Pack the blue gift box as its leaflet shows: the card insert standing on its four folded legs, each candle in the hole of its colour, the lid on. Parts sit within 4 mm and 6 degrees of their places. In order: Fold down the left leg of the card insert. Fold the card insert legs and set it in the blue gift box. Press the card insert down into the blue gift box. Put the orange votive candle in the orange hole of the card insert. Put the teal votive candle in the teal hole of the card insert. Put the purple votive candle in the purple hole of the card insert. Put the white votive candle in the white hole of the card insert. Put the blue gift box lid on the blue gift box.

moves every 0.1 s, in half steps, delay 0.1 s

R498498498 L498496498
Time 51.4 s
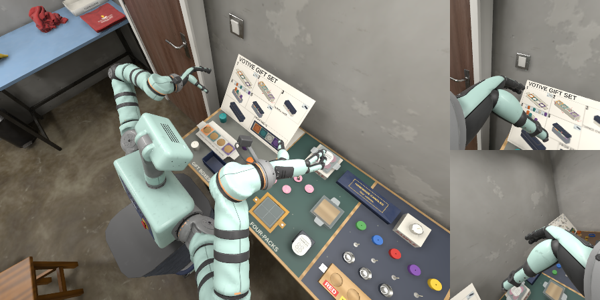C562 R538616306544542579589486457081t513490603i518589604m503590605e491635216 L472649404585553500492512401081t513510603i518411604m503411605e376651423

R496492497e490490500 L496492497
R493478495e470472496 L495480495e498486498
R491464492500500498500e456450493 L493464495500500498500e497472495
R491454492e450434494 L493452495e495460495
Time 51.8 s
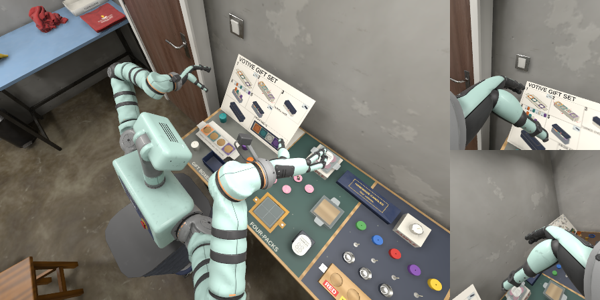C562 R537612306544542579589486457081t513490603i518589604m503590605e485629215 L472645404585553500492513401081t513510603i518411604m503411605e376647422

R493446495e453428501 L493444495502500498500e497454493
R496446497502500500500e462432505 L496446497e497456493
R500456500e475440503 L502456500e497460493
R502460500e485444501 L502460502e497462493
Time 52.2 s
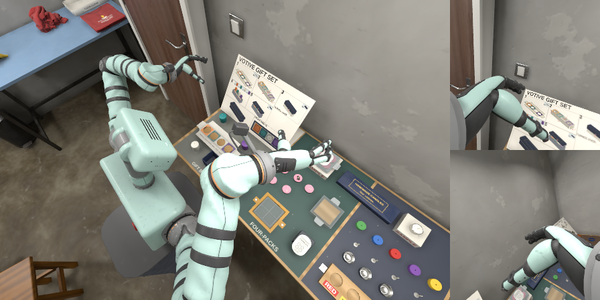C562 R536600305544541580589486457081t513490603i518589604m503590605e476614215 L471633403585552501492514401081t513510603i518411604m503411605e375637420

R500460500e492446500 L500460500e495462493
R498460498e494448499 L498460498e495460493
R498460498e494448499 L498460498e497462493
R498462500e494448501 L498460500e497462495
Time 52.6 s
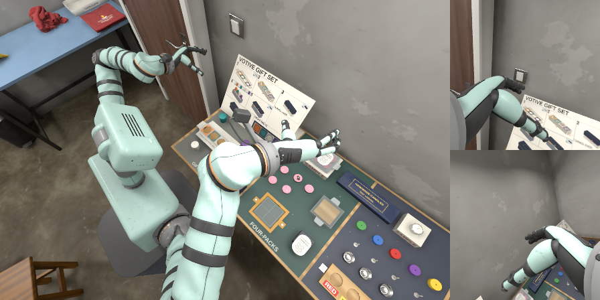C562 R537592305544541580589486457081t513490603i518589604m503590605e474603214 L471625403585552501492514401081t513510603i518411604m503411605e374628419

R500462500e496448501 L500462500e497462495
R502460500498500500500e498448502 L500462500e499462496
R502460500e497448504 L502460500498500502500e499462496
R502464500e498450502 L502464502e501466496
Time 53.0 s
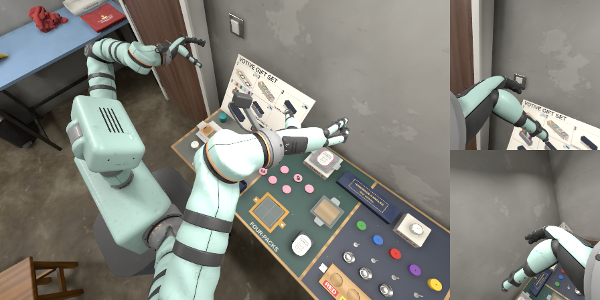C562 R537583306544542579589486457081t513490603i518589604m503590605e472591214 L472616403585552500492513401081t513510603i518411604m503411605e373620417

R502476500e498454500 L500476502e498472498
R502490502500500502500 L500490500
hold
R500498500
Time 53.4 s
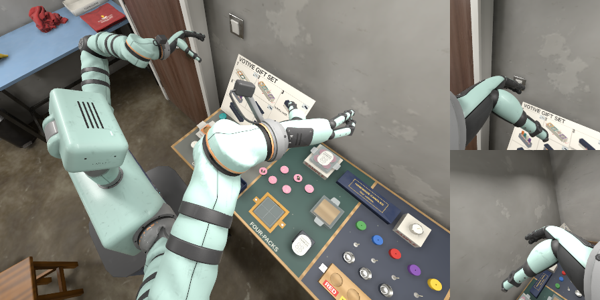C562 R538581306544543579589486457081t513490603i518589604m503590605e472585215 L472614404585553500492512401081t513510603i518411604m503411605e373616417

L500494500
hold
hold
B496496501
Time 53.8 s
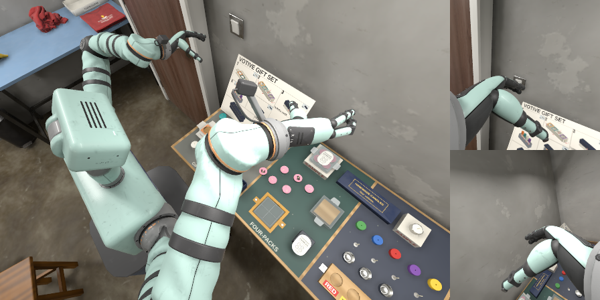C562 R538581307544543579589486457081t513490603i518589604m503590605e472585215 L472614404585553500492512401081t513510603i518411604m503411605e373616417

B488487503
B478476505
B469466507
B464461508
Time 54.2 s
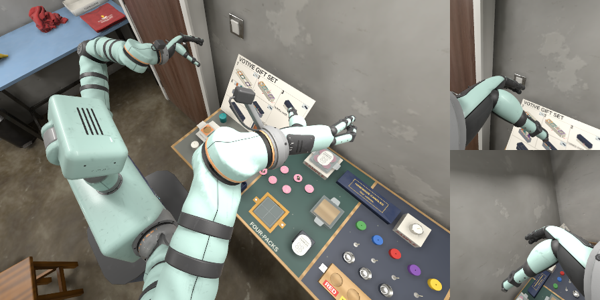C562 R537581297543543579590486459081t513490603i518589604m503590605e473586201 L470614394585552501494512401081t513510603i518411604m503411605e370616403

B463459508
B466462507
B471469506
B480478505
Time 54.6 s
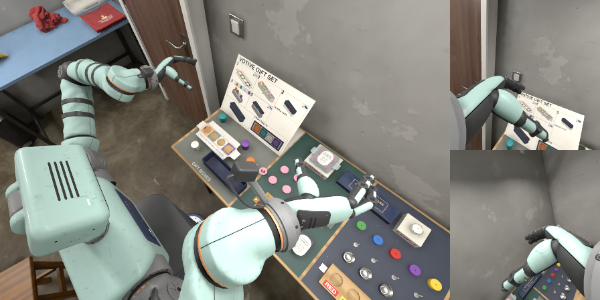C562 R536581273541542581591487461081t513490603i518589604m503590605e474585182 L467613368585553504496513401081t513510603i518411604m503411605e367616380

B490489503
hold
hold
hold
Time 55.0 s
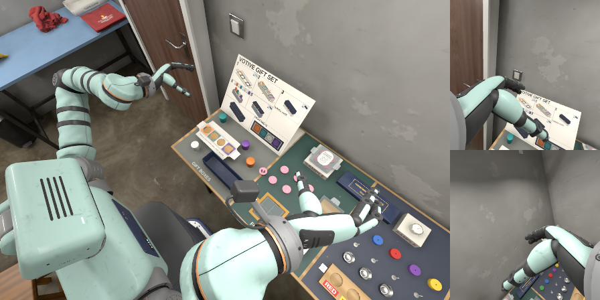C562 R536581273541543581591486461081t513490603i518589604m503590605e474585179 L466614368585553504497512401081t513510603i518411604m503411605e366616376

hold
hold
hold
hold
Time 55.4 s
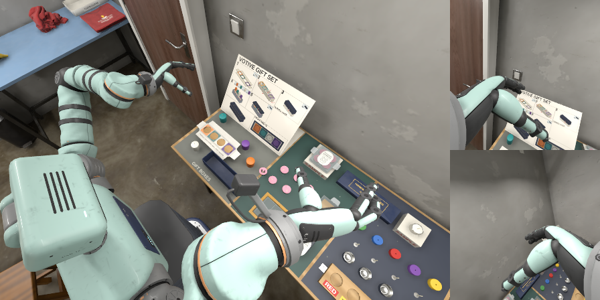C562 R536581272541542581591487461081t513490603i518589604m503590605e474585178 L466613367585553504496513401081t513510603i518411604m503411605e366616376

hold
hold
hold
R499498496
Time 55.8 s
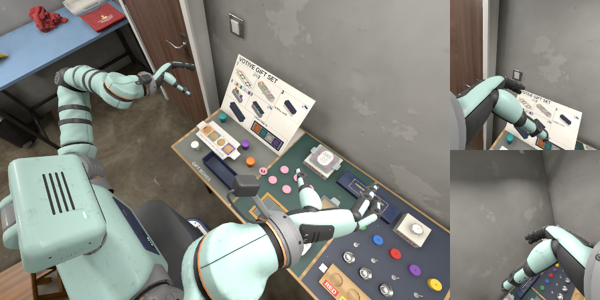C562 R536581273541543581591486461081t513490603i518589604m503590605e474585178 L466614368585553504496512401081t513510603i518411604m503411605e366616376

R502498490504498503500
R509500487507494505500
R517502485511490508500
R524506484514486511500e536532474
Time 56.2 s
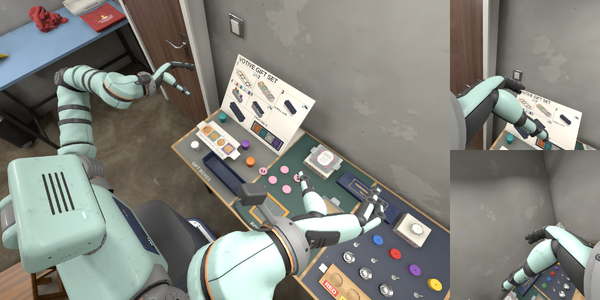C562 R538581271535540584593492465081t513490603i518589604m503590605e478589175 L466614367585553504496513401081t513510603i518411604m503411605e366616376

R529512485518482512500e545542470
R530518492522478515500e559556471
R531524500525472517500e570568475
R528532514527466518500e578578485
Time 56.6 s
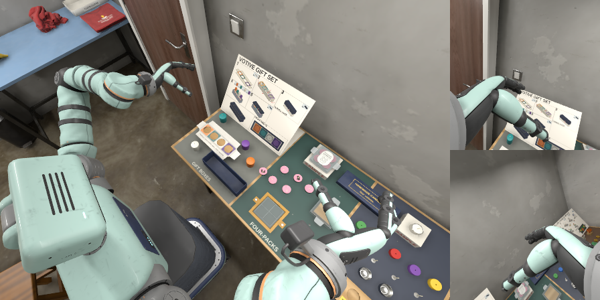C562 R544585270516528595598507482081t513490603i518589604m503590605e491601169 L466614367585553504496512401081t513510603i518411604m503411605e366616376

R520538533529462516500e586586499
R512542553531458518500e593592516
R499550577532454523500e597596538
R484564599535450529500e596602562
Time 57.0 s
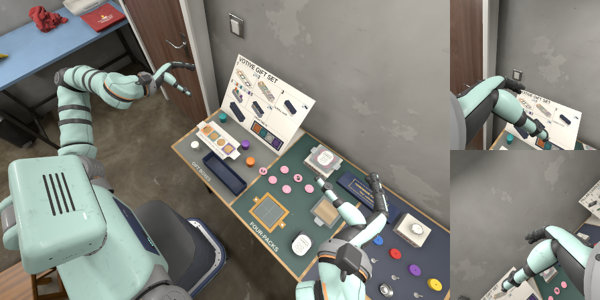C562 R547595282482504598596523517081t513490603i518589604m503590605e511621172 L466613367585553504496513401081t513510603i518411604m503411605e366616376

R465578626535448538500e589602583
R450592639529450547500e579600605
R432608648519452547500e564600621
R414626646506458534500e545598631
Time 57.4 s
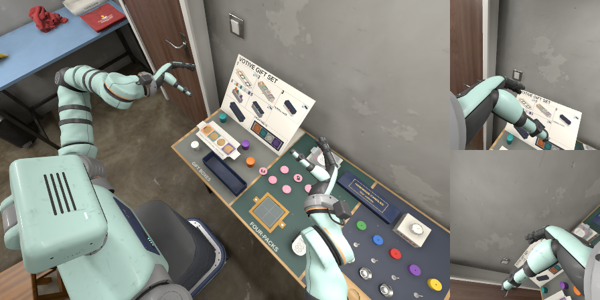C562 R536615312450472582570542557081t513490603i518589604m503590605e529643195 L466614367585553504497513401081t513510603i518411604m503411605e366616376

R399636637490466508500e523596631
R394646624475472483500e504596631
R396650610467476461500e485590626
R406650595465480448500e470584620
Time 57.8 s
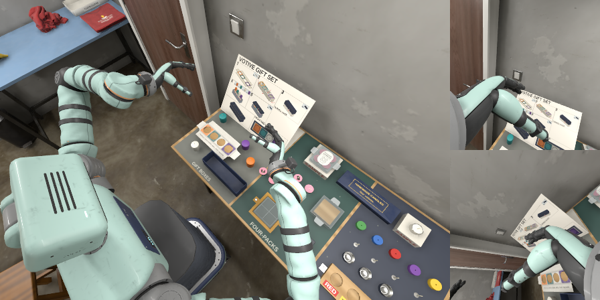C562 R513648340430489571559546566081t513490603i518589604m503590605e530664223 L466614367585553504497513401081t513510603i518411604m503411605e366616376

R413640580466482444500e455576611
R417628567468484447500e447568602
R422610556469488449500e441558592
R426592544473490452500e437548581
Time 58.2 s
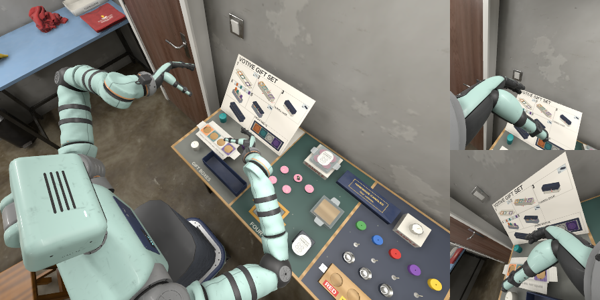C562 R493678356426534558567536565081t513490603i518589604m503590605e519679246 L466614368585553504497512401081t513510603i518411604m503411605e366616376

R432574533478490457500e440538567
R442556523483492464500e444530556
R452542517485494471500e450524545
R461530511488494477500e458514536
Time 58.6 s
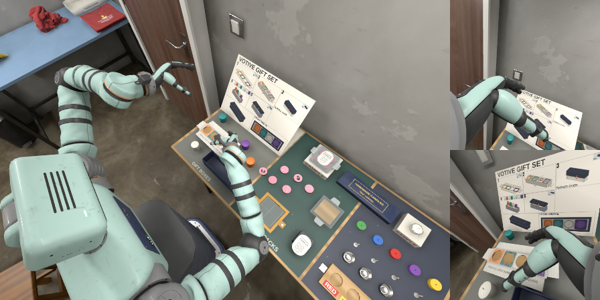C562 R480692363435561546571526565081t513490603i518589604m503590605e507687259 L466614368585553504497512401081t513510603i518411604m503411605e366616376

R472520507491496482500e469510524
R483510503496498489500e481506515
R492502498e493502507
Re498500502
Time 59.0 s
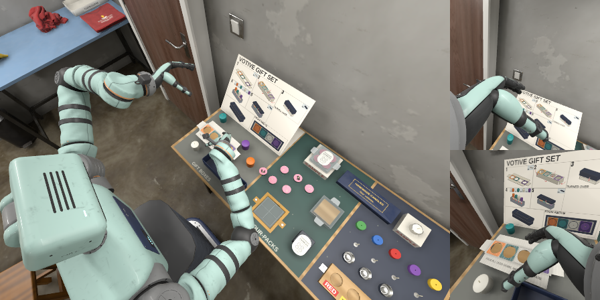C562 R476696364440569542572522566081t513490603i518589604m503590605e502688262 L466614368585553504497512401081t513510603i518411604m503411605e366616376

R501496496500500500500
hold
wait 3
R501494494
hold
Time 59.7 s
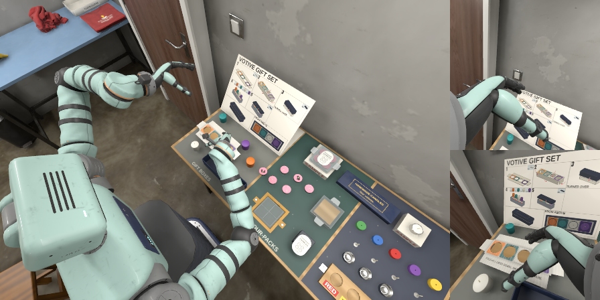C562 R476696364440569541572522566081t513490603i518589604m503590605e502688262 L466614368585553504497512401081t513510603i518411604m503411605e366616376

hold
hold
L500522510494508509500t500495501i500505501m500506500
R499496496e510490500 L501550525488516520500t500489501i500511501m500511500
L498572540484520529500t500489501i500512501m500512500
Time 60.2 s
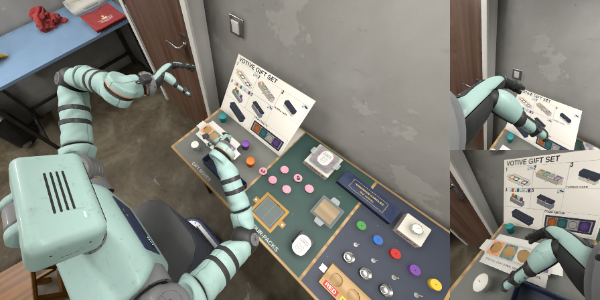C562 R476696364440569542572522566081t513490603i518589604m503590605e503687262 L466618369582557498492509401081t513507604i518414605m503414605e363618377

L498588551481524533500t500495500i500504500m500505500
L498592553479528535500t500496500i500504500m500505500
L496594550479528533500t500497500i500502500m500501500
L492596549478528530500t500488500i500508500m500504500
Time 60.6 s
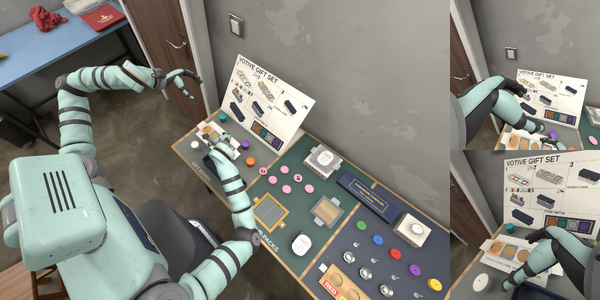C562 R476696364440569542572522566081t513490603i518589604m503590605e504687262 L465638380563573474473489404063t513499605i518424606m504423605e360626378

L488596549478528528500t500498500i500500499m500501500
L485598546476528526500t500490500i500506500m500505500
L480598541475530522500t500504500i500497500m499500500
L469598535473530513500i500498500m500499500
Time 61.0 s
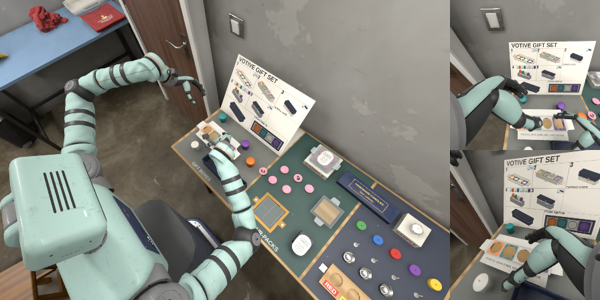C562 R476696363440569542572522566081t513490603i518589604m503590605e504687262 L462661391539576448458465417050t513491605i518428605m504427605e362634380

L458598528472528507500m500498500
L453596521473526501500
L456592516474524499500
L469574510482516498500
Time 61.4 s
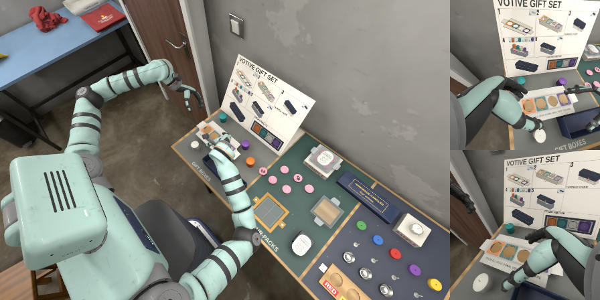C562 R476696364440569542572522566081t513490603i518589604m503590605e504687262 L452683397522563426443447437058t513496605i518425605m503425605e362646381

L485554503492508500500
L494528499
R499496496 L498506498
L501498496
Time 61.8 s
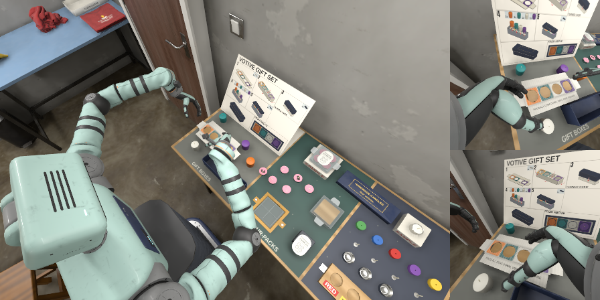C562 R476696364440569542572523566081t513490603i518589604m503590605e504687262 L449694398518558421440443444058t513496605i518425605m503425605e363650381

L501496496500500500500
hold
hold
hold
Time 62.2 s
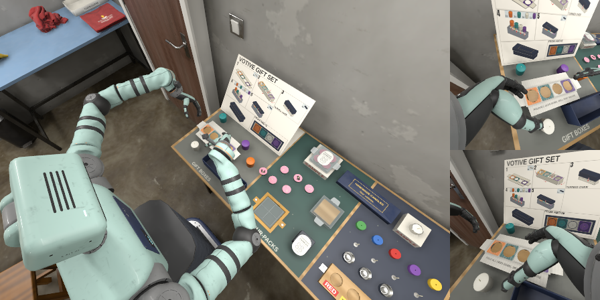C562 R476696364440569541572523566081t513490603i518589604m503590605e504687262 L449694398518558421440443444058t513496605i518425605m503425605e363651381

hold
L499492494
L500492492
hold
hold
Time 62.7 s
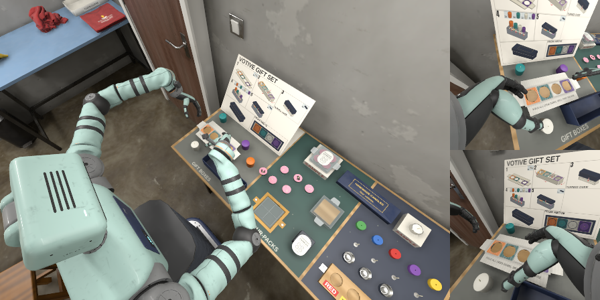C562 R476696363440569542572522566081t513490603i518589604m503590605e504687262 L449693397518558421440443444058t513496605i518425605m503425605e363650381

R501502496 L498500498
R503526496 L499524496
R505552497498500500500 L499546496
R505560497 L499550496
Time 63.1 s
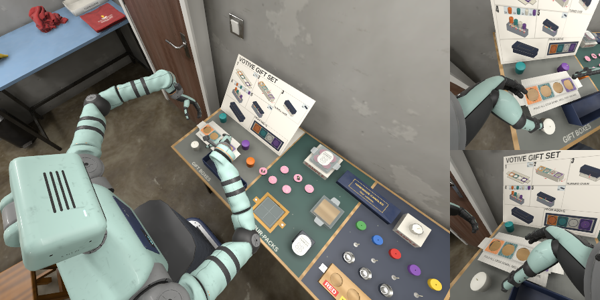C562 R476702363440569541572523566081t513490603i518589604m503590605e503690260 L449699397518558421440443445058t513496605i518425605m503425605e363653381

R503554496 L499546494500498498500
R501538496500498498500 L501534496
R499522496 L501522496
R501510496 L499516496
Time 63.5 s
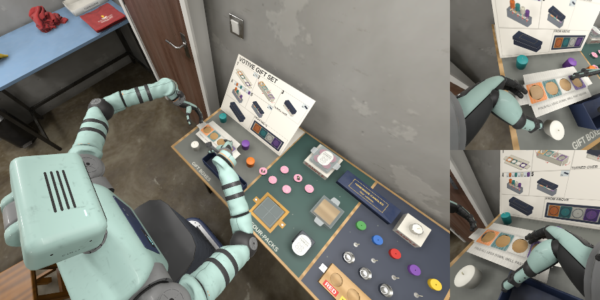C562 R477712363440570540571522567081t513490603i518589604m504590605e501693258 L449708397519558421440443444058t513496605i518425605m503425605e363658380

R501504496 L498512498
L500514498
R500502498 L500518498
Rm497500500 L495524503
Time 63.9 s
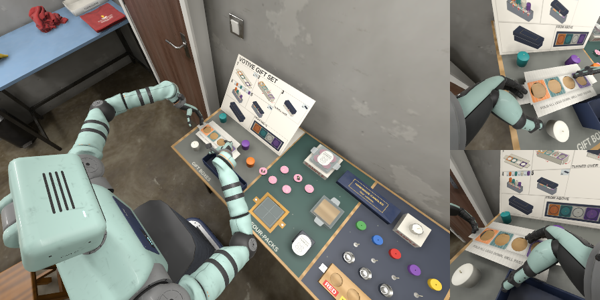C562 R477712363441570541571522567081t513490603i518589604m505589605e501694258 L449712397519558421440443444058t513496605i518425605m503425605e364660380

Rm497501500 L493530505
L500522498
Rm496501501 L508512489
L511504488i500499500
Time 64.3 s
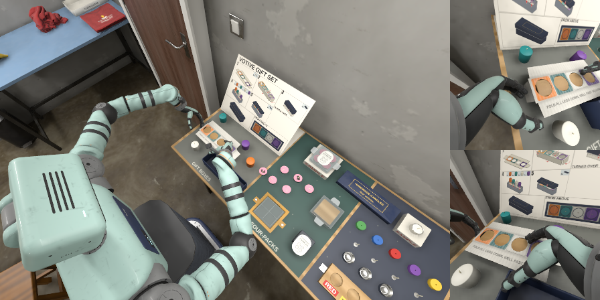C562 R477712363441570541571521567081t513490603i518589604m505589605e501694258 L449717397519558421440443444058t513496605i518426605m503425605e365663379

L511500488
Rm495502500 L508498489i500499500
L506496491i500499500
L505496493
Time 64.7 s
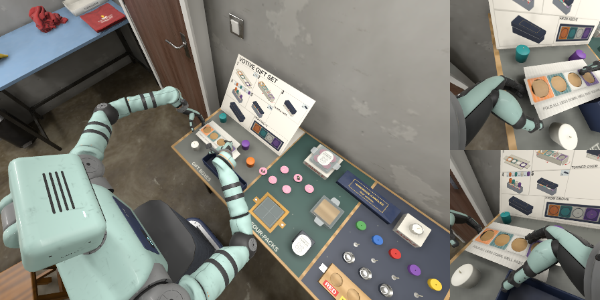C562 R477712363441570541571521567081t513490603i518589604m505589606e501694258 L450718395519558421440443444059t513496605i517425605m503425605e365663379

L504496493
Rm495502500 L503496495
hold
L495496503
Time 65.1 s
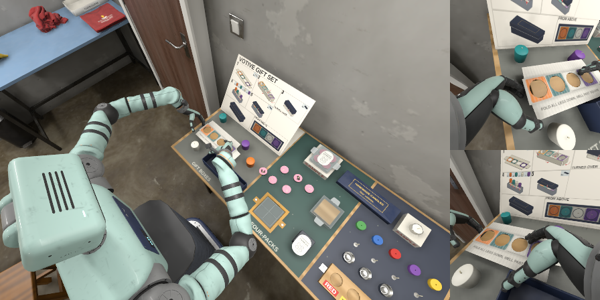C562 R477712363441570541571521567081t513490603i518589604m504589606e501694258 L451717395519558421440443444059t513496605i517425605m503425605e365663379

R500502498m495502499 L487492512
R500494498 L483484515i501500501
R503486495497502504500m495503499 L485474513502502498500i501501500
R513476484492502511500 L489464504513502495500i500501500
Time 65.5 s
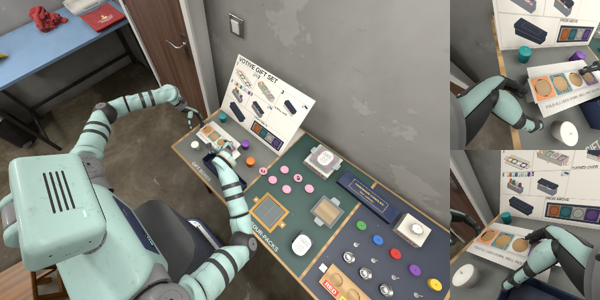C562 R477711363441569541572522566081t513490603i518589604m500591605e501693258 L448715398519558421439444444059t513496605i518425606m503425605e364661380

R527470469484500517500m501500500 L498458489527502489500
R540474451475500526500m504498501 L518462471536504483500
R551484441469500533500 L541470457543504480500
R547488450474500529500 L564484445543504480500e505492503
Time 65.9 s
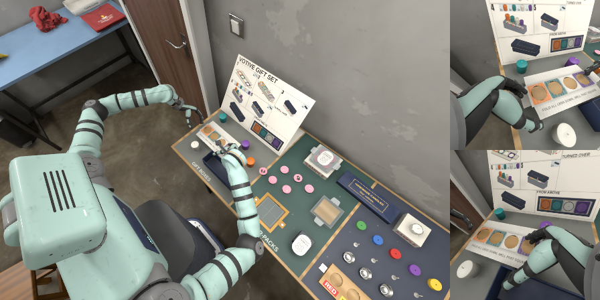C562 R485706353428563530565546560081t513490603i518589604m502590605e508689254 L452708394525575438433468434058t513496605i518425605m503425605e357656379

R533490466482500521500 L582498437541504480500
R518494483490500510500 L586504436539506479500
R505496493 L582504439537506479500
L561508451530502484500
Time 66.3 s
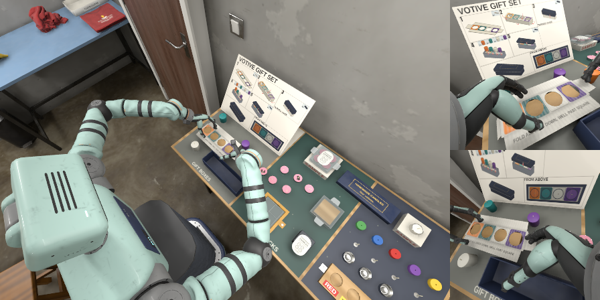C562 R489705349423558524561557555081t513490603i518589604m503590605e512686253 L471709381536585461427499431059t513496605i518425605m503425605e364661380

L539512467520500490500
L520506484509500494500
L505502493
L501498496502500500500
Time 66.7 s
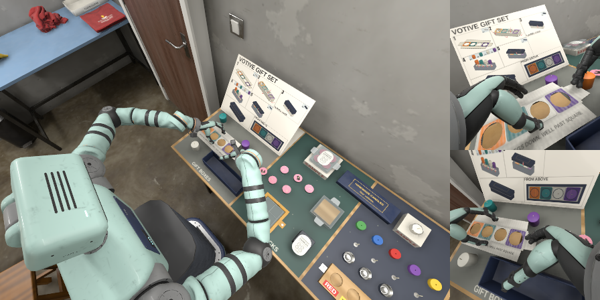C562 R489705349423558524561557555081t513490603i518589604m503590605e512686253 L476711377540586468427509432059t513496605i518425605m503425605e367668379

L500498498
hold
hold
hold
R500504498500498502500 L501508496
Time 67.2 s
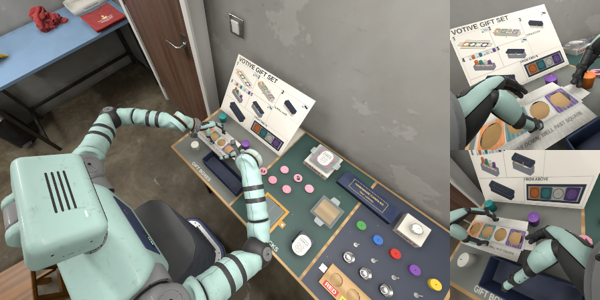C562 R489705349423558524561557555081t513490603i518589604m503590605e512686253 L476711377540586469427509432059t513496605i518425605m503425605e368668379

R505510497 L501518494
R505510497 L501518496
R503508496 L500514498500500500500
R499510496 L498512498
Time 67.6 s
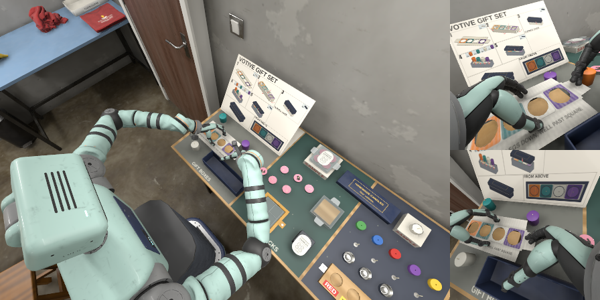C562 R490708349422558523560558556081t513490603i518589604m503590606e511687252 L477715377540586469427509432059t513497605i518425605m504425605e368670378

R499516496 L499516496
R503526495 L501518496
R507532495 L501518496t497500500m499501500
R502526502 L503518496
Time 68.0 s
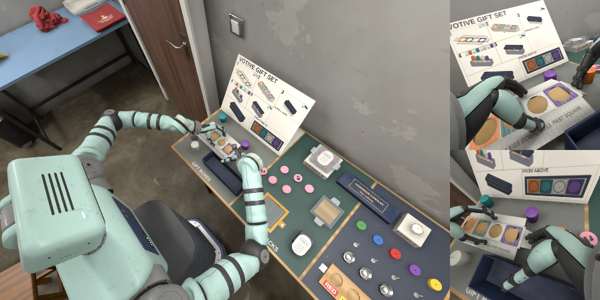C562 R490714348422558524560558556081t513490603i518589604m503589606e510690251 L476716376540586469427510432060t515497605i518425605m505424604e368671378

R492514509 L502518498m498502501
R489506512 Lt496498500
R489500514 L500516498t497496500i500502500m499502501
R492498509 L500520498t498492500i500505500m499503501
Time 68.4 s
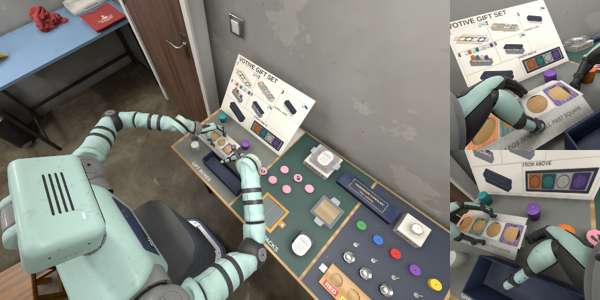C562 R488716350422558523560558556081t513490603i518589604m503589606e508691253 L477717376540586469427510432061t515498605i518426605m504424604e368672377

L501524496i500504500
hold
hold
L498514498
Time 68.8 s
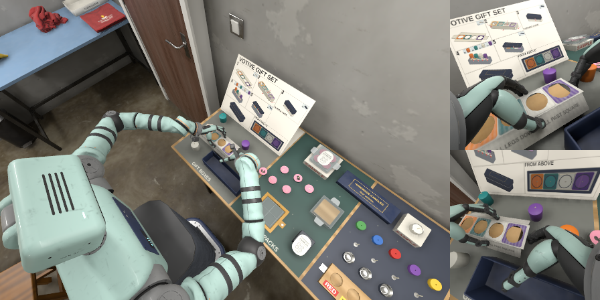C562 R488716351422558524560558556081t513490603i518590604m503589606e508691254 L477718376540586469427509432060t517497604i518428605m505421605e369673377

Lt496495500i499501500m499505500
Lt496497500i499500500
Lm499504500
R500498500 Li500501500
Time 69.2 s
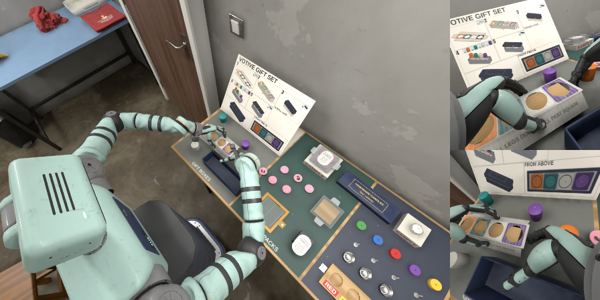C562 R488716351422558524560558556081t513490603i518590604m503589606e508691254 L477719376540586469427510432063t517499604i518426605m504421605e369673377

R500498502i501499500 Lt496495501i500503501
Lt496494501
Li500504500m499505500
Lt496492501i500505500
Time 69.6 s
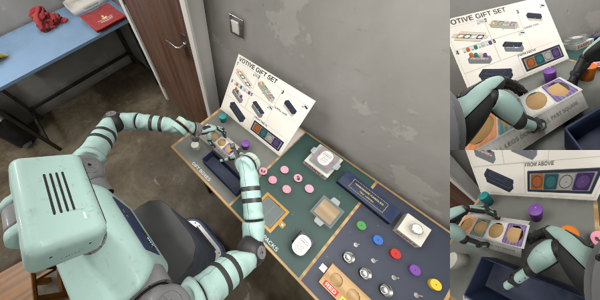C562 R488716351422558524560558556081t513490603i518589604m503589606e507691254 L477719376540586469427509432063t517498604i518426606m504421605e368673377

Lm499506500
hold
hold
L499514496
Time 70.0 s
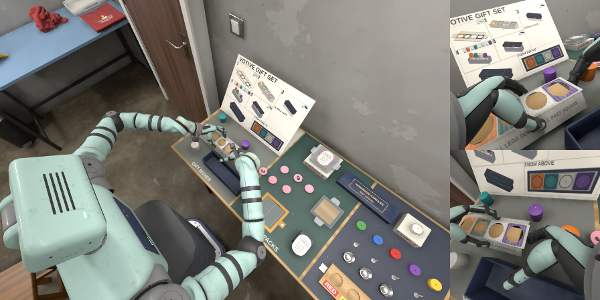C562 R488716351422558524560558556081t513490603i518589604m503589606e507691254 L477719376540586469427509432062t517498605i518426605m504421605e368673377

L499518496
Li499505500
hold
Ri500499500
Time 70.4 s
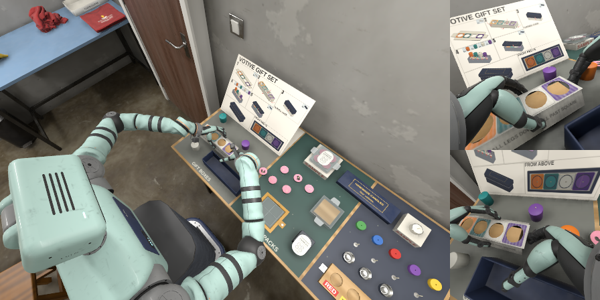C562 R488716351422558524560558556081t513490603i518589604m503589606e507691254 L477720376541586469427510432061t517497605i519425605m504422604e368674377

Ri500498500 Lt496493500m499504501
R498498498i500497501
Ri500496502 L499508496t496491500i499507501m500504501
Ri500494502 L499506496t496491500i499508500m500505500
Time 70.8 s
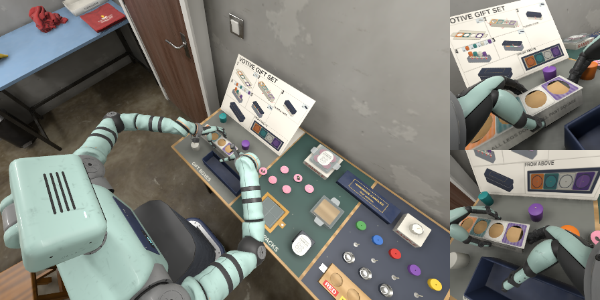C562 R488716351422558524560558556081t513490603i518587605m503589606e507691254 L477720376541586469427510432060t517496605i518425605m504422605e368674377

L499504496t497490500i499510500m500506500
Lt497489500
Ri501497501 Lt498488500i499510500
Lt498487499i499511500m500505500
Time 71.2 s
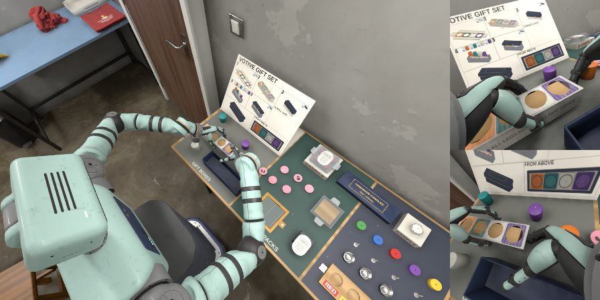C562 R488716351422558524560558555081t513490603i517584606m503589606e507691254 L477720376540586469427509432057t516495605i518426605m504424605e368674377

Ri501497501 Lt499486499m500505500
Lt499486499i499512500m500506500
Ri501497500 Lt499487499i499513499
Ri501498500
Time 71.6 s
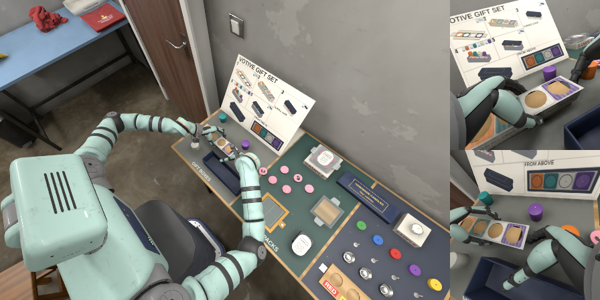C562 R488716351422558524560558555081t513490603i517582606m503589606e507691254 L477720376540586469427509432052t516491605i518428605m504426605e368674377

L496506497t500482497i499517498m500509499
R498496498 L498510498t500480497i499518498m500509499
Lt500478496i499519498m500509499
Ri501498501 Lt500477495i499520497
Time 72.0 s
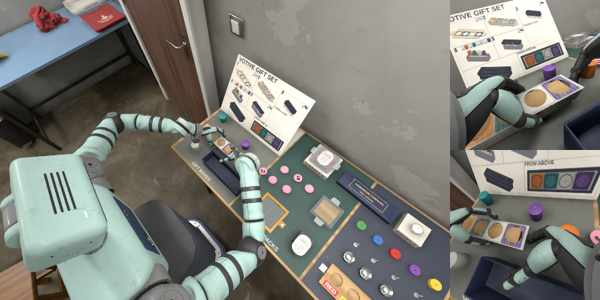C562 R488716351422558523560558555081t513489603i517582606m503589606e507691254 L477721376540586469427509432046t516489604i518430605m504432605e368674376

L498502498t500476495i499521497m499507499
L498500498t500475495i499521496
Ri502498500 L498498498t501474494i499522496m500507499
L498498498
Ri502499500 Lt501472493i499523495m500508499
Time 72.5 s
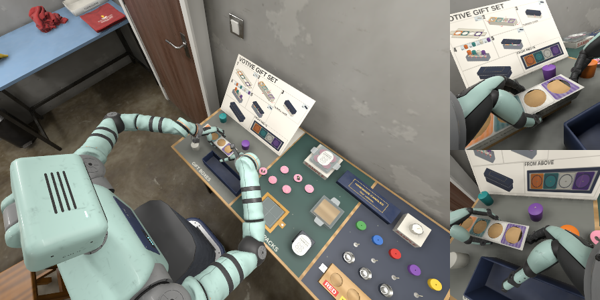C562 R488716351422558523560558555081t513489603i517581606m503589606e507691254 L477721376540586468427509432045t516489604i518431605m504432605e368674377

Lt501471493i499524495
L498498498t502470492
Lt502469491i499525494m500509498
Ri501498500 L498498498
R502494492 L498498498500500500500t502470492i500523495m500508498
R507492485i501497501 L498496498t502472493i500521496
R512486482i501498501 L498478498t502474494m500507499
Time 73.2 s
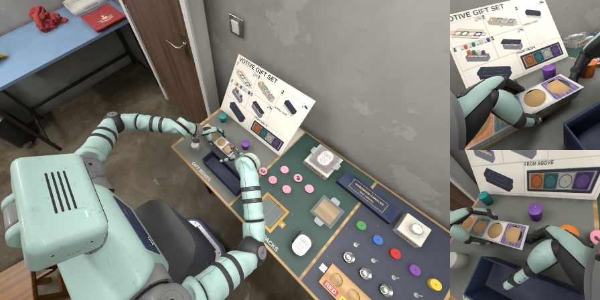C562 R488716350422558524560558556081t513489603i518581606m503589606e508691252 L477721376540586468427509433045t516489604i517431605m503432605e368674377

R514476480i500504500 L498450498
R519452477i499508498 L500426492t501475495
R526426471i499508498 L501412484i499519497
R530408463 L509430455498500498500i500520497m500506499
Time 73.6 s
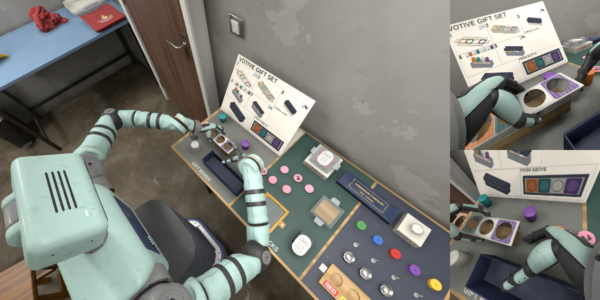C562 R492708346422558524560558556081t513489603i518585606m503589606e514686249 L477710375540586468427509432045t516489604i517431605m503432605e368666379

R531402457 L520466418496500497500
R529420438500498498500 L525486403496500497500
R522448413501498494500 L526494399497500495500
R515470395501496494500e527492414 L525498397497502495500
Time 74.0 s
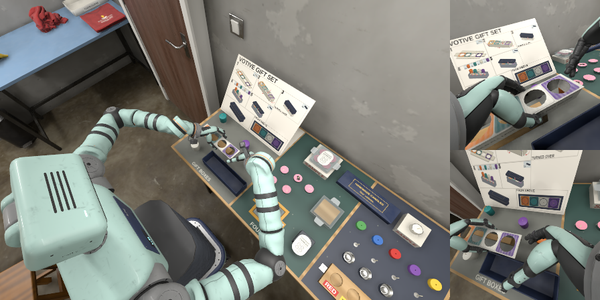C562 R498690334423559524561556556081t513489603i518589604m503589606e523678238 L481703358542585467427509432045t516489605i518431605m503433605e375673378

R508484387499494494500e519498404 L524496399497502495500t502476495
R507492385500494492500e514496399 L524496401495500497500
R506494389500496492500e508492398 L521500406496500497500
R505494413499496494500e502490419 L516508432498500498500
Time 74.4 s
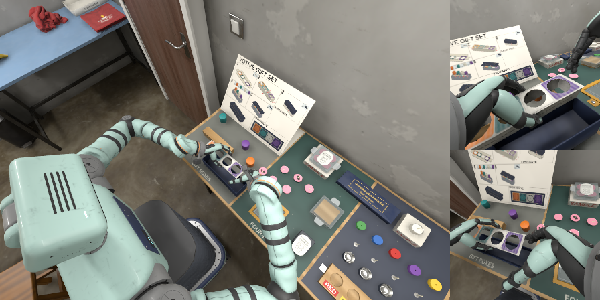C562 R501687310426564523563552558081t513489603i518589604m503589606e526677215 L486703336544582464427509432045t516489604i518431605m503433605e388683372

R502496439499496496500e497492444 L507518463498500498500
R500498467 L501516484
R499498485 L499508496
hold
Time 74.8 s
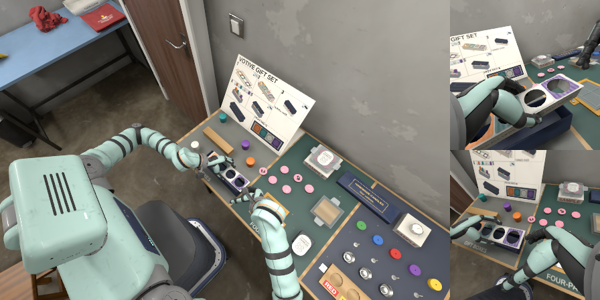C562 R501687298428566521563550559081t513489603i518589604m503589606e526676206 L488706328545581463427510432045t516489604i518431605m503433605e390687369

hold
hold
hold
hold
R496496499 L496498501
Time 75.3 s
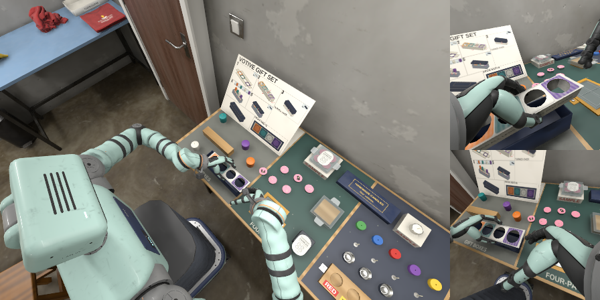C562 R501687298428566521563550559081t513489603i518589604m503589606e526676206 L489706328545581463427510432045t516489604i518431605m503433605e390687369

R494496499 L495498503
hold
hold
R496502501 L498506500502502502500
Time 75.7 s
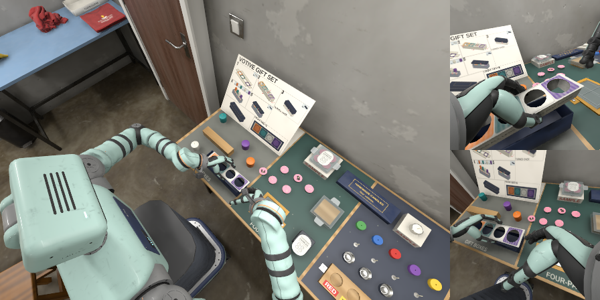C562 R501687298428566521563550559081t513489603i518589604m503589606e526675206 L488706329545581463427509432045t516489604i518431605m503433605e390687369

R491508506 L500514500
R487510512 L500514500
R485510513 L496514499
R483514513500500498500 L491508506
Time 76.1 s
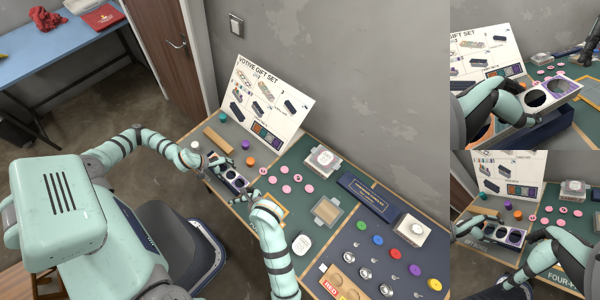C562 R499689300428566521563550559081t513489603i518589604m503589606e525677209 L488709329544582463427509433045t516489604i518431605m503433605e389688369

R483514513 L485500511
R485512513 L485498513502500502500
R488510510 L485500513505500505500e495482513
R490508508 L488498510509500508500e506480511
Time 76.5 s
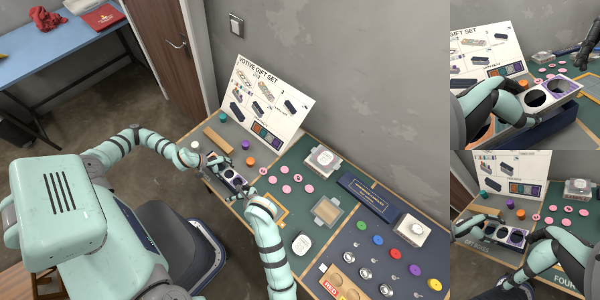C562 R496692303428566521563550559081t513489603i518589604m503589606e524680211 L486710332543583464427509433045t517489604i518431605m503433605e386686370

R493504505 L493498507510500510500
R496500501 L495498503507500507500
hold
L496498499502500500500
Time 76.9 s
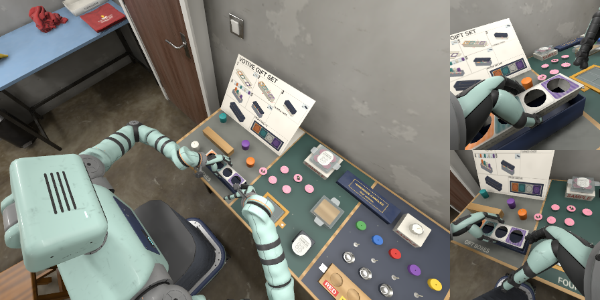C562 R495694304428566521563550559081t513489603i518589604m503589606e524681212 L484711333538587469426508433045t517489604i518431605m503433605e388684371

hold
hold
hold
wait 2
L498498500502500500500t500482497i499515498m501504499
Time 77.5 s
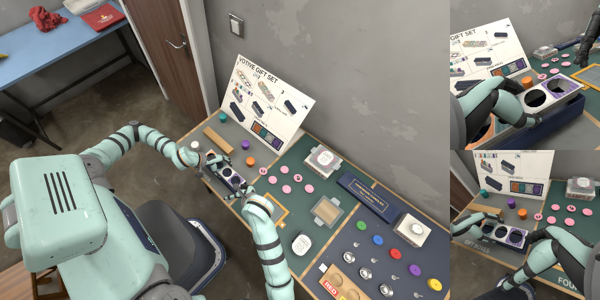C562 R495694304428566521563550559081t513489603i518589604m503589606e524681212 L484711333538587470426509433045t517489604i518431605m503433605e388684371

Lt500494500i500505500m500501500
Lt500501500i500499500m500499500
Lt500501500i500499500m500499500
Lt500501500i500498500m500498500
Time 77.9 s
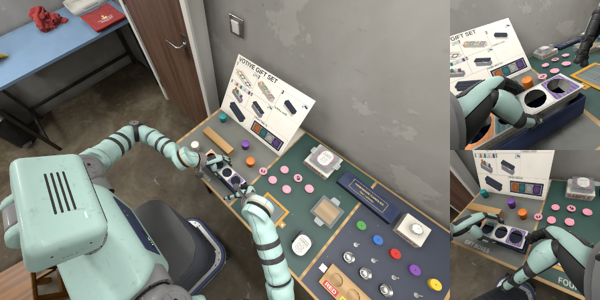C562 R495694304428566521563550559081t513489603i518589604m503589606e524681212 L484711333538588470426509433049t516492605i518430605m503431606e388684371

Lt500501500i500498500m500498500
Li500498500m500498500
L496498501i500498500
Lt499503500i500494500m500496500
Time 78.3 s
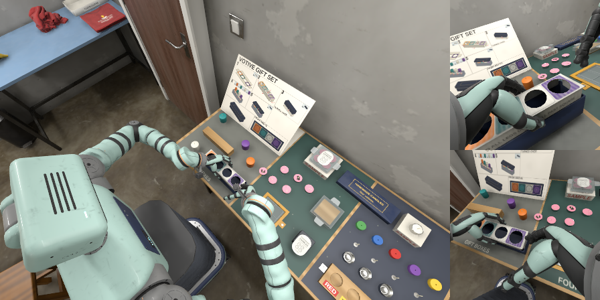C562 R495694304428566521563550559081t513489603i518589604m503589606e524681212 L484711333538588470426509433056t517496605i518426605m503427606e387684371

Lt497504500i500495500m500495499
Lt496503500i500498500
L498496500t497500500i500502500m500499500
R498498502 Lt499503500i500499500m500497500
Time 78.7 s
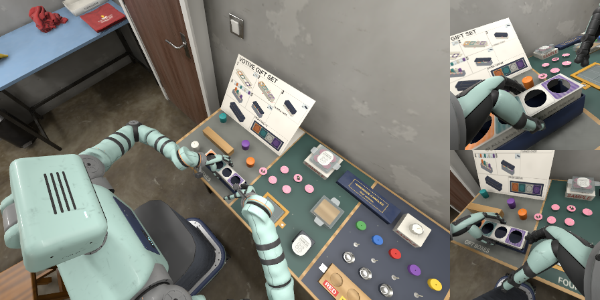C562 R495694304428566521563550559081t513489603i518589604m503589606e524681212 L484711334538588470426509433064t514499605i518422605m503422605e387684372

R488498510 L498492500i500498500m500498500
R475498522 L498484500t500502500
R464498536e495512548 L497464505
R458498545e492514560 L495448517501500494500
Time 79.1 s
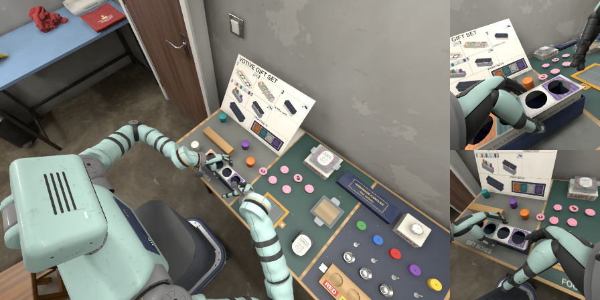C562 R492694307428567521563550559081t513489603i518589604m503589606e524682219 L484709334538588470426509433068t513501605i518421605m503421605e388682373

R456498546e490508559 L487454553504500482500
R460500539e490506551 L484468582508500471500
R470504527 L482480578508502471500
R483508515 L486488558504502478500
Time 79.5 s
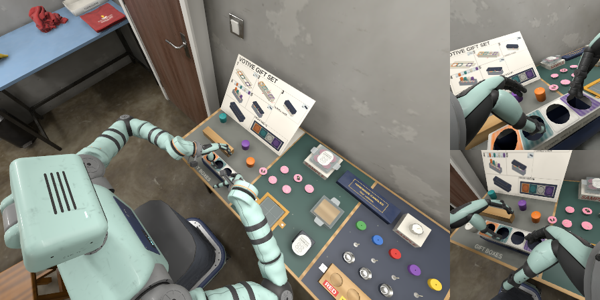C562 R483695317428567520563550559081t513489603i518589604m503589606e522684229 L482700347550582473428523434068t513501605i518421605m503421605e374677376

R493504507 L494494531502500488500
R498502500
L500498500
hold
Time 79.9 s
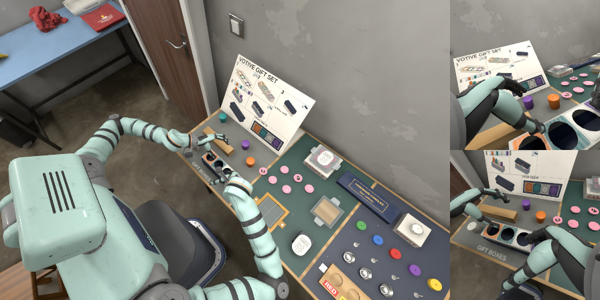C562 R482696319428567521563550559081t513489603i518589604m503589606e521685230 L481700353556579474430529435068t513501605i518421605m503421605e370677375

hold
hold
Li500499500m500501500
Lt500502500i499497500m500510499
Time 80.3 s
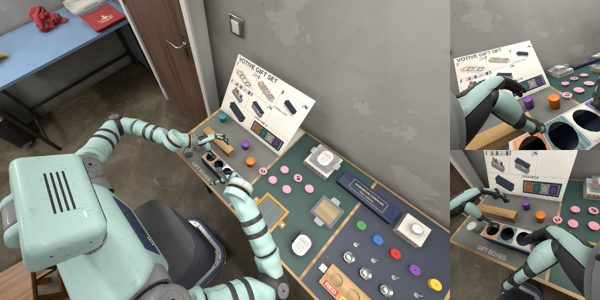C562 R482696319428567521563550559081t513489603i518589604m503589606e521685230 L481700354556579474430529435068t513501605i518421605m503421605e370677375

Lt500505500i497494500m501532485
Lt500508499i496492499m501538469
Lt500507498m501530465
Lt500504499i498497499m501512475
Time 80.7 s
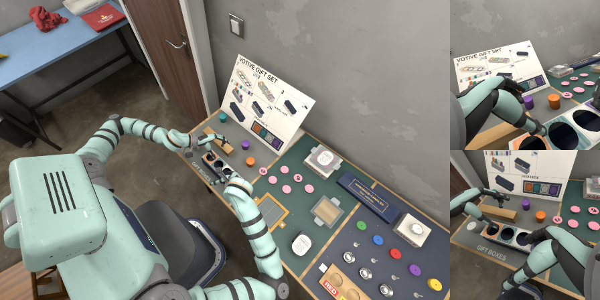C562 R482696319428567521563550559081t513489603i518589604m503589606e521685230 L481700353556579474430529435060t513508604i515413605m504457583e370677375

hold
Lm501501494
Lm500500496
R498502498500498500500 L504502499500498498500
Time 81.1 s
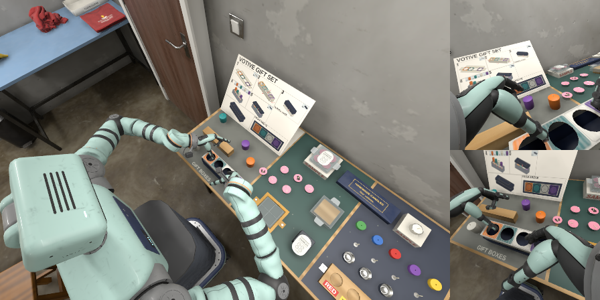C562 R482696319428567521563550559081t513489603i518589604m503589606e521685230 L481700353556579474430529435061t513510603i513411604m505463564e370677375

R499510496 L510514502
R501514496 L512520502
R500514498 L506516501
R498514500 L500514500
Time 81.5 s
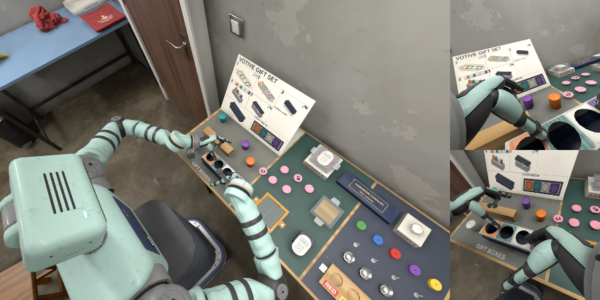C562 R482699318428566520563550560081t513489603i518589604m503589606e520687229 L483703354557578475431529434061t513510603i513411604m505463563e371680374

R498514502 L498516500
R498516502 L498518500
R498520500 L500520500t499500500
R498524500 L500522500
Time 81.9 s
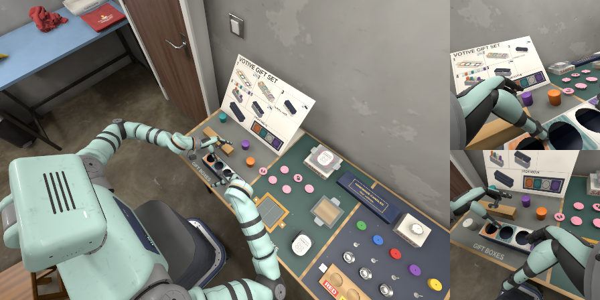C562 R482703319428566520563550560081t513489603i518589604m503589606e518689229 L483707355557578475431529434061t513510603i513411604m505463563e371683373

R498524500 L498524500t499500500
R498522500e485522495 L498522498
R500518498 L500516498
R498512498m500501499 L500512500
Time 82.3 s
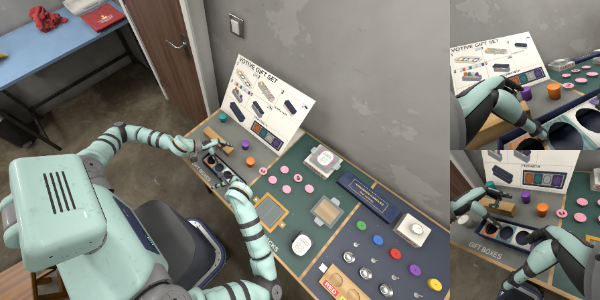C562 R482709319428566520563550560081t513489603i518589604m503589606e515693227 L483713355557578475431529434061t513511603i513411604m505463563e370686371

R498506498 L498506500
L498500498e502498502
Le504498503
Rm500500501
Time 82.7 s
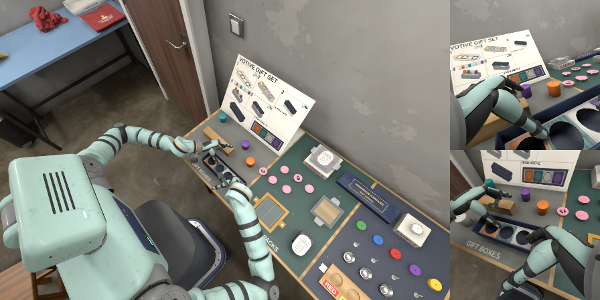C562 R482710319428567520563550560081t513489603i518589604m504590605e515694227 L483714355557578475431529434061t514510603i513411604m505463563e370686371

Lt498501500
hold
R498482498 L499486496t499495501i500505501
R498452500 L499460496t499489501i499511501
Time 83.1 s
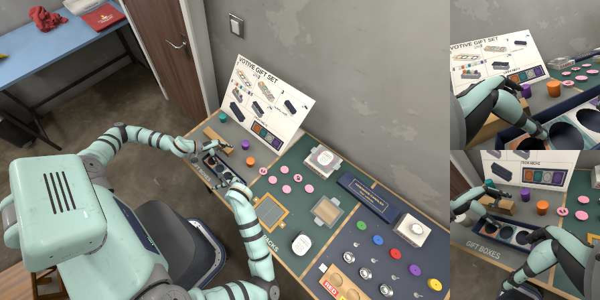C562 R482709319428567520563550560081t513489603i518589604m504590606e516693228 L483713355557578474431529434059t513510603i513412604m505463563e370685371

R517428495504500499500 L516442493505504505500t500484501i499511501
R545422489509500496500 L545442480513512515500t500487500i500512500
R575436482514502493500e521472467 L569458469520520524500t500498500i500504500
R600460477518502489500e506496450 L585480460522524531500t500493500i500510500m500500498
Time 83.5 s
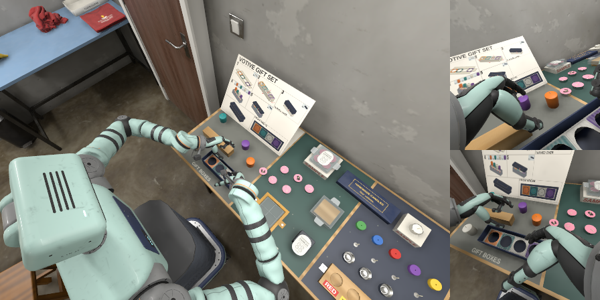C562 R491694318431568525565544562081t513489603i518589604m504590606e522685225 L492703351546586477422527443038t513495604i513426605m505463563e384676376

R609476473521502488500e499506443 L592494457526526534500t500497500i500503500m500501500
R609480473521504486500e496508448 L594496458526528534500t500494500i500503500
R609480475521504486500e492510458 L590496459526528534500t500499500i500499500m500500501
R607480476521504486500 L587498460524526533500t500501500
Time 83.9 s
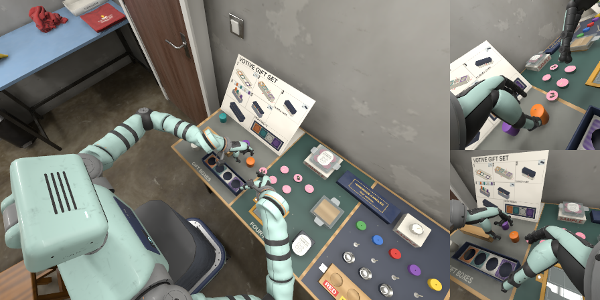C562 R517690312438569537570527566081t513489603i518589604m504590606e521686213 L512704343518598489407513465031t512491605i513430605m505464562e414663371

R592482480519504487500 L574498466521522529500
R568488485514504491500 L554498474516516520500t500501500
R540492492509502494500 L531498486510510510500
R513494498 L509496496
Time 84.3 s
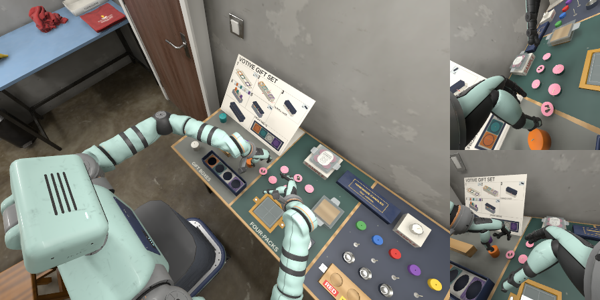C562 R534687309444568546573514567081t513489603i518589604m504590606e520687209 L525704337500600500402500479033t512492605i513430605m505463563e431657359

R498494502 L498496500500500500500
hold
hold
B500497505
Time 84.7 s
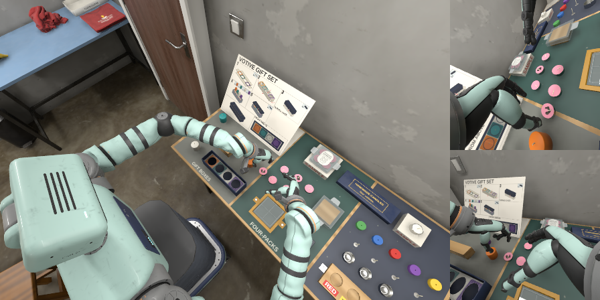C562 R534687309444569546573514567081t513489603i518589604m504590606e520687209 L525704337500600500402500479033t512492605i512430605m505463563e432657359

B499489518
B498478536
B497470550
B497465558
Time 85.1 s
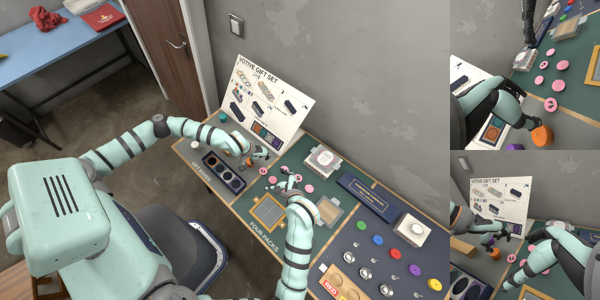C562 R532687315440569540566514574081t513489603i518589604m504590606e529687214 L520704342500600500405500469033t512492605i513430605m505463563e426657354

R503498495 B497465558
B498469551
B498477538
B499488521
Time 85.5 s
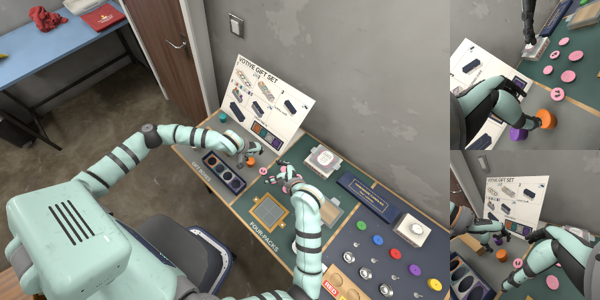C562 R531687322434568531553514583081t513489603i518589604m504590606e542687223 L515704347500600500411500455033t512492605i513430605m505463563e419657346

hold
hold
hold
hold
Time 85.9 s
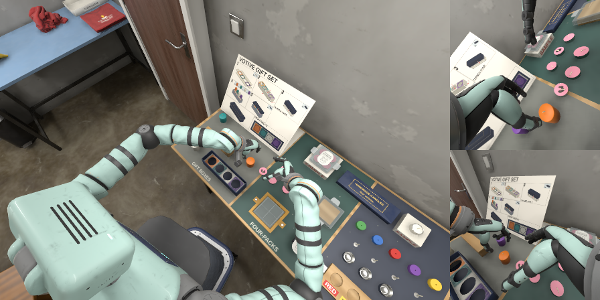C562 R529687324434569530553514584081t513489603i518589604m504590606e543687224 L513704349500600500411500454033t512492605i512430605m505463563e418657345

hold
hold
hold
hold
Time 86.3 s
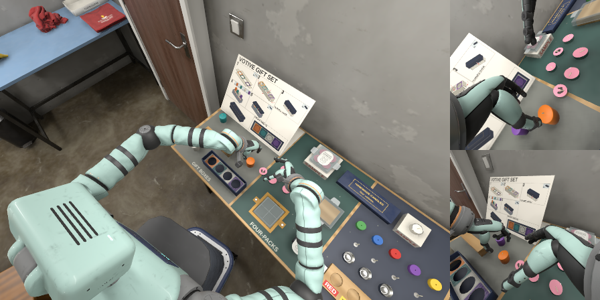C562 R530687324434569530553514584081t513489603i518589604m504590606e543687224 L514704348500600500411500454033t512492605i513430605m505463563e419657345

hold
L496500499
L496516497
L495534497
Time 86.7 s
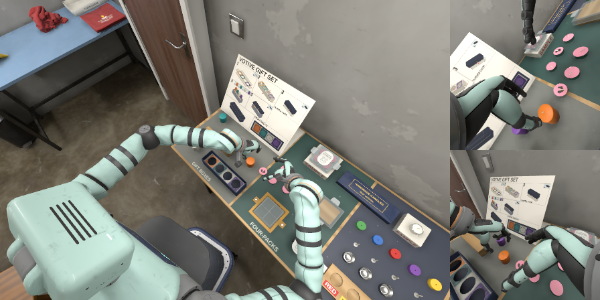C562 R530687324434569530553514584081t513489603i518589604m504590606e543687224 L514706348500600500411500454033t512492605i513430605m505463563e419658345

L494544499
L494548499t500498500i500502500
L494540499t500496500i500504500
L496526499t500498500i500502500
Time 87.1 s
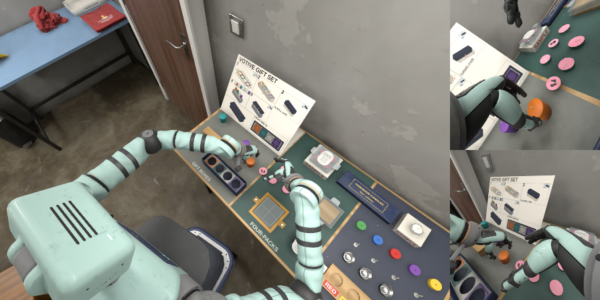C562 R530687324434569530553514584081t513489603i518589604m504590606e543687224 L513716348500600500411500454031t513491605i513432605m505463563e418664344

L496514497t500496500i500505500
Lt500496500i500505500
L496498499t500496500i500505500
Lt500496500i500505500
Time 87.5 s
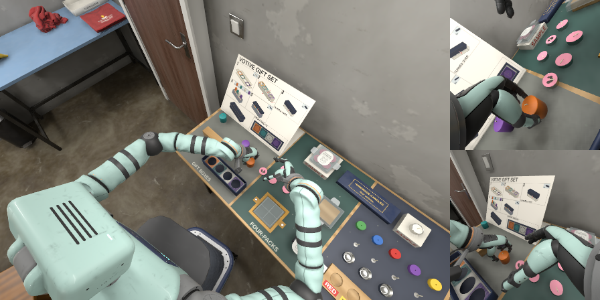C562 R530687324434569530553514584081t513489603i518589604m504590606e543687224 L513719348500600500411500454024t513486605i513437605m505463563e418665343

Lt500496500i500501500
Lt500498500i500503500
Lt500494499i501507499m500500498
Lt500490498i501512498m500500497
hold
Lt501488498i501512498m500500497
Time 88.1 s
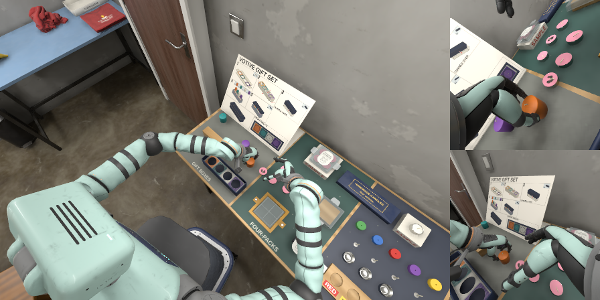C562 R530687324434569530553514584081t513489603i518589604m504590606e543687224 L513719348500600500411500454022t513485605i513438605m505463560e418665343

R501496496500502500500 L498492498
R522496482500508500500 L498470498m500500497
R543496468500514500500 L496442499
R548496463500516500500 L495422497500492500500
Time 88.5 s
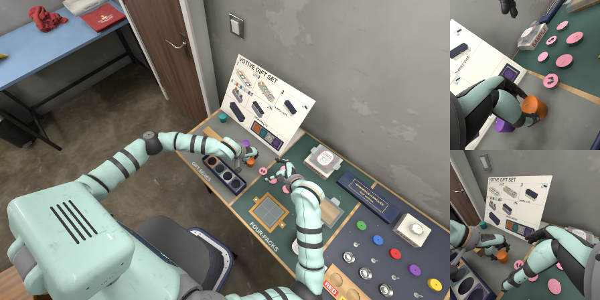C562 R534687321435569533556514582081t513489603i518589604m504590606e544686219 L513714348500600500411500454022t513485604i513439606m505463557e418662344

R539496467500514500500 L493416493500482500500m500500498
R522496482500508498500 L488440489500468500500e510460502
R505496495 L485470485500456500500e517472495
L485486485500450500500m500500498e522482490
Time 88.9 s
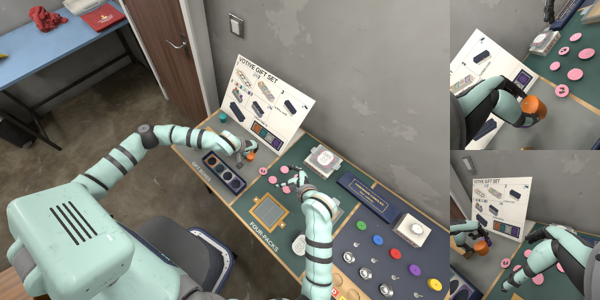C562 R542687316438569538563513577081t513489603i518589604m504590606e544685214 L512700346500600500422501438021t513485604i513439605m505463555e419654345

L487492485500448500500
L485494485500448500500
L485496483500450500500m500499499
L485496483500452500500
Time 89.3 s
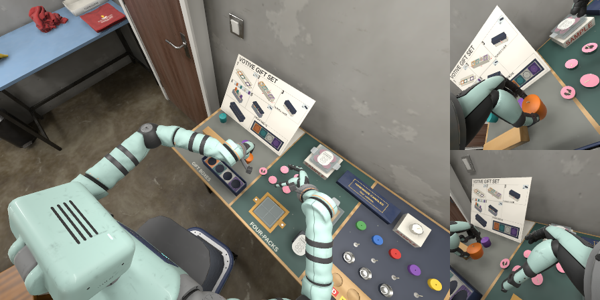C562 R542687316438569538563513577081t513489603i518589604m504590606e545685214 L509699343500600500451501413021t513485604i513439605m505463553e425651342

L485496485500454500500
L488498489498464500500
L491498492500476500500
L495496495500488500500t501492499i501508499
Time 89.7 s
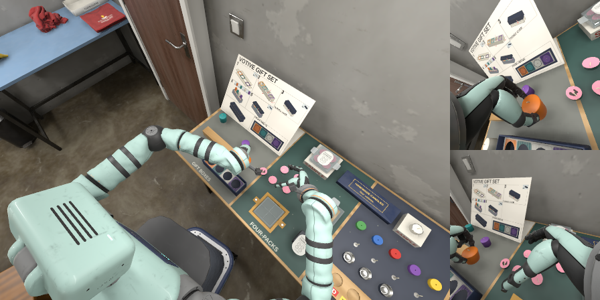C562 R542687316438569538563513577081t513489603i518589604m504590606e545685214 L507700340501600500480500402021t513485604i513439605m505462553e430649338

Lt501495499i501505499m500500501
Lm500500502
L496496499500500500500m500501502
Lm500501502 B500500501
B497501510
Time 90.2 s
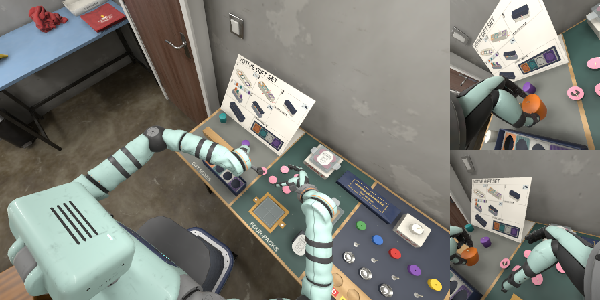C562 R542687316438569538563513577081t513489603i518589604m504590606e545685214 L506699340500600500483500401022t513485604i513439605m505463555e430649338

B492502527
B487503543
B483504554
B482505558
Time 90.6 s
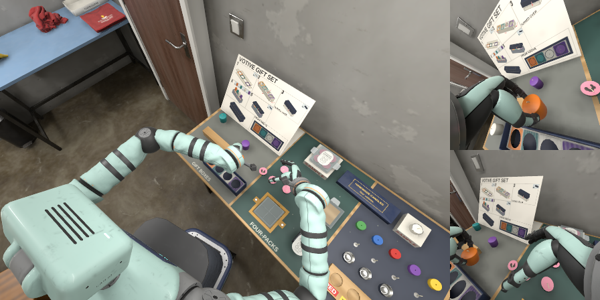C562 R530687325435569532555514583081t513489603i518589604m504590606e543685225 L493700345500600500493500400022t513485604i513439605m505463556e413649335

B483504554
B486503545
B491502530
hold
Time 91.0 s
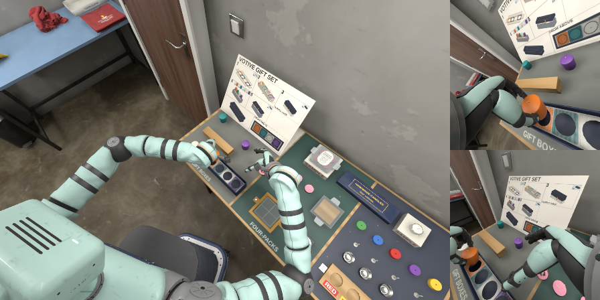C562 R510686334431569522542513590081t513489603i518589604m504590606e538685238 L470699349500600500508500400022t513485604i513439605m505463556e396649328

hold
hold
hold
hold
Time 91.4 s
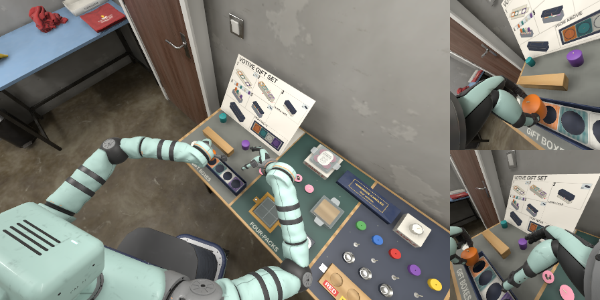C562 R510687336430569521541514590081t513489603i518589604m504590606e538685238 L469700350500600500509500400022t513485604i513439605m505463556e396649328

hold
hold
hold
L498500500
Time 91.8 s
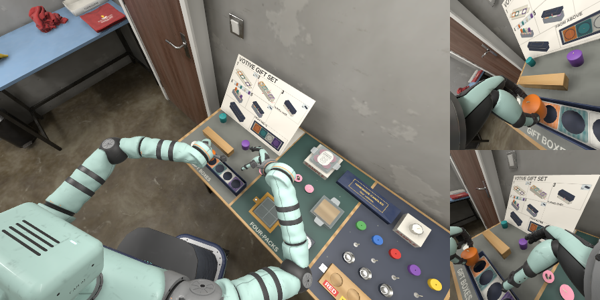C562 R509687335431569521541513590081t513489603i518589604m504590606e538685238 L469699350500600500509500400022t513485604i513439605m505463556e396649328

L496512501
L496522501
L496516499
L496504499500498500500
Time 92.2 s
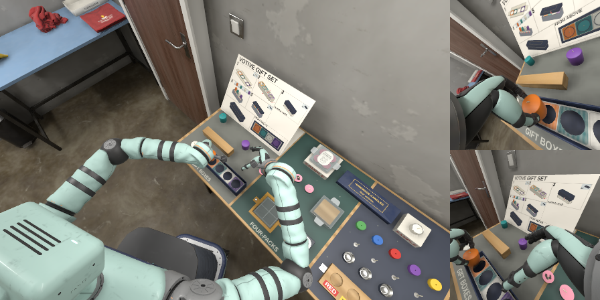C562 R509687335431569521541513590081t513489603i518589604m504590606e538685238 L469703350500600500509500400022t513485604i513439605m505463556e396651328

hold
hold
hold
L493508496502502490500
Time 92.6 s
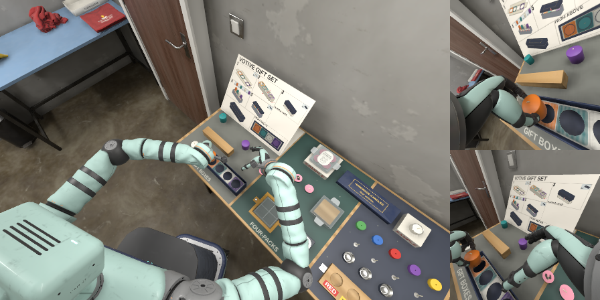C562 R509687335431569521541513590081t513489603i518589604m504590606e538685238 L469703350500600500510500400022t513485604i513439605m505463556e396651328

L489520496504502480500
L488530498503500484500
L492534498502500490500
L496536497
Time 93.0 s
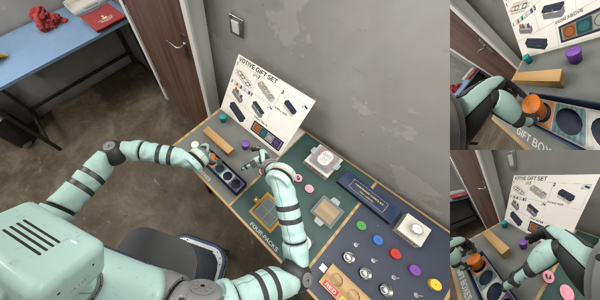C562 R509687335431569521541513590081t513489603i518589604m504590606e538685238 L468710350511599502509501400022t513485604i513439605m505463556e390657329

L498536498
L498526498
L496518497t499496500i500504500
L496508499t500499500i500501500
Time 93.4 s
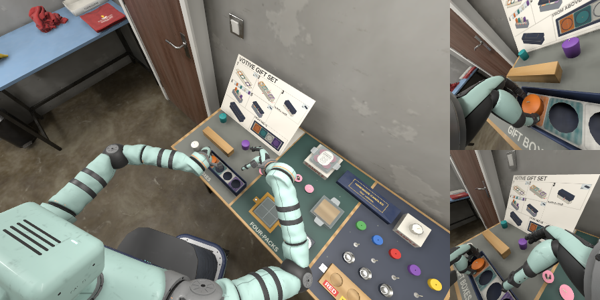C562 R509687335431569521541513590081t513489603i518589604m504590606e538685238 L468717350511599502509501400022t513485604i513438606m505463556e391661328

L496502499t500501500i500499500
Lt500501500
Lt500502500i500498500
Lt499503500i500498500
L498500498t499505500i500496500
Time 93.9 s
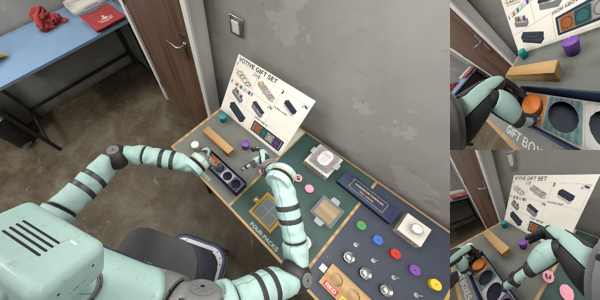C562 R509687335431569521541513590081t513489603i518589604m504590606e538685238 L468717350512599502509501400023t514486604i513437606m505463556e390661328

hold
Lt500506500i500496500
Lt500507500i500496500
Lt500507500i500496500
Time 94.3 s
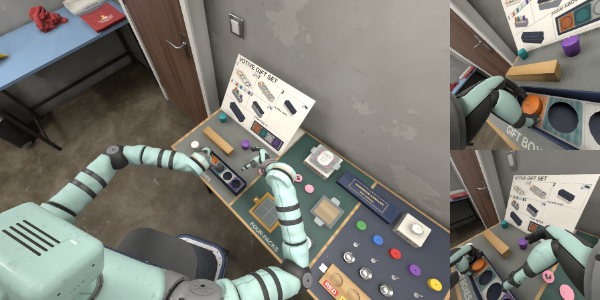C562 R509687335431569521541513590081t513489603i518589604m504590606e538685238 L468717350511599502509501400025t513487604i513436606m505463556e391661328

Lt500507500i500495500
Lt499507500
L496496497t499507500i500495499
L496472497t499511500i500490499m500500503
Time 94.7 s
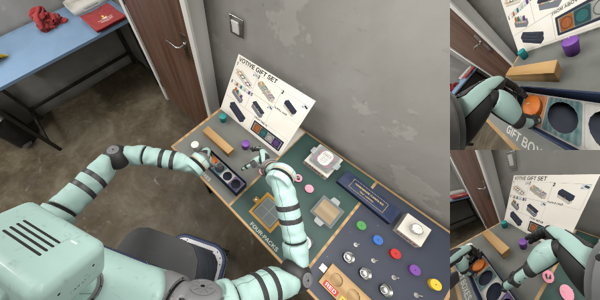C562 R509687335431569521541513590081t513489603i518589604m504590606e538685238 L468717350511599502509501400030t513491604i513433605m505463556e391661328

L494442501t499510499i500491499m500500505
L467434514502498498500t499500500i500497500m500500505
L433446529t500495500i500502500m500500504
L408468541500498498500
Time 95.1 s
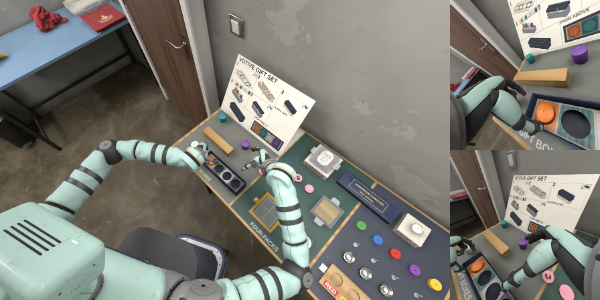C562 R509687335431569521541513590081t513489603i518589604m504590606e538685238 L461706353512599503510502401038t512496604i513427605m505463561e382654332

L395486548499496496500
L392496550e396494510
L392498550500498498500e400492502
L392498550500496498500
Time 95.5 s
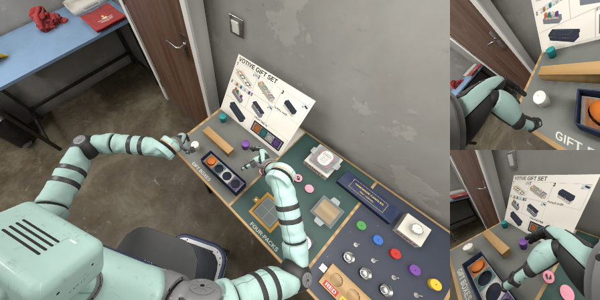C562 R509687335431569521541513590081t513489603i518589604m504590606e538685238 L438704365515599503512501401034t513493604i513429605m505463562e359653335

L392498550501496496500
L392496550501496496500
L390498549500496498500
L392498550500496498500
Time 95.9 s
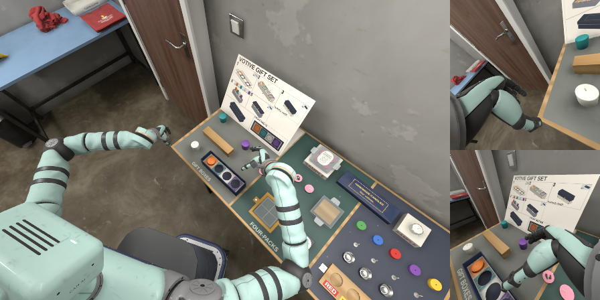C562 R509687335431569521541513590081t513489603i518589604m504590606e538685238 L414704376518598504515501401034t513492604i513429605m505463562e337652331

L394496550501498496500
L395496548501498496500
L393496548501496496500e447482471
L393498548501496496500
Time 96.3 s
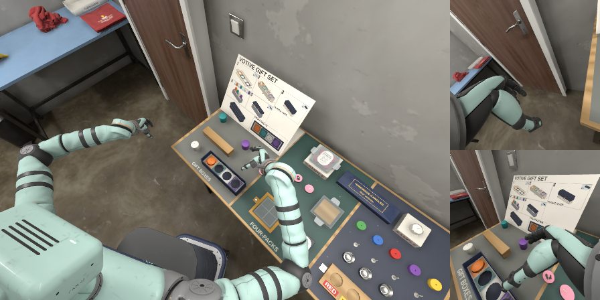C562 R509687335431569521541513590081t513489603i518589604m504590606e538685238 L390704388521598504517501401034t513492604i513429605m505463562e322649324

L394498550501496496500
L395498548
L395496548500496498500
L395496548501496496500
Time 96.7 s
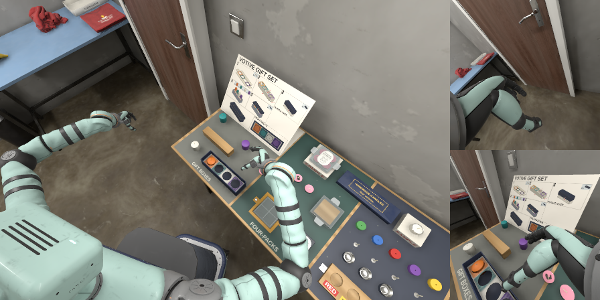C562 R509687335431569521541513590081t513489603i518589604m504590606e538685238 L367704400523597505519500402034t513492604i513429605m505463562e314647318

L399498547501496496500
L417496537
L440496525502498498500
L469496512
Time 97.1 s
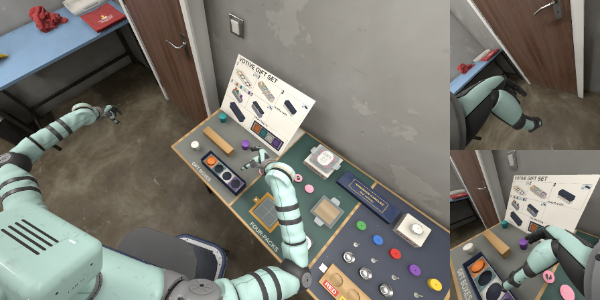C562 R509687335431569521541513590081t513489603i518589604m504590606e538685238 L348704409526597505521500402034t513492604i513429605m505463562e312647316

hold
hold
hold
hold
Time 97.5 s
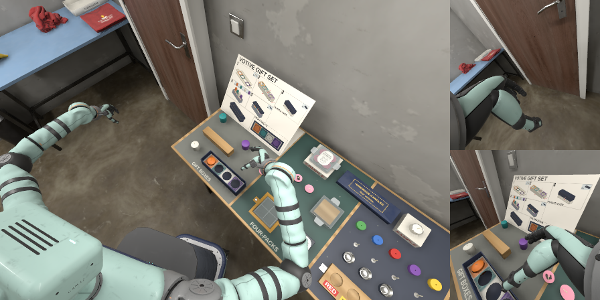C562 R509687335431569521541513590081t513489603i518589604m504590606e538685238 L347704409525597506522500402034t513492604i513429605m505463562e312648316

hold
hold
L502498498
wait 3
B501497493
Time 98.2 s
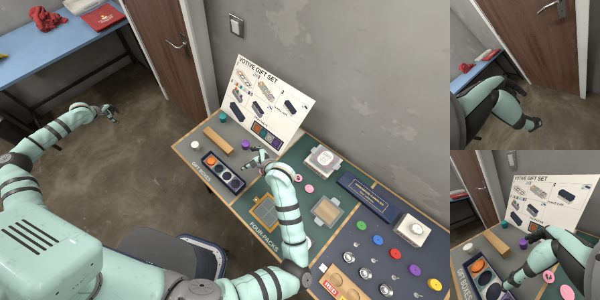C562 R509687335431569521541513590081t513489603i518589604m504590606e538685238 L347704409525597506522500402034t513492604i513429605m505463562e312648316

B504492481
L505494497 B507486467
L509494498500500502500 B508481454
B510476443
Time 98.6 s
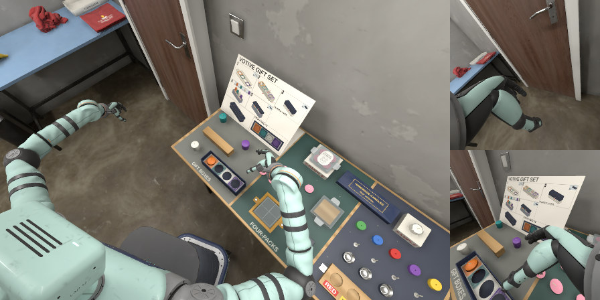C562 R521686329433569526548513587081t513489603i518589604m504590606e545685226 L365704414526596504514500401034t513492604i513429605m505463562e328648326

B512473435
L501494496 B512471431
B512470429
B512471431
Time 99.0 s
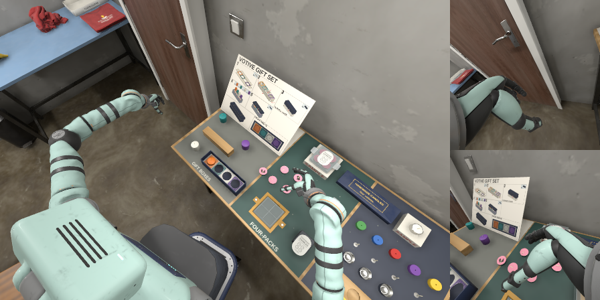C562 R553687306439569539564514576081t513489603i518589604m504590606e556685199 L418704421526597498494500400034t513492604i513429605m505463562e364648343

B511473435
B509477444
B508481454
B506486466
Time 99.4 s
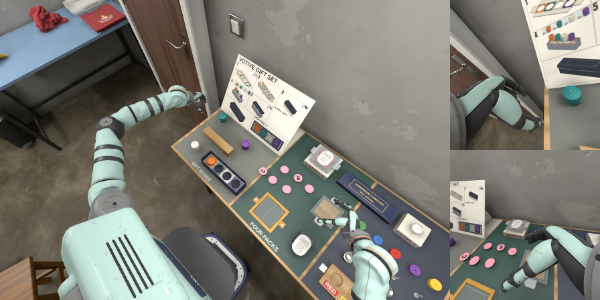C562 R578687278447569550577514562081t513489603i518589604m504590606e560685175 L468704417525597494475500403034t513492604i513429605m505463562e396648350

B504492481
hold
hold
hold
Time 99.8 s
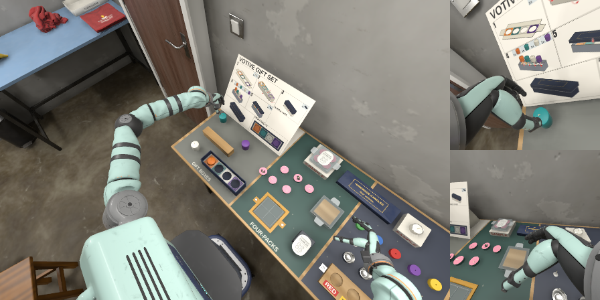C562 R584687270450569553580513558081t513489603i518589604m504590606e560685171 L480704414524597493470500404034t513492604i513429605m505463562e403648351

hold
hold
hold
hold
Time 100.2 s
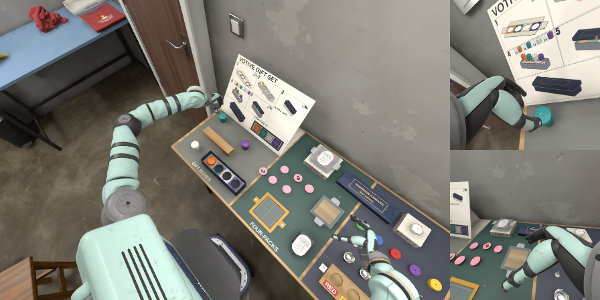C562 R583687271450569553580513558081t513489603i518589604m504590606e560685171 L479704415525597492470500404034t513492604i513429605m505463562e403648351

hold
hold
L503518496
L507540493500502500500
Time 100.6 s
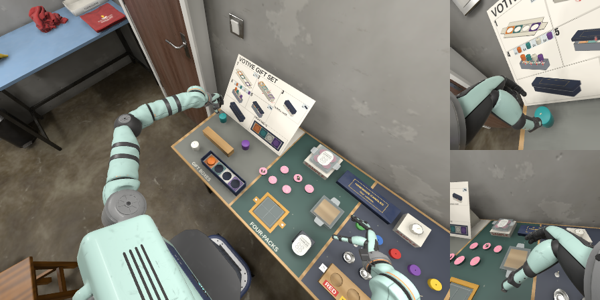C562 R583687271450569553580513558081t513489603i518589604m504590606e560685171 L479705415525597493470500404034t513492604i513429605m505463562e403649351

L507546495
L502542498t500498500i499503500
L500536498t500497500i500505500
L498528498t500493500i500509500m500500498
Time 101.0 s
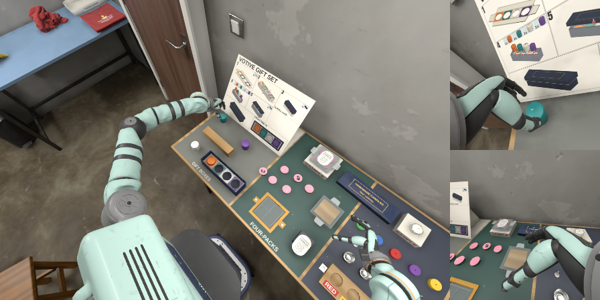C562 R583687271450569553580513558081t513489603i518589604m504590606e560685171 L481715414524597492470500405032t513492604i513430605m505463562e406654351

L499514496t500496500i500504500m500500501
L498504498t500496500i500504500m500500501
Lt500497500i500504500
Lt500496500
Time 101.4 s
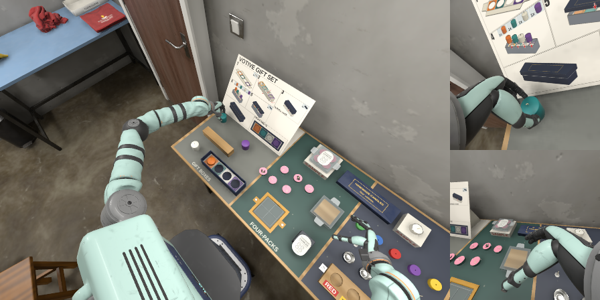C562 R583687270450569553580513558081t513489603i518589604m504590606e560685171 L481719414525597492470500405024t513487604i513436605m505464562e406655351

Lt500499500i500500501
Lt500495500i500504500m500500499
Lt501491499i501508499m500500497
Lt501490499i501510498
Lt500488498i501512498m500500497
Lm500500497
L498492498
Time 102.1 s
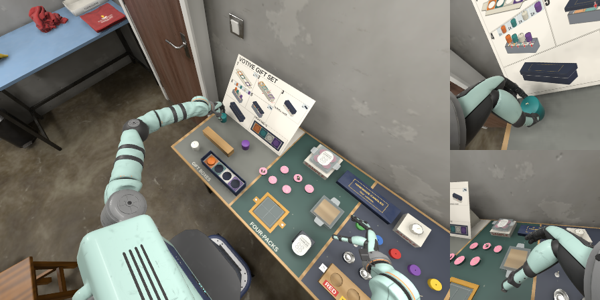C562 R583687271450569553580513558081t513489603i518589604m504590606e560685171 L481719414525597492470500405021t513485604i513438605m505463559e406655351

L498468498t501489498m500500497
L499440496
L498416487500504500500
L498408477500512500500m500500498
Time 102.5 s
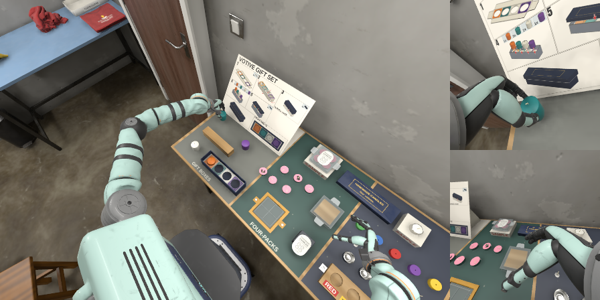C562 R583687271450569553580513558081t513489603i518589604m504590606e560685171 L481710414524597492469500405021t512484604i513438605m505463556e403650351

L498436451500530500500
L497472424500544500500
L497490414498550500500m500499498
L497496412498554500500
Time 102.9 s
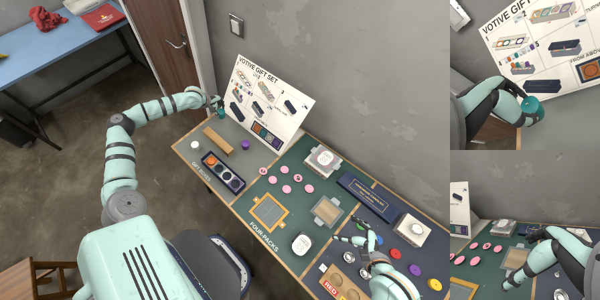C562 R583687270450569553580513558081t513489603i518589604m504590606e560685171 L480699402522597487447500415021t513484604i513438605m505463554e394644349

L498498410498554500500
L498498410498552500500
L498498410498552500500
L498498410498554500500
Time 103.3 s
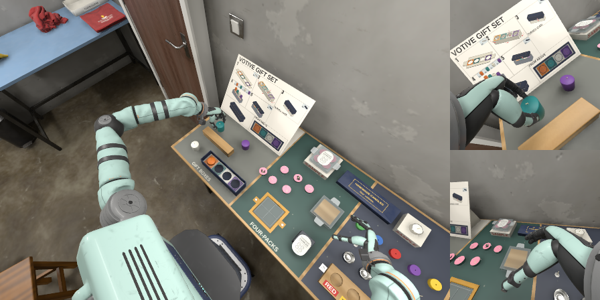C562 R583687271450569553580513558081t513489603i518589604m504590606e560685171 L479699382515597479418500443022t513484604i513438605m505462553e388642347

L498498410498554500500
L498498410498552500500e498498500
L498498410498552500500
L500496410498554500500
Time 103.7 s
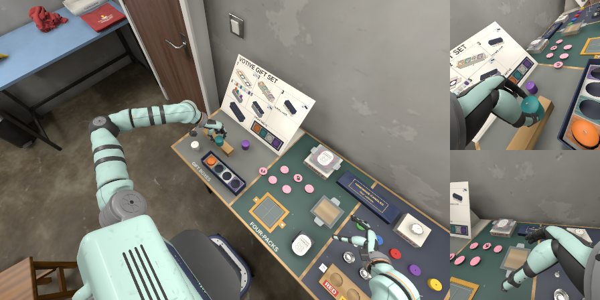C562 R583687271450569553580514558081t513489603i518589604m504590606e561686171 L478700362505597475402500479022t513484604i513438605m505462553e386641346

L500496410498552500500
L499500414498548500500
L496512436500536500500
L498522461500522500500
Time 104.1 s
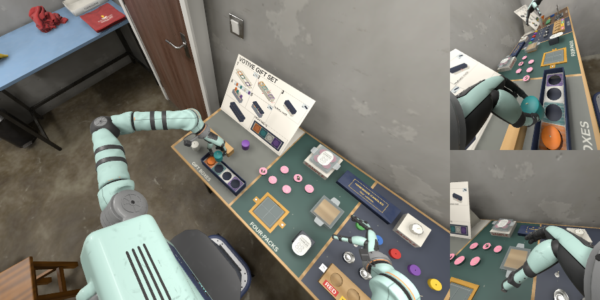C562 R583687270450569553580513558081t513489603i518589604m504590606e561686171 L478700344496597475401500516022t513484604i513438605m505462553e387644346

L500516482498512500500
L499504494
hold
L498498498
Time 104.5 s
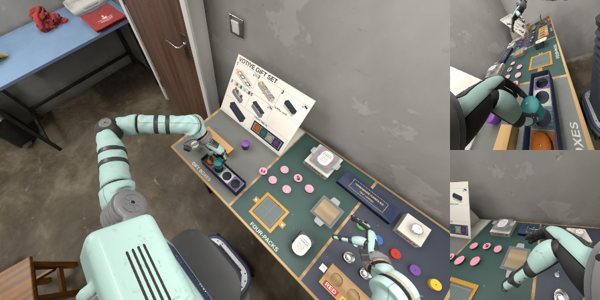C562 R583687271450569553580513558081t513489603i518589604m504590606e561686171 L478703341494597475403500523022t513484604i513438605m505462553e388646347

hold
hold
L496518497
L495540495
L495546497
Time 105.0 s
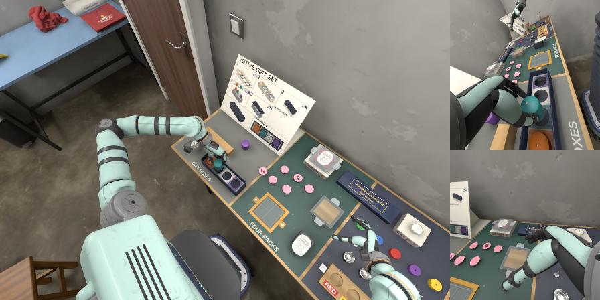C562 R583687270450569553580513558081t513489603i518589604m504590606e561686171 L477708340494597475403500523022t513484604i513438605m505462553e388648347

L496542497
L498534498
L498524498502500500500t501492499i501509498
L498514498t500497500i500503500
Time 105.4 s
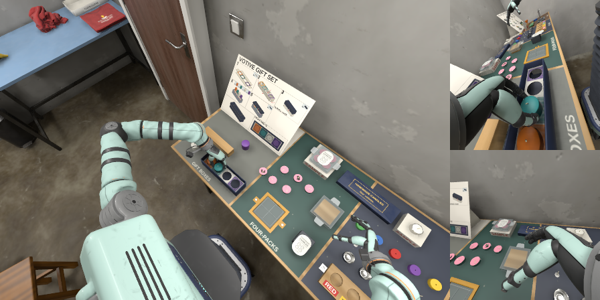C562 R583687271450569553580513558081t513489603i518589604m504590606e561686171 L477717340494597475403500523022t513485604i513438605m505462553e389653347

Lt500501500i500499500
L500498500t500501500i500498500
Lt500502500i500498500
Lt500502500i500497500
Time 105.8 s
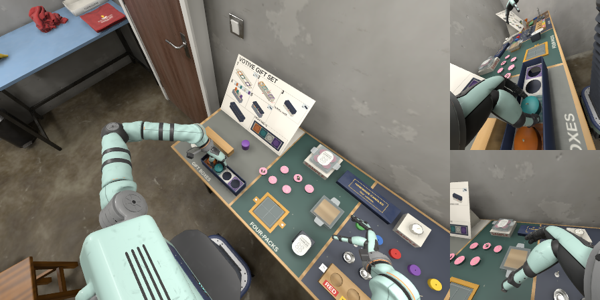C562 R583687270450569553580513558081t513489603i518589604m504590606e561686171 L477717340494597475403500523025t513486605i513436605m505462553e389653347

Lt500503500i500497500
Lt499504500i500496500
L498494498
L498472498t499507500i500493500m500501504
L502448502t500503500i500496500m500502506
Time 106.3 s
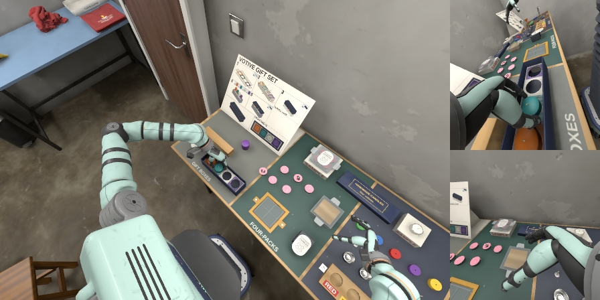C562 R583687271450569553580513558081t513489603i518589604m504590606e561686171 L477716340494597475403500523030t512490605i513432605m505462553e389652347

L517438516502502498500m500501507
L536442534504502499500m500500505
L555462554504504499500i500501500m500499504
L567484564507504497500t500499500
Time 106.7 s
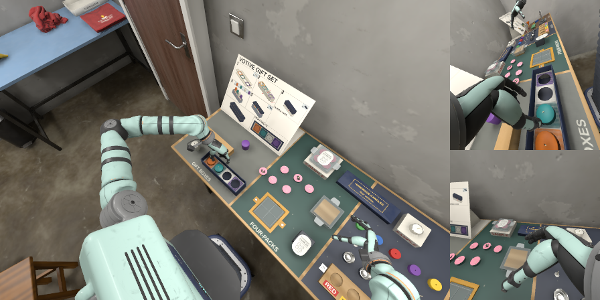C562 R583687270450569553580513558081t513489603i518589604m504590606e561686171 L483704346494597477403500524034t512493605i513429606m505464560e395651349

L572494569509504498500e584524517
L572496569509504498500e589518512
L570496567511504496500
L565498562511504498500
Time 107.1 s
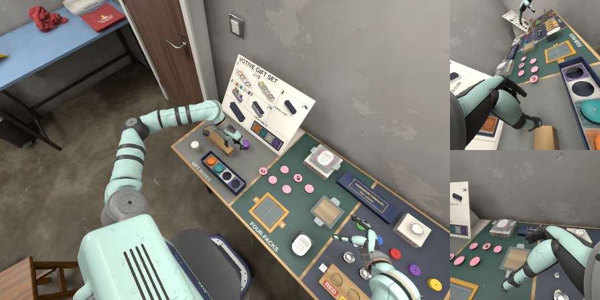C562 R583687271450569553580513558081t513489603i518589604m504590606e560685171 L499703362495598482404500528033t512492605i513430606m505463562e414655352

L547506548
L529516528504502499500
L514514513
L503504505504500499500
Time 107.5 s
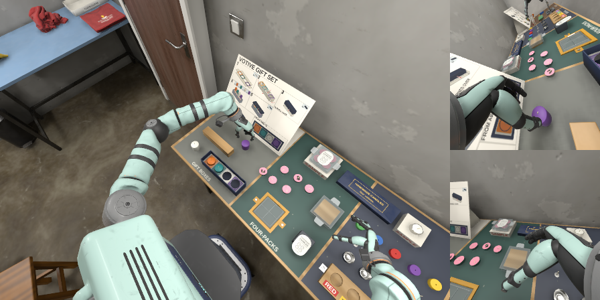C562 R583687271450569553580513558081t513489603i518589604m504590606e560685171 L509706371495599485405500531033t512492605i513430606m505463562e426658351

L498498500
hold
hold
hold
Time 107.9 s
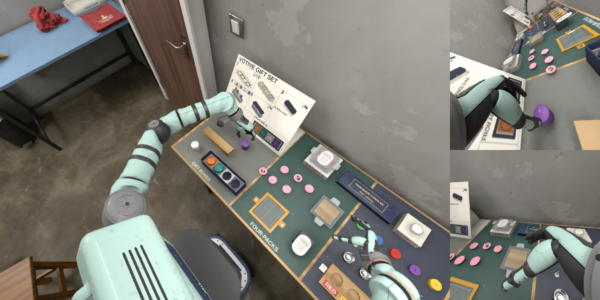C562 R583687270450569553580513558081t513489603i518589604m504590606e560685171 L509706372495599487405500530033t512492605i513430606m505463562e426658351

L498526498
L498554498t500498500i500502500
L498554500t500496500i500503500
L498542500t500498500i500501500
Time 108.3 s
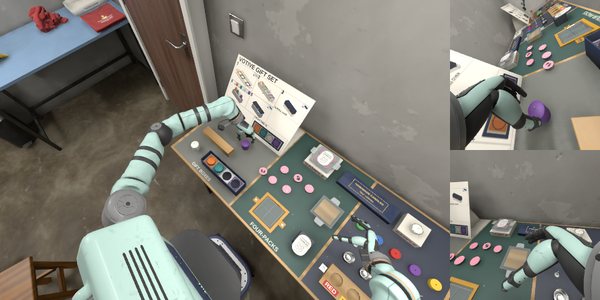C562 R583687270450569553580513558081t513489603i518589604m504590606e560685171 L509715372495599487405500530031t512491605i513431606m505463562e427663350

L498524498500498498500t500496500i500505500
L498506498t500496500
L496498497500500500500t500496500i500505500
Lt500496500i500506500
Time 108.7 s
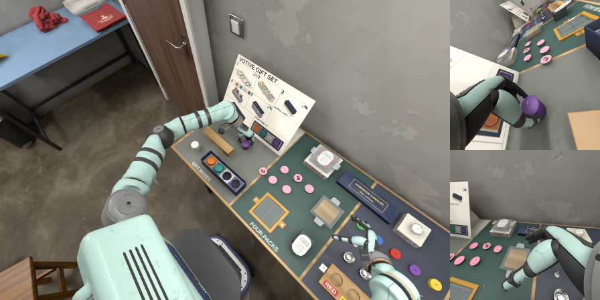C562 R583687270450569553580513558081t513489603i518589604m504590606e560685171 L509719371496599487405500530025t513487605i513436606m505463562e427665350

Lt500496500i500506500
Lt500499500i500502500
Lt501494499i501505499m500500499
Lt501490498i501509498m500500497
Lt501489498i501511498
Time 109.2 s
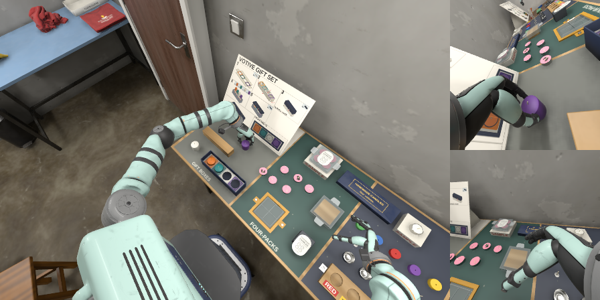C562 R583687270450569553580513558081t513489603i518589604m504590606e560685171 L509719371496599487405500530022t513485604i513438606m505463561e427665350

Lt501488498i501512497m500500497
L498492500m500500497
L498468500
L499442496t500488498i501511498m500500497
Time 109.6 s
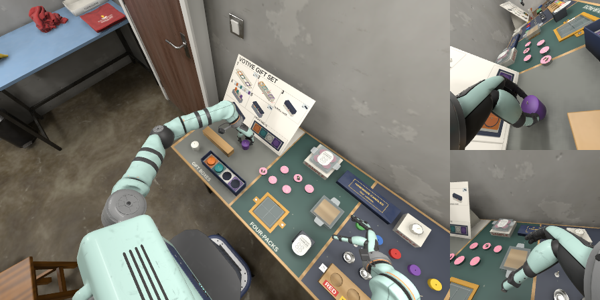C562 R583687271450569553580513558081t513489603i518589604m504590606e560685171 L509716372496599487405500530021t513485604i513439605m505463557e427664350

L502418490500502500500
L509408477500504500500e500450510
L521438447500508500500m500500498
L535472417498512500500
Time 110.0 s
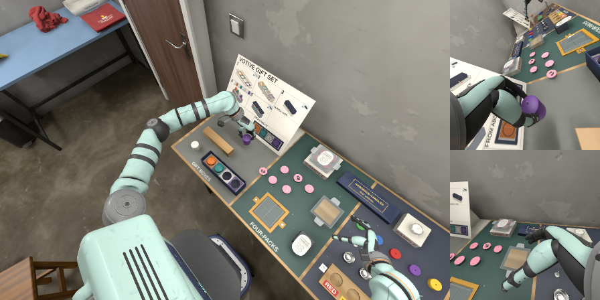C562 R583687270450569553580513558081t513489603i518589604m504590606e560685171 L512700366495599487406500533021t512485604i513439605m505463555e426655352

L544490403498516500500
L544496401500516500500t501488498m500499499
L544496401500516500500
L542496400500516500500
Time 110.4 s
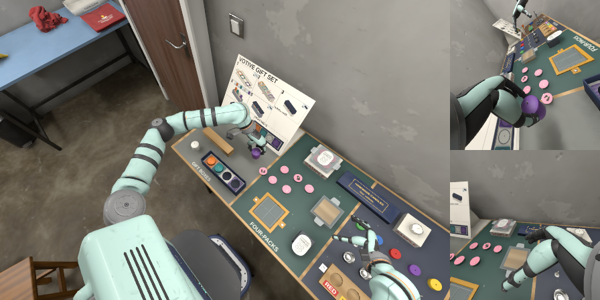C562 R583687270450569553580513558081t513489603i518589604m504590606e561685171 L522699344494599488410500544022t512485604i513438605m505462553e432656351

L542498402498514500500
L540496410498514498500
L531496429500512498500
L518496451500508500500
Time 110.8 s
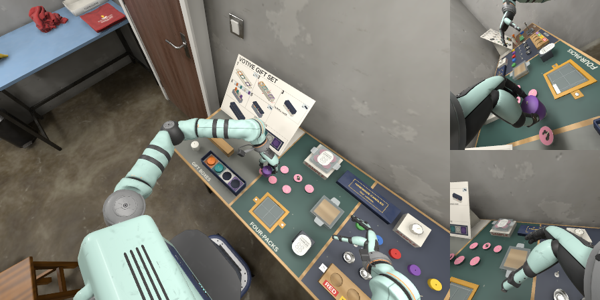C562 R583687270450569553580513558081t513489603i518589604m504590606e561685171 L530700325493599489415500553022t512485604i513438605m505462553e442657348

L507496475
hold
L498498500
hold
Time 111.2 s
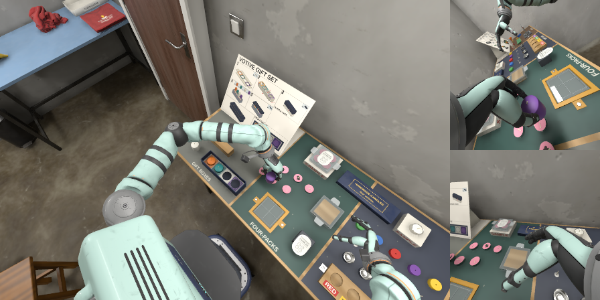C562 R583687270450569553580513558081t513489603i518589604m504590606e560685171 L532700321492599489416500555022t512485604i513438605m505462553e444657347

B500500501
B499496508
B497490521
B495483535
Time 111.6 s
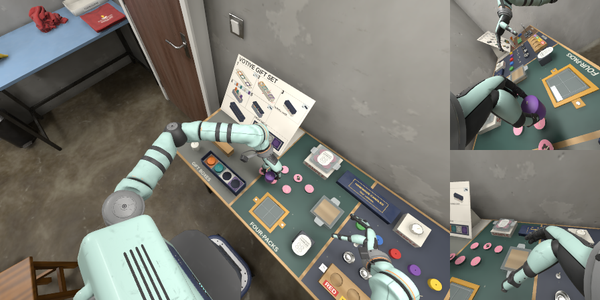C562 R583687273449569551578514561081t513489603i518589604m504590606e563685173 L529700323493599488415500552022t512485604i513438605m505462553e441657345

B493476548
B492471558
B491468565
B491466569
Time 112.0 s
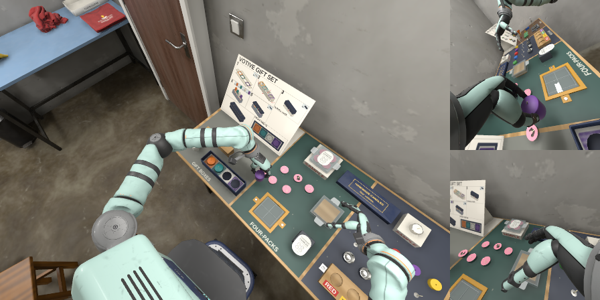C562 R578687284441569542567513573081t513489603i518589604m504590606e576685182 L517699324495599487407500536022t512485604i513438605m505462553e426657332

B491466571
B492467568
B493470562
B493474553
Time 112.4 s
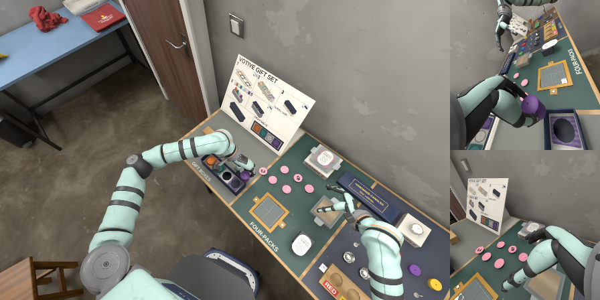C562 R571687297433569528550513586081t513489603i518589604m504590606e590685197 L503700323498599486401500516022t512485604i513438605m505462553e412658312

B494480541
B496487528
B498494514
hold
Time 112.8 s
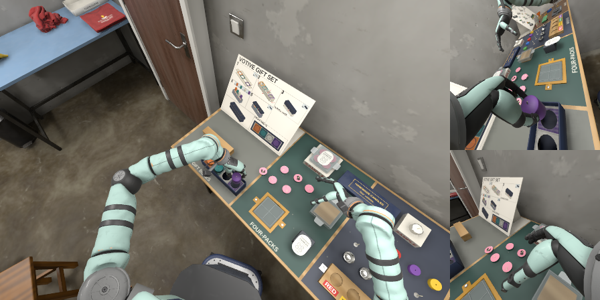C562 R567687302431569522542513590081t513489603i518589604m504590606e594685205 L497699322499599486400500507022t512485604i513438605m505462553e407658302

hold
hold
hold
L497508493
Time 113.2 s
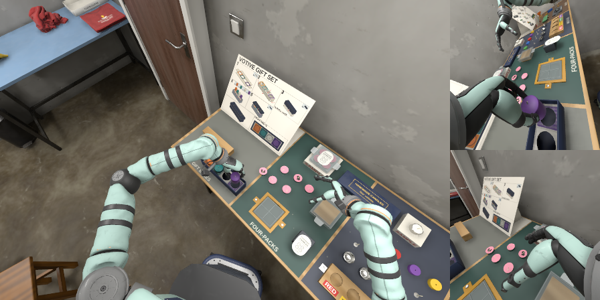C562 R566687303431569522542513590081t513489603i518589604m504590606e594685204 L496700322499599486400500507022t512485604i513438605m505462553e407658302

L495520493500498500500
L495516497
hold
L496500497
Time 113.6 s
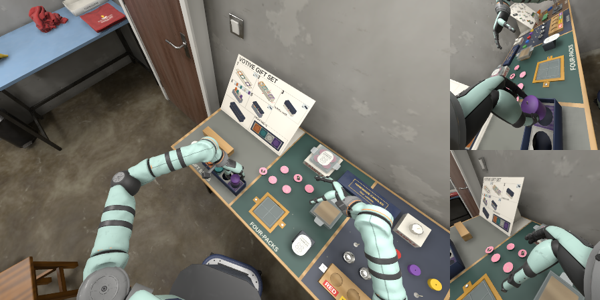C562 R566687302431569522542513590081t513489603i518589604m504590606e594685204 L496703322499599486400500506022t512485604i513438605m505462553e406659302

hold
L498496498
hold
hold
hold
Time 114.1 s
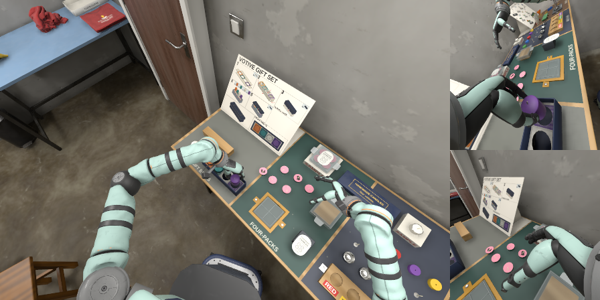C562 R566687302431569522542513590081t513489603i518589604m504590606e594685204 L496703322499599486400500506022t512485604i513438605m505462553e406660302

hold
hold
L496498497
hold
L496496499
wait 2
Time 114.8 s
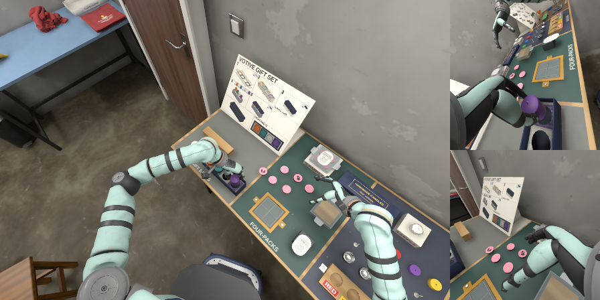C562 R566687302431569522542513590081t513489603i518589604m504590606e594685204 L495703322499599486400500506022t512485604i513438605m505462553e406660302

L498520500
L498542500
L498546500
L498542498
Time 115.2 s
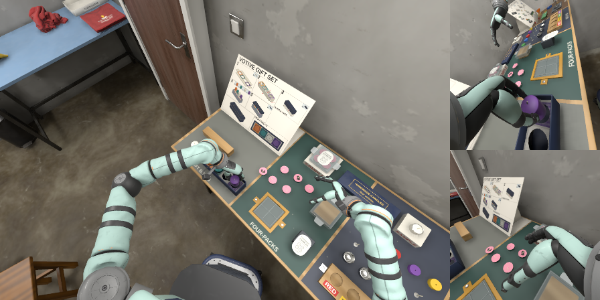C562 R566687302431569522542513590081t513489603i518589604m504590606e594685204 L495710322499599486400500506022t512485604i513438605m505462553e407664301

L498534498500500500500
L496526497t501491499i501509499
L498512498t500497500i500503500
L498502498t500501500i500499500
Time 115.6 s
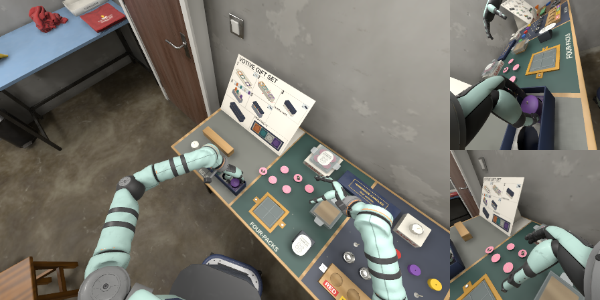C562 R566687302431569522542513590081t513489603i518589604m504590606e594685204 L495717322499599486400500506022t512485604i513438606m505462553e407668300

Lt500501500i500499500
L498500500t500502500i500498500
Lt500503500i500498500
Lt500504500i500496500
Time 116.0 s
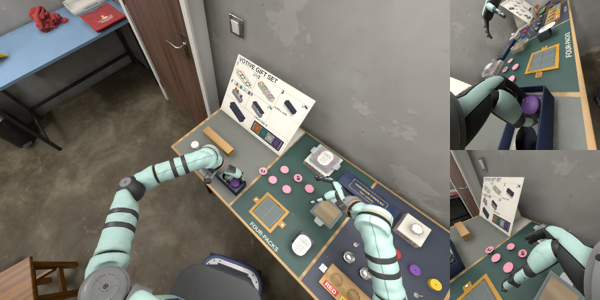C562 R566687302431569522542513590081t513489603i518589604m504590606e594685204 L495717322499599486400500506025t512486604i512437606m505462553e407668300

hold
L498496498
L496474497t500507500i500493500m500501503
L496448501500498500500t500505500m500501506
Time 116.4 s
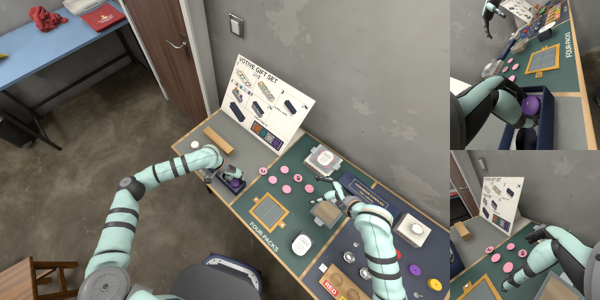C562 R566687302431569522542513590081t513489603i518589604m504590606e594685204 L495717322499599486400500506030t512490604i512433606m505462553e407667300

L480438516500488500500t500502500i500497500m500501506
L460442537500476500500t500499500m500500505
L442460556500466498500m500500504
L429482569500458498500
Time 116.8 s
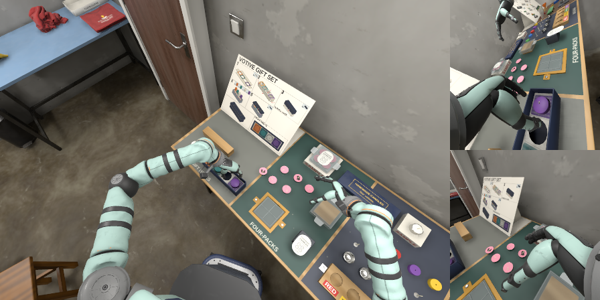C562 R566687302431569522542513590081t513489603i518589604m504590606e594685204 L490705328501599486400500493034t512493604i512429606m505463560e400660300

L424494575500454500500
L424496575500454500500
L424496575500454500500
L426496573502454500500e475482493
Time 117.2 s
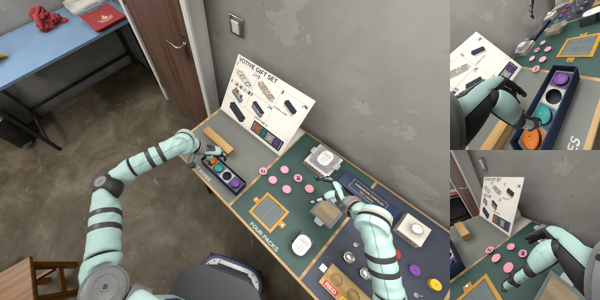C562 R566687302431569522542513590081t513489603i518589604m504590606e594685204 L473704345506599487409500459033t512492604i512429606m505463562e390657298

L426496573502454500500
L426494573500454500500
L429496571500456500500
L431498568502458502500
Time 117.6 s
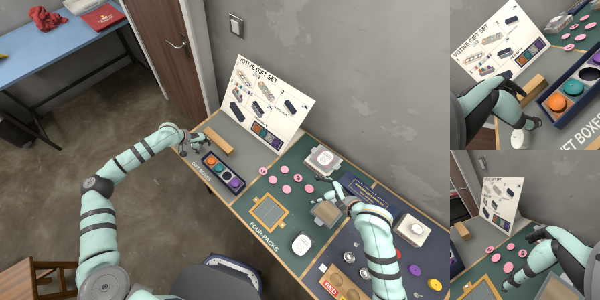C562 R566687302431569522542513590081t513489603i518589604m504590606e594685204 L457703362511599489429500430033t512492604i512429606m505463562e386654297

L447506551502466502500
L467514532502478500500
L485512515502490500500
L495504503
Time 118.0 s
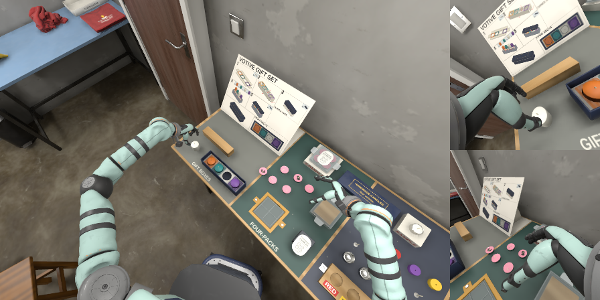C562 R566687303431569522542513590081t513489603i518589604m504590606e594685204 L447706373512599492446500416033t512492604i512429606m505463562e387655297

hold
hold
hold
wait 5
L501526496
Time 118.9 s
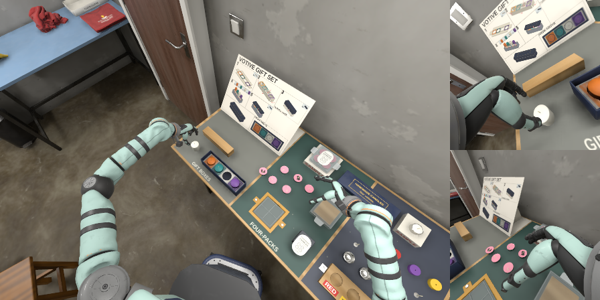C562 R566687302431569522542513590081t513489603i518589604m504590606e594685204 L447706373512599493446500416033t512492604i512429606m505463562e387655297

L501552496500498500500t500497500i500502500
L499552496
L499542496t501493500i501506500m500500498
L498522498t500496500i500504500m500500501
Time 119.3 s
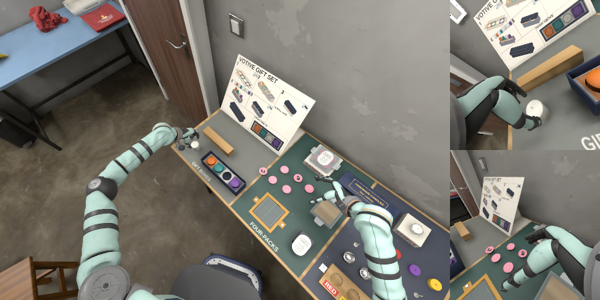C562 R566687303431569522542513590081t513489603i518589604m504590606e594685204 L447716373512599492446500416030t513490605i513431606m505463562e389660297

L498506498t500496500i500505500m500500501
Lt500496500i500505500
Li500506500
Lt500500499i500502500
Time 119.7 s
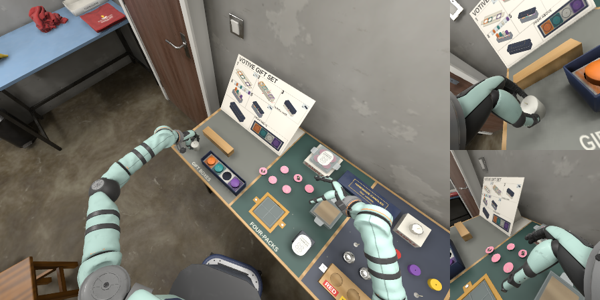C562 R566687302431569522542513590081t513489603i518589604m504590606e594685204 L447719373512599493447500415023t513485605i513436606m505463562e389661296

Lt500496499i500505499m500500499
Lt500491499i501509498m500500497
Lt500488499i501511498
Lm500500497
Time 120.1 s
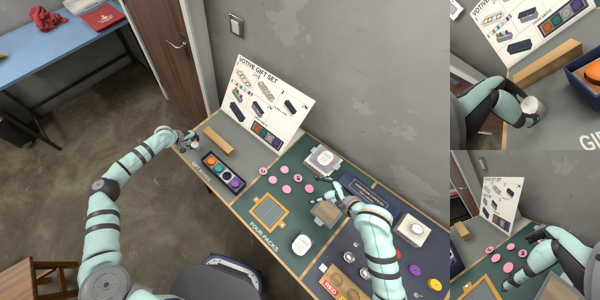C562 R566687303431569522542513590081t513489603i518589604m504590606e594685204 L447719373512599493447500415022t513485604i513438605m505463561e389661296

Lt501488498i501511498m500500497
L500492498
L500468498m500500497
L501438496
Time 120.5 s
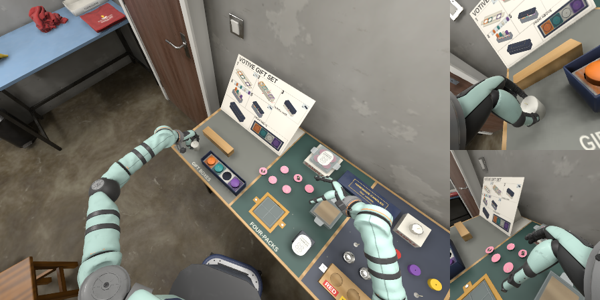C562 R566687302431569522542513590081t513489603i518589604m504590606e594685204 L447718373512599493447500415021t513484605i513438605m505463557e388660297

L507414487500496502500e489450504
L519408475500488502500m500500498e487442502
L543438449500472500500
L568476426498460500500
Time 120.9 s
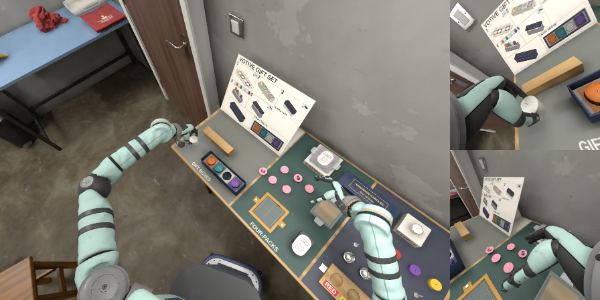C562 R566687302431569522542513590081t513489603i518589604m504590606e594685204 L451700369512599494453500412021t513484605i513438605m505463555e385649296

L578494418498454500500m500499498
L578496418500450498500
L578498418500450498500
L578498416498452498500
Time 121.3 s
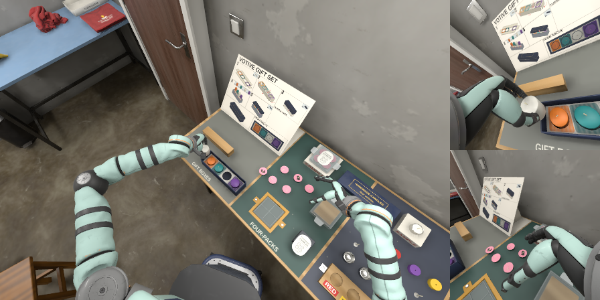C562 R566687302431569522542513590081t513489603i518589604m504590606e594685204 L467700351513599499487500401022t513484605i513438605m505462553e391646299

L576496415498452500500
L571500422498454500500
L552512443500466500500
L529522465500480500500
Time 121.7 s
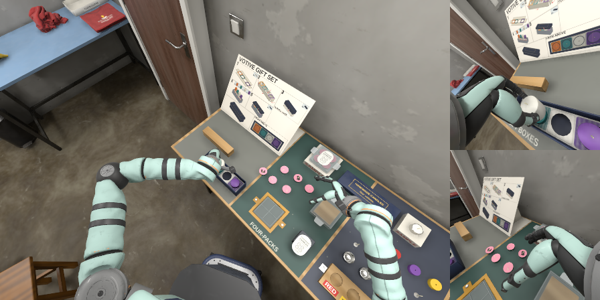C562 R566687302431569522542513590081t513489603i518589604m504590606e594685204 L483700334514599503521501402022t513484605i513438605m505462553e410646304

L512516482498490500500
L501504494
hold
hold
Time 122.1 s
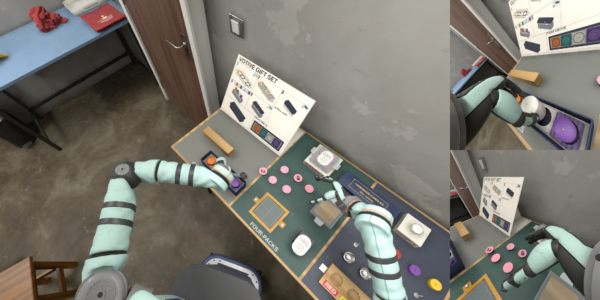C562 R566687302431569522542513590081t513489603i518589604m504590606e594685204 L486703331513599504527500404022t513484605i513438605m505462553e413647304

hold
L496520497
L495542497498502498500
L495546497
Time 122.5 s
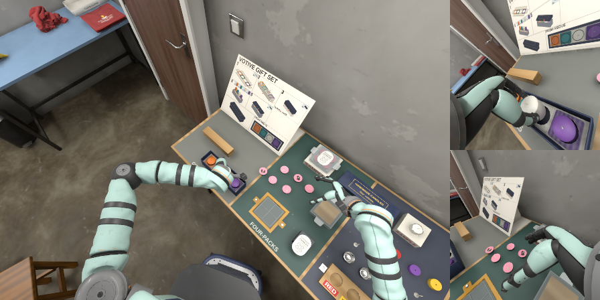C562 R566687302431569522542513590081t513489603i518589604m504590606e594685204 L486708331514599503527499404022t513484605i513438605m505462553e413650304

L494542499
L496534499
L498524498t500491499i501509499
L498512498t500497500i500503500
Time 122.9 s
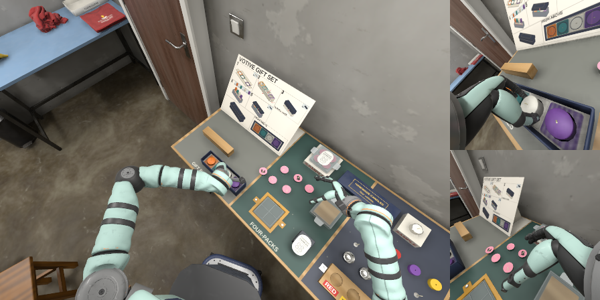C562 R566687302431569522542513590081t513489603i518589604m504590606e594685204 L486717331514599503526499404022t513484605i513438605m505462553e413655303

L498504498t500501500i500499500
Lt500501500
Lt500502500i500498500
Lt500502500i500497500
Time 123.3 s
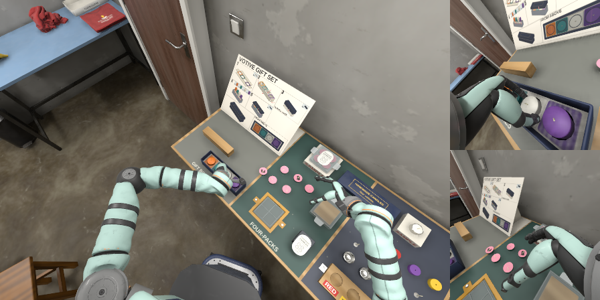C562 R566687302431569522542513590081t513489603i518589604m504590606e594685204 L486717331514599503526499404024t513486605i512437605m505462553e413656303

Lt500503500i500496500
Lt500503500i500495500
Lt500503500i500495500
R503498496 L498492500t500503500
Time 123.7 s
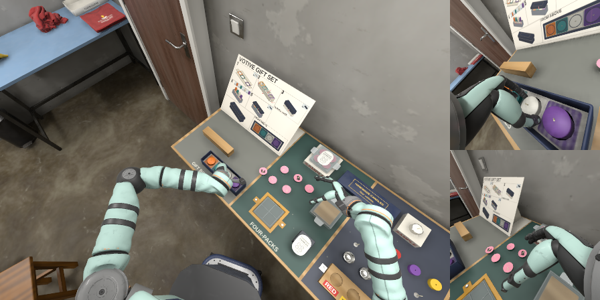C562 R566687302431569522542513590081t513489603i518589604m504590606e594685204 L486717331514599503526499404028t513489605i513434605m505462553e413656303

R527500487499506496500 L498466500
R556504474497512493500 L496438499499502496500t500500499i500499500m500501503e487460504
R583508462496516491500 L484420499497510485500t500499500i500501500m500500505
R598512456494520489500e514488450 L473416503495520473500t500498500m500500505
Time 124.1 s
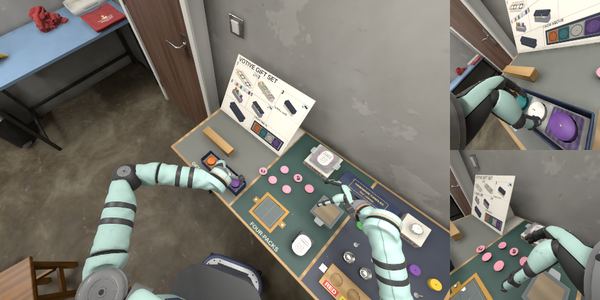C562 R579689298436572526549513586081t513489603i518589604m504590606e597683197 L485706331519598501523497403030t513490604i512431605m505463555e408649304

R601512455495522487500e509490453 L464432507491528464500m500500505
R600512457495522487500e507490456 L459454510490532459500i500501500m500500504
R602512457494522489500e505488462 L459464510492534458500m500501504
R605514456494522489500e505490466 L461468511492534458500
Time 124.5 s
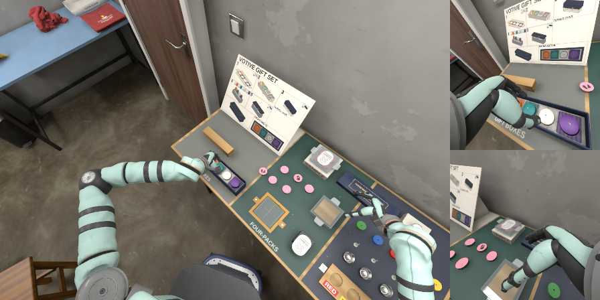C562 R602692288447578532564512576081t513489603i518589604m504590606e598681187 L478694333545588487498487401028t513489605i512432605m505463561e385647296

R605514456495522487500e504490472 L464468509490532457500
R605514456495522487500e504490478 L465470509491530462500
R604514458495522487500e503492484 L472476509496522471500
R605514456495522487500e502494490 L482484507496514479500
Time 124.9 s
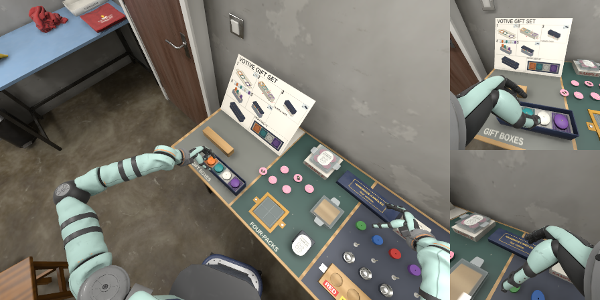C562 R626696279460584537576508564081t513489603i518589604m504590606e599679181 L472688334563572471473486405028t513489605i512433605m505464562e372647289

R605512456495522487500e503494496 L491490502498506489500
R604514458495522487500
R602514457495522487500
R596512460494520489500
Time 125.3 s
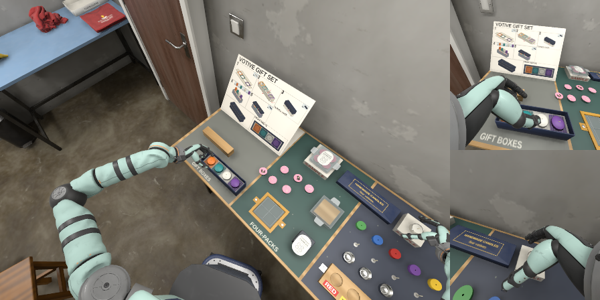C562 R650700269474588539586503551081t513489603i518589604m504590606e600677180 L471687335565569468469486406028t513489605i512433605m505464562e371648288

R576510468496516491500
R551506478496512491500
R525502487
hold
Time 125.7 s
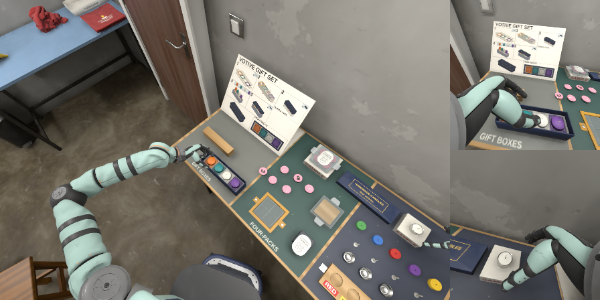C562 R662702264482591538590500543081t513489603i518589604m504590606e601675182 L471687335565569468469486406028t513489605i512433605m505464562e371648288

hold
hold
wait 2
R498494502 L496498499
hold
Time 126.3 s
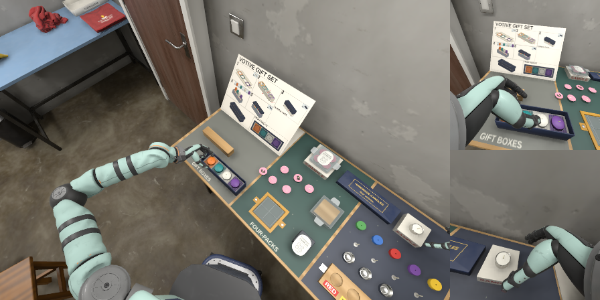C562 R662702264482591538590500543081t513489603i518589604m504590606e601675183 L471687335565569468469486406028t513489605i512433605m505464562e371648288

hold
R496496499
B499501506
B496502520
B493503536
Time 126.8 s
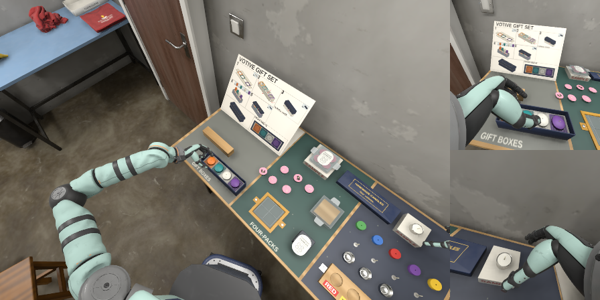C562 R661702267481591538590500544081t513489603i518589604m504590606e600675186 L468687335566569469471486405028t513489605i512433605m505464562e368648284

B490505550
B488506558
B488506558
B489505552
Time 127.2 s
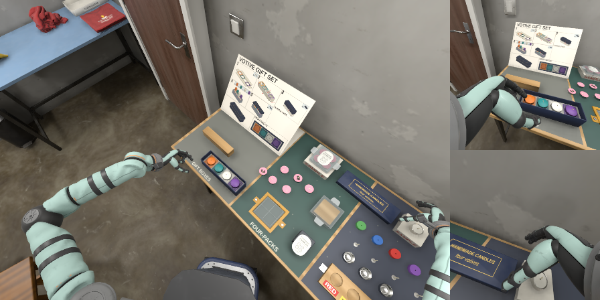C562 R644701292476591534581500558081t513489603i518589604m504590606e597675203 L443687329570569480486486402028t513489605i512433605m505464562e351648262

B492504541
B496502524
hold
hold
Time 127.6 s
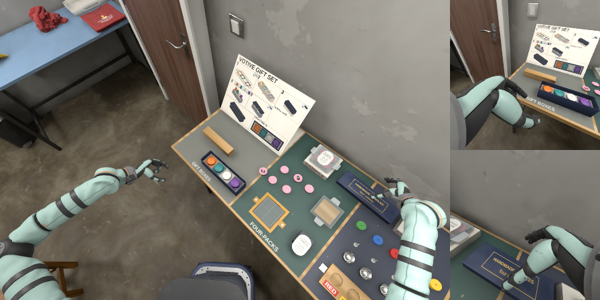C562 R630701307473591532575500566081t513489603i518589604m504590606e594675212 L426687323572569488496486401028t513489605i512433605m505464562e344648251

hold
hold
hold
hold
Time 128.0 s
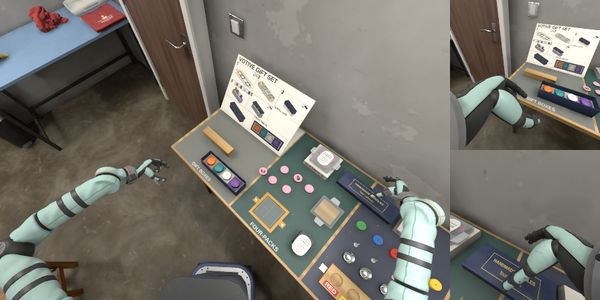C562 R631702308472591531575500566081t513489603i518589604m504590606e594675212 L427687323571569487496486401028t513489605i512433605m505464562e344648251

R498496498
hold
hold
hold
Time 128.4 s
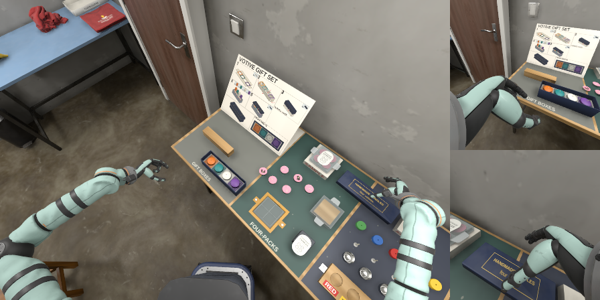C562 R631702307472591532575500566081t513489603i518589604m504590606e594675212 L427687323571569487496486401028t513489605i512433605m505464562e344648251

R499526496t500501500i500499500
R499560494t500506502i500496501m500498500
R499578496t500502501i500499501
R501580496t500507502i500496501
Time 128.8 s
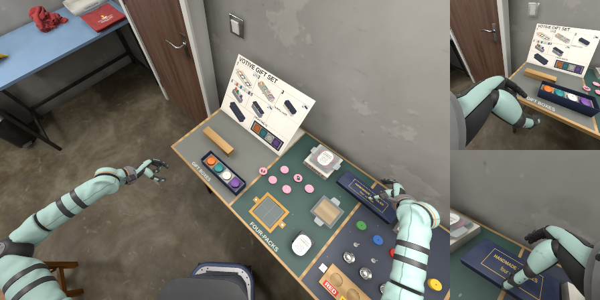C562 R631711307472591532575500566081t513492604i518586605m504589606e591681212 L427687323571569487496486401028t513489605i512433605m505464562e344648251

R499564496500502500500t500511502i500494502m500498500
R498542498t500504500i500497500m500496500
R498520498t500499500i500501499
R498506498500500500500t499496499i500505498m500496499
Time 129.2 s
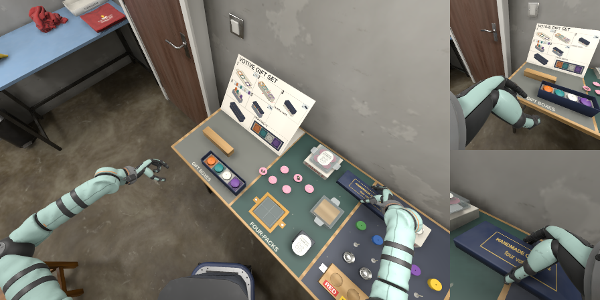C562 R631724307472591532576500565075t513497605i518583606m504586606e589685213 L427687323571569487496486401028t513489605i512433605m505464562e344648251

Rm500496500
Rm500495500
Rm500495500
Rm500495500
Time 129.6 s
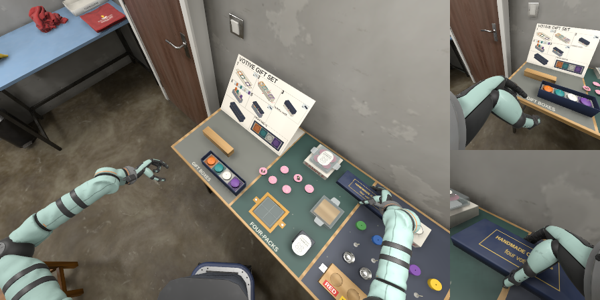C562 R631725307472591532576500565077t513493604i518584606m504581605e589685213 L427687323571569487496486401028t513489605i512433605m505464562e344648251

Rt500504501i500502500m499500500
Rt500511502i500498501m500499500
Rt500517503i500493502m500497500
Rt500516502m500494500
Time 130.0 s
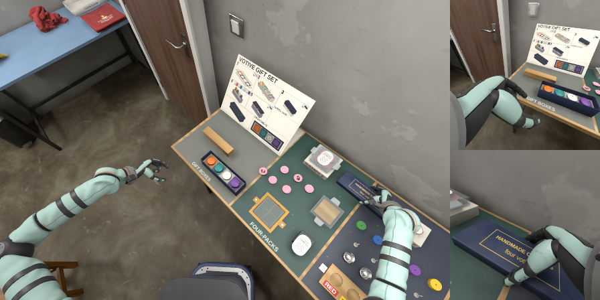C562 R631724307472591532576500565072t513497605i518583606m503581605e589685213 L427687323571569487496486401028t513489605i512433605m505464562e344648251

R498480498i499493502m500492500
R498448498t500512501
R498416498
R495394497
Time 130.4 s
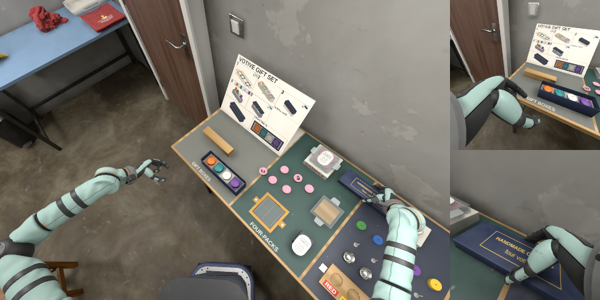C562 R631714307472591532576500565071t513497605i518582606m503580605e591681212 L427687323571569487496486401028t513489605i512433605m505464562e344648251

R469404504
R426440512500498502500
R396472518499498504500
R385488522499498506500
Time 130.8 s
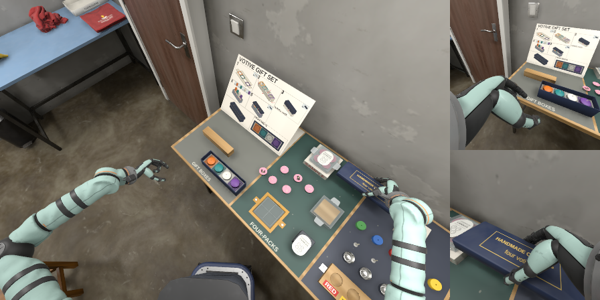C562 R617701309471591531575501566071t513497605i518581607m503579605e594677209 L427687323571569487496486401028t513489605i512433605m505464562e344648251

R384494522499498506500
R382496521499498506500e487518522
R382496521e484520531
R384496522499498504500e482516539
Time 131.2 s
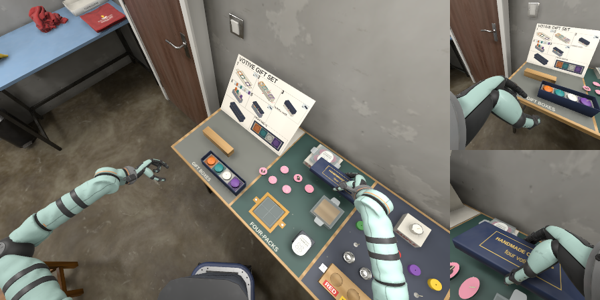C562 R591700315469590530575504566071t513497605i518581607m503579605e592680213 L427687323571569487496486401028t513489605i512433605m505464562e344648251

R382496519497496505500t499514502i500495501m501494500e481516545
R384494520497496505500e475516552
R384494522499498506500
R384494522499498504500
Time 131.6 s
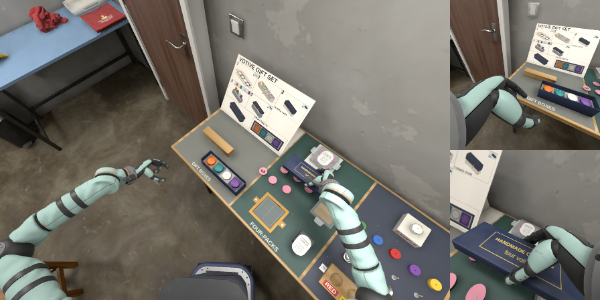C562 R565700320465589528574508567071t512497605i518581607m503580606e586683224 L427687323571569487496486401028t513489605i512433605m505464562e344648251

R384496520499498504500
R386496520499498506500
R386496520497498505500
R386494520497498504500
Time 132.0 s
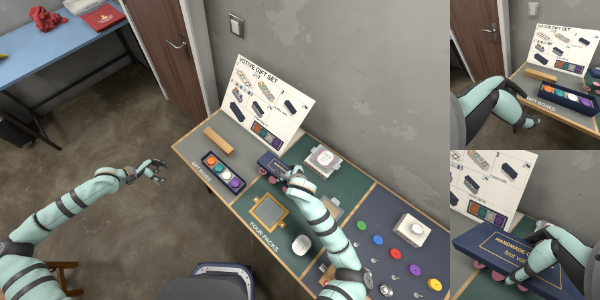C562 R539700325462589526573511568071t512497605i518581607m503580606e576687238 L427687323571569487496486401028t513489605i512433605m505464562e344648251

R386494520499498504500
R386496520499498506500
R384496520
R384494520499498504500t501514502
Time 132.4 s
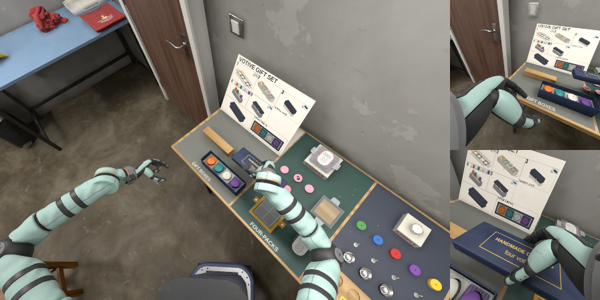C562 R513700330460588525572514568071t512497605i518581607m503580606e560689252 L427687323571569487496486401028t513489605i512433605m505464562e344648251

R388496520499498504500
R388496518499498506500
R405500516499498504500
R435510509500498502500
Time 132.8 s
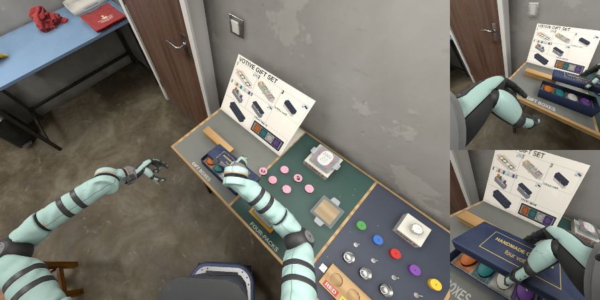C562 R489700335457587523571517569071t512497605i518581607m503580606e542687262 L427687323571569487496486401028t513489605i512433605m505464562e344648251

R465514503
R487506502
R498500500
hold
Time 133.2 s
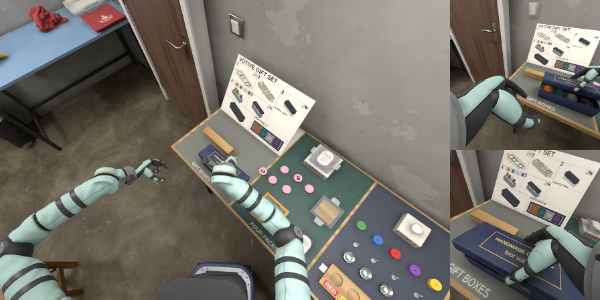C562 R484702336457587523570517569071t512497605i518581607m503580606e538688263 L427687323571569487496486401028t513489605i512433605m505464562e344648251

R503496496500500502500
hold
hold
hold
Rt502514502i499496501
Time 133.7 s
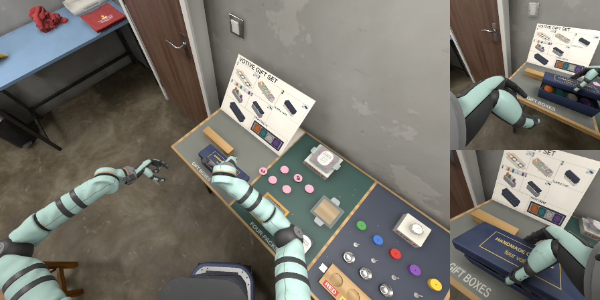C562 R484702336456587522570518569071t512497605i518581607m503580606e538688263 L427687323572569487496486401028t513489605i512433605m505464562e344648251

R505498497
hold
R505496497
hold
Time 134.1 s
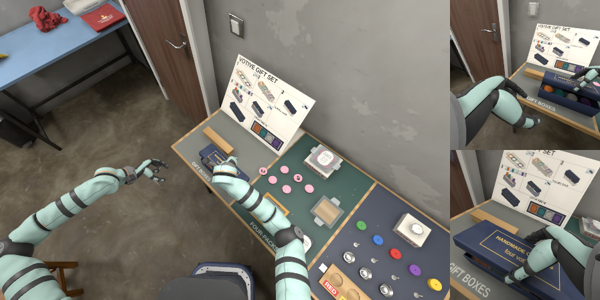C562 R484702336456587522570518569071t514497605i518582606m503580606e538688262 L427687323572569487496486401028t513489605i512433605m505464562e344648251

Rt499513501i499495501
hold
R503502496502500500500
R503516496506498501500
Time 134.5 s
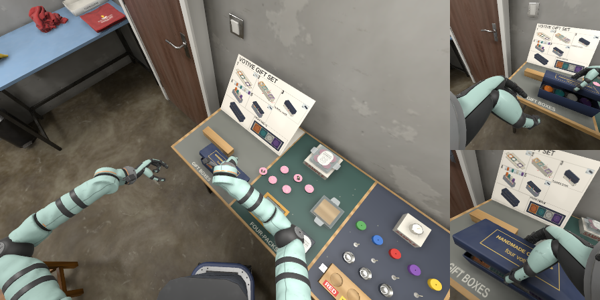C562 R484703336456587523570517569070t513498605i517582606m503580606e539688262 L427687323572569487496486401028t513489605i512433605m505464562e344648251

R503526496507498504500
R503524496
R502516498
R498510502
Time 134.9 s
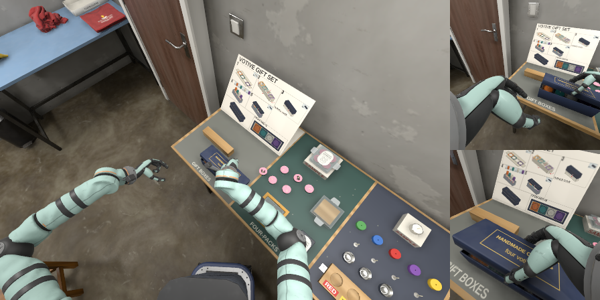C562 R485708336454585525569516571071t513498605i517582606m503580606e540691260 L427687323572569487496486401028t513489605i512433605m505464562e344648251

R495502503
R495498503t498512501i500494501m501493500
R498498502
R498502498497500495500
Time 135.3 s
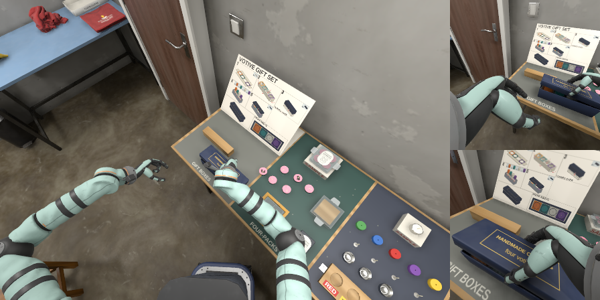C562 R483709337455585525569516571070t512498605i517581606m504580606e539691260 L427687323572569487496486401028t513489605i512433605m505464562e344648251

R499504496493498493500
R497502495e496492509
R495500495498500498500
R497500493
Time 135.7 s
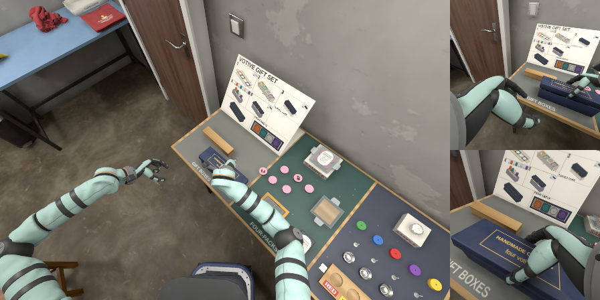C562 R482711336458588522569516570070t511498605i517581606m504580606e538690262 L427687323572569487496486401028t513489605i512433605m505464562e344648251

R498500491502500498500t501512502i500496501m500492500
R496504491510500490500
R495510493515500485500
R495516493515500485500
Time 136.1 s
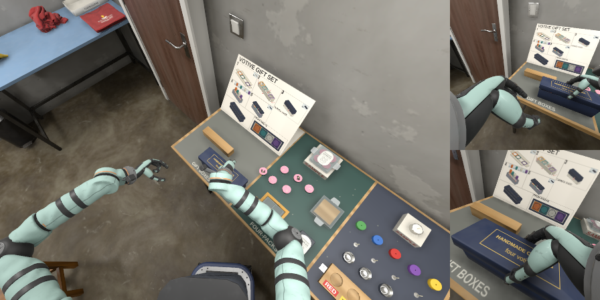C562 R482711336464589528570506571071t513498605i518583606m504580606e537691261 L427687323572569487496486401028t513489605i512433605m505464562e344648251

R497518495513500488500
R500510498
R503506496
hold
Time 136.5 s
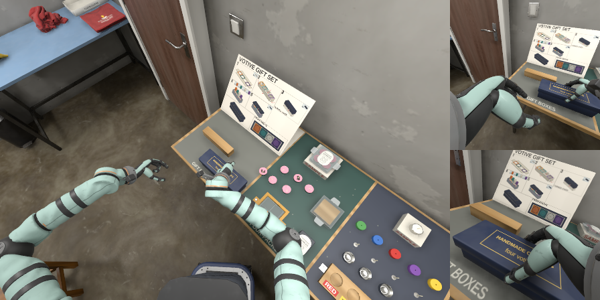C562 R481715335469589533570498571071t513498605i518583606m503580606e537692260 L427687323572569487496486401028t513489605i512433605m505464562e344648251

hold
hold
Rt499510501m500493500
Rt500504501i500497501m500497500
Rt500499500i500501500m500501500
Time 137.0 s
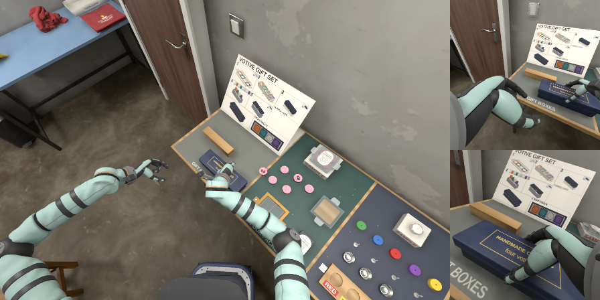C562 R481715335469589533570498571072t513497605i518583606m503580606e537692260 L427687323572569487496486401028t513489605i512433605m505464562e344648251

R502492498
R502486498t501500500i500502500m500502500
R503470496t500499500m500502500
R503452495t500498500m500504500
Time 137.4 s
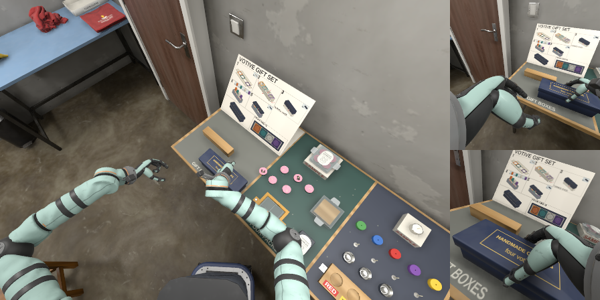C562 R482712335469589533570499571077t513495605i518585606m503583606e537692260 L427687323572569487496486401028t513489605i512433605m505464562e344648251

R513440478m500503500e505492503
R529436455t500497499i500502499m500505499e520502492
R541442439t500497499i500503499m500504500e522518480
R546454432t500497499i500503499m500503500e520528471
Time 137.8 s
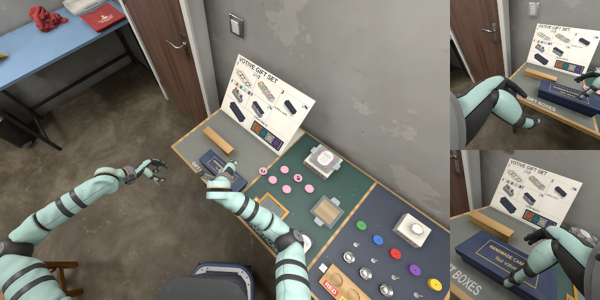C562 R487699327468589533570499571081t513492604i518586605m503588605e540693258 L427687323572569487496486401028t513489605i512433605m505464562e344648251

R540466441i500502499e513526474
R527476458e505518483
R515486476t500499500i500501500
R507494487
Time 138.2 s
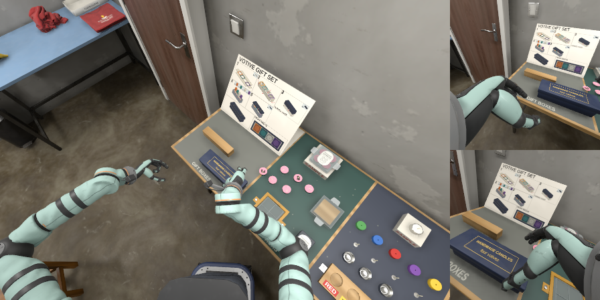C562 R493694318468589533570498571081t513490603i518589604m503589606e542698254 L427687323572569487496486401028t513489605i512433605m505464562e344648251

hold
R503496496
hold
hold
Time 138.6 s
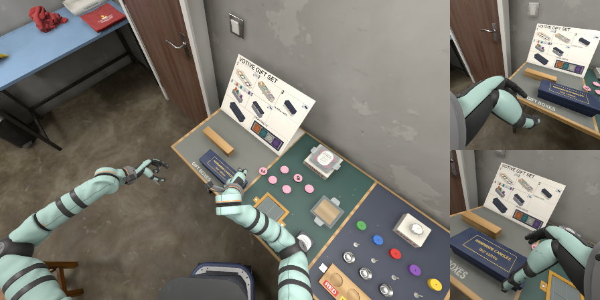C562 R493694317469589533570498571081t513489603i518589604m503589606e542698253 L427687323572569487496486401028t513489605i512433605m505464562e344648251

hold
hold
hold
hold
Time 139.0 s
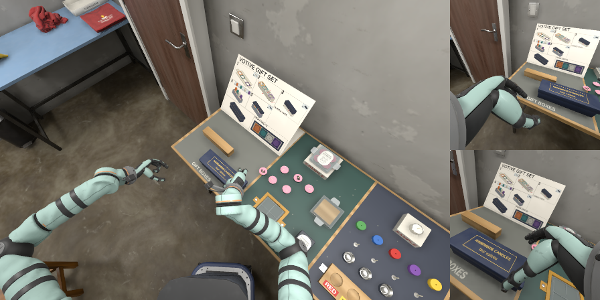C562 R493694317469589533570498571081t513489603i518589604m503589606e542698253 L427687323572569487496486401028t513489605i512433605m505464562e344648251

hold
hold
hold
hold
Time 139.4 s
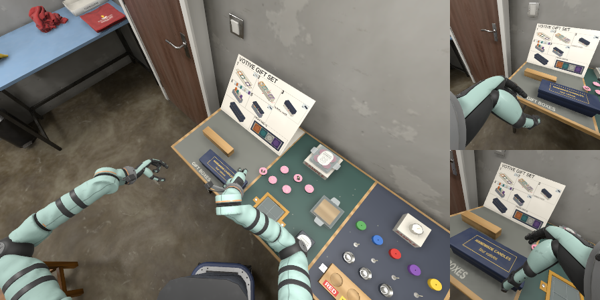C562 R493694317469589533570498571081t513489603i518589604m503589606e542698253 L427687323572569487496486401028t513489605i512433605m505464562e344648251

done
